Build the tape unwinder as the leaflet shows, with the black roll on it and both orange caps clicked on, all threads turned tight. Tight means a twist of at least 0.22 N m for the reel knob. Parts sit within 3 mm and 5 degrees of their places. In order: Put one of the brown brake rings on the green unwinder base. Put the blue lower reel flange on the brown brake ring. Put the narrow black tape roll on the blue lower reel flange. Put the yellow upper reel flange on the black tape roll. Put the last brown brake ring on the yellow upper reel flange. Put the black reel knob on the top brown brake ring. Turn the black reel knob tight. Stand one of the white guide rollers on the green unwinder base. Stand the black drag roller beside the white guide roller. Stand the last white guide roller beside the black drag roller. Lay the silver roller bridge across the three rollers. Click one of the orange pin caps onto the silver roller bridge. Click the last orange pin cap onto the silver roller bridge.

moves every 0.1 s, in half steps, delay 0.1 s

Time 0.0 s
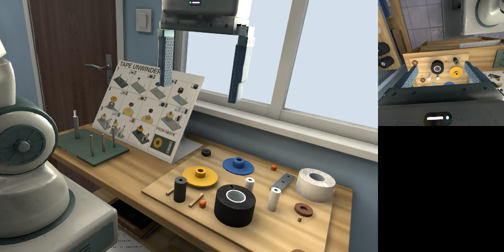C522 R504523337499600500418500557110e419453322

hold
R508506499498500500500
R518516497496500503491
R538532496493500505500
R556548493489500508493
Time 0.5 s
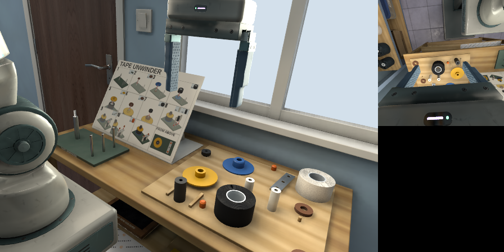C522 R506525337498600498418499557101e421453324

R570560493485500510500
R576568492483500511493
R577570490483500511500
R577568488485500508493
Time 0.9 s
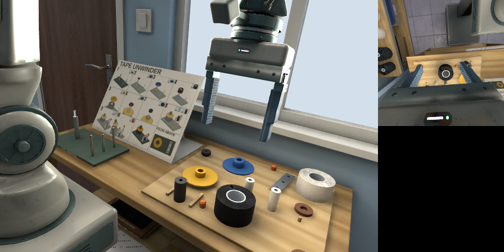C522 R521538335490599487418499557087e441451344

R579568488485500508500
R579568490483500511492
R578568492483500511500
R578568492485500510493
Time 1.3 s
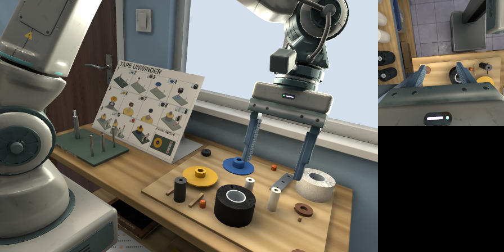C522 R538553333482595476418499557072e466461364

R575568488485500508500
R575570490483500509497
R564572492485498508500
R548578495491498505500
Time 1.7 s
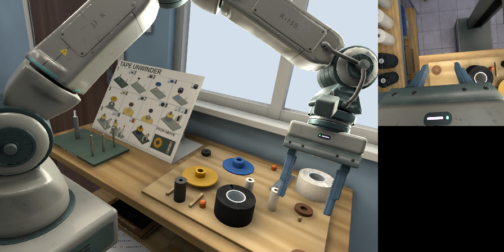C522 R554567331475590464418500557062e488478372

R528568496494500503500
R512552498
R502530502
R500510500
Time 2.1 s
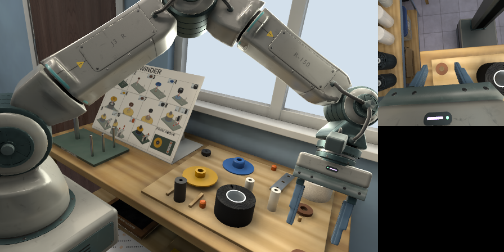C522 R559580331473588461418500557062e499490374

hold
hold
R500502500
R500512500
R500528500
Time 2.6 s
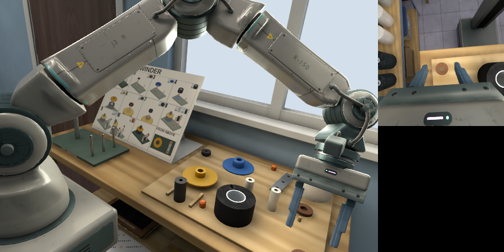C522 R560581331473588461418500557062e499490375

R500544500
R502552502502500500500e517528507
R502552502
R500544502
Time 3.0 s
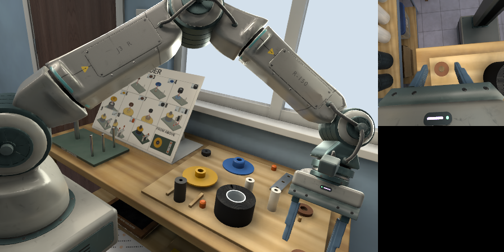C522 R560591331473588462418500557062e502494375

R498532500
R500520500
R500510500
R500504500
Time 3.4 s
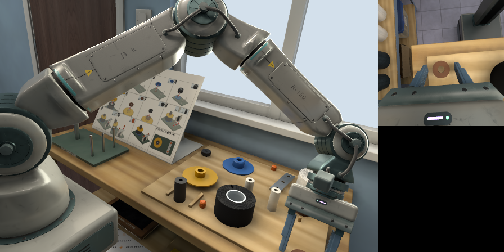C522 R560597331473588462418500557062e505498376

hold
hold
R500498500500500500460
R500498500500500500460
R500500500500500500460
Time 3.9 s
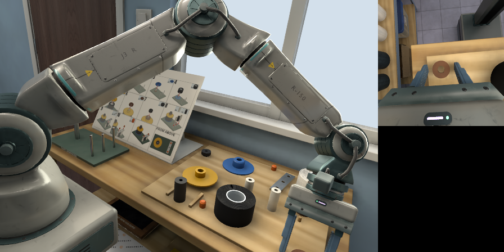C522 R560597331473588462418500557061e505498376

R500500500500500500490
R500492500500500500490
R498476500500500500490
R489454506
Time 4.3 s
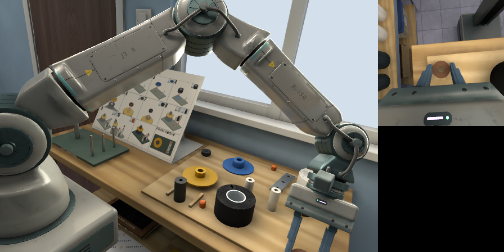C522 R560596331473588462418500557041e505498376

R470436515
R445438527
R421458537
R406476545e428444531
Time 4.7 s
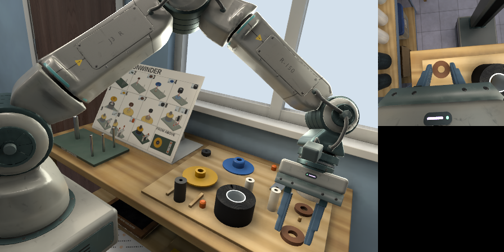C522 R551584335474589462418500557041e497488377

R402484548
R402486550
R404486549
R405486553
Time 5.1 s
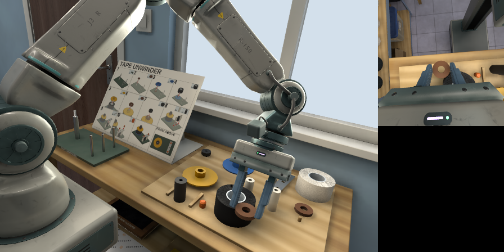C522 R530581345474589462418500557041e480476382

R407486555
R410486559
R411486562e427470501
R413486566
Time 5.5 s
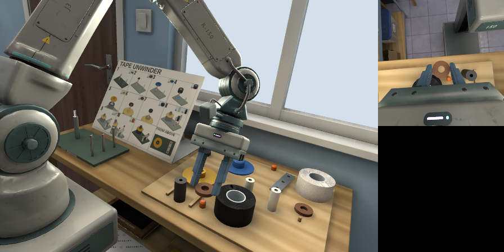C522 R511578356474589462418500557041e464467382

R415486568
R418486569
R418486571
R418488573
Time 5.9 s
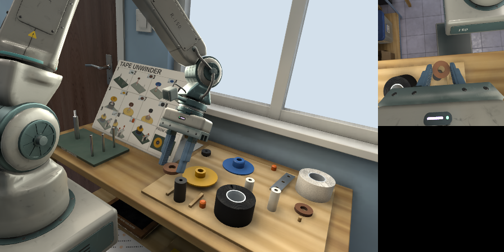C522 R492575371474589462417500556041e449461380

R416488572
R418486571500502502500
R418486571
R418486571
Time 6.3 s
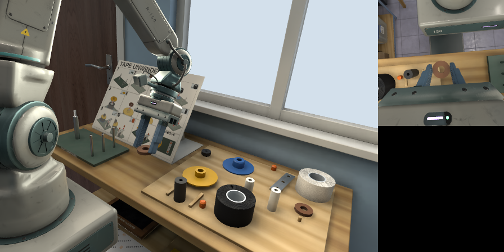C522 R475573386474588461418500557041e440457376

R418486571
R418486571e466500505
R418488571
R418488571500500502500
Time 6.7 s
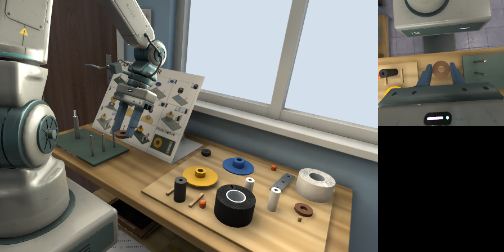C522 R457570401474588461418500557041e433457375

R418488571
R418486571
R418486571
R418486571
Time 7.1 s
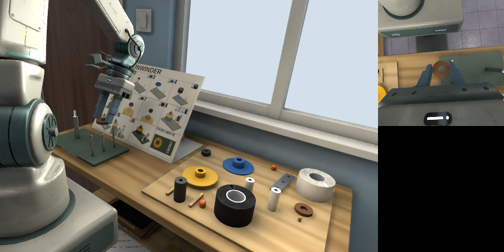C522 R439567416474588461418500557041e427458378

R418488571
R418488571
R418488569e465520534
R422488569
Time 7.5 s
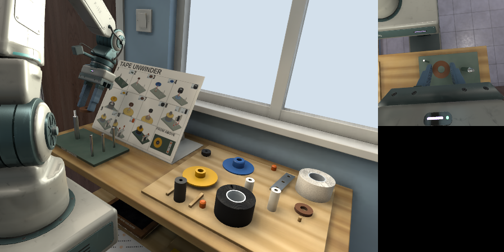C522 R422564431474588461418501557041e421460384

R423488567
R440496554
R462510532500500502500
R482516515
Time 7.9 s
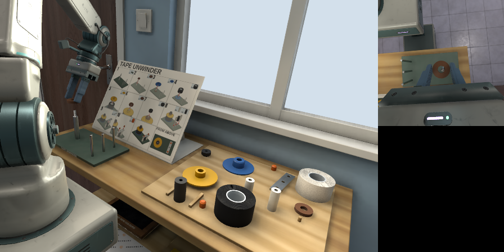C522 R407563444474588461418501557041e415465391

R495510505
hold
hold
hold
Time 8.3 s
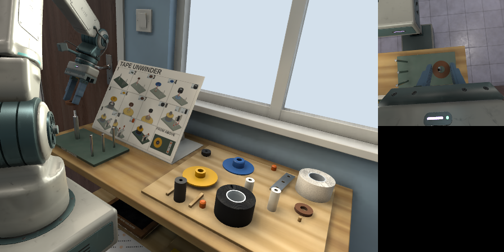C522 R406565445473588461418500557041e414467393

hold
R506510497
R510520496
R512528496
R510534496
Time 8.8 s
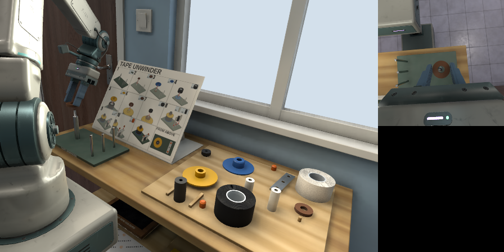C522 R407567444473588461418500557041e414467394

R506534499
R502532500
R500526500
R500522500
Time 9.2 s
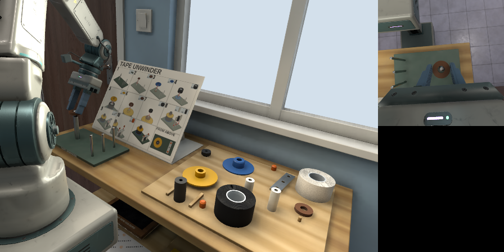C522 R408574444473588461418500557041e414470397

R500532500
R502546500
R502558500e488524528
R502562500e487528530
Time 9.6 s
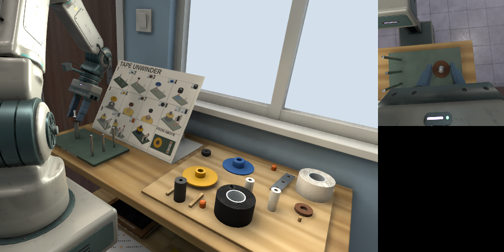C522 R408581444473588461418500557041e413472401

R500560498
R502554500
R502538500
R502524500
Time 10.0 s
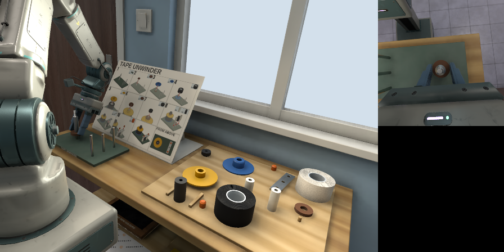C522 R408593444473588461418500557040e411478407

R500510498
hold
hold
R502500500500500500516
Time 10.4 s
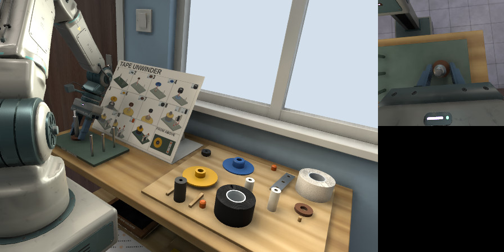C522 R408597444473588461418500557040e411480409

hold
hold
hold
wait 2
R500482500
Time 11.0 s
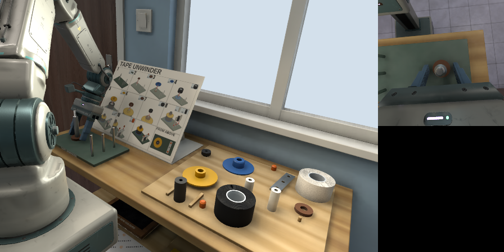C522 R408597444473588461418500557056e411480409

R500462500502500498500
R502436500504500497500
R506416497505500495500
R516404496507500495500
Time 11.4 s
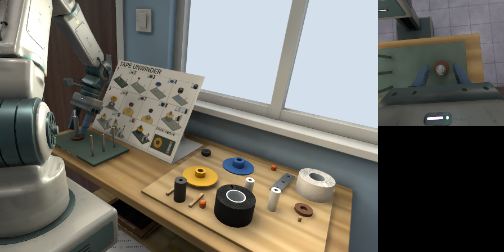C522 R408589444474589463418500557056e412476404

R527400490509500495500
R548408484509500495500
R563418478509500493500
R581438473509500493500
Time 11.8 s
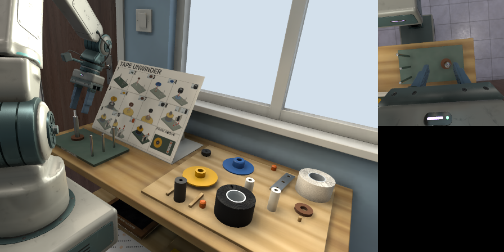C522 R413571443477592468418500557056e416464390

R590456468507500493500e527474449
R598474467507500493500e524482460
R600488464507500495500
R604498464507500495500
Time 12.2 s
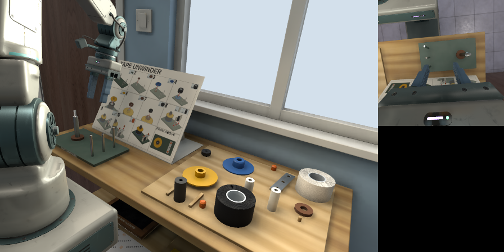C522 R433559436482595475418500557056e422458378

R606502465507500495500
R604504468507498493500
R605504470507498493500
R605504472505500495500
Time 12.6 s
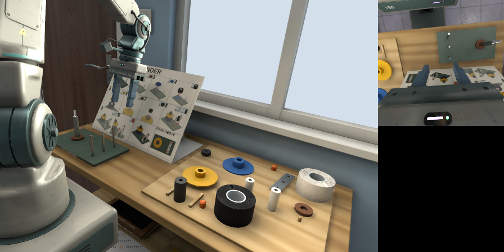C522 R455559429486597480418499557056e429456374

R607504475505500495500
R608506479507500493500
R608504479507500493500e524510523
R606504481507500493500
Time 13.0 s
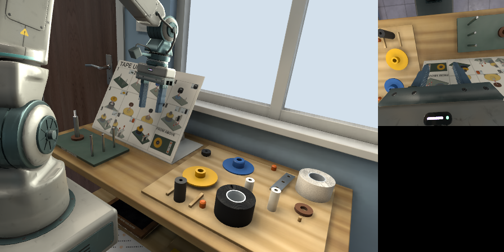C522 R478560423489598485418500557056e434457376

R607504483507500495500
R609504487507500495500
R610504489507500495500
R608504489507500493500
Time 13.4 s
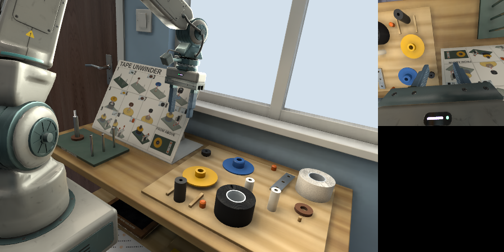C522 R501560420492599490418499557056e442460382

R610504489507500493500
R610504489507500495500
R608510491507500495500
R602524492507500493500e561538527
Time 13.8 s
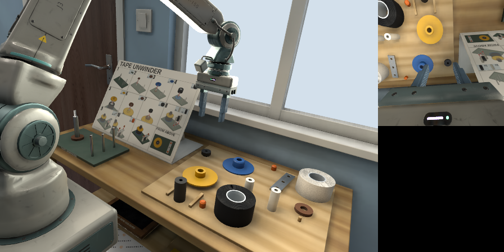C522 R524561418496600495418499557056e454466388

R592542492507500493500
R570564493505500495500
R546578495
R522568499
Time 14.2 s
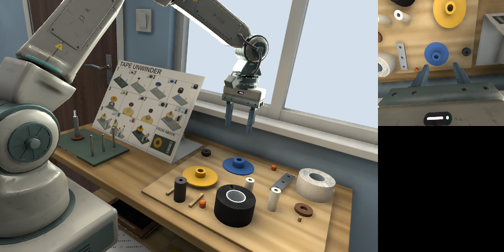C522 R543570417500600500417500557056e467475393

R508546501
R500522500
hold
hold
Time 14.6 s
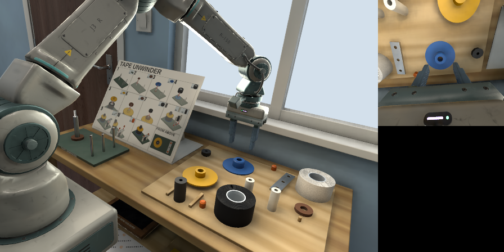C522 R546581416500600500417500556056e472480396

hold
R502512498
R502524498
R502540498
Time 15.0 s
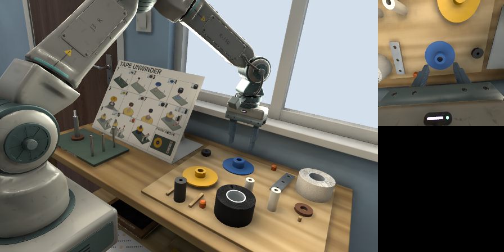C522 R546581416500600500417500556056e472480396

R502548498
R502546498
R502536498
R500526500e506514511
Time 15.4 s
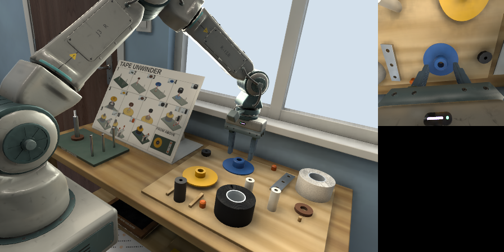C522 R547591416500600500417500556056e476484398

R500518500
R500510500
hold
R500500500
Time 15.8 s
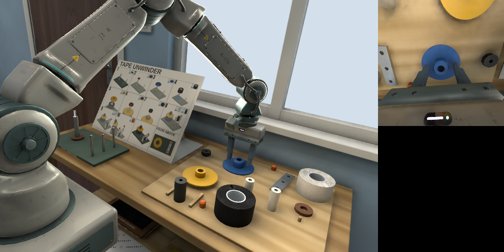C522 R547595416500600500417500556056e477486399

hold
R500500500500500500460
R500500500500500500460
R500500500500500500460
R500500500500500500490
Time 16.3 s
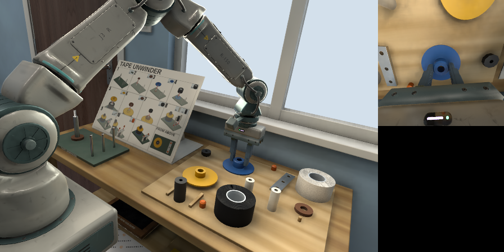C522 R547595416500600500417500556036e477486399

R500496500500500500490
R498482500500500500490
R494464499
R476444492
R453432485
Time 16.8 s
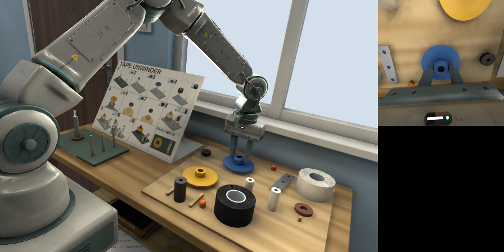C522 R546591416500600500417500556036e475484398

R424446477
R404470470
R396486468
R394488468
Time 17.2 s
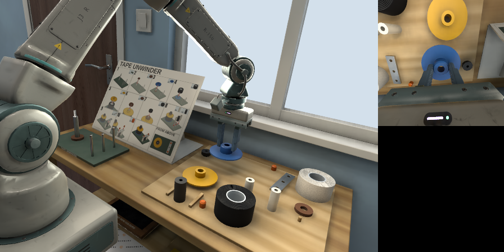C522 R532581411501600500417500556036e463471391

R392488472e428454456
R391488478
R391486489
R390484497
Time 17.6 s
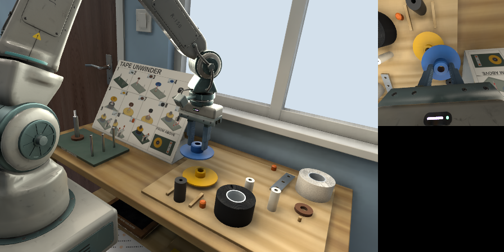C522 R509579405500600501417500556036e448461381

R390484509
R392484519
R395482530
R397482538
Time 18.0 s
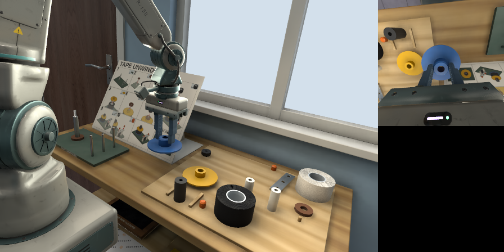C522 R485575406501600500417500556036e436454367

R400482546
R401482552500502502500
R403480553
R403482553
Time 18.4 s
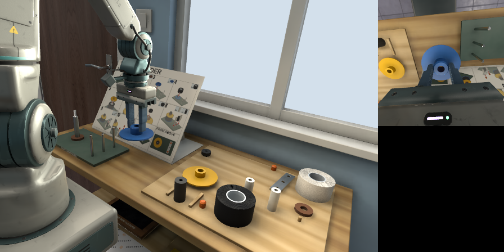C522 R464572415501600500418501557036e432452360

R403482552
R403482552
R403480553
R403482553
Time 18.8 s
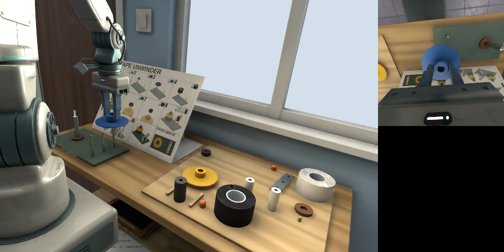C522 R443568426501600500418501557036e428453361

R403482552e466508526
R403482552500498502500
R406482549
R416486545500500502500
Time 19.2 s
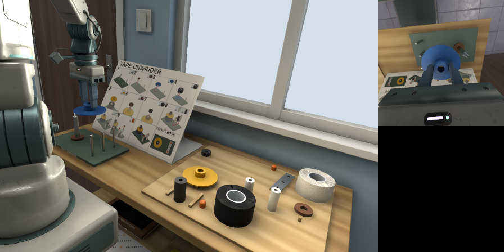C522 R422564437501600500418501557036e421454366

R440500534
R467514519
R487514508
hold
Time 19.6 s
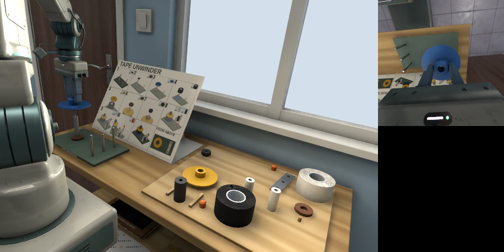C522 R409564445500600500418500557036e415456372

hold
hold
hold
hold
R502512500
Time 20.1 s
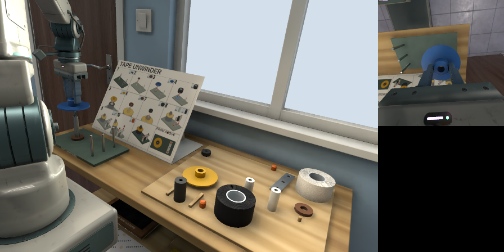C522 R409564445500600500418500557036e415457372

R502524502500500498500
R502534502
R502536500
R502530498502500500500
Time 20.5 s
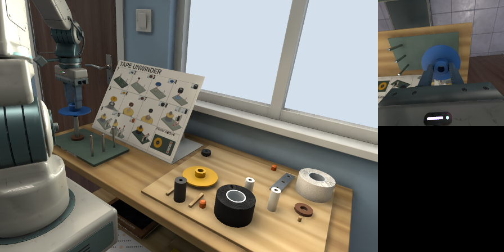C522 R409570445501600500418501557036e413458375

R500524500
R500526500
R502536500
R502550500
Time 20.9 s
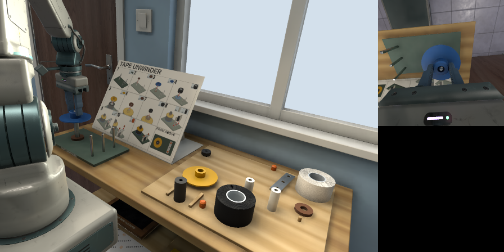C522 R409576445501600501418500557036e412459378

R502558500
R502560500
R502554500e481522535
R502538500
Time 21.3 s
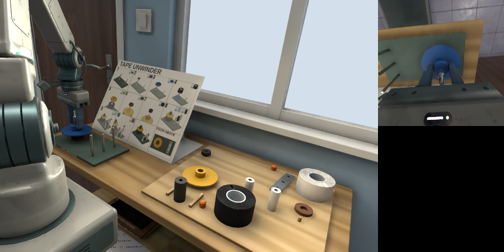C522 R409588445501600501417500556036e409463385

R502524500
hold
R502502500
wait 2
R502502500500500500516
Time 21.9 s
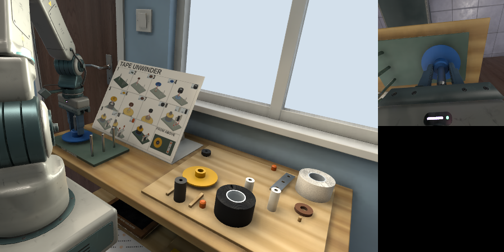C522 R409592445501600501418500557036e407466389

hold
hold
R500498500
hold
hold
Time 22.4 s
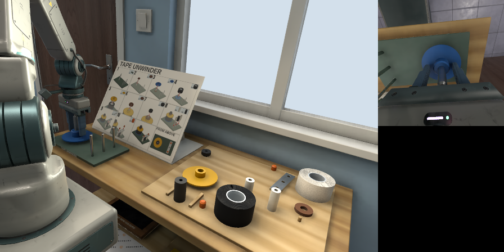C522 R409592445501600501418500557052e407466389

hold
R500484500
R500464500
R500436500
R502416498
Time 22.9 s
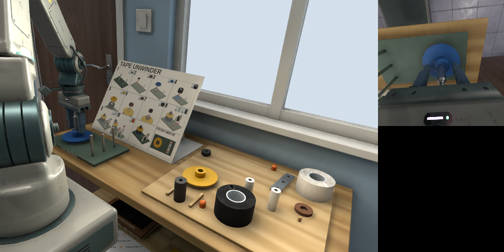C522 R409589445501600501418500557052e408464386

R507402491
R517402479498500500504
R536420458
R553444439500500500506
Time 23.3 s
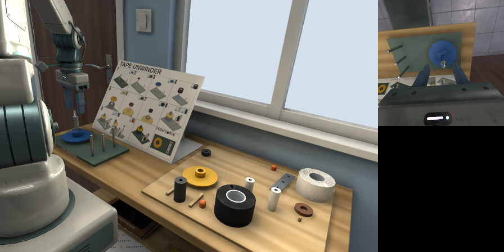C522 R411569443501600501418500557055e414457373

R566472427
R569494423500500500505
R573508422
R577510425498500498504
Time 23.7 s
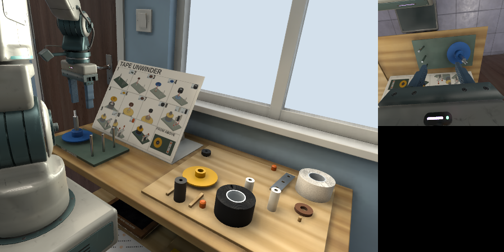C522 R424562429500600501418500557066e426452357

R580510429
R583512435500500500505
R588512440
R592510443500500498504e524502462
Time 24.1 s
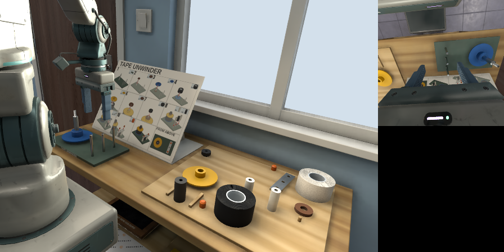C522 R440565413500600501417500556075e433451345

R593510447e522504470
R595512447498500498504
R595512449
R595512449500500498505
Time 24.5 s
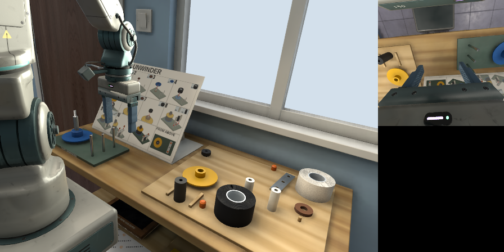C522 R460567402500600501417499556083e438451338

R595510447
R597510447500500498504
R597512448
R598512450498500498504
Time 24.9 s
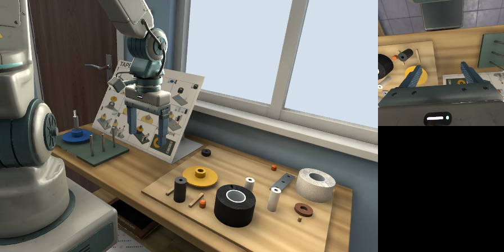C522 R480569390500600501417499556092e438451341

R597512448
R597512448498500498505
R597512447
R595512447500500498504e558528576
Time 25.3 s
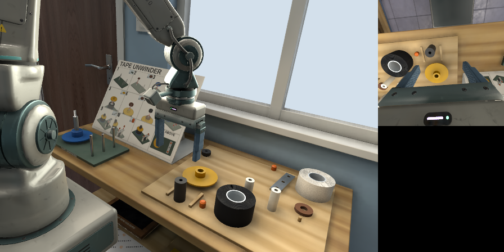C522 R500572380499600500418499557101e438453362

R593512447
R593512447500500500504
R589512450
R580514453
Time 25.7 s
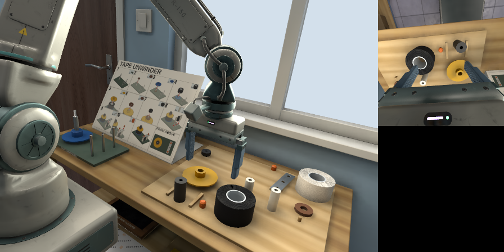C522 R520574369500600500418499557109e453460375

R556518467
R530522483
R511516494
hold
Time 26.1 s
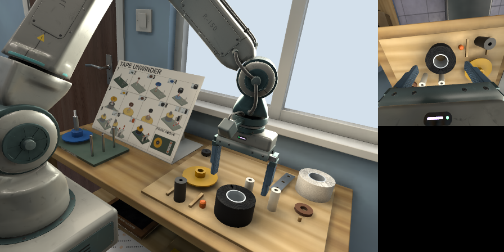C522 R533578362499600501418499557109e466466378

hold
hold
hold
R498512502
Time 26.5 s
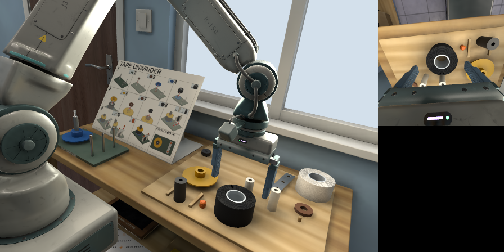C522 R533579362500600500418500557109e466466378

R497526505
R497540505e519518517
R498548502
R500548502
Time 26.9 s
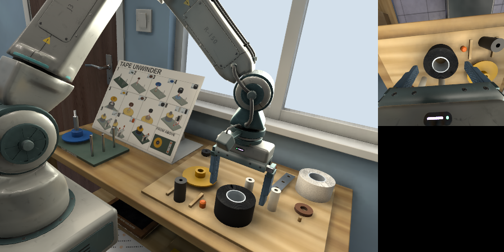C522 R532585362500600500418499557109e469468380

R502540500
R500528500
R498520500
hold
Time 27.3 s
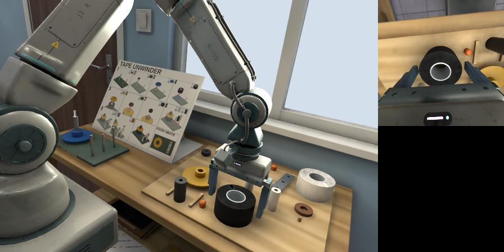C522 R533593363500600500418500557109e474472382

hold
R500500500
hold
R500500500500500500460
R500500500500500500460
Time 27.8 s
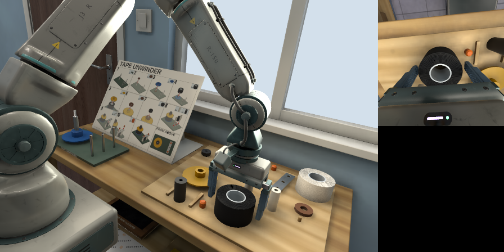C522 R533594362500600500418500557108e475472382

R500500500500500500460
R500500500500500500490
R500496500500500500490
R500484500500500500490
R498466500
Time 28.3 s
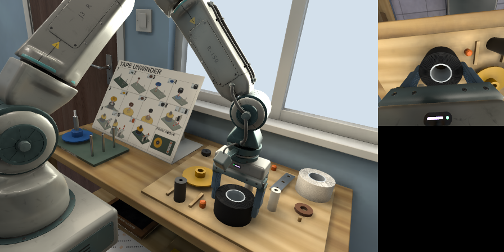C522 R532593362500600500418499557089e474472382

R489442508
R476424516
R454426531e417458489
R434442545
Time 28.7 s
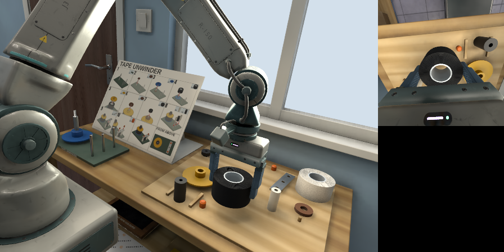C522 R529580365500600501418500557089e466466379

R421464555
R416480558
R414488560
R412488560
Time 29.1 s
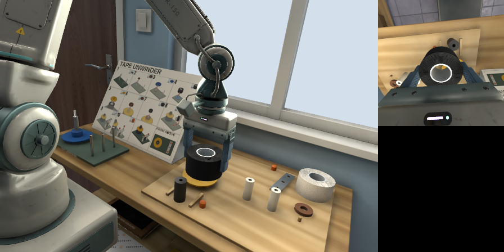C522 R512574376500600500418500557089e447458374

R412488560e442478452
R412488560
R412488560
R412488560
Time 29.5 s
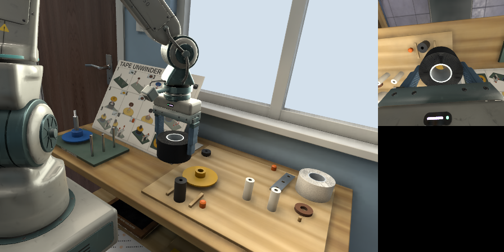C522 R493571389500600500418500557089e435453363

R412488560
R410488560
R410486560
R412486560
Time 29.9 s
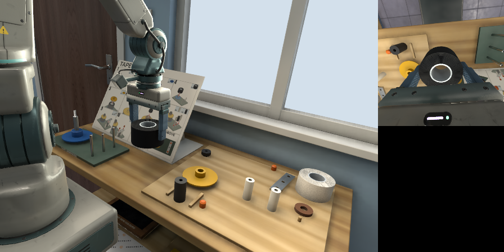C522 R475569401500600500417501556089e435451350

R412488560
R412488560
R412488558
R412490558
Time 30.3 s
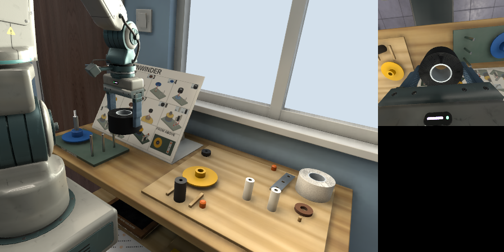C522 R456566414501600500418501557089e434451350

R412490560
R412488560500500502500
R412488558e455508535
R412490558e449510536
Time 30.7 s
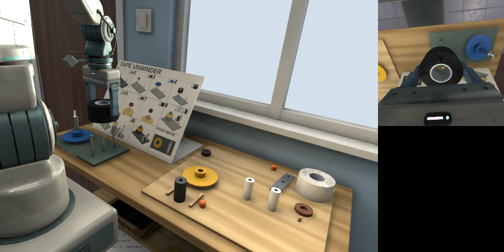C522 R437564426501600499418501557089e427452356

R412490558e449512536
R414488558500500502500e451514536
R419488555e451514536
R427492550
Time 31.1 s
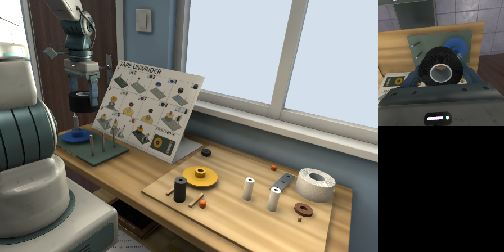C522 R419561438500600499418501557089e416454364

R449506536
R471518519
R489514508
hold
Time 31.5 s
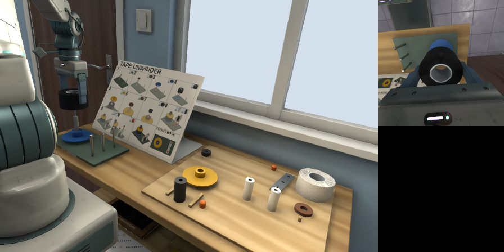C522 R409563445500600500418500557089e408457370

hold
hold
hold
R502512500
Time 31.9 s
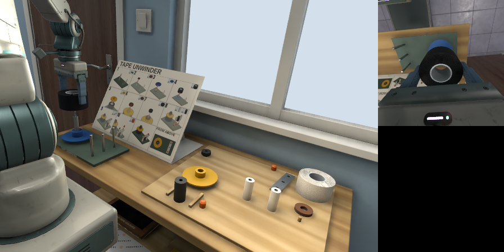C522 R409563445500600500418500557089e407458371

R504526499
R502544500
R502554500
R500562500
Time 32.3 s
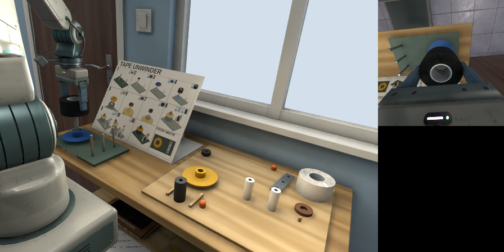C522 R409570445500600500418500557089e406459374

R502562500
R500552500
R502540500
R500530500
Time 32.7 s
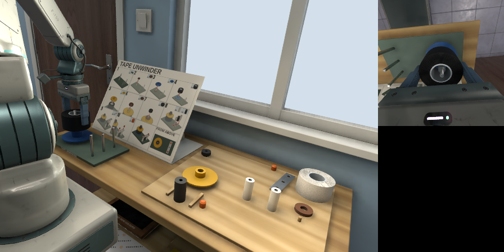C522 R409582445500600500418500557089e402463381

R500522500
R500518500
R502518500
R502518500
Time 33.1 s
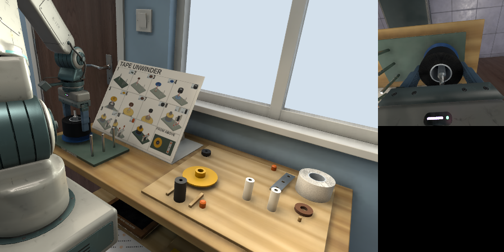C522 R409587445500600500418500557089e401465384

R502518500
hold
hold
hold
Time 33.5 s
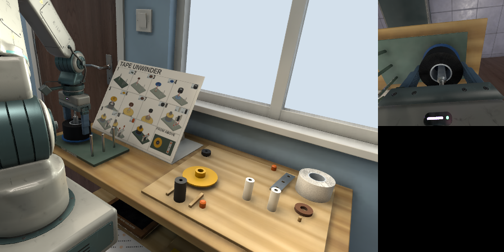C522 R409590445500600500418500557089e400466386

R502502498500500500515
hold
hold
hold
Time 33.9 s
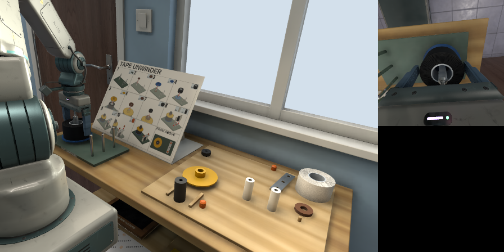C522 R409590445500600500418500557104e400467386

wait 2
R500482500e494496487
R500460500e500488474
R502432498
R511414494500500500497
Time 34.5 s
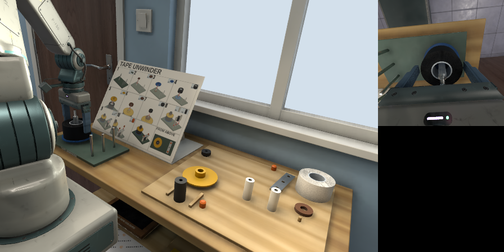C522 R409586445500600500418500557104e400465384

R532408485
R557418473500500498493
R579448463
R592478455500500500495
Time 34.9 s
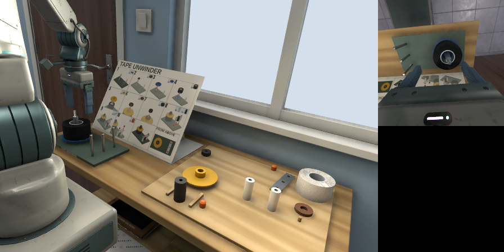C522 R416568442500600500418500557094e409457371

R600500452
R602510452500500500494
R602516452
R600516452500500498495
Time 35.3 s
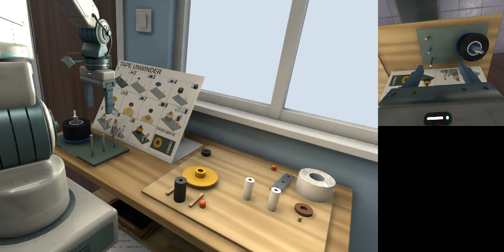C522 R436566432500600501418499557083e420454364

R602514450e518498499
R602514452500500498494e515500506
R600514452
R602516452498500498495
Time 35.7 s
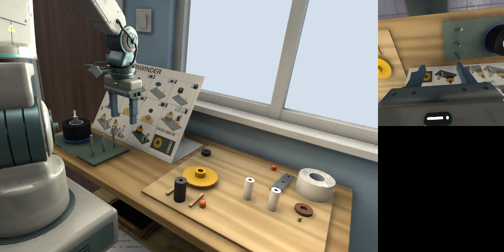C522 R458570422500600501418500557072e425453364

R602514452
R600514452500500500494
R600514452
R602516450500500498495
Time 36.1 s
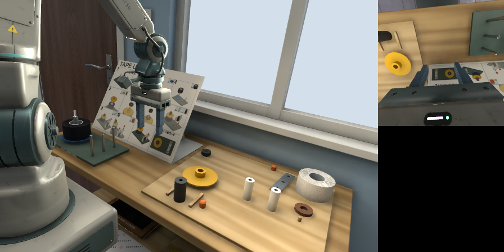C522 R479573412500600500418499557061e431455369

R600516452
R600516452500500498495e547522545
R596514453e551524543
R588514456
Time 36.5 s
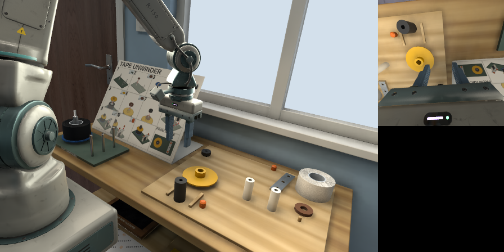C522 R500576402500600500418500557051e440458378

R562520468
R534526483
R512518496
hold
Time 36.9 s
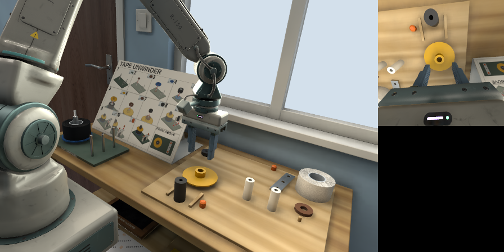C522 R514580395500600500418500557051e450463384

hold
hold
R500510498
R502524498
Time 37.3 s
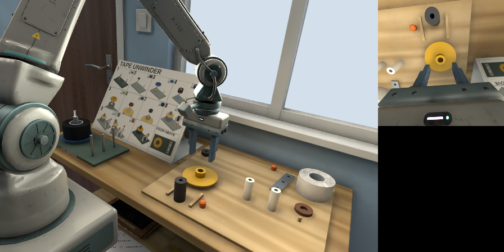C522 R514581395500600500418500557051e450463385

R502538498
R502548500
R500544500
R500536500
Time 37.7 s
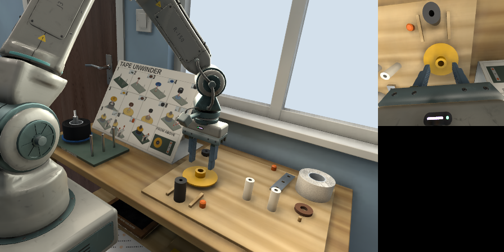C522 R515588395500600500418500557051e454466388

R498526500
R500518498
R500510500
hold
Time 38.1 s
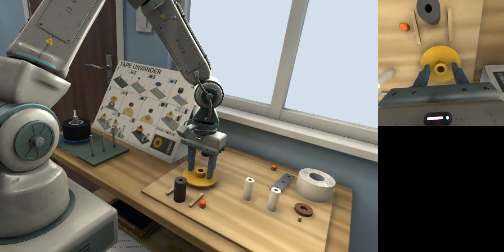C522 R515594395500600500418500557051e458469390

hold
hold
R500498500500500500460
R500500500500500500460
R500500500500500500460
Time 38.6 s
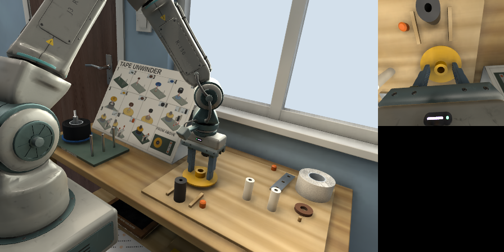C522 R515595395500600500418500557051e458469390

R500500500500500500490
R500492500500500500490
R500478500500500500490
R487460506
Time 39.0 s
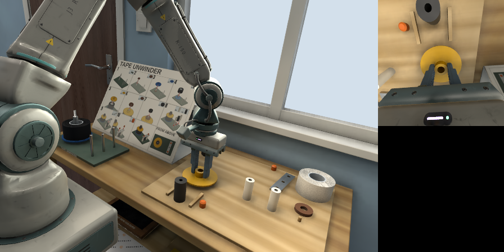C522 R515594395500600500418500557028e458469390

R464448518e443472483
R440450530
R419464539
R409474542
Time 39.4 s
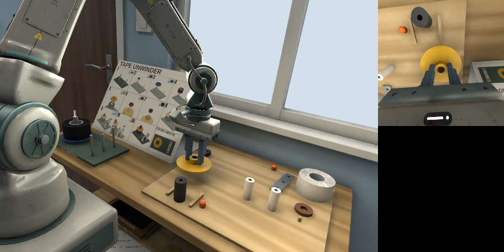C522 R508585398500600501418500557028e447463386

R408478545
R408478545
R408478545
R406478545
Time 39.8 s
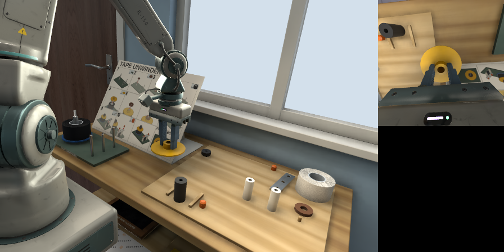C522 R488580407501600500418500557028e434458378

R406478547500500502500e461490468
R408478545
R408478545
R408478545
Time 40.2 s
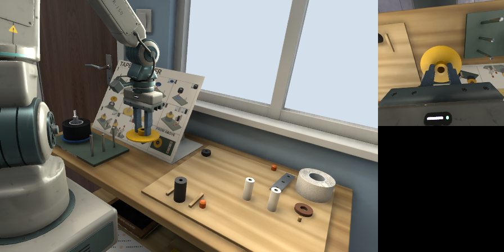C522 R468575417501600500418500557028e426455370

R408478545
R406478545
R406478545500500502500
R408478545e470504501
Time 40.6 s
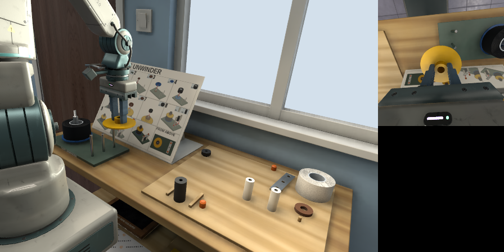C522 R449571426501600500418501557028e422454365

R408478545
R407478543
R407478543
R411480542
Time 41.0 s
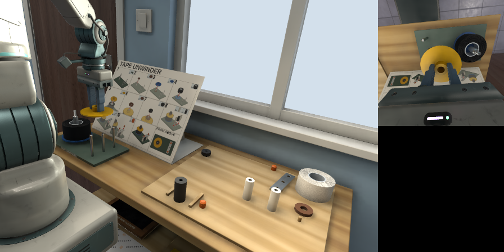C522 R431566434501600500418500557028e415455366

R415482541
R432490533500500502500
R457506521
R481514509
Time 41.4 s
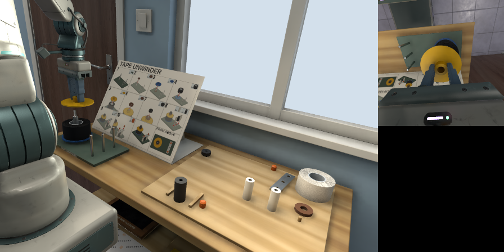C522 R411562444501600500418500557028e408457369

R494510503
R500502500
hold
hold
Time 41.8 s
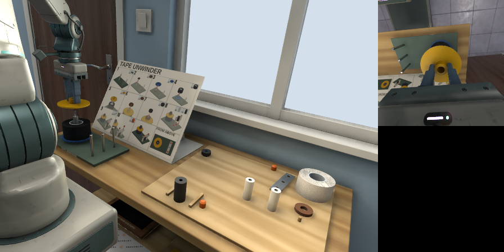C522 R409564445500600500418500557028e406458371

R500512502e487506506
R502526502500500498500
R500536502
R502536500
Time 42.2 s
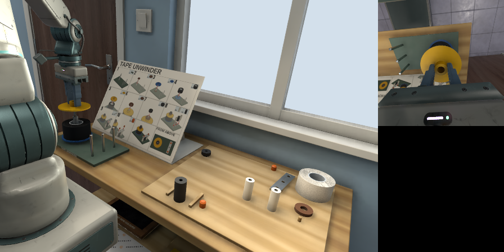C522 R409568445501600500418501557028e404459372

R502530498
R500524498
R500530500
R502540500
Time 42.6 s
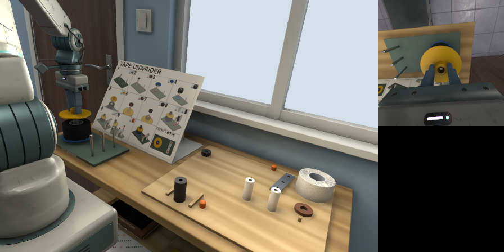C522 R409574445501600500418500557028e401461376

R502536500
R502524500
R502512500
hold
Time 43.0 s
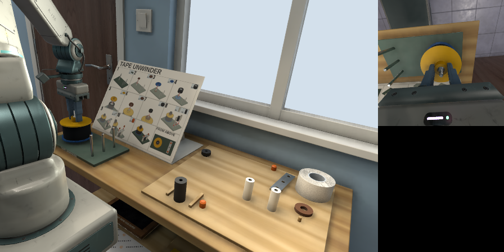C522 R409581445501600500418500557028e399464380

hold
R500500500
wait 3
R502500500500500500516
hold
hold
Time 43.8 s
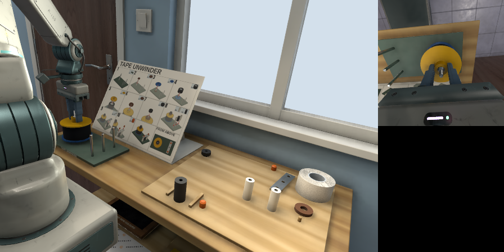C522 R409581445501600500418501557042e399464380

hold
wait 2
R500484500
R502466500
R513440494
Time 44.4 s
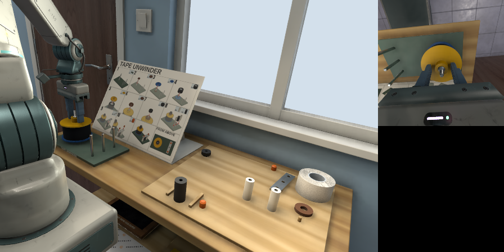C522 R409580445501600500418501557044e400463379

R528426487
R555438473
R577462462500500500503
R593486457
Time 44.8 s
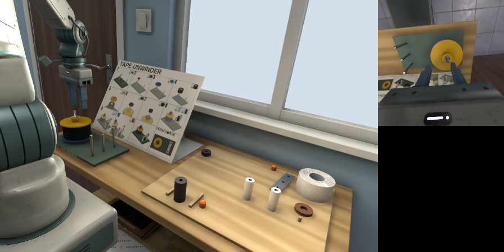C522 R415567442501600500418500557044e408458371

R597500457
R598508454
R598508454e530492485
R598508454
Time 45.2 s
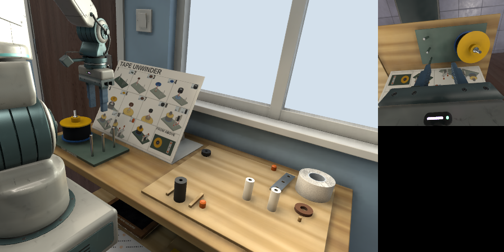C522 R435566433500600500418500557047e419454365

R597508457
R598508454500500498503
R598508454
R598508454
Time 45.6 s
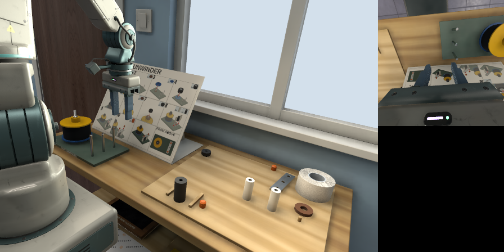C522 R456568423500600500418500557050e425453363

R598510456
R598510454
R596508455500500498503
R596508455e521514541
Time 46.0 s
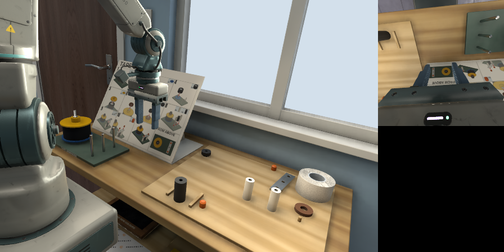C522 R477570414500600500418500557050e429454367

R598508454
R598508454
R598508454
R596510455
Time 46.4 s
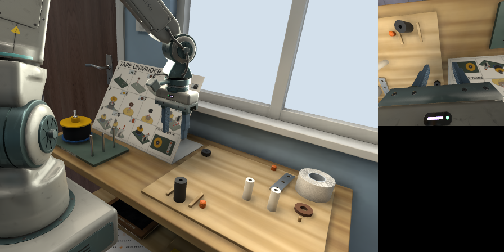C522 R497571404500600501418500557053e436457375

R596510455498500500503
R598508454
R596508455e567530530
R596508453e568532524
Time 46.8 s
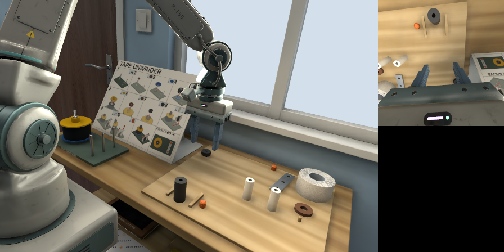C522 R518573395499600500418500557056e449462383

R596508455e571534517
R596508455e574536509
R596510455500500498503e578540504
R596510455e579542498
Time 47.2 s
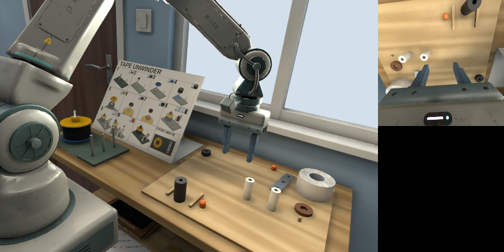C522 R539575386499600500418500557056e464470387

R596508455502500500500e578544492
R596508453
R594508453
R591508458
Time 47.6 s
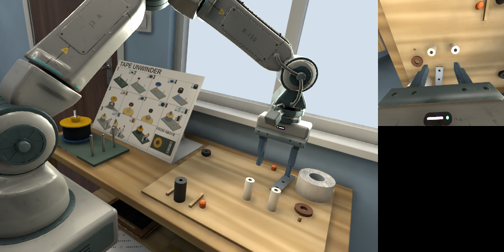C522 R560577376499600500418499557059e482480386

R583510461500500498503
R557518473
R530522485
R510514496
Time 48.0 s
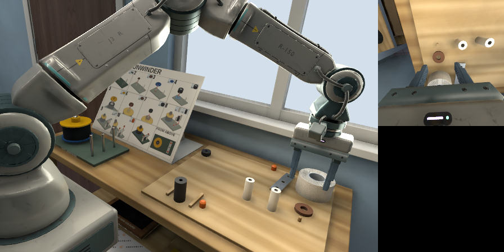C522 R576579368499600500418500557062e495489381

hold
R500500500
hold
hold
hold
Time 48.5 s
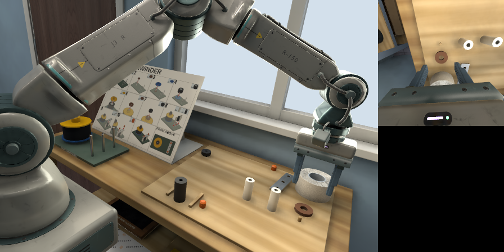C522 R578581368500600500418500557062e497491381

R500512500
R500530502e507516509
R500548502e512524512
R498558502
R500556500
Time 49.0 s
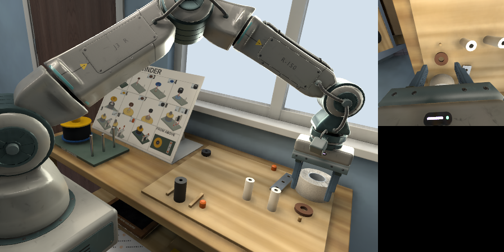C522 R578587368500600500418500557062e498494382

R500548498
R500534500
R498522502
R500510500
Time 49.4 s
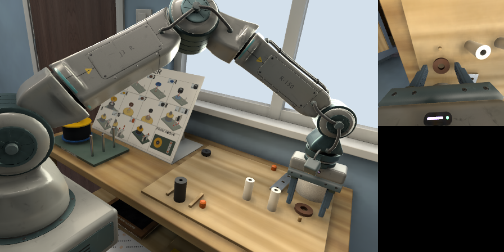C522 R578597368500600500418500557062e501498383

hold
R500500500
hold
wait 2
R500500500500500500460
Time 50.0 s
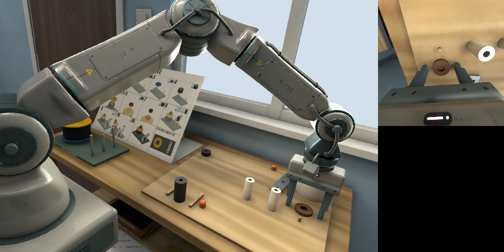C522 R578599368500600500418500557062e502499383

R500500500500500500460
R500500500500500500460
R500500500500500500490
R500490500500500500490
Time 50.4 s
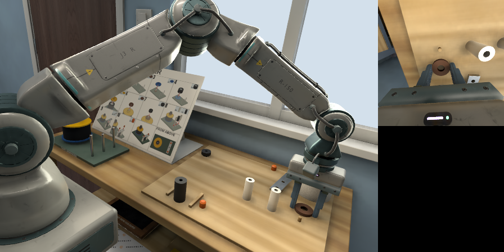C522 R578599368500600500418500557041e502499383

R498476500500500500490
R492452503
R481430509
R460424518
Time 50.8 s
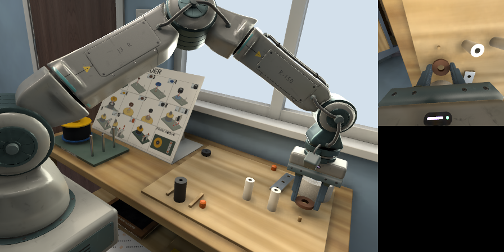C522 R577592368500600500418500557041e500496382

R436436530e434442520
R417456539e425442528
R408476545
R404488545
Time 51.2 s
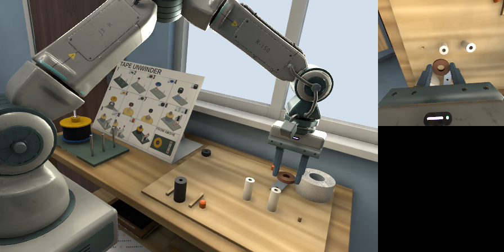C522 R562580375501600500418500557041e486483386

R403490543
R404490545
R402490546e422462506
R404490545
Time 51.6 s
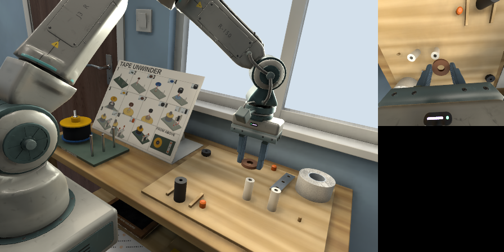C522 R542578384501600500418500557041e470472387

R404490545
R404490545
R404490545
R404490545e430474480
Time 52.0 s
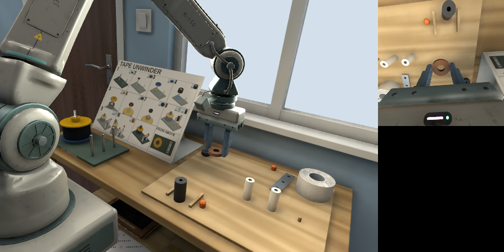C522 R521576394501600500418500557041e453465386

R404490545
R402490548
R404490545
R404490545
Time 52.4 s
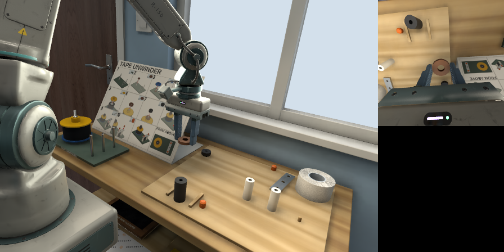C522 R500574403501600500418500557041e439459380

R404492545
R402492546e461488468
R402490546500500502500e465490469
R402490546e471492470
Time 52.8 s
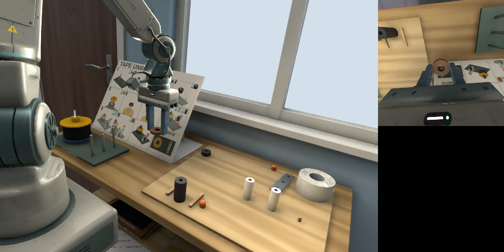C522 R479572413501600500418501557041e429455371

R403490543
R404490545
R402490546
R402490546500500502500
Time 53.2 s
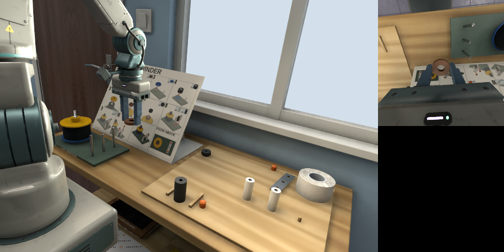C522 R459570422501600500418501557041e424454366

R402490546
R402492546e465506507
R402492544e459508510
R403490543e458510515
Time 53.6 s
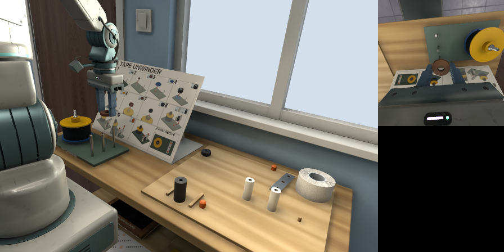C522 R438568432500600500418500557041e418454366

R404490545
R405492543500500502500
R409492542
R428500533
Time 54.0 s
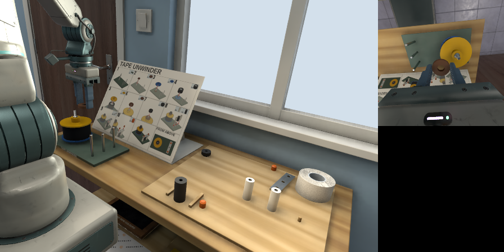C522 R417566441500600500418500557041e409457369

R457514521
R481518509
R494510503
hold
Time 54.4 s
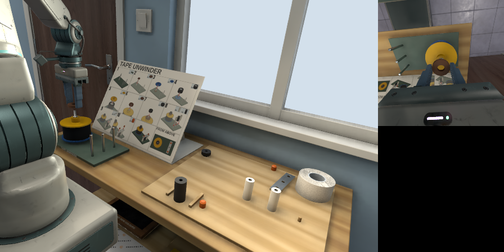C522 R409568445500600500418500557041e403460372

hold
R500512500
R500526500
R500534502
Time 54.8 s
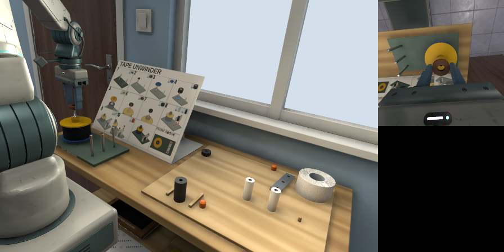C522 R409570445500600500418500557041e402460373

R502534500
R502530500
R500522500e485510510
hold
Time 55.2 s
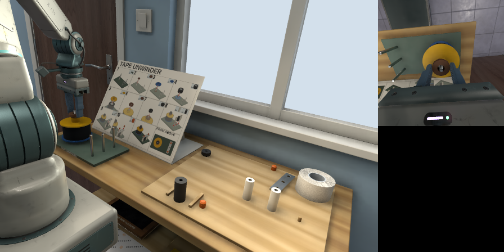C522 R409577445500600500418500557041e400462377

R500504498
hold
hold
R500502500500500500515
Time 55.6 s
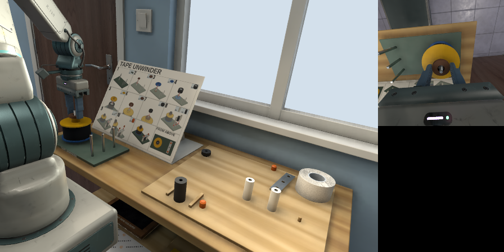C522 R409577445500600500418500557041e399463378

hold
hold
hold
R502498498
hold
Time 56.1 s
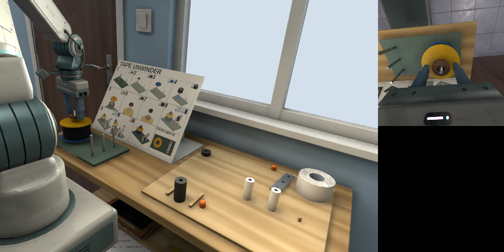C522 R409578445500600500418500557056e398463378

hold
hold
R500484500500498500500
R502468500500492500500
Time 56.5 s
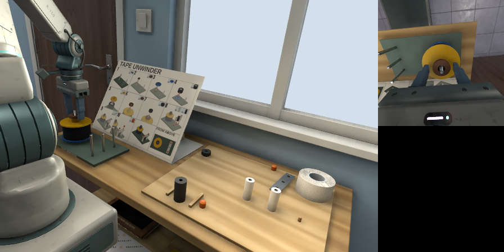C522 R409577445500600500418500557056e399463378

R512454496502482500500
R523450492504472499500
R544460483506466499500
R565476474506464501500
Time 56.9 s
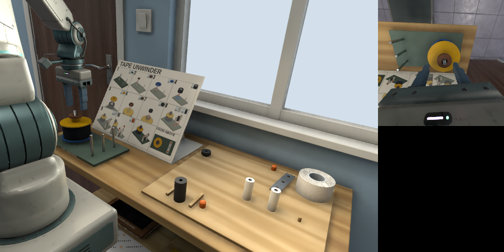C522 R412568444500600502410499543056e404459372

R580492467506464501500
R590502464506464499500
R591508464506464499500
R593508463506464499500
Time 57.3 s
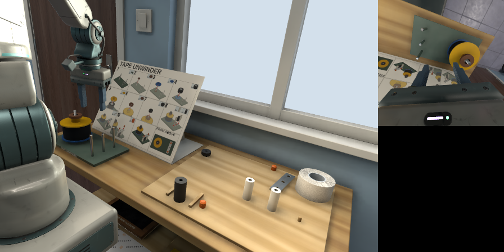C522 R430567437498600507402497517056e417454365

R593508463506464499500
R591506462506464499500
R591508462506462499500
R593508461506462499500
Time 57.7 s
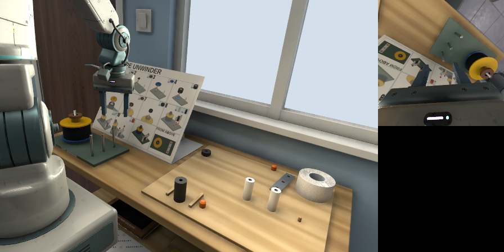C522 R449568429495599511401496490056e426453361

R593508461506464499500
R591508462506464499500e513504520
R591508462504462499500
R591508464504462497500
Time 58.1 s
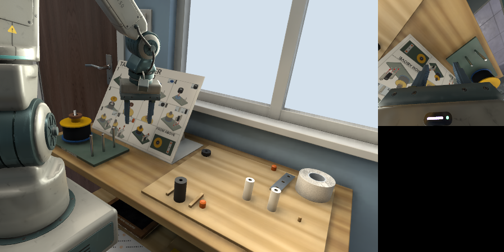C522 R469570421491599513407496464056e431453363

R593508463506462499500
R590508466506462499500
R588508478506462499500
R586506493506464499500
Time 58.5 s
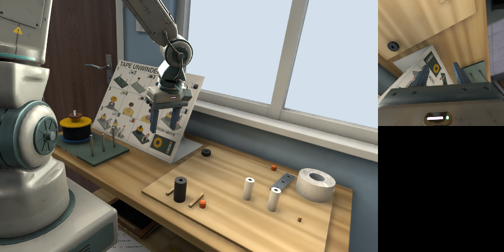C522 R488572414487598514420498440056e437456371

R591506514504476499500
R592504534e547542570
R588504555e546548572
R579504565e545548566
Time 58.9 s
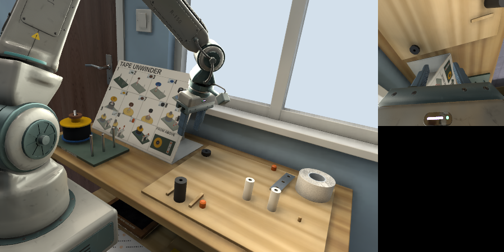C522 R507573418485598515430500429056e448463384

R569516564e545550558
R558528558e544550550
R536536537e532538536
R514534514e519522519
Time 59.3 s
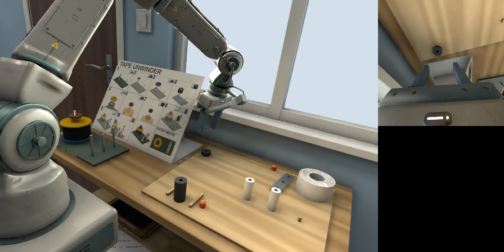C522 R521577431485598514429499429056e457473397

R502520502e507510507
R500506500
hold
hold
R500514498
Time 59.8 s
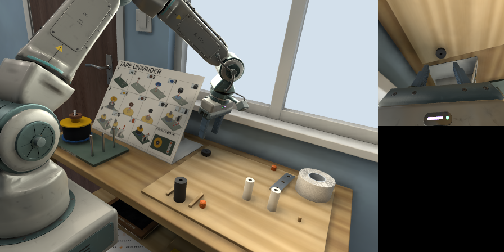C522 R522580432485598515429500429056e460477400

R500530498
R502548498
R502556498
R500556498
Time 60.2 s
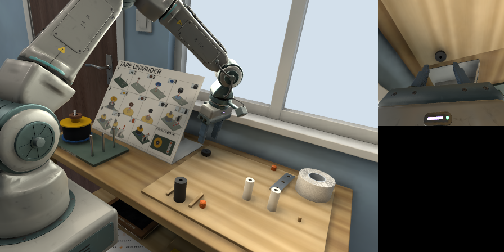C522 R522586432485598515429500429056e462479401

R500548500e515524518
R500534500e510520515
R500522500e507512509
R500512498
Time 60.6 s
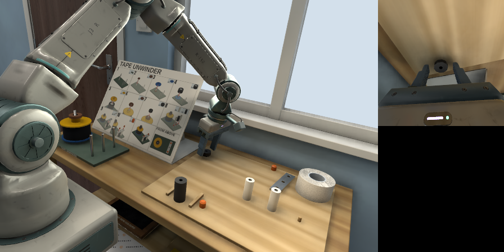C522 R522596432485598515429500429056e465484405

hold
hold
hold
hold
R500500500500498500460
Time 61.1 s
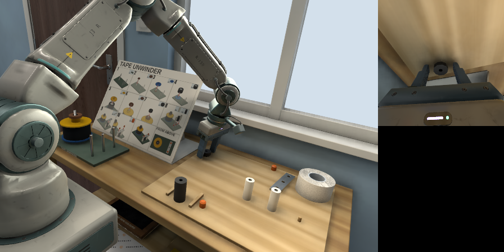C522 R522598432485598515429500429056e466484405

R500500500500498500460
R500500500500500500460
hold
hold
hold
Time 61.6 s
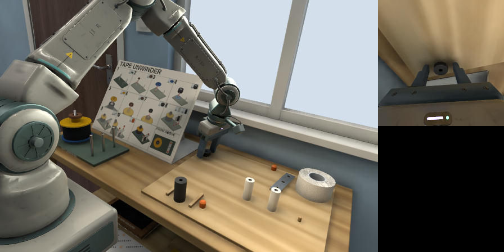C522 R522598432485598514430500429056e466484405

R500498500500500500460
R500498500500500500490
R500496500500500500490
R500484500500500500490
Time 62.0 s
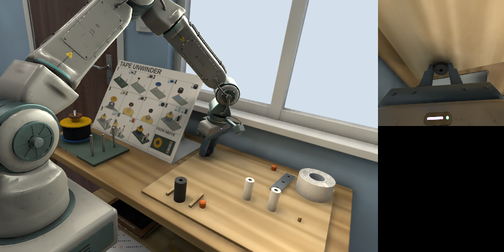C522 R522598432485598514430500429033e466484405

R500466500
R500438500
R500414500e472464476
R497398496e465460471
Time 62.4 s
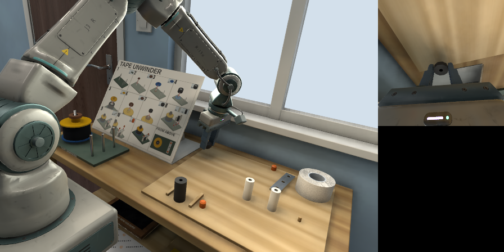C522 R522588432485598515430500429033e463480402

R491398493e464458465
R472412476e458450454
R449434457e450444441
R427462447e445444434
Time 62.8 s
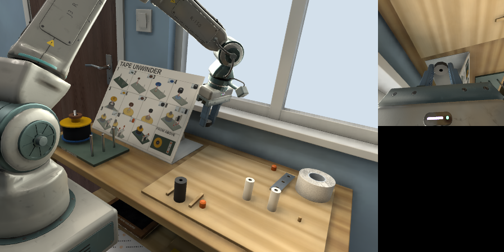C522 R518568428486598515430500429033e455471394

R415486446500502500500e443450434
R410498465500514500500
R411500489498526502500
R410500510498534502500
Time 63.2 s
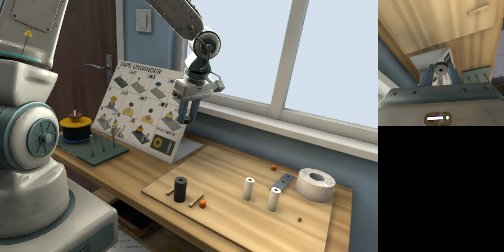C522 R500565419487598516425501434033e443460380

R410498522500536500500
R409498528500536500500
R410498530500538502500
R410498530500538502500
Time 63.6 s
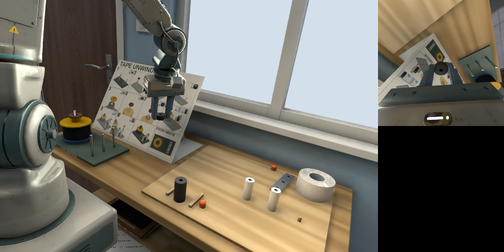C522 R481565424491598519410500456033e434454368

R409498528500538502500
R409498528500538502500
R409498528500540502500
R409498528500540502500
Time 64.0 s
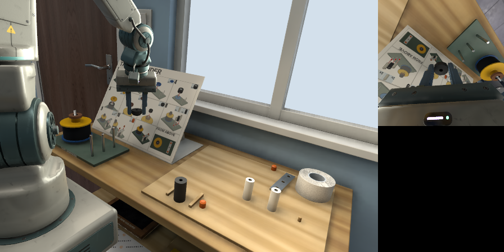C522 R461565430496598520402500483033e431452359

R409498526500538502500
R409498528500538502500
R409498526500538502500
R409500526500540500500
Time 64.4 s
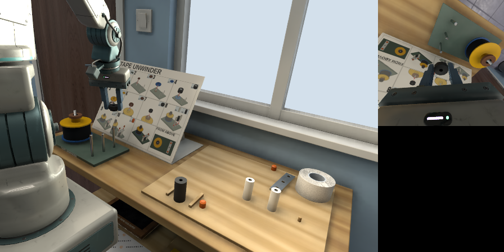C522 R442565435502598521401500511033e428452356

R409500526500540500500e458506519
R409500526500538502500e451508522
R409498526500538502500
R415500525500536502500
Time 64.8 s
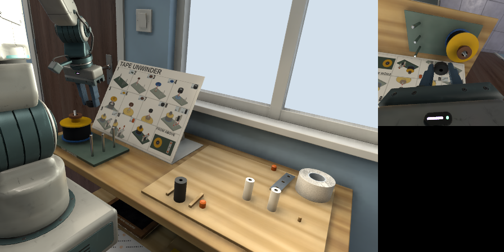C522 R423565441508598519407501538033e420453359

R424504522500532502500
R448512514500522502500
R473518506500512500500
R492514503
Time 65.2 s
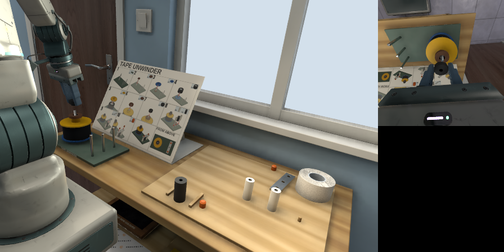C522 R409566445512598517417500556033e409456364

R498506500
R500500498500500502500
hold
R502500500
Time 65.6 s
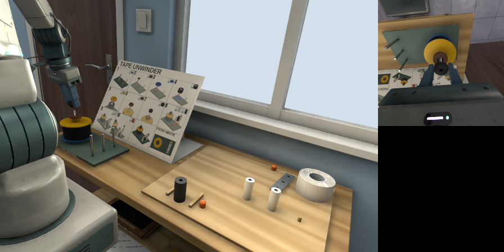C522 R408567445512598517418500557033e407456365

R502502502
R502508502
R502516502
R502520500
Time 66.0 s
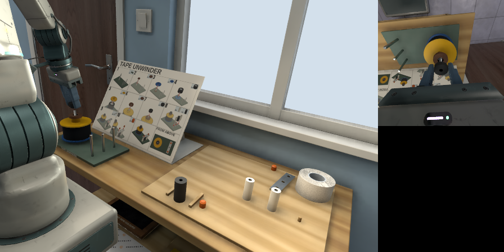C522 R409569445511598517418500557033e407456366

R502520500
R500518500
R500516500
hold
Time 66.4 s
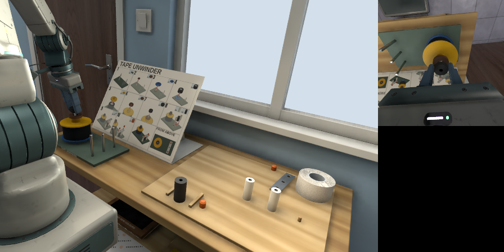C522 R409573445511598517418500557033e405458368

hold
hold
R502500500500500500510
hold
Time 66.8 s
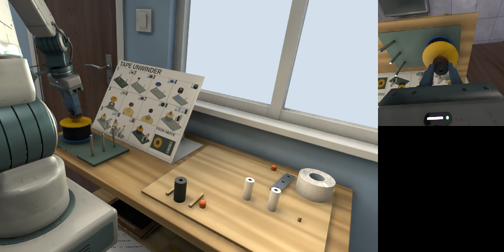C522 R409573445512598517418500557033e405458369

hold
hold
R500500500496500501500
R500500500493500505500
R500500500487500510500
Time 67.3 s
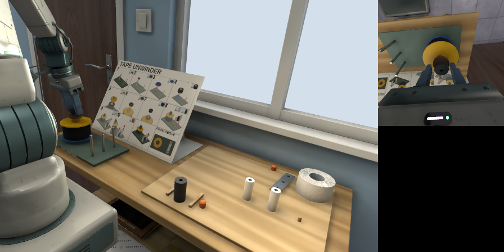C522 R409573445512598516418500557043e405458369

R502500502482500513500
R502502502480500513500
R500502502484500513500
R498500500491500507500
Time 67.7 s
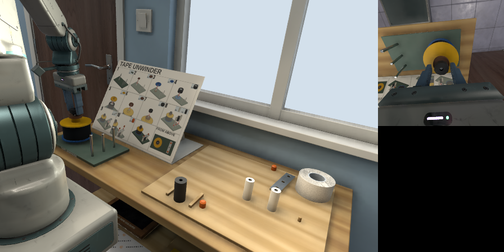C522 R409574445503600504418500557043e407459375

hold
hold
R500500500500500500485
R502500500
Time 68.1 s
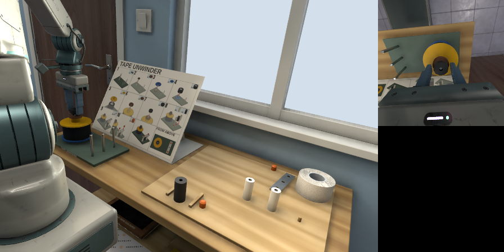C522 R409574445500600500418500557043e407460377

hold
hold
R500500500500500500493
R500500500500500500504
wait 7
R502500500498546500500
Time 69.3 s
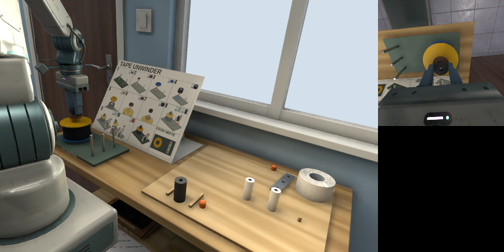C522 R409574445500600500418500557033e407460377

R502500500498594500500e471508498
R502500500500612500500
R502500500500614500500
R502502500500614500500e461510498
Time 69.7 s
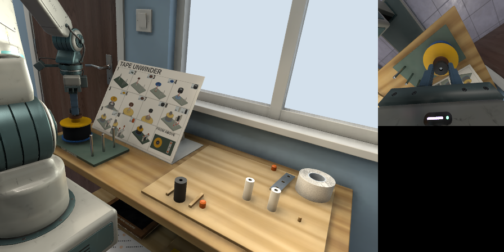C522 R409574445500600500459500591033e403461376

R500502502500614500500
R500502502500612500500
R500502502500612500500
R502502502500614500500e451522497
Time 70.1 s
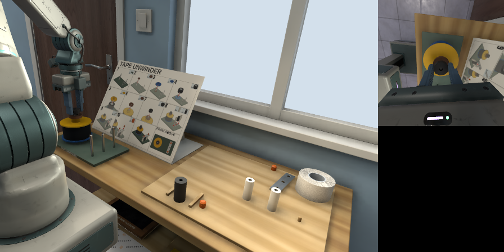C522 R409574445500600500549500587033e395464376

R502502502500606500510
R503502504500568500500
hold
R500500500500504500500
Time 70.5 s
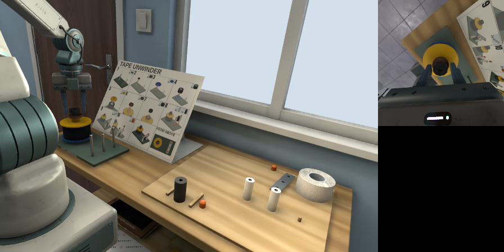C522 R409574445500600500590500543043e387468375

hold
hold
hold
R502500500500454500500
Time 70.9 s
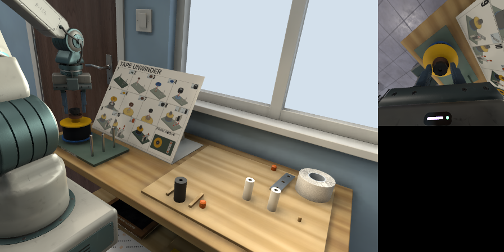C522 R409574445500600500591500542043e386468375

R502500500502406500500
R502500500502388500500
R500500500500386500500
R498500500500386498500e535488503
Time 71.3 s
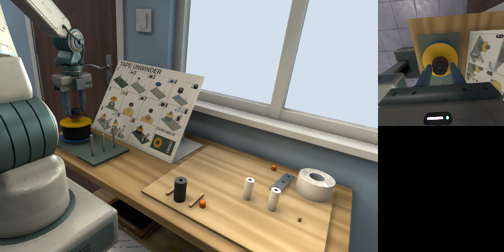C522 R409574445500600500547500588043e393464375

R500498500500388500500
R500498498500388500500
R500498500500386500500
R500500500502386500500
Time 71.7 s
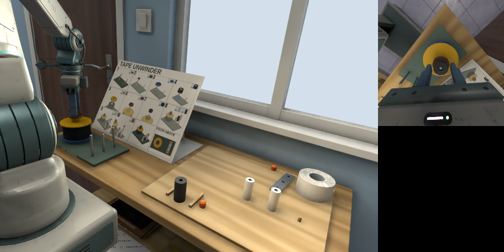C522 R409574445500600500466500594043e401462376

R500500500502388500500
R500500500500388500500e521496503
R500500500500386498500
R500500500500386498500
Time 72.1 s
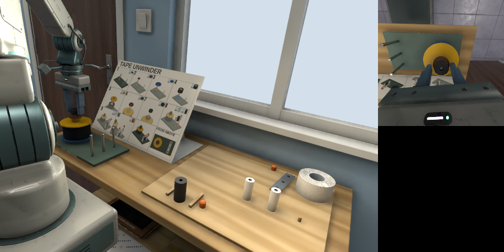C522 R409574445500600500407500537043e408460377

R502498500500386500500
R500498500500388500500
R500500500502388500500
R500500498502386500500e514498502
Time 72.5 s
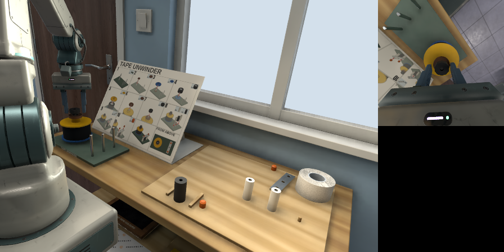C522 R409574445500600500410500456043e413459378

R500500500500386500500
R498500500500386498500
R502500500502388500500
R502500500502388500500
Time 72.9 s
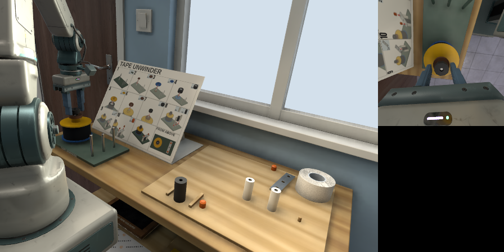C522 R409574445500600500473500404043e416459379

R500500500502386500500
R498500500500386500500
R500498500500394500500e510500502
R502498500502434500500
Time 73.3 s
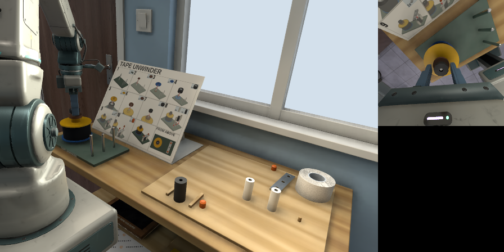C522 R409574445500600500553500415043e421459379

R500500500502476500500
R500500498500496500500
R500500500500500500485
R500500500
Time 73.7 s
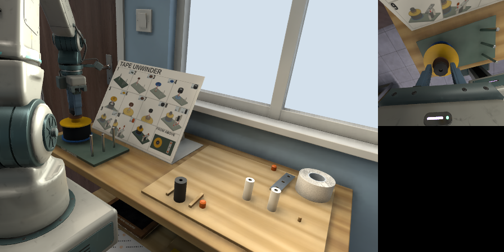C522 R409574445500600500569500427043e422459379

hold
hold
hold
R500500500500500500493
R500500500500500500504
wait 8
R500500500498546500500
R500500500498594500500
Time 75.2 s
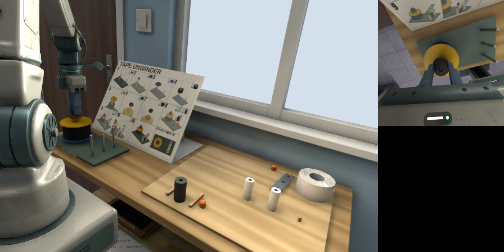C522 R409574445500600500569500427033e421459379

R500500500500612500500
R500500500500612500500
R500500500498614500500
R500500502500614502500
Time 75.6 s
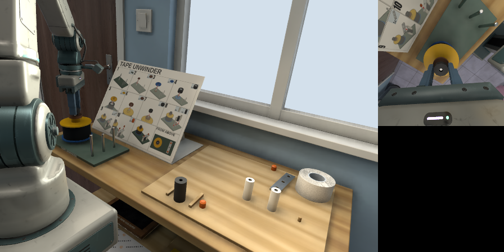C522 R409574445500600500501500400033e419459379

R500500502500614502500e477502497
R500500502500614500500
R500500502500614500500
R501500504500614502500
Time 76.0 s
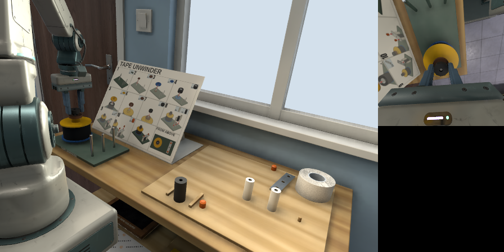C522 R409574445500600500426500432033e414459378

R501500504500614502500
R503502504500614500500e474506500
R503502504500614500500
R502502502500614502500
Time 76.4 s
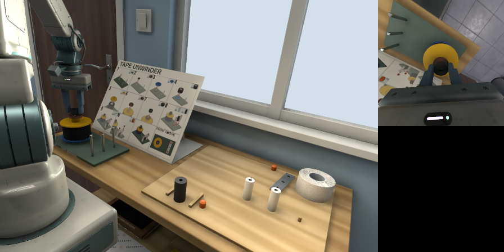C522 R409574445500600500400500509033e410460377

R502502502500614502500
R502502502500614502500e467508499
R502502502500614500500
R504502501500614500500
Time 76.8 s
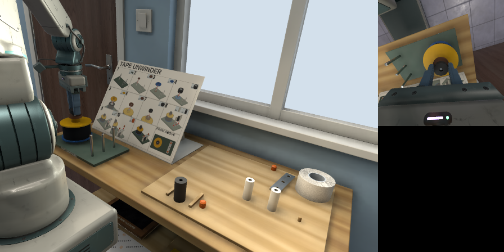C522 R409574445500600500440500580033e404461376

R504502501500614500500
R504502501500614500500
R504502501500614500500e457516499
R504502501500614500500
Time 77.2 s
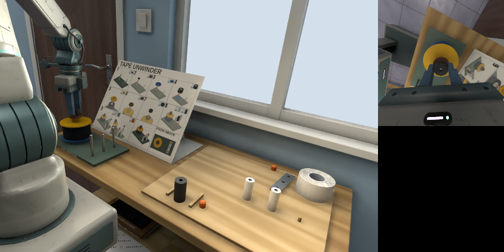C522 R409574445500600500520500598032e397463376

R504502501500614500500
R504502501500606500511
R504502501500568500500
hold
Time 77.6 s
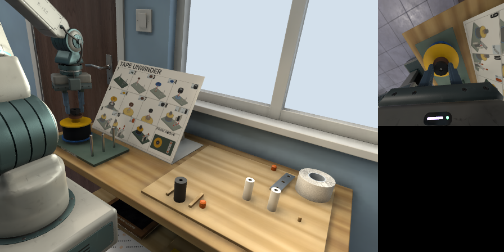C522 R409574445500600500585500553034e388466375

hold
hold
hold
R500500500500454500500e514494500
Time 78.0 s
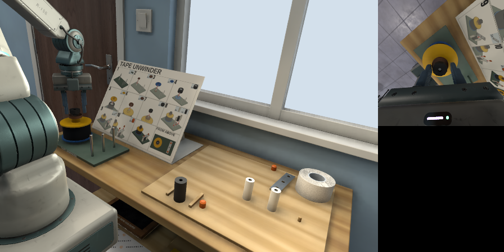C522 R409574445500600500590500543043e387467375

R500500500500408500500
R500500500500388500500
R500498500500386500500
R500498500502386500500
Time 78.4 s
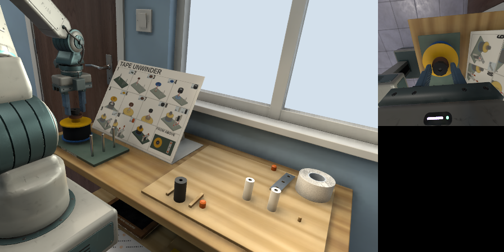C522 R409574445500600500547500588043e393465376

R500498500502388500500
R502500498500388498500e529490504
R500500500500386498500
R500500500500386500500
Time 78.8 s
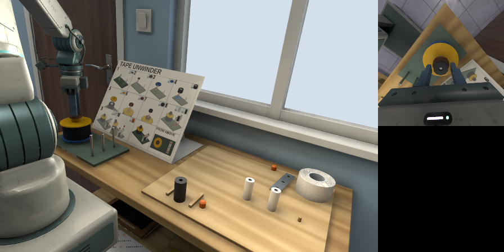C522 R409574445500600500466500594043e401462376

R502500500500388500500
R500500500500388500500
R498500500500386500500e520496501
R500500500500386500500
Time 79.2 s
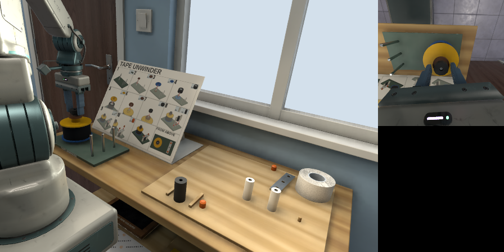C522 R409574445500600500407500537043e408460377

R500498498502386500500
R502498500502386500500
R502500500500388498500
R500500500500388498500
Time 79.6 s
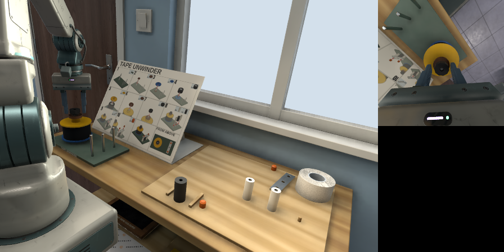C522 R409574445500600500410500456043e413459378

R498500500500386500500
R500500500502386500500e514498502
R500500500502388500500
R500500498500388500500
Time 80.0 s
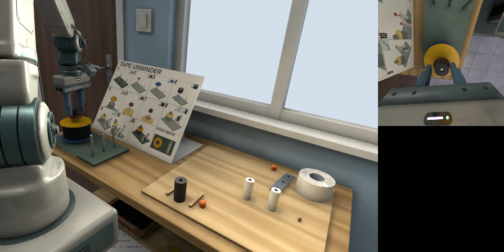C522 R409574445500600500473500404043e417459379

R502498500500386500500
R500498500502386500500
R500500500502394500500
R500500500500434500500e504500501
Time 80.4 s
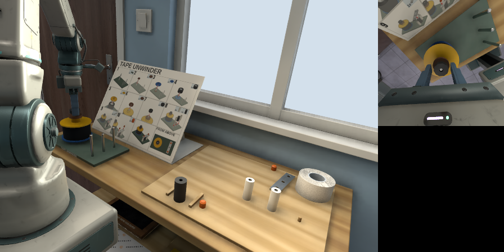C522 R409574445500600500544500410043e421459379

R500500500500476500500
hold
R502500500500500500485
hold
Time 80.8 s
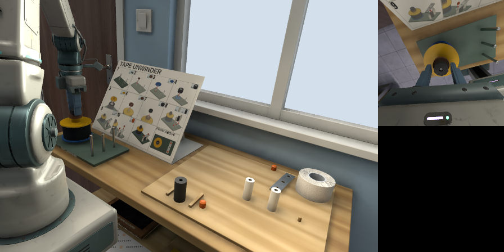C522 R409574445500600500569500427043e422459379

hold
hold
R502500500500500500493
hold
R502500500500500500504
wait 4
R500500500500548500500
R500500500500594500500
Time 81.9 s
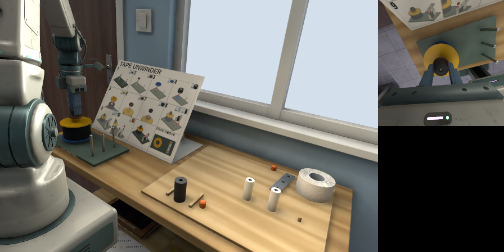C522 R409574445500600500566500425033e422459380

R500500500500612500500
R500500500500612500500
R500500500498614500500
R500500502498614502500e477502497
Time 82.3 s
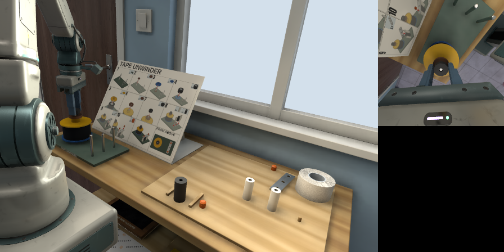C522 R409574445500600500491500400033e419459379

R500500502500614502500
R500500502500614500500
R500502502500614500500
R503502504500612500500
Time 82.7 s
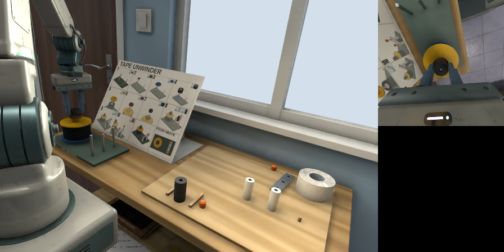C522 R409574445500600500419500441033e414459378

R503502504500614502500
R503502504500614502500e473504498
R503502504500614500500
R503502504500614500500
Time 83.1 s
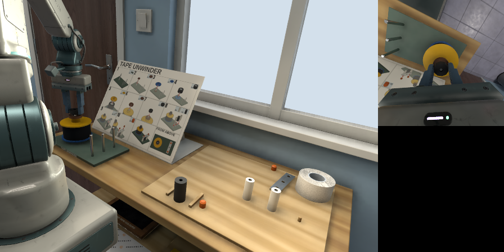C522 R409574445500600500402500520033e410460377

R503502504500614500500
R505502503500614500500
R505502503500614500500
R505502503500614500500e463510498
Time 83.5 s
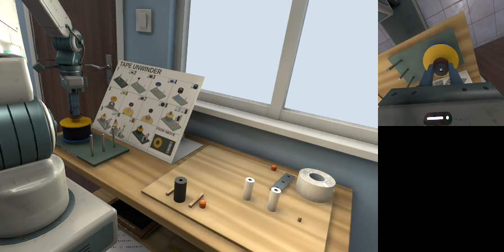C522 R409574445500600500449500586033e405461377

R504502501500614500500
R504502501500614500500
R504502501500614500500
R504502501500614500500e453520497
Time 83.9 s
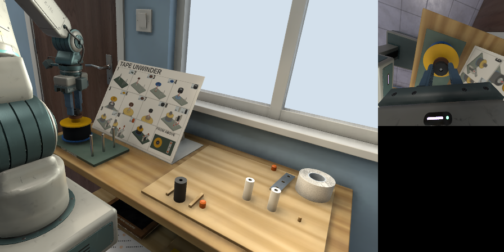C522 R409574445500600500530500595033e397463376

R504502501500612500500
R504502501500606498510
R504502501500568498500
hold
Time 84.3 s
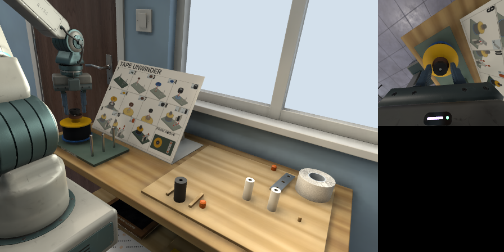C522 R409574445500600500589500546043e388467375

hold
R500500498500500500500
hold
hold
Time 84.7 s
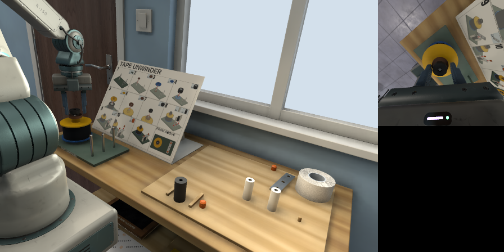C522 R409574445500600500591500542043e387468375

R500500500
hold
R500500500500492500500
R502500500500454500500
R502500500500412500500
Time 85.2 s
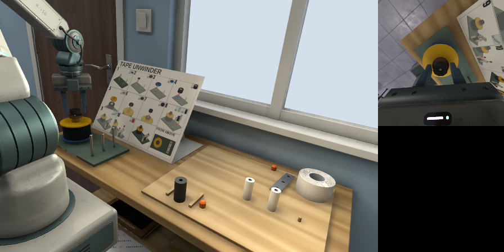C522 R409575445500600500588500548043e387468375

R502498500500390500500
R500498500500386500500
R498500500500386500500e535486503
R500500500502388500500
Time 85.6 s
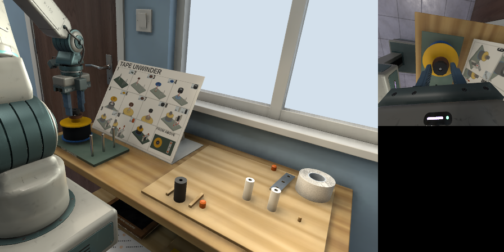C522 R409575445500600500527500596043e396464376

R500500500502388500500
R502498500500386500500
R500498500500386500500
R500500500500388498500
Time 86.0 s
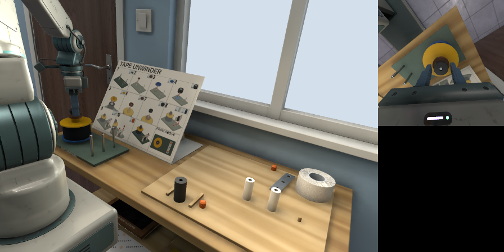C522 R409574445500600500446500584043e404461377

R500500500500388498500e521496503
R500500500500386500500
R500500500500386500500
R502500498502388500500
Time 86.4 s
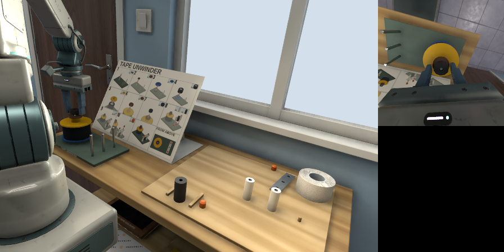C522 R409575445500600500401500517043e409460378

R500500500502388500500
R500500500500386500500e515498504
R500500500500386498500
R500500500500386498500
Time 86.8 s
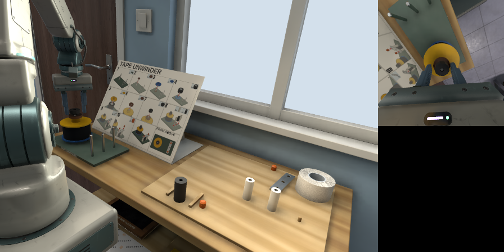C522 R409575445500600500421500438043e414459378

R500498500502388500500
R500498500500388500500
R500500498500386500500
R500500500502386500500
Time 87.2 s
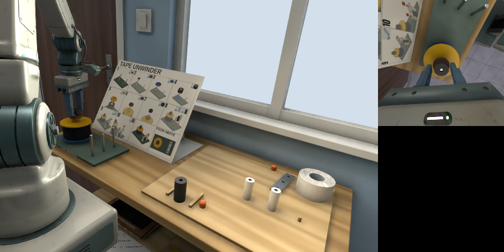C522 R409574445500600500493500400043e418459379

R500500500502386500500e512500500
R500498500500394500500
R500500500500434500500
R502500500500476500500
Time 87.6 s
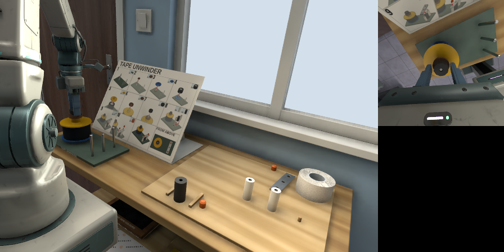C522 R409574445500600500565500424043e421459380

hold
R498500500500500500485
R500500500
hold
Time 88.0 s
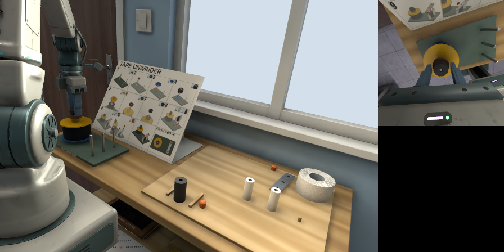C522 R409575445500600500569500427033e422459380

hold
hold
R500500500500500500493
hold
R500500500500500500504
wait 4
R500500500500546500500
R502500500500594500500
R500500500500612500500
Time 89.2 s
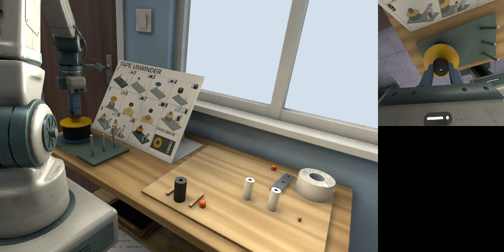C522 R409575445500600500559500419033e422459380

R500500500500614500500
R500500500500614500500
R500500502500614502500e477500497
R500500502498614502500
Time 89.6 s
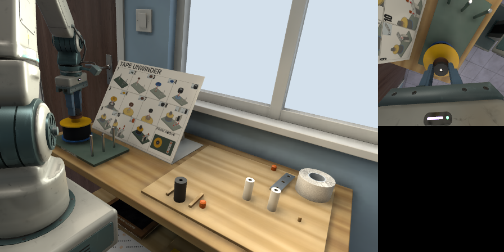C522 R409575445500600500480500402033e418459379

R500500502498614502500
R500500502500614500500
R501500504500614500500
R501500504500614500500e475504498
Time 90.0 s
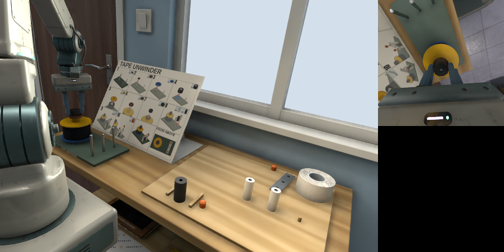C522 R409575445500600500414500449033e414459378

R503500504500614502500
R503500504500614502500
R503500504500614500500
R503500504500614500500e469508497
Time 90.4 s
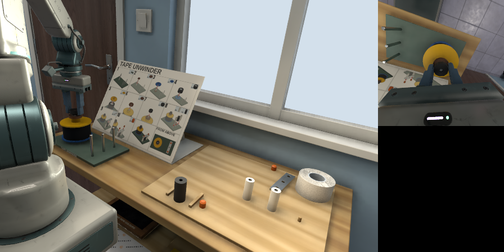C522 R409575445500600500405500530033e409460378

R505500503500614500500
R505500503500614500500
R505500503500614500500
R504502501500614500500e461512498
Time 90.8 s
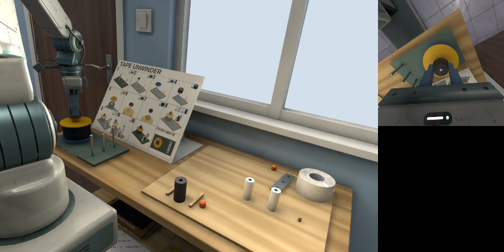C522 R408575445500600500459500591033e403461377

R504502501500614500500
R504502501500612500500
R506502501500612500500
R506502501498614500500e449522500
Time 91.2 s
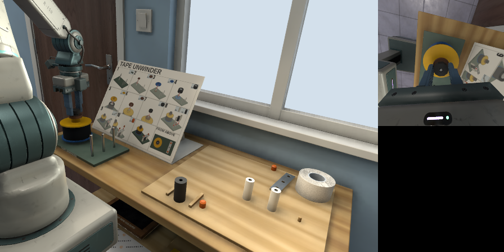C522 R408575445499600500540500592033e396464376

R506502501498608498510
R504502499500568498500
R502502500
R502500500500504500500
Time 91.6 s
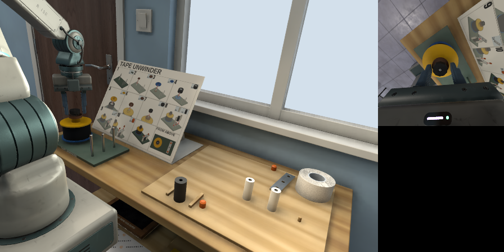C522 R409575445500600500590500544043e387468375

hold
hold
R498500498
hold
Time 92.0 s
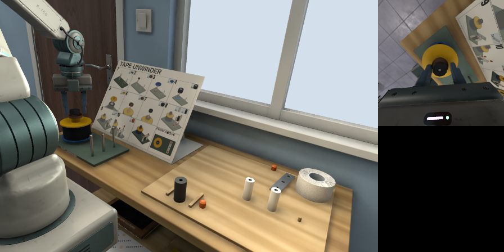C522 R409575445500600500591500542043e387468376

hold
R502500500500452500500
R502500500500406500500
R502498500500388500500
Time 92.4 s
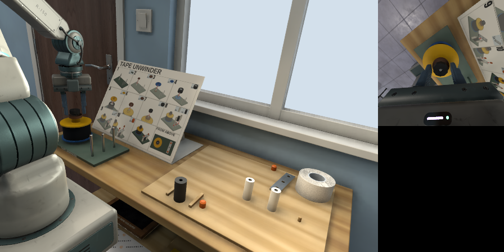C522 R409575445500600500584500554043e388467376

R500498500502388500500
R500498500502388500500
R502500500500388498500
R500500500500386498500e529492504
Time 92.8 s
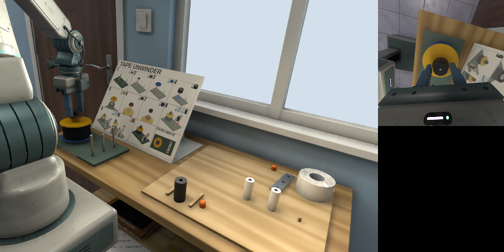C522 R409575445500600500517500598043e398463376

R498500500500386500500
R500498500500386500500
R502498500500388500500
R500500500500388500500
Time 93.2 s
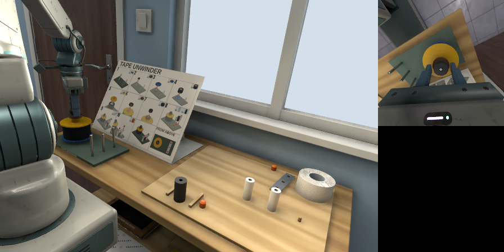C522 R409575445500600500438500578043e405461377

R500500500500386500500e521496503
R500500500502386500500
R500500500502388500500
R502500500500388498500
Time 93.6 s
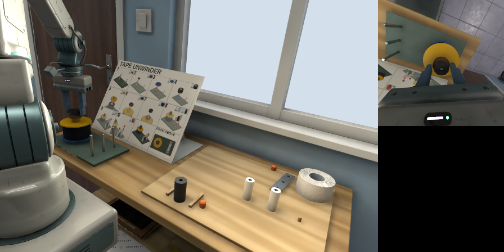C522 R409575445500600500400500506043e410460378

R502500500500386498500
R500500500500386500500
R500498498500386500500
R500498500502388500500e512498502
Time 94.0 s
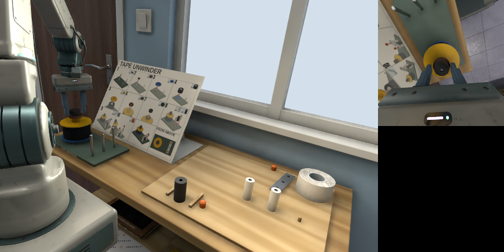C522 R409575445500600500428500430043e416459379

R500500500502388500500
R500500500500386500500
R502500500500386500500
R500500500502386500500
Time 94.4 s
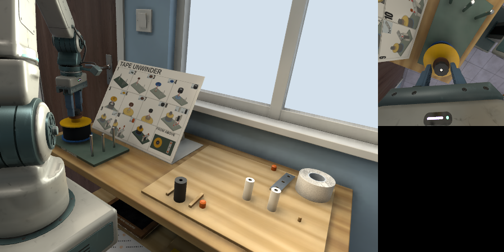C522 R409575445500600500504500400043e419459380

R500500498502394500500
R500498500500434500500
R500500500500476500500
hold
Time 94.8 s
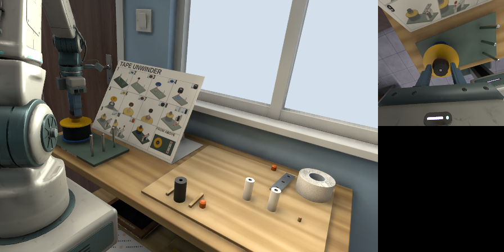C522 R409575445500600500567500426043e423459380

R500500498500500500485
hold
hold
hold
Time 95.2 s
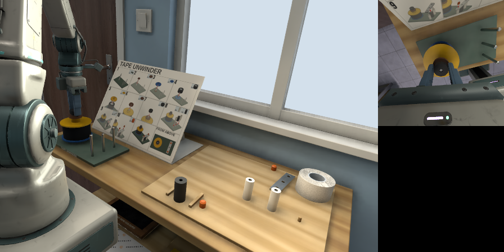C522 R409575445500600500569500427033e423459380

R500500500500500500493
R500500500500500500504
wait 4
R502500500500548500500
R502500500500594500500e479500495
R500500500500612500500
R500500500498612500500
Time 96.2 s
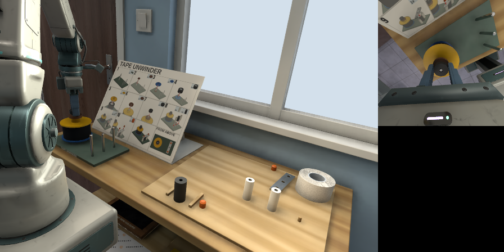C522 R409575445500600500541500409033e421459380

R500500500498614500500
R500500502498614502500
R500500502500614502500
R500500502500614500500e475502498
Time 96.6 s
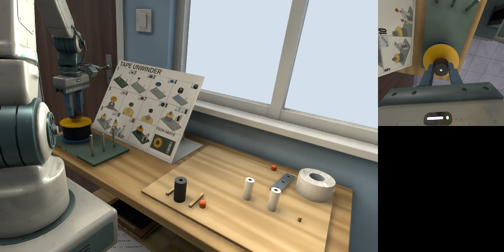C522 R409575445500600500460500408033e417459379

R500500502498614500500
R501500504500614500500
R503500504500614502500
R503500504500614502500
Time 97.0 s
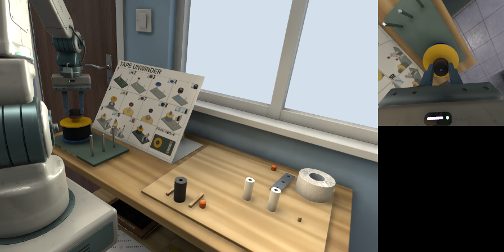C522 R409575445500600500405500468033e413459378

R503500504500614500500e471506496
R503500504500614500500
R503500504500614500500
R505500503500614500500
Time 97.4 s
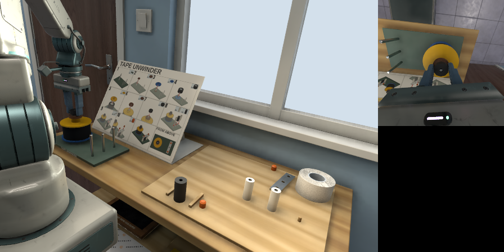C522 R409575445500600500413500549033e407460377

R505500503500614500500
R505500503500614500500e463510498
R504500501500614500500
R504500501500614498500
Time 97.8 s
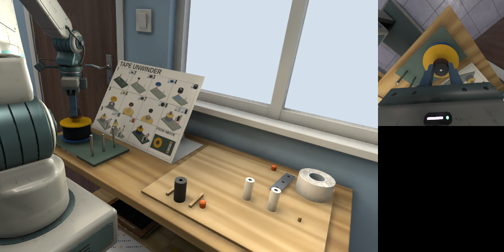C522 R408575445499600500479500598033e401462377

R504502501500614500500
R504502501500612500500e455518499
R506502501498612500500
R504502501498606500510
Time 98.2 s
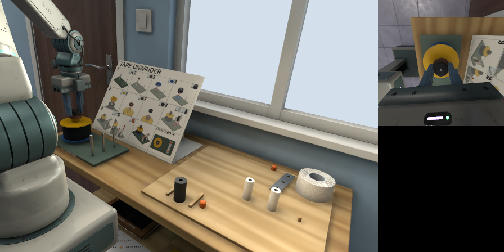C522 R408575445499600500558500582033e393464376

R504502501500568498500
R504502499500526498500
hold
hold
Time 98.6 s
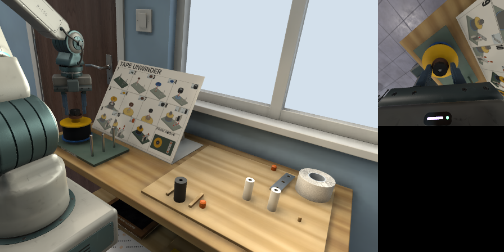C522 R409575445500600500591500542043e387467376

R500500500
hold
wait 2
R500500500500454500500
R500500500500408500500
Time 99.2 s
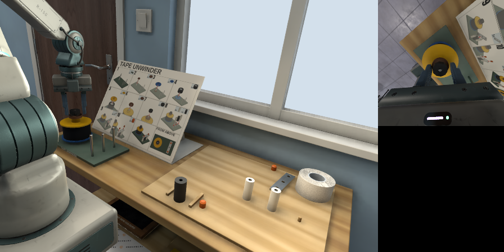C522 R409575445500600500590500543043e387468376

R502498500500388500500
R500498500502386500500e540484500
R500498500500386500500
R500500498500386500500
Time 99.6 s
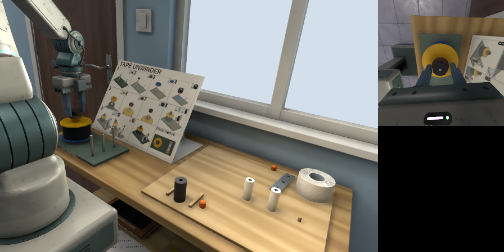C522 R409575445500600500537500593043e396464376

R500500500500388500500
R500498500500388500500
R500498500502386500500
R502500500502386500500
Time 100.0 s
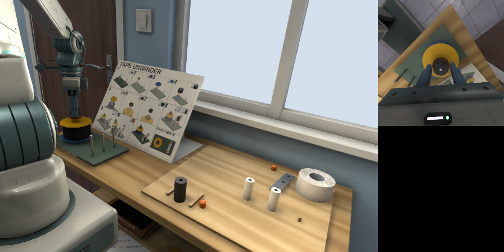C522 R409575445500600500456500590043e404461377

R502500498500388498500e521496503
R500500500500388498500
R498500500500386500500
R500500500500386500500
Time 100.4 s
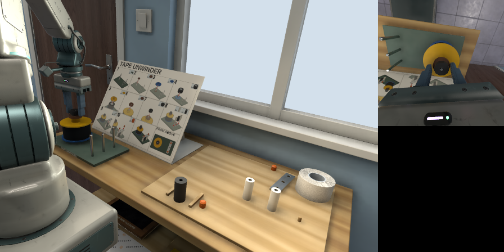C522 R409575445500600500404500527043e409460378

R500498500502386500500
R500498500502388500500e516496502
R502500500500388500500
R500502500500386498500
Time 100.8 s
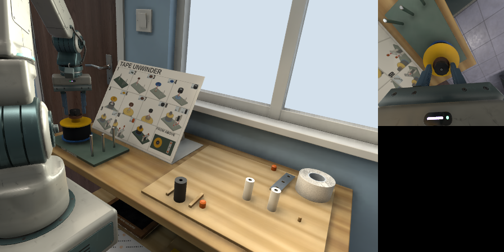C522 R409575445500600500415500447043e414459378

R500500500500386498500
R500498498502388500500
R500500500502388500500
R502500500500386500500
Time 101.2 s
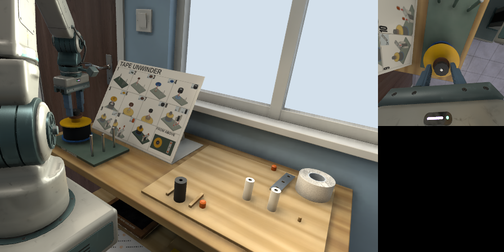C522 R409575445500600500483500402043e418459379

R500500500500386500500e512500502
R500500500500394500500
R500500498502432500500
hold
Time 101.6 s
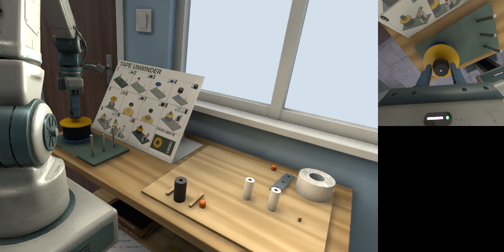C522 R409575445500600500553500415043e422459380

R500498500
R498498500500500500460
R500500500500500500460
R500500500500500500461
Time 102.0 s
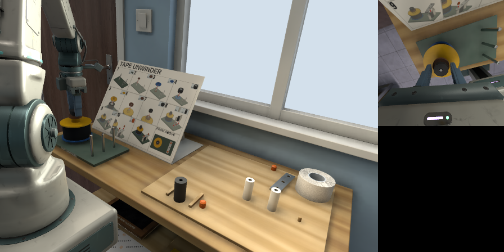C522 R409575445500600500569500427039e422459380

hold
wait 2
R502500500500548500500
R502500500498594500500
R500500500498612500500
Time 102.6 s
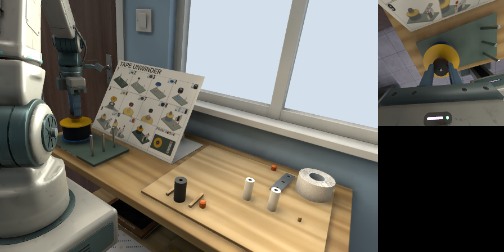C522 R409575445500600500559500419032e422459380

R500500500498612500500
R500500500498614500500
R500502502498614502500e475502498
R500502502498614502500
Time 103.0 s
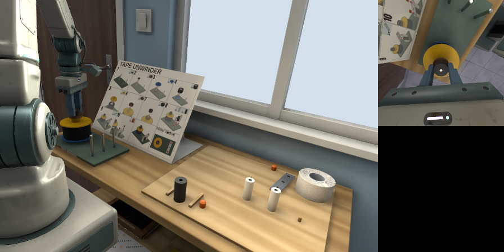C522 R409575445500600500480500402032e419459379

R500502502498614500500
R500502502498614500500
R501502504498614502500
R501502504500614502500
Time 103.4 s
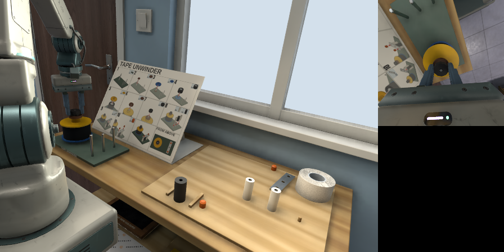C522 R409575445500600500414500449032e414459378

R503502504500610502500
R503502504500590502500
R503502504500570502500e480504499
R503502504500560502500
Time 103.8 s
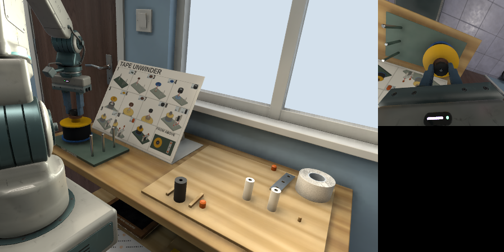C522 R409575445500600500403500523032e410460378

R503502504500558500500
R503502504500556500500
R505502503500556502500
R505500503500556502500
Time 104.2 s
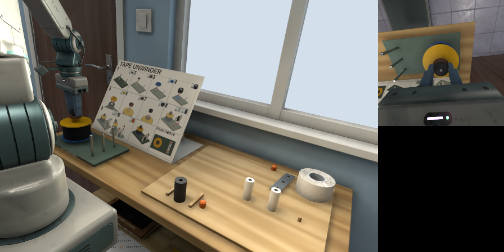C522 R409575445500600500421500562032e406461377

R505500503500556500500
R505500503500556500500
R505502503500558500500
R505502503500558500500
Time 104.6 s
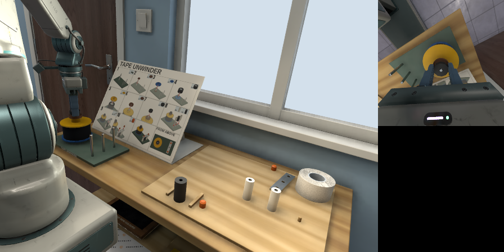C522 R408575445500600500453500588032e404461377

R505502503500556500500
R504502501500556500500e477508497
R504502501500558498500
R506502501500558498500
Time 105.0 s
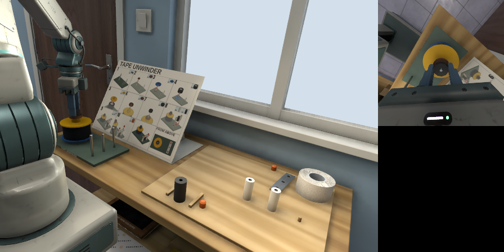C522 R408575445499600500493500600032e400462377

R506502501500554500500
R504500501500542500500
R500500500500482500500
hold
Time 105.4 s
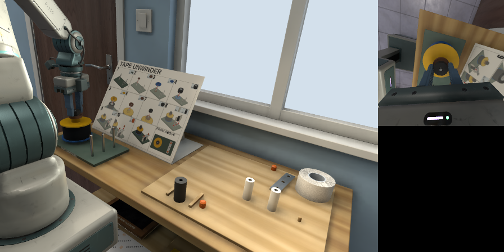C522 R409575445499600499529501596033e397463376

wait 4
R500500500500500500500
R500500500500502500500
hold
R500500500500504500500
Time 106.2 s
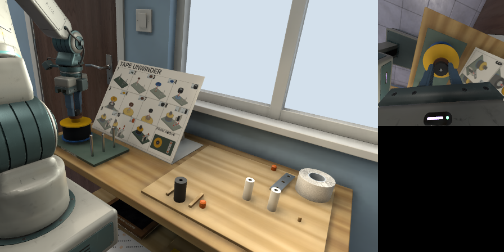C522 R409575445499600499516501599032e398463377

hold
hold
R500500500500502500516
hold
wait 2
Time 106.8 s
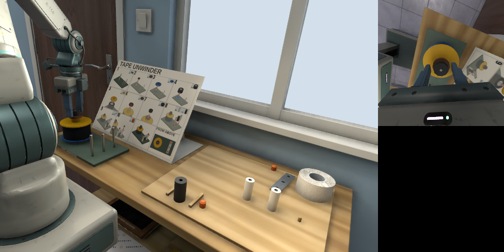C522 R409575445499600499517501599048e398463377

hold
hold
R502482500
R506466497500496500500
R530458485500488500500
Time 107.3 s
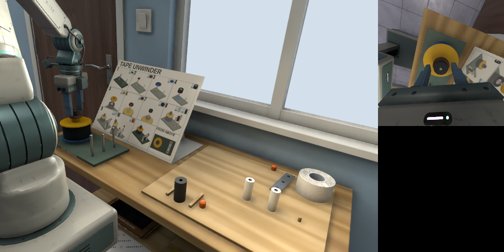C522 R409573445500600499517501599048e399463376

R558464471500480500500
R583480459502478500500
R594498451500476498500
R599506448500476498500
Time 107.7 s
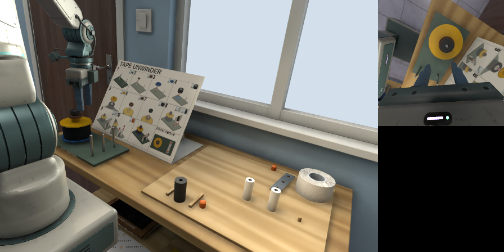C522 R422567438499600500503500600048e408457369

R602506450500478498497
R601504448500478500497e541490479
R600504450500476500500
R598506450500476498500
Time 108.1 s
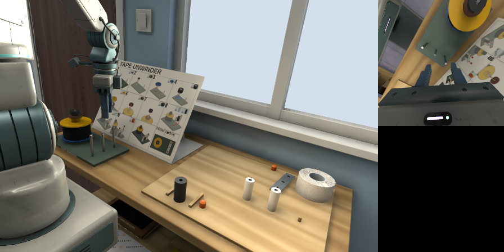C522 R443568428499600500485500599045e419454364

R602506450500478498500
R602504450500478498500
R600506450500478498500
R600506450500476498500
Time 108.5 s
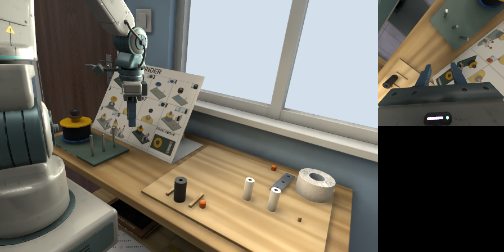C522 R465569417500600500469500595045e427453362

R600506450498476498500
R600506450498478498500
R599506448500478498500
R599506448500476498500e530512540
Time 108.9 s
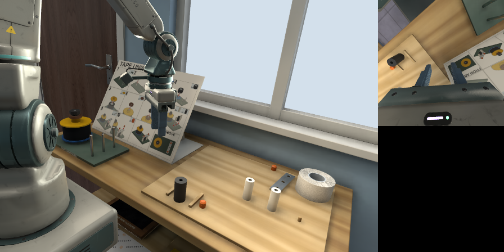C522 R486571407500600500454500589045e432454366

R601506448500476498500
R600506450500476498500
R600506450500476500497
R599506448500476500500
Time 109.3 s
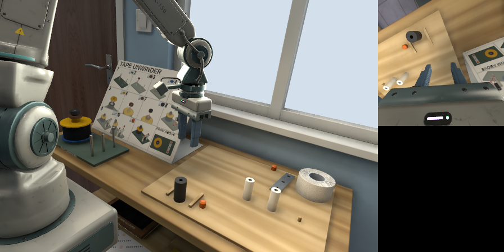C522 R507572396500600500439500579045e440457374

R599506448500476498500
R599506448500478498500
R598506450500478498500e571532517
R596506453500478498500e571534513
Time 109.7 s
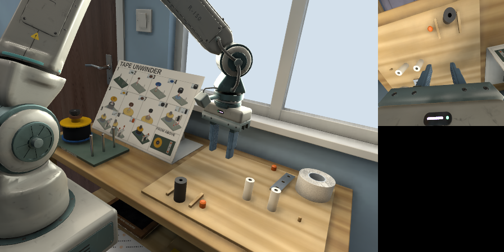C522 R528573385500600500426500568042e455462379

R586506456500480498500
R560514466500486500500
R533522481500492500500
R513516494
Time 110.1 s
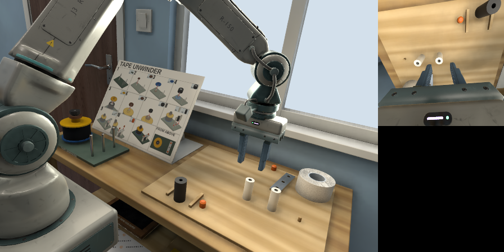C522 R544576377500600500418499558042e469469381

hold
hold
hold
hold
R498512500
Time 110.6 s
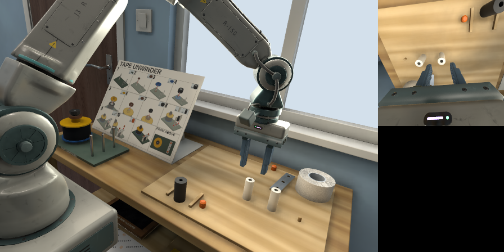C522 R545577377500600500418500557042e471470381

R496526503
R496540503
R498548500
R500548500
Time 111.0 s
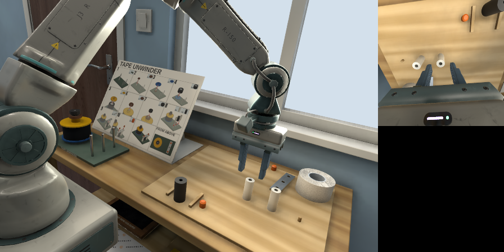C522 R544582377500600500418500557042e473472382

R500540500
R500528500
R500520500
R500510500
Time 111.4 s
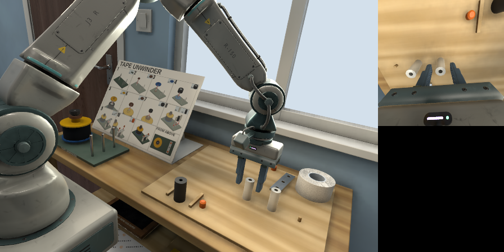C522 R544591377500600500418500557042e477475384

hold
hold
R500500500500500500460
R500500500500500500460
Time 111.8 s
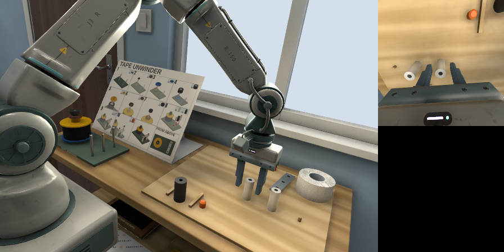C522 R544592377500600500418500557042e478476384

R500500500500500500460
hold
R500496500
R500482500
R498464502
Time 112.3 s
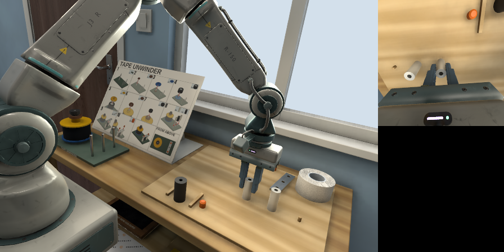C522 R544592377500600500418500557021e478476384

R481444511e457472497
R459432523e437460496
R431446539
R414472548
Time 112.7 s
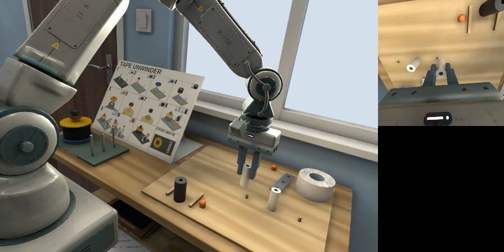C522 R540581380500600500418500557021e469470383

R405486555
R403486555
R401486556
R401488556
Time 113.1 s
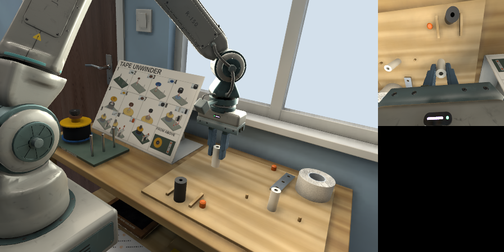C522 R521576391501600500418500557021e453462380

R403488555e438480477
R403488555
R403486555
R403486555
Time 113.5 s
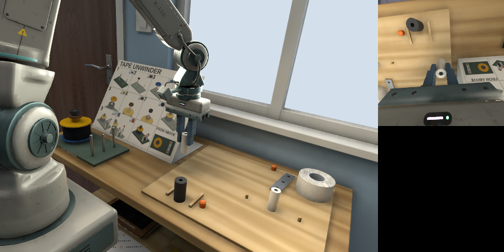C522 R500574402501600500418500557021e440457374

R403488555
R404488557
R401488556
R401486556
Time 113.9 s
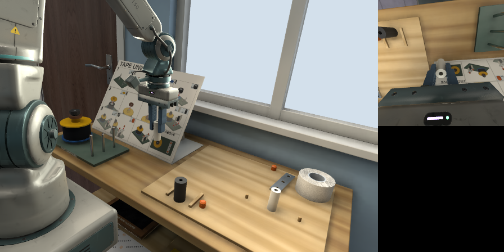C522 R479571414501600500418501557021e432454367

R401486556
R403488555500500502500
R407488553
R414490548e471504511
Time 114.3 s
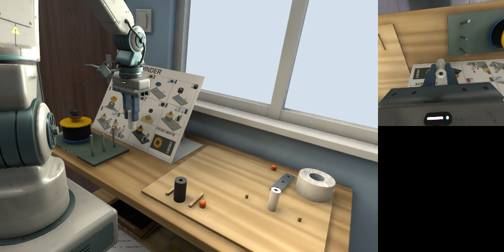C522 R458568425501600500418501557021e428454365

R438504534
R467516519
R489514508
hold
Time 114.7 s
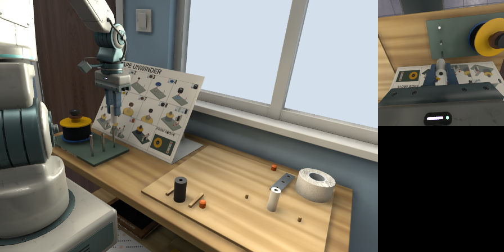C522 R445569433501600500418501557021e422455368

hold
R500500500
R500502500
R498508498
R497514496
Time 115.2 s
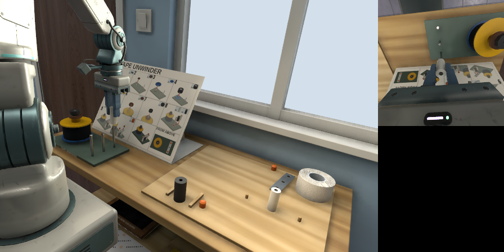C522 R444570433500600500418500557021e422455369

R500512498
hold
R500500500
hold
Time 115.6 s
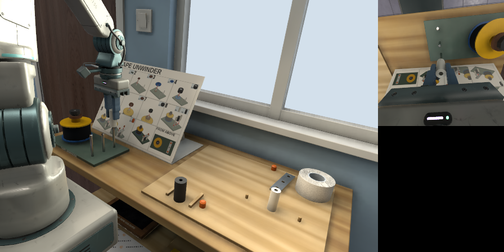C522 R444572433500600500418500557021e422456370

R500500500
R500504500
R500510500
R500512500
R500510500
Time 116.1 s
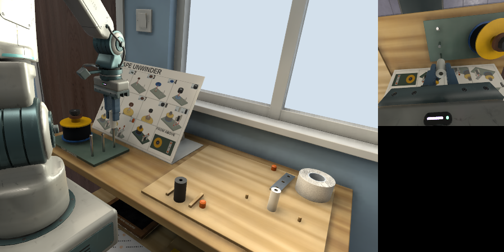C522 R444573433500600500418501557021e421456371

R500506500
hold
hold
hold
R500512500
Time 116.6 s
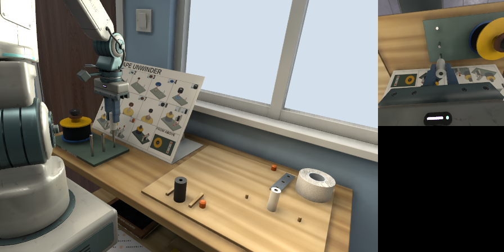C522 R444574433500600500418500557021e421456372

R500528500
R500546500
R502556498
R502556500
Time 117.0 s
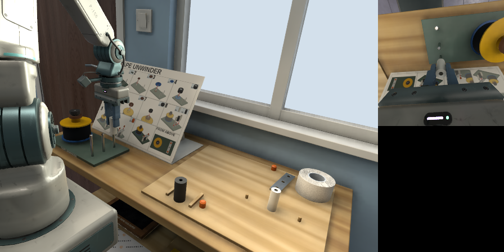C522 R444580433500600500418501557021e420458377

R502548500
R500536500
R500522500
R500510500
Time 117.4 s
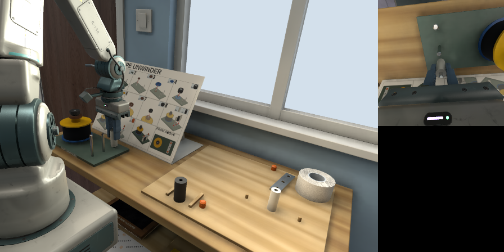C522 R444590433500600500418500557021e419462385

hold
hold
R500500500
hold
hold
hold
R500500500500500500515
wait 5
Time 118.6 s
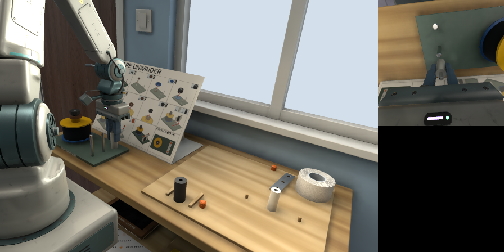C522 R444591433501600500418501557021e419462386

hold
hold
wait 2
R500486500
R500468500
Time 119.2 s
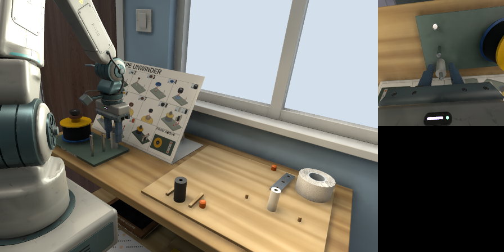C522 R444591433500600500418500557036e419462386

R501440496
R507422491
R522418474
R540428457500500500503
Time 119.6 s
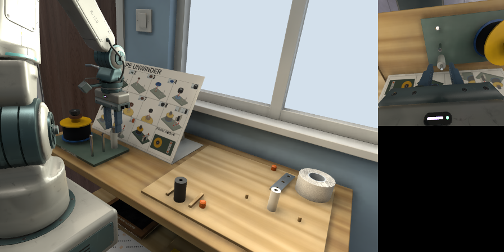C522 R445580432500600500418500557036e421458376

R558454440
R566478429
R569494424
R571500424500500500504
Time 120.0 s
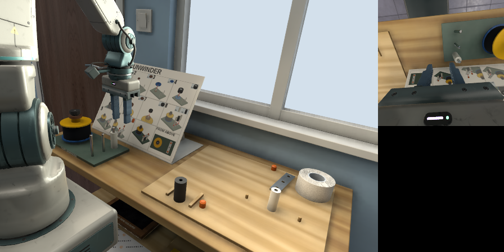C522 R454570422500600500418500557039e429453360

R573502424
R571502424
R571502424
R571502424498500498503
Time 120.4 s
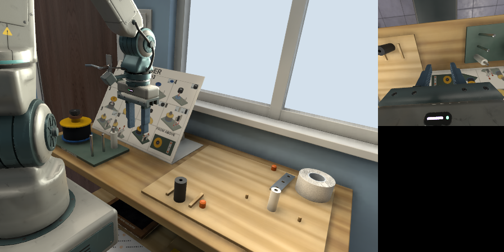C522 R471570404499600501418499557043e435452350

R571502424
R571502422
R571500422
R569504424500500498504
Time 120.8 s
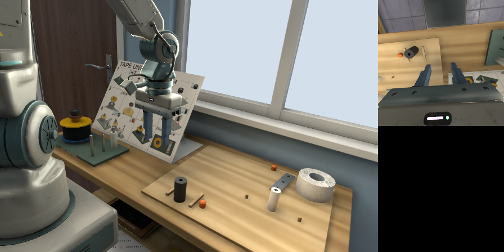C522 R486570388499600500418499557046e437451346

R565516433e508506562
R554530445
R536536468498498498500
R516534483
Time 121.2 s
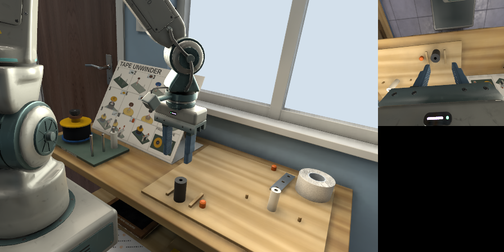C522 R499573374500600501418499557050e439453357

R503520495
R500508500
hold
R500500500
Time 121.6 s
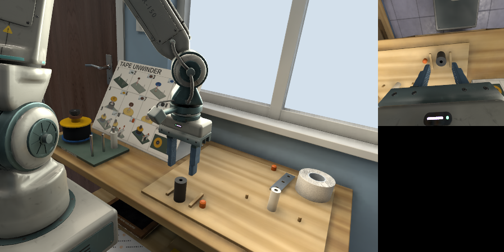C522 R501578372500600500417500557050e442455365

R500500500
R498510500
R498524500
R500540500
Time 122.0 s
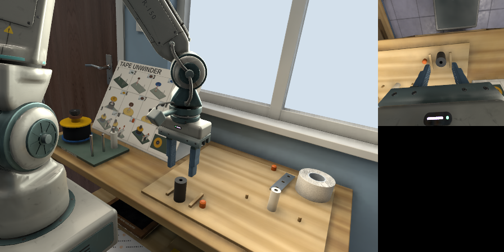C522 R501579372500600500417500556050e442455366

R500548500
R500546500
R500538500
R500528500
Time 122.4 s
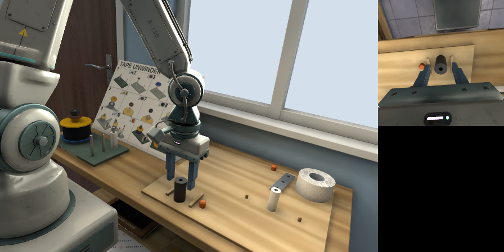C522 R501589372500600500418500557050e448458373

R500518500
R500510498
hold
R500500500
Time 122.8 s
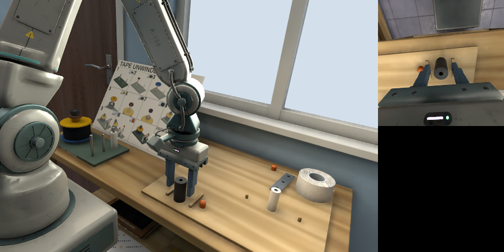C522 R501592372500600500417500556050e452460376

hold
R500498500500500500460
R500500500500500500460
R500500500500500500470
hold
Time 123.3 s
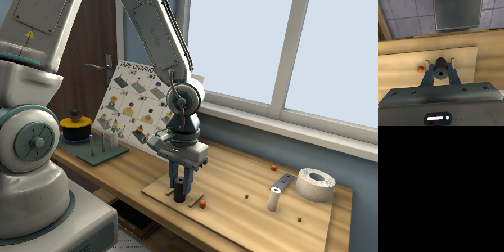C522 R501592372500600500417500556029e452460376

R500498500
R500484500
R498466502
R488446512
R473434522e433472446
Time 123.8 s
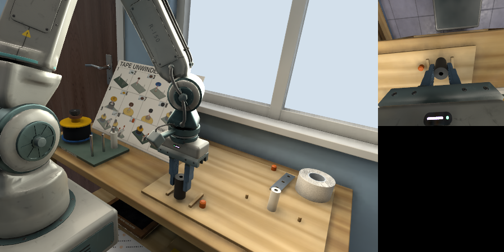C522 R501590372500600500417500556029e449459374

R452444540
R432464557
R423478565
R419482567
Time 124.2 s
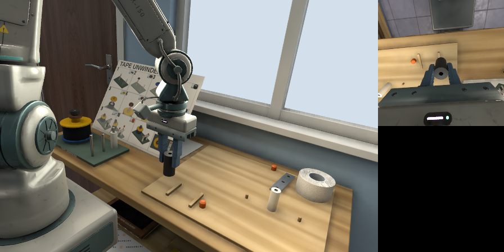C522 R491578380500600500417500556029e436453360

R419484567
R419484567502502502500
R419482567
R419482567
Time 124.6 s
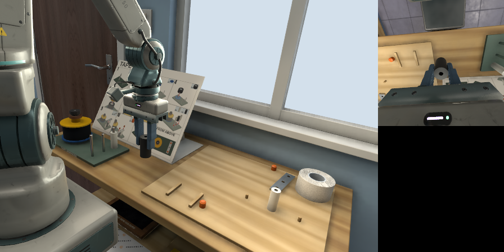C522 R476575392501600499417501556029e436451347

R419484567500500502500
R419484567
R419484567
R421484565
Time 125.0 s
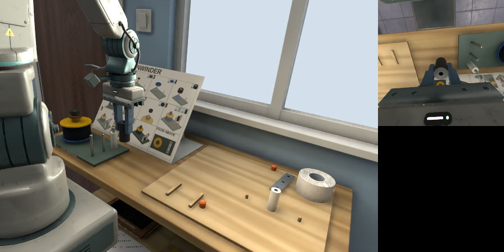C522 R457571408501600500417501556029e434451349

R423486563
R432488557
R454502540
R475514522
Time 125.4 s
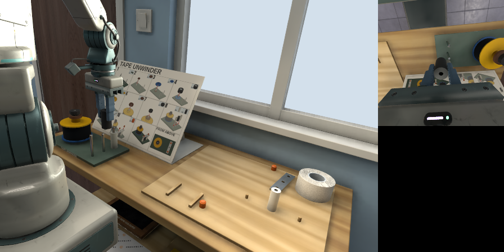C522 R443568420501600500418501557029e428452355

R491514509
R498506502
hold
hold
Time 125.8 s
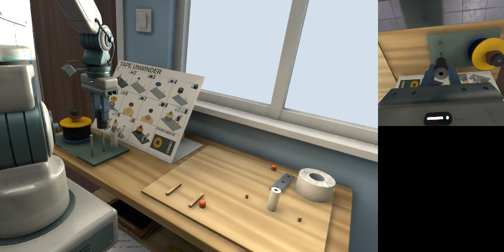C522 R438570424500600500418500557029e425453360

R500510500
R502522500
R502528500e478508528
R500526500e478508528
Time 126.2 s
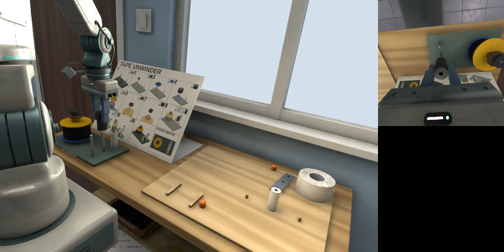C522 R438572424500600500418500557029e424453361

R500524500e484508525
R502524502500500500500e490508524
R500536500
R500550500
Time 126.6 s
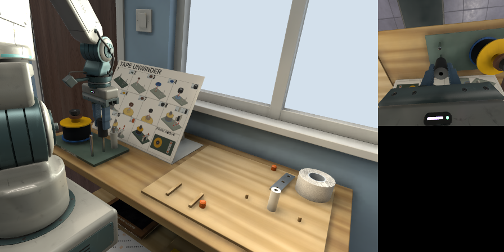C522 R438578424500600500418500557029e420455367

R500556500
R502552500
R502538498
R500522500
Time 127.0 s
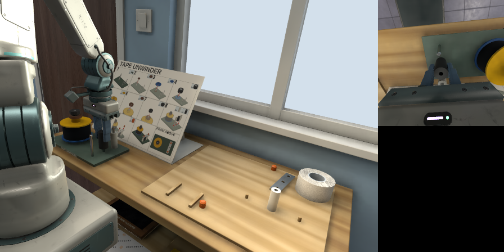C522 R438587424500600500418500557029e417459377

R500510500
hold
hold
R500500500
hold
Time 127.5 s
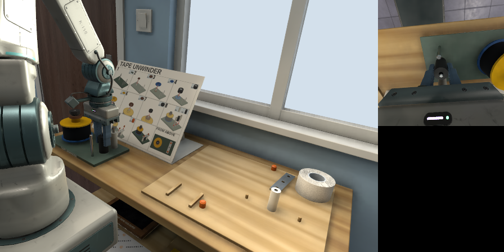C522 R438591424500600500418500557029e417460380

hold
hold
R500500500500500500515
hold
hold
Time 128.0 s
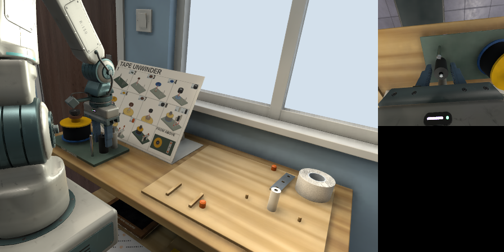C522 R438591424500600500418500557044e417460380

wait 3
R500486500
R502468500
R504440497
R511420494
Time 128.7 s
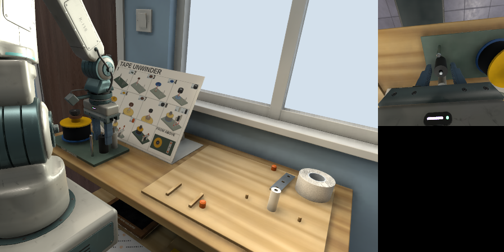C522 R438588424500600500418500557044e417458377

R534416483
R559428473
R579456463
R591482458
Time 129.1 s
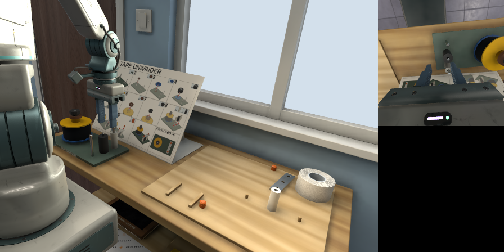C522 R445572421500600500418500557044e426453360

R596496455
R598500454
R598502452
R596502455
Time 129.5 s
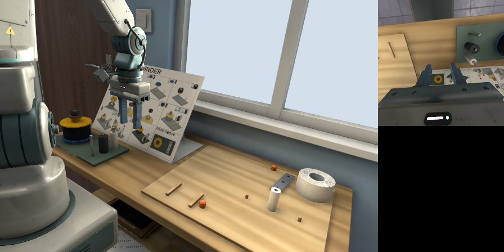C522 R465569412499600500418499557044e432452355

R596500455
R598500454e506508542
R598502454500500498500e512510551
R596502455e521514555
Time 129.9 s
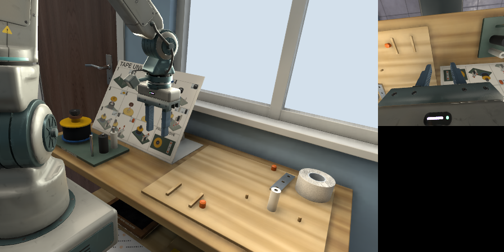C522 R485569402499600500418499557044e434453361

R598502454
R598502454
R596502453
R596500453
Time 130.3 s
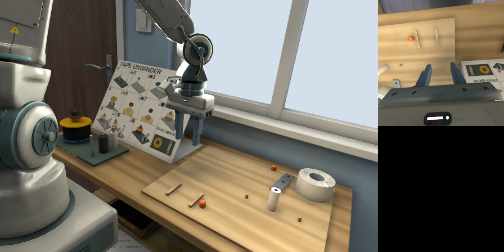C522 R506570393499600500418499557044e440457372

R596500453
R596502455
R596502455
R596502455e572536521
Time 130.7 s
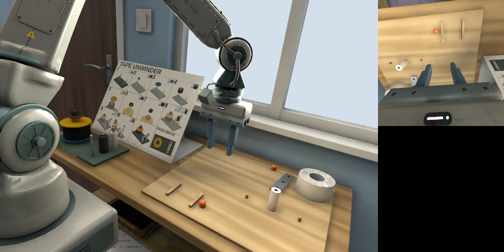C522 R527570383500600500418499557044e454462379

R596500453e573540517
R594502455
R587514458
R573528464
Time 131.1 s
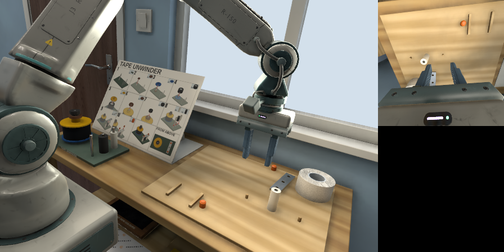C522 R547570373499600500418499557044e470470383

R545536479
R519534491
R504520499
hold
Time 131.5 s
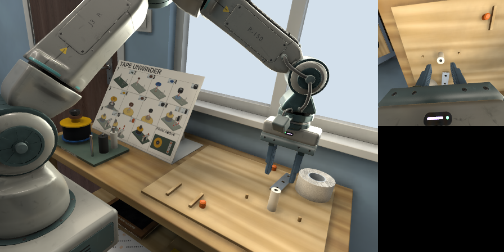C522 R558577368500600500418499557044e482478382

hold
R498500500
R498502500
R500512498
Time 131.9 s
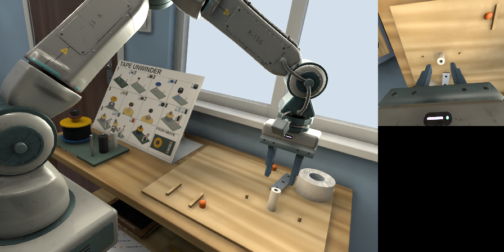C522 R558578368500600500418500557044e482478383

R500524498
R498538498
R498548500
R500546500
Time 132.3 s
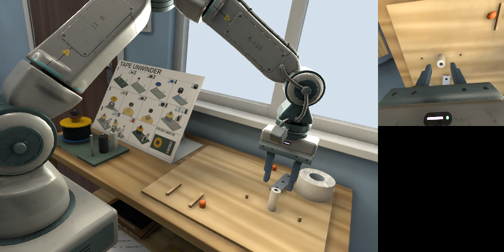C522 R558582368500600500418500557044e484479383

R500538500e514518510
R498528500
R500518500
R500510498
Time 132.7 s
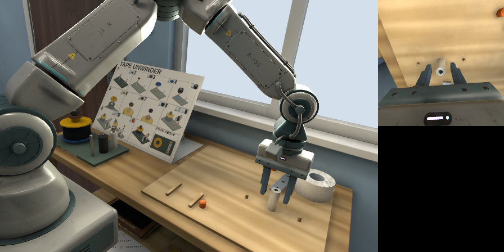C522 R558591368500600500418500557044e487483385

hold
R500500502
hold
R500500500500500500460
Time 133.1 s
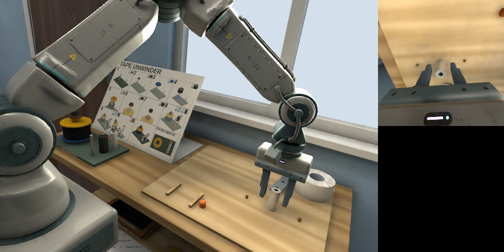C522 R558592368500600500418500557044e487484385

R500500500500500500460
R500498500500500500460
hold
R500496500
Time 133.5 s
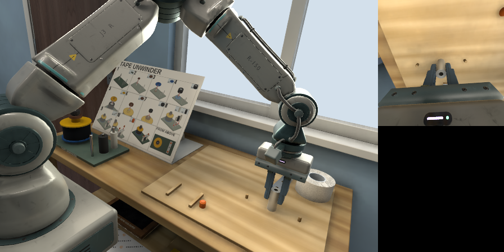C522 R558592368500600500418500557021e487484385

R500484500
R496466501
R481444507
R460432514
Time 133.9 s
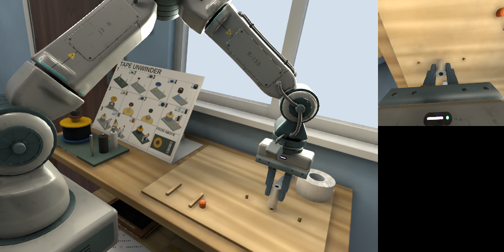C522 R558589368500600500418500557021e486482384

R433448527
R410472536e420454506
R401486540e416456505
R397490540e418458494
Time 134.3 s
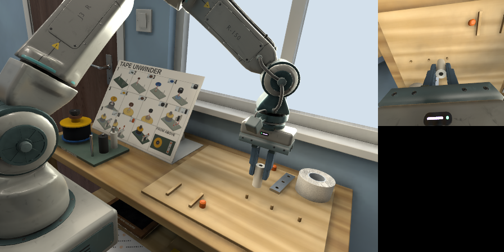C522 R544578373500600500418500557021e471471383

R399490538e419458486
R399490538
R399488540
R399488540
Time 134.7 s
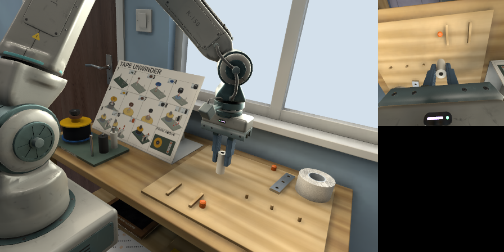C522 R523576381500600500418500557021e454462380

R399490540
R397490540
R397488540
R397488538
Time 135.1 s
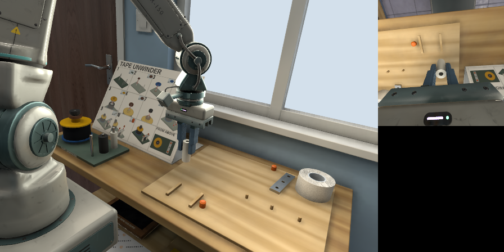C522 R501574390500600500418500557021e439455370

R399490540
R399490540
R397490540
R397488538
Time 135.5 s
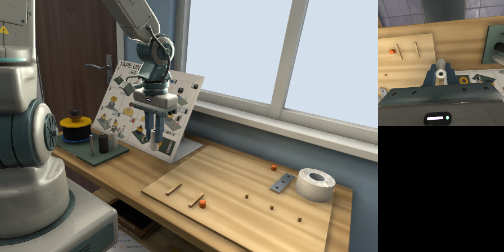C522 R479572398501600500417501556021e435452353

R397488540
R397490540
R397490540
R397490538
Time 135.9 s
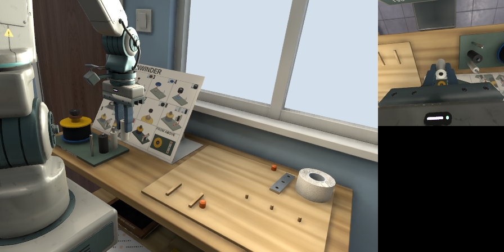C522 R457570406501600500417501556021e435451345

R401490538501502504500
R410494534
R437506526
R464516516
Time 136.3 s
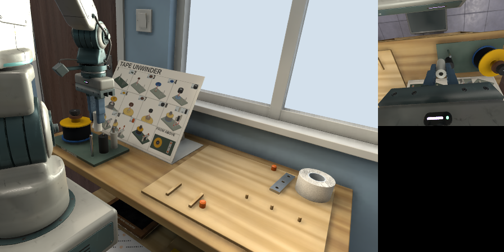C522 R437568414501600500418501557021e433451347

R485514506
hold
hold
hold
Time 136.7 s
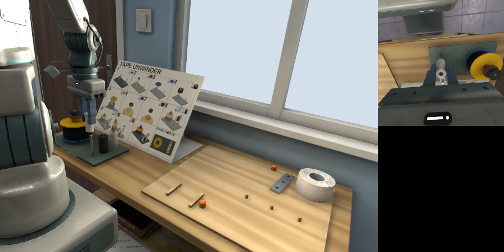C522 R432570415500600500418500557021e430451351

R502510502
R504518501
R502520502
R502518500
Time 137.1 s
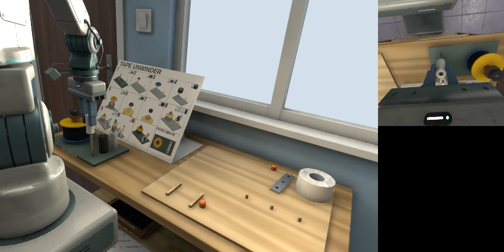C522 R432572416500600500418500557021e429452353

R500524500
R500534500
R500548500e467510546
R502556500e460514557
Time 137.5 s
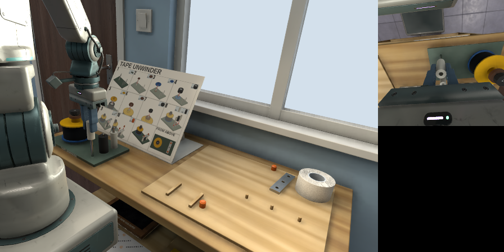C522 R432576416500600500418500557021e426452358

R502556500
R502548500
R502534500
R502522500
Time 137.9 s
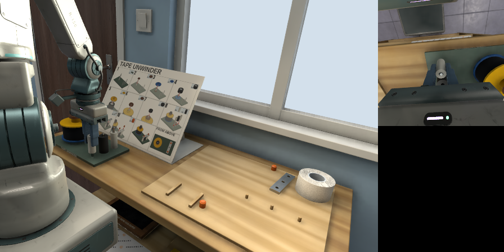C522 R432589416500600500418500557021e419456370

R502510500
hold
hold
R500500500
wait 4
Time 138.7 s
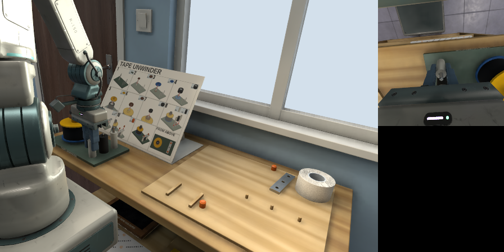C522 R432591416500600500418500557021e418457373

hold
hold
hold
R500500500500500500515
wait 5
R502482500
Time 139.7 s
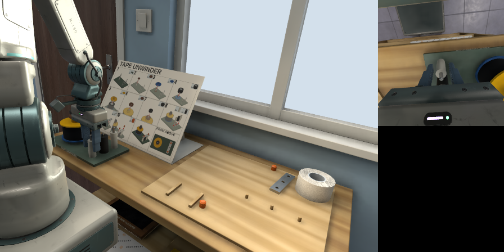C522 R432591416500600500418500557036e418457373

R502462500
R504432497
R510412496
R535408493500502500500
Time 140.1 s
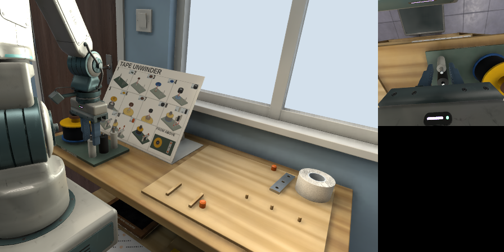C522 R433584416500600500418500557036e421454365

R561418489500504498500
R587446485500506498500
R602474482500504500503
R610496481500504500500
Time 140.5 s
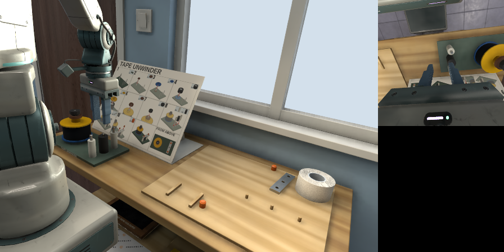C522 R444567413500600501419500559036e434451347

R610506481
R612512481500502498500
R612512481498504498500
R612512481e485512585
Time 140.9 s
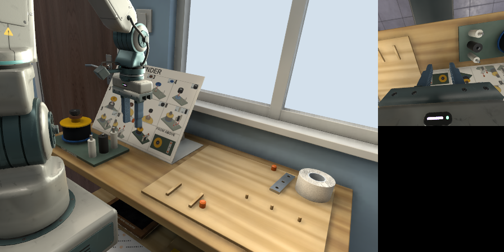C522 R467567409500600501421499561039e433452352

R612512481500502498503
R612512481500502498500
R612512481500502498500
R610512479500504498500
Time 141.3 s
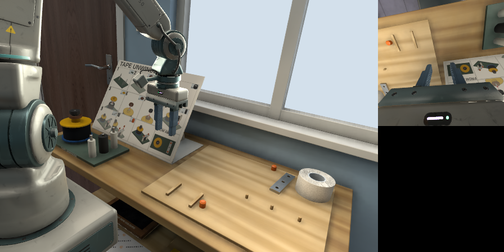C522 R491570405500600500422500563042e433455370

R610512479
R610512481500502500500
R610512481500502500503e571542552
R608512479500504500500e573544543
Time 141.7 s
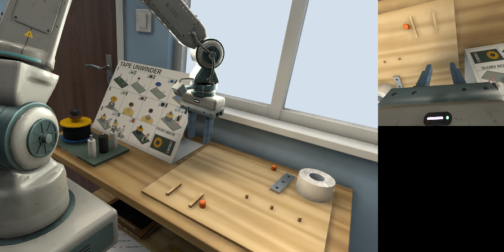C522 R515572401500600500423500564042e446462384

R608510479e578544532
R610510479502504498500e581546524
R610512481
R608512481500502498500
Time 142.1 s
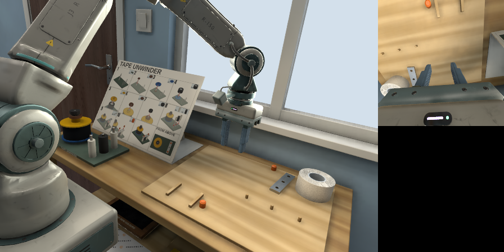C522 R538574397500600500425500566045e462472392

R608510481500504500503
R606510479
R596512481
R567520488502502498500
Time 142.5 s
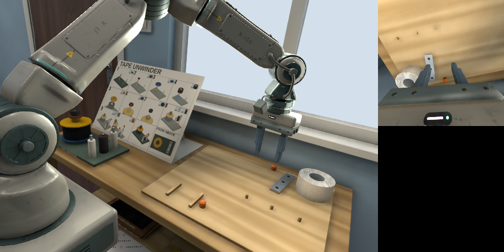C522 R562577393499600500427500568048e481484393

R536524494
R514516498
hold
hold
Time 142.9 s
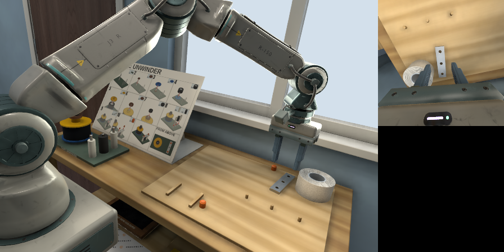C522 R571581392500600500427500568048e489491391

hold
hold
R500514500e502510510
R500530500
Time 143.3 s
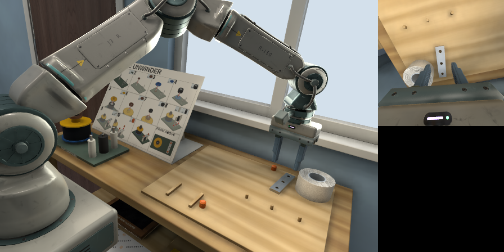C522 R571581392500600500427500568048e489491391

R500548502
R500558500
R500556500
R500548500
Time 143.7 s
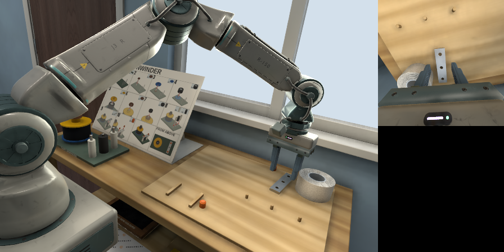C522 R572590392500600500427500568048e491495393

R500536498
R500524498
R500512500
hold
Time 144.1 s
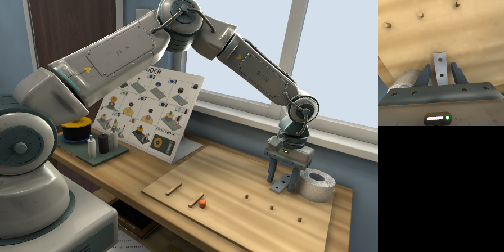C522 R572598392500600500427500568048e494499394

hold
hold
R500498500500500500460
R500498500500500500460
R500500500500500500460
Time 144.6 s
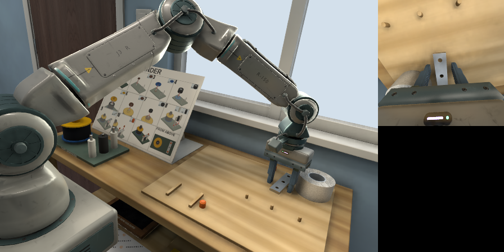C522 R572599392500600500427500568034e494499394

R500500500500500500473
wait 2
R498490500
R498474500
R480460501500498500500
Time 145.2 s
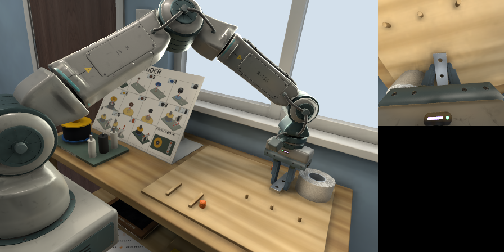C522 R571597392500600500427500568027e493499394

R450452504
R420456508498496500500e433438510
R400472509e423438512
R394486510500496500500e422440506
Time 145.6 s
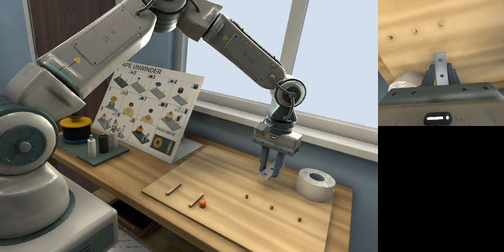C522 R559588393501600500426500567027e484489394

R390488509
R390486509498498502500
R390486511498496502500
R391488513
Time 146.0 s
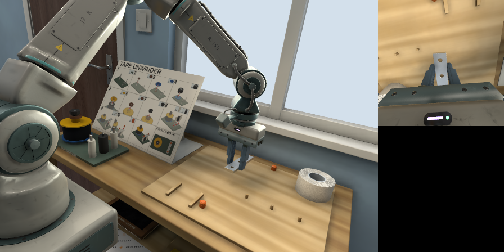C522 R536586395500600500424500565027e467476394

R390486511500496500500
R391486515e421458474
R391486517e421464472
R392488521500496502500
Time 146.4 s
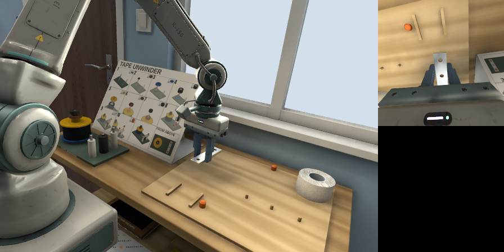C522 R512583397501600500423500564027e451465388

R392486523
R393486525500496500500
R393486527
R393486529500496502500
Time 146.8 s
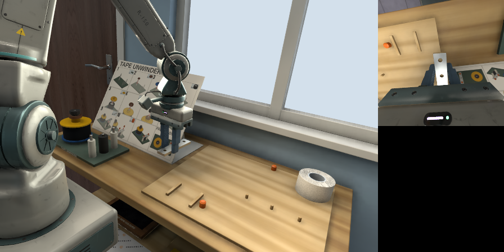C522 R489581402501600500421500561027e436458378

R394486533
R394486535500498502500e466486451
R395486539500496500500e473490458
R393486539
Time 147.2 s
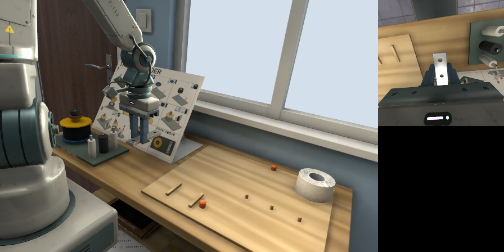C522 R467578409500600500420500560027e427454366

R395486539500496502500
R396486536
R402486535500498502500
R419494529
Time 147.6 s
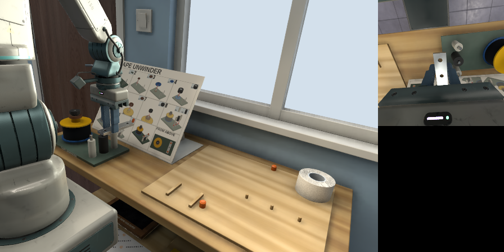C522 R445575416500600500418500558027e424453359

R450510518
R475516510
R492510503500498500500
hold
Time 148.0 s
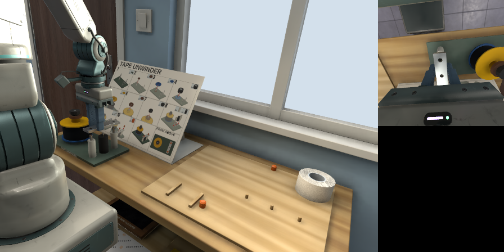C522 R435577420500600500418500557027e420453361

hold
hold
R502508502
R502516502
R500520502
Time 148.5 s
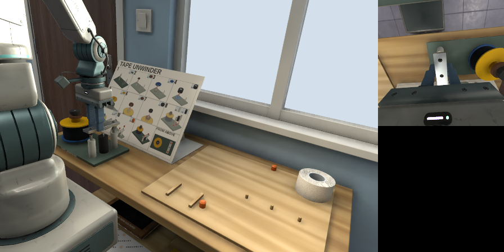C522 R435577420500600500417500556027e419454363

R500518500
R500516498
R502516500
R502516500
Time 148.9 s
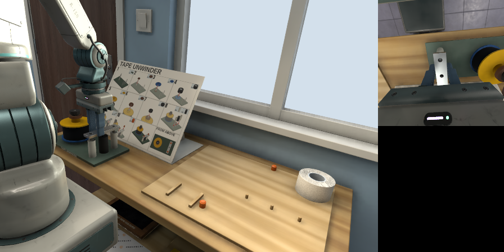C522 R435581420500600500418500557027e417455367

R500516500
hold
R500502500
hold
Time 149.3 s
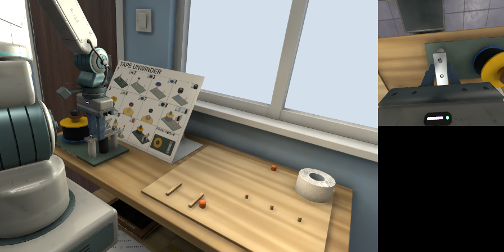C522 R435584420500600500417500556027e415456370

hold
R500502500500500500515
hold
hold
hold
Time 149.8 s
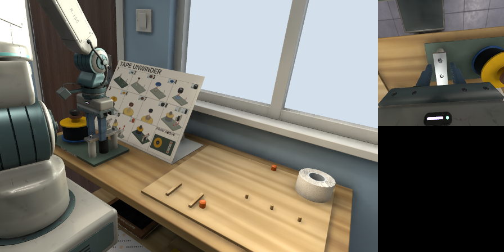C522 R435584420500600500417500556042e415456370

hold
hold
R502482500
R508466499502500500500e513488464
R536458494504500497500
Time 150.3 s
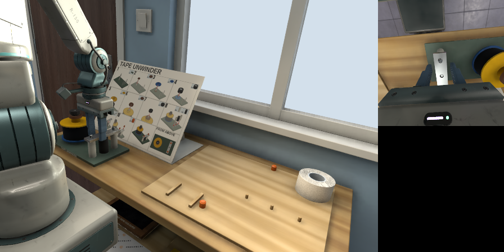C522 R435583420500600500417500556042e416456368

R565462488505500495500
R593476484505500495500
R606492481506500497500
R611502483505500495500
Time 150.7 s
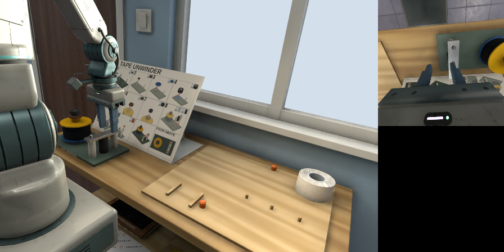C522 R448576418502600504417500556042e424453360

R610502481505500495500
R610502481505500495500
R611502483505500495497
R611502487505500493500
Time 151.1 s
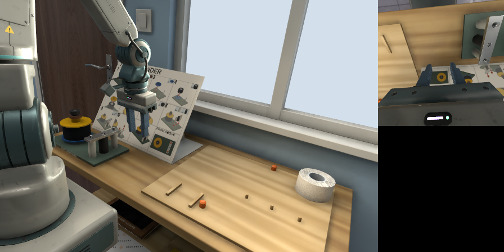C522 R471576414504600508417499556042e428454364

R611502487505500495500
R612502489505500495500e539518553
R612502493505500495500e544522552
R611502495505500495500
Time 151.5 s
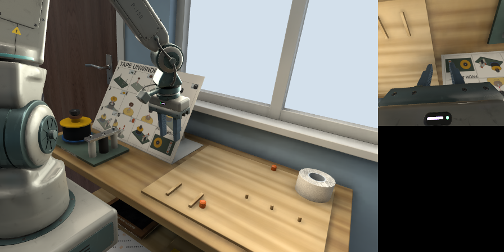C522 R494576412507599512417499556039e435457374

R611502495505500495500
R611502499505500495500
R612500503505500495500
R612500505507500495500
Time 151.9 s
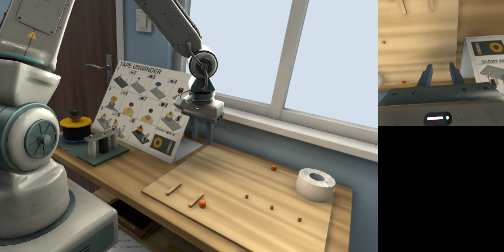C522 R518577411510598516417500556039e447462384

R610500505507500495497e567538528
R610502505505500495500
R610502507505500495500
R610500505507500495500
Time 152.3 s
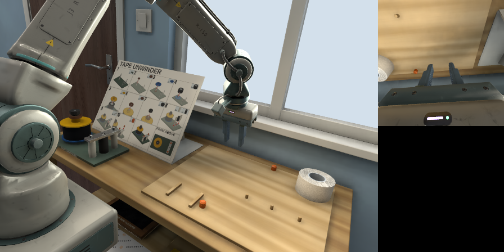C522 R542577413513597520417500556036e462471390

R610500505507500495500
R604500506505500495500
R594504508505502495500
R567512504
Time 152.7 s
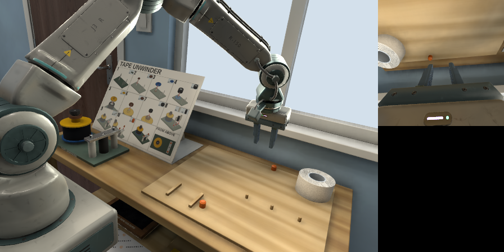C522 R565577414516596524417500556036e478481392

R537520502
R514514502
R502504502502500500500
hold
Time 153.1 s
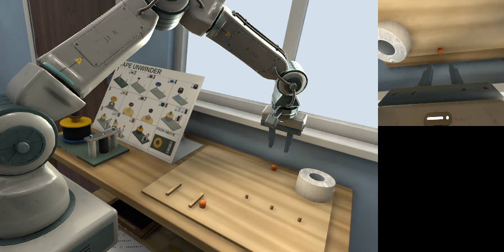C522 R575580415517595525418500557036e486488392

hold
R500514500e501508508
R500530500
R498548498
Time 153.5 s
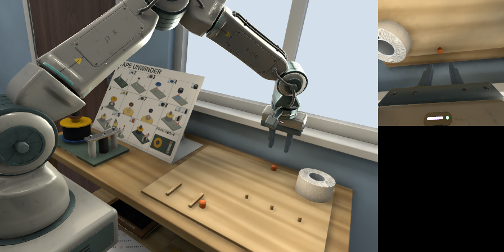C522 R575581415517595526418499557036e486488392

R498558498
R500556498
R500550500
R500536500
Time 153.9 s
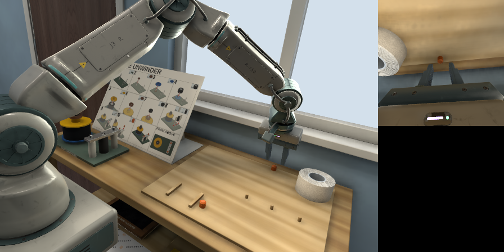C522 R575592415517595526418499557036e489492393

R498524500
R500510500
hold
hold
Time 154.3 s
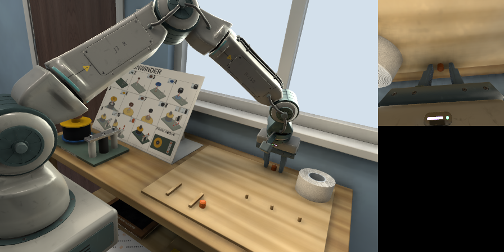C522 R575598415517595526418500557036e491495394

hold
R500500500500500500464
hold
hold
hold
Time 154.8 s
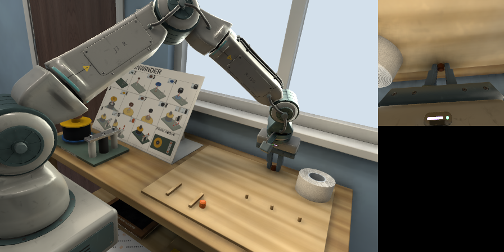C522 R575598415517595526418500557015e491495394

R498490500
R498476500
R482460499
R455452495e453452499
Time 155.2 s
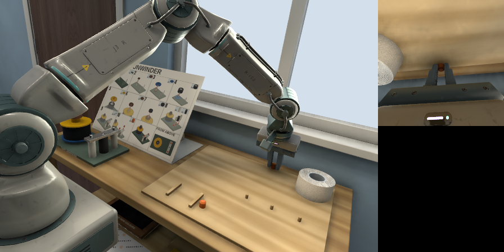C522 R575595415517595526418500557015e490494393

R426458493
R406474492
R398486492498500500500
R393488490
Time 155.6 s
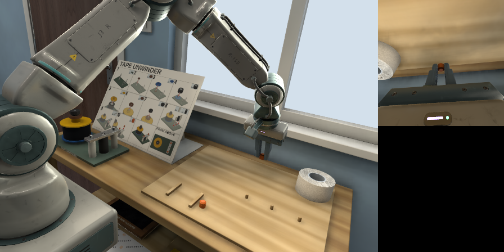C522 R561587414518595526418500557015e479482392

R391488491
R393488490
R394488492e431452472
R394488492e432456468
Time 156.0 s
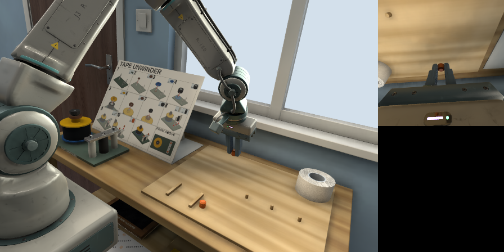C522 R538585411518595526418500557015e464469386

R392488495e433460462
R392488498e435464458
R393488504e435468458
R394488510
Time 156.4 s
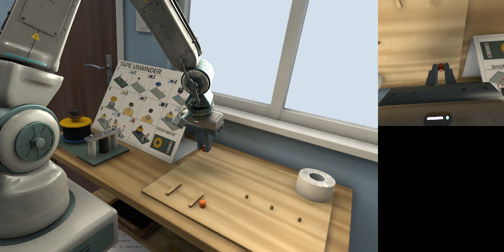C522 R515582410518595526418500557015e450460377

R395486516
R396486522
R397486528
R398486532e463486455
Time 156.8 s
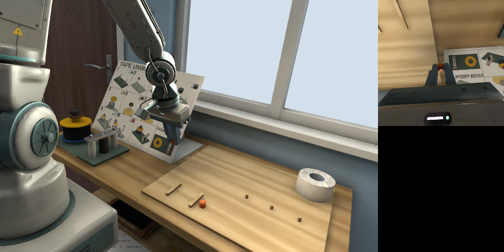C522 R492580413518595526418500557015e437455367

R397484538e475490455
R400484544e480492465
R400484546e480496477
R402484546e480498487
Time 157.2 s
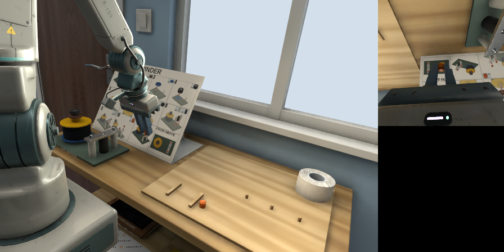C522 R471577420518595525417501556015e430453359

R403484543e479498495
R407486543502500502500e476500502
R427494536
R453510521500500502500
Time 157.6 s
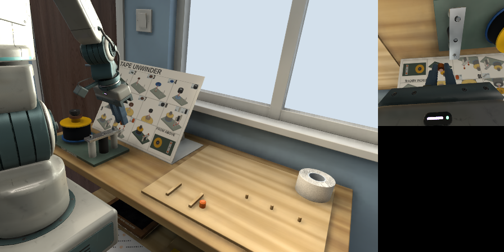C522 R450573430518595526417500556015e425452358

R477516510
hold
R500502500
hold
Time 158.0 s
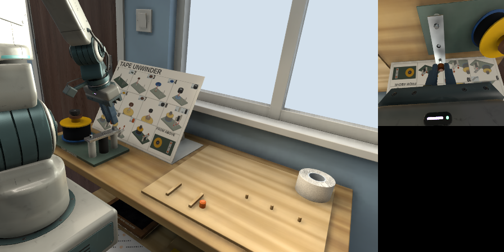C522 R444575433517595526417500556015e421453361

hold
R502510500
R502520500
R502522502
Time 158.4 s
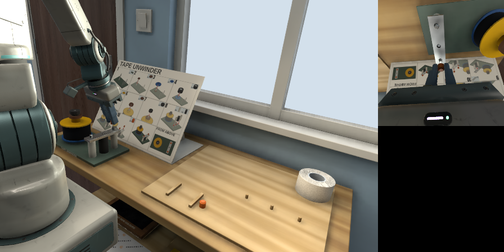C522 R444576433517595526417500556015e421454362

R502520500
R500520498
R500522498
R502514498
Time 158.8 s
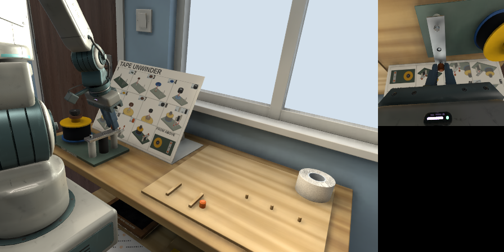C522 R444580433517595526417499556015e419455367

R502508498
hold
hold
R502504498
R502500498498500500515
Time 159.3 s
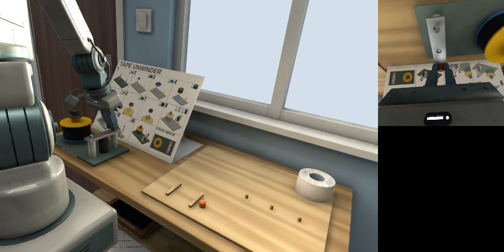C522 R444581433517595527417499556015e418455367

hold
hold
R500498500
hold
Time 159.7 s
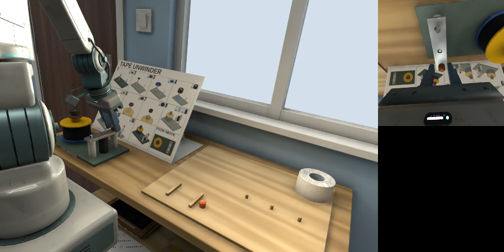C522 R444581433517595526417500556030e419455367

hold
hold
R500484500500502500500
R502468498500506500500
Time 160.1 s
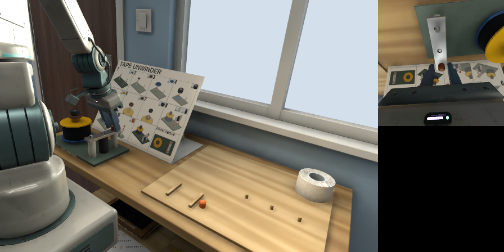C522 R444581433517595526418500557030e419455367

R510460488499516504500
R523462478499526506500
R543478461499534508500
R556496447499538508500
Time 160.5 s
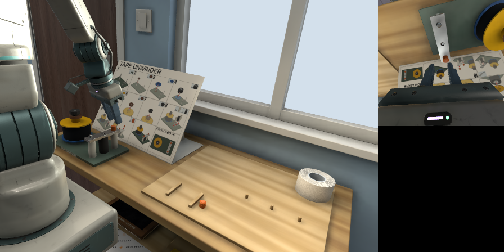C522 R448573430518596523426498568030e423453359

R566504441497538509500
R565506439497538509503
R565506439497538509500
R565506439499538506500
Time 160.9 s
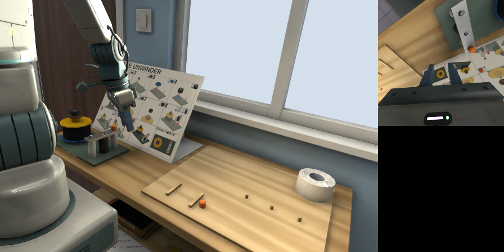C522 R461574417517597516449494586033e431452352

R564504442499538506500
R563504440497538509500
R565506439497538509500
R566506441497538507500
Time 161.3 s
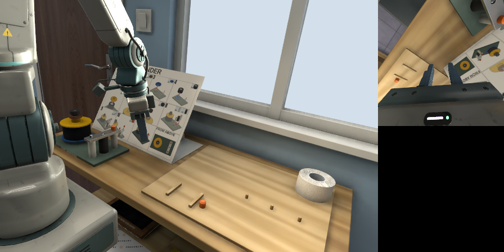C522 R475575404514598511475493597033e436451348

R564506442497538507500e483502535
R563506440499538508500e477504558
R564506442499538508500e486508567
R565506439497538507503e504512568
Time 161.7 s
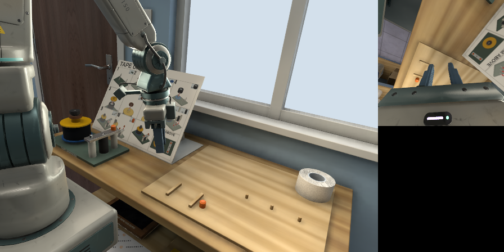C522 R488576392511599506504493600033e433452354

R565506439497536509500
R564506442497536509500
R563506440497538509500
R562506440497538509500
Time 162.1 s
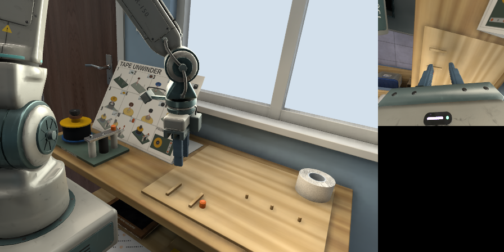C522 R502577379505600502531496595036e437455368

R558506442499536506500
R553508449499532506500
R537514466499524504500
R520522483498512502500
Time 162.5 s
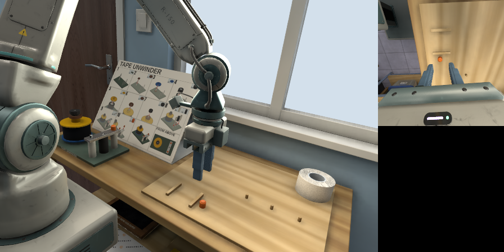C522 R514578368500600500554499584036e448460378

R507516493500504500500
hold
hold
hold
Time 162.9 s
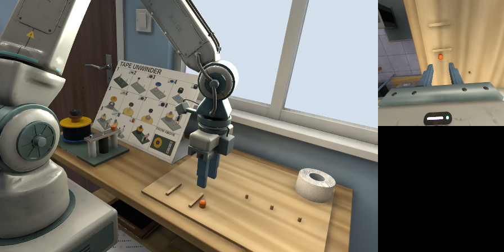C522 R516581367500600500557500582036e453462380

hold
R498514500
R496530501
R496546501
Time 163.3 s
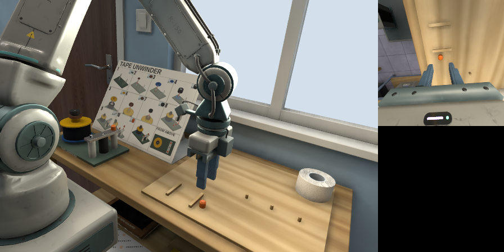C522 R515583367500600500557500582036e454463381

R496556501
R498556500
R498548498e533524519
R500534498e524518514
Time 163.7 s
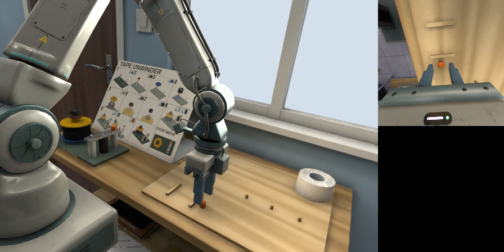C522 R515594367500600500557500582036e461467384

R500522500
R500510500
hold
hold
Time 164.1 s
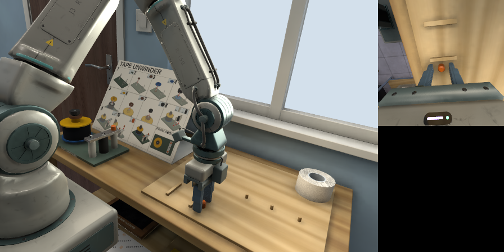C522 R515598367500600500557500582036e465470386

R500500500
R500500500500500500464
hold
hold
hold
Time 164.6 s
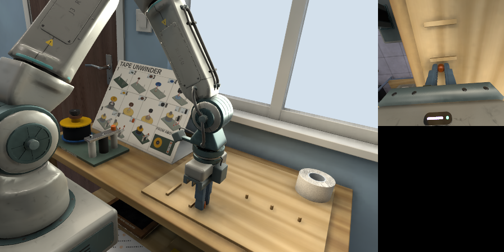C522 R515598367500600500557500582015e465470386

R500498500
R500486500500496500500
R498472502500492500500
R489460508500482500500
R476454514500474500500
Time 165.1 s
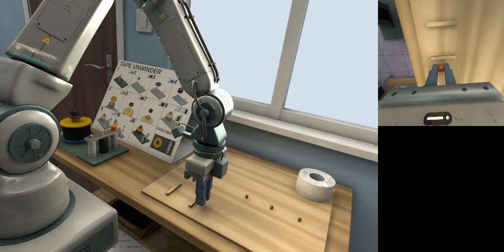C522 R514594367500600500553500585015e463468385

R457458525498468500500
R443468535498464500500
R432474543500462500500
R430476543500464500500
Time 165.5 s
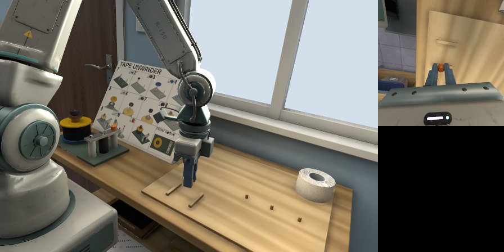C522 R504586373500600500531500595015e450461379

R428476544500464500500
R428476546500464502500
R428476544500464502500
R428478544500464500500
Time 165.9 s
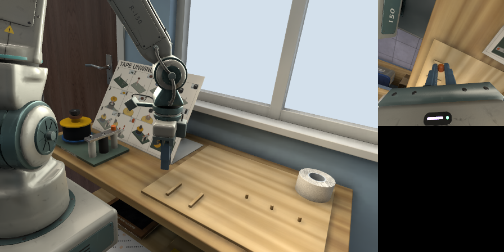C522 R489581382500600500504500600015e438455367

R428476544500462500500
R428476544500462502500
R428476544500464502500
R426476544500464500500
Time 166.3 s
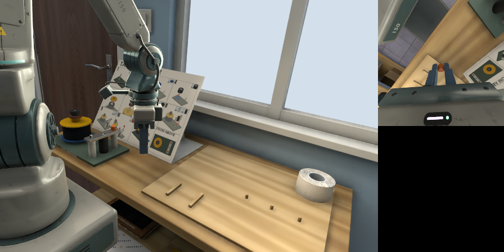C522 R474577391500600500476500597015e436452349

R426476544500464500500
R428476544500464502500e512502476
R428478544500464502500
R428478544500462502500
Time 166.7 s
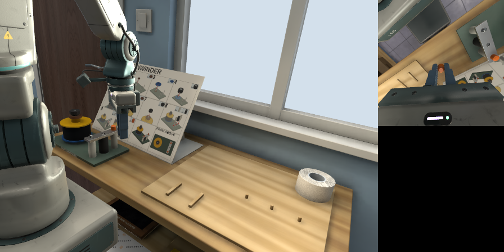C522 R458571400501600500451501587015e439452341

R426478544500462502500
R428478542500464502500
R433484539500464502500
R439496536500466500500
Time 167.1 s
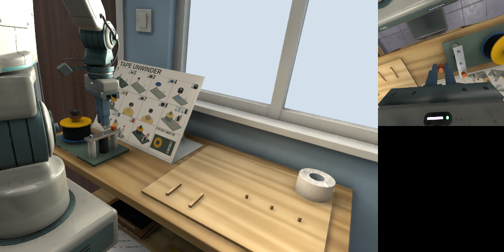C522 R443567409500600500429500571015e438452342

R448520532500472500500
R460540527502482502500
R478544514502492502500
R492538503500496500500
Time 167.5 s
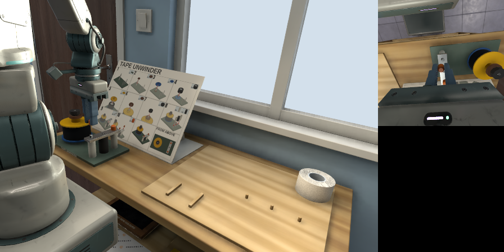C522 R433572415500600500418500557015e430452351

R500522500
hold
hold
hold
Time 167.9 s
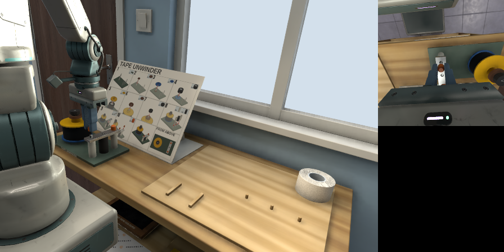C522 R432576416500600500417500556015e426452357

R500510500
R498520500
R498524500
R500520500
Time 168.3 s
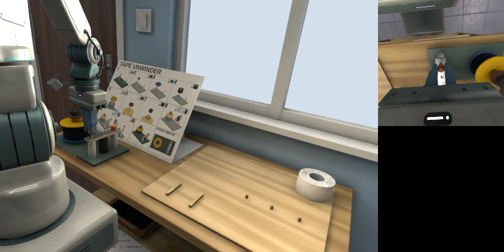C522 R432578416500600500417500556015e424453359

R502518500
R502518500e481504519
R502512500
hold
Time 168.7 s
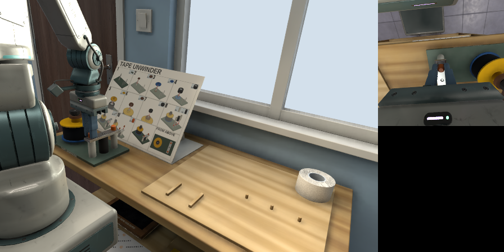C522 R432582416500600500417500556015e421454363

hold
R500504500
R500500500500500500510
R500498500500500500508
hold
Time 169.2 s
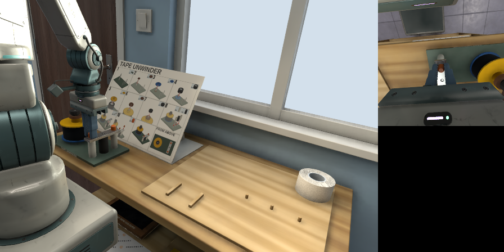C522 R432582416500600500417500556015e421454363

hold
hold
hold
hold
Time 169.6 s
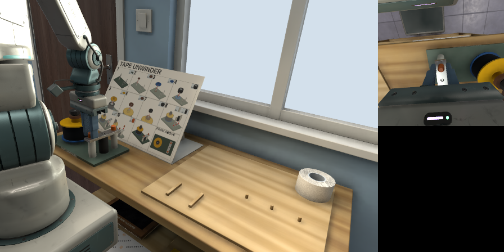C522 R432581416500600500417500556023e421454362

R500492500
R502482500
R502478500
R502480500
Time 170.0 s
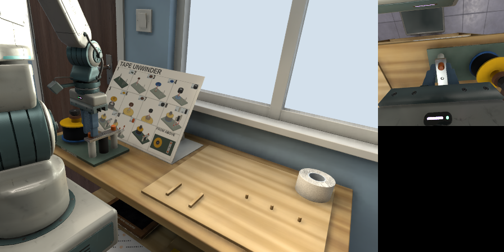C522 R433579416500600500417500556023e422453361

R500488500
hold
hold
R500500500500500500477
hold
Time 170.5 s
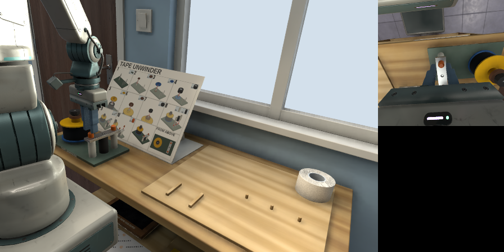C522 R432577416500600500417500556023e425452358

hold
hold
hold
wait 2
R500506500
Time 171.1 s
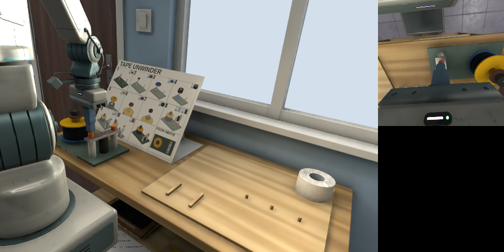C522 R432577416500600500417500556000e425452358

R500510500
R500512500
R500512500
R500516500
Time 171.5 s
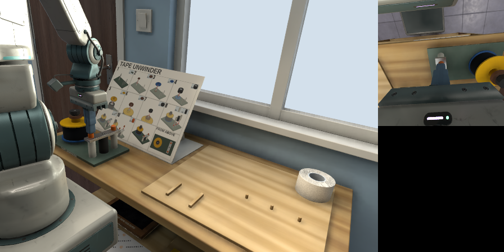C522 R432578416500600500418500557000e424453359

R500520500
R500520500
hold
hold
R500504500
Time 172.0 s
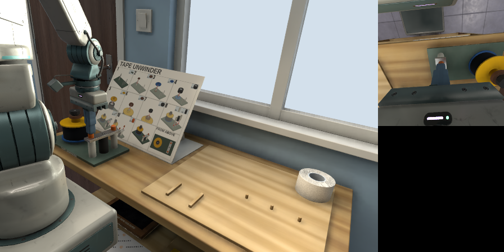C522 R432578416500600500417499556000e423453360

R498486500
R492452499
R482422499500500500540
R462416500500500500540
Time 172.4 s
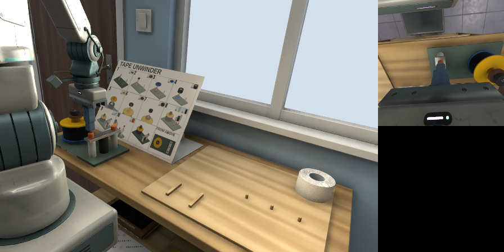C522 R432574416500600500417500556000e427452355

R439424501500500500540
R425438501500500500540
R425452501500500500540
R439468501498500500530
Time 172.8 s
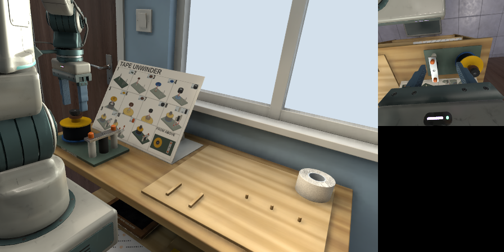C522 R421558416500600500417500556080e436451344

R458480501
R480490499500500502500
hold
hold
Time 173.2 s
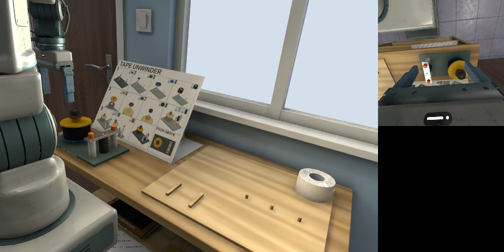C522 R411553416500600500418500557110e436451343

hold
hold
R500500500
hold
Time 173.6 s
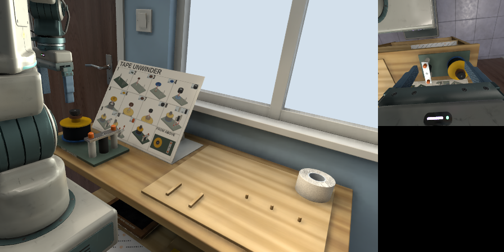C522 R411553416500600500418500557110e436451343

hold
hold
hold
hold
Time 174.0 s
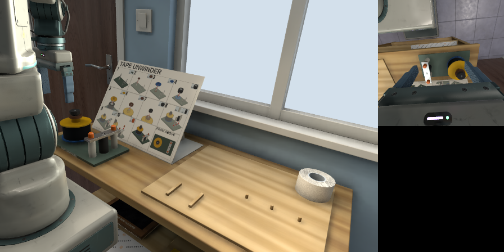C522 R411553416500600500418500557110e436451343

done
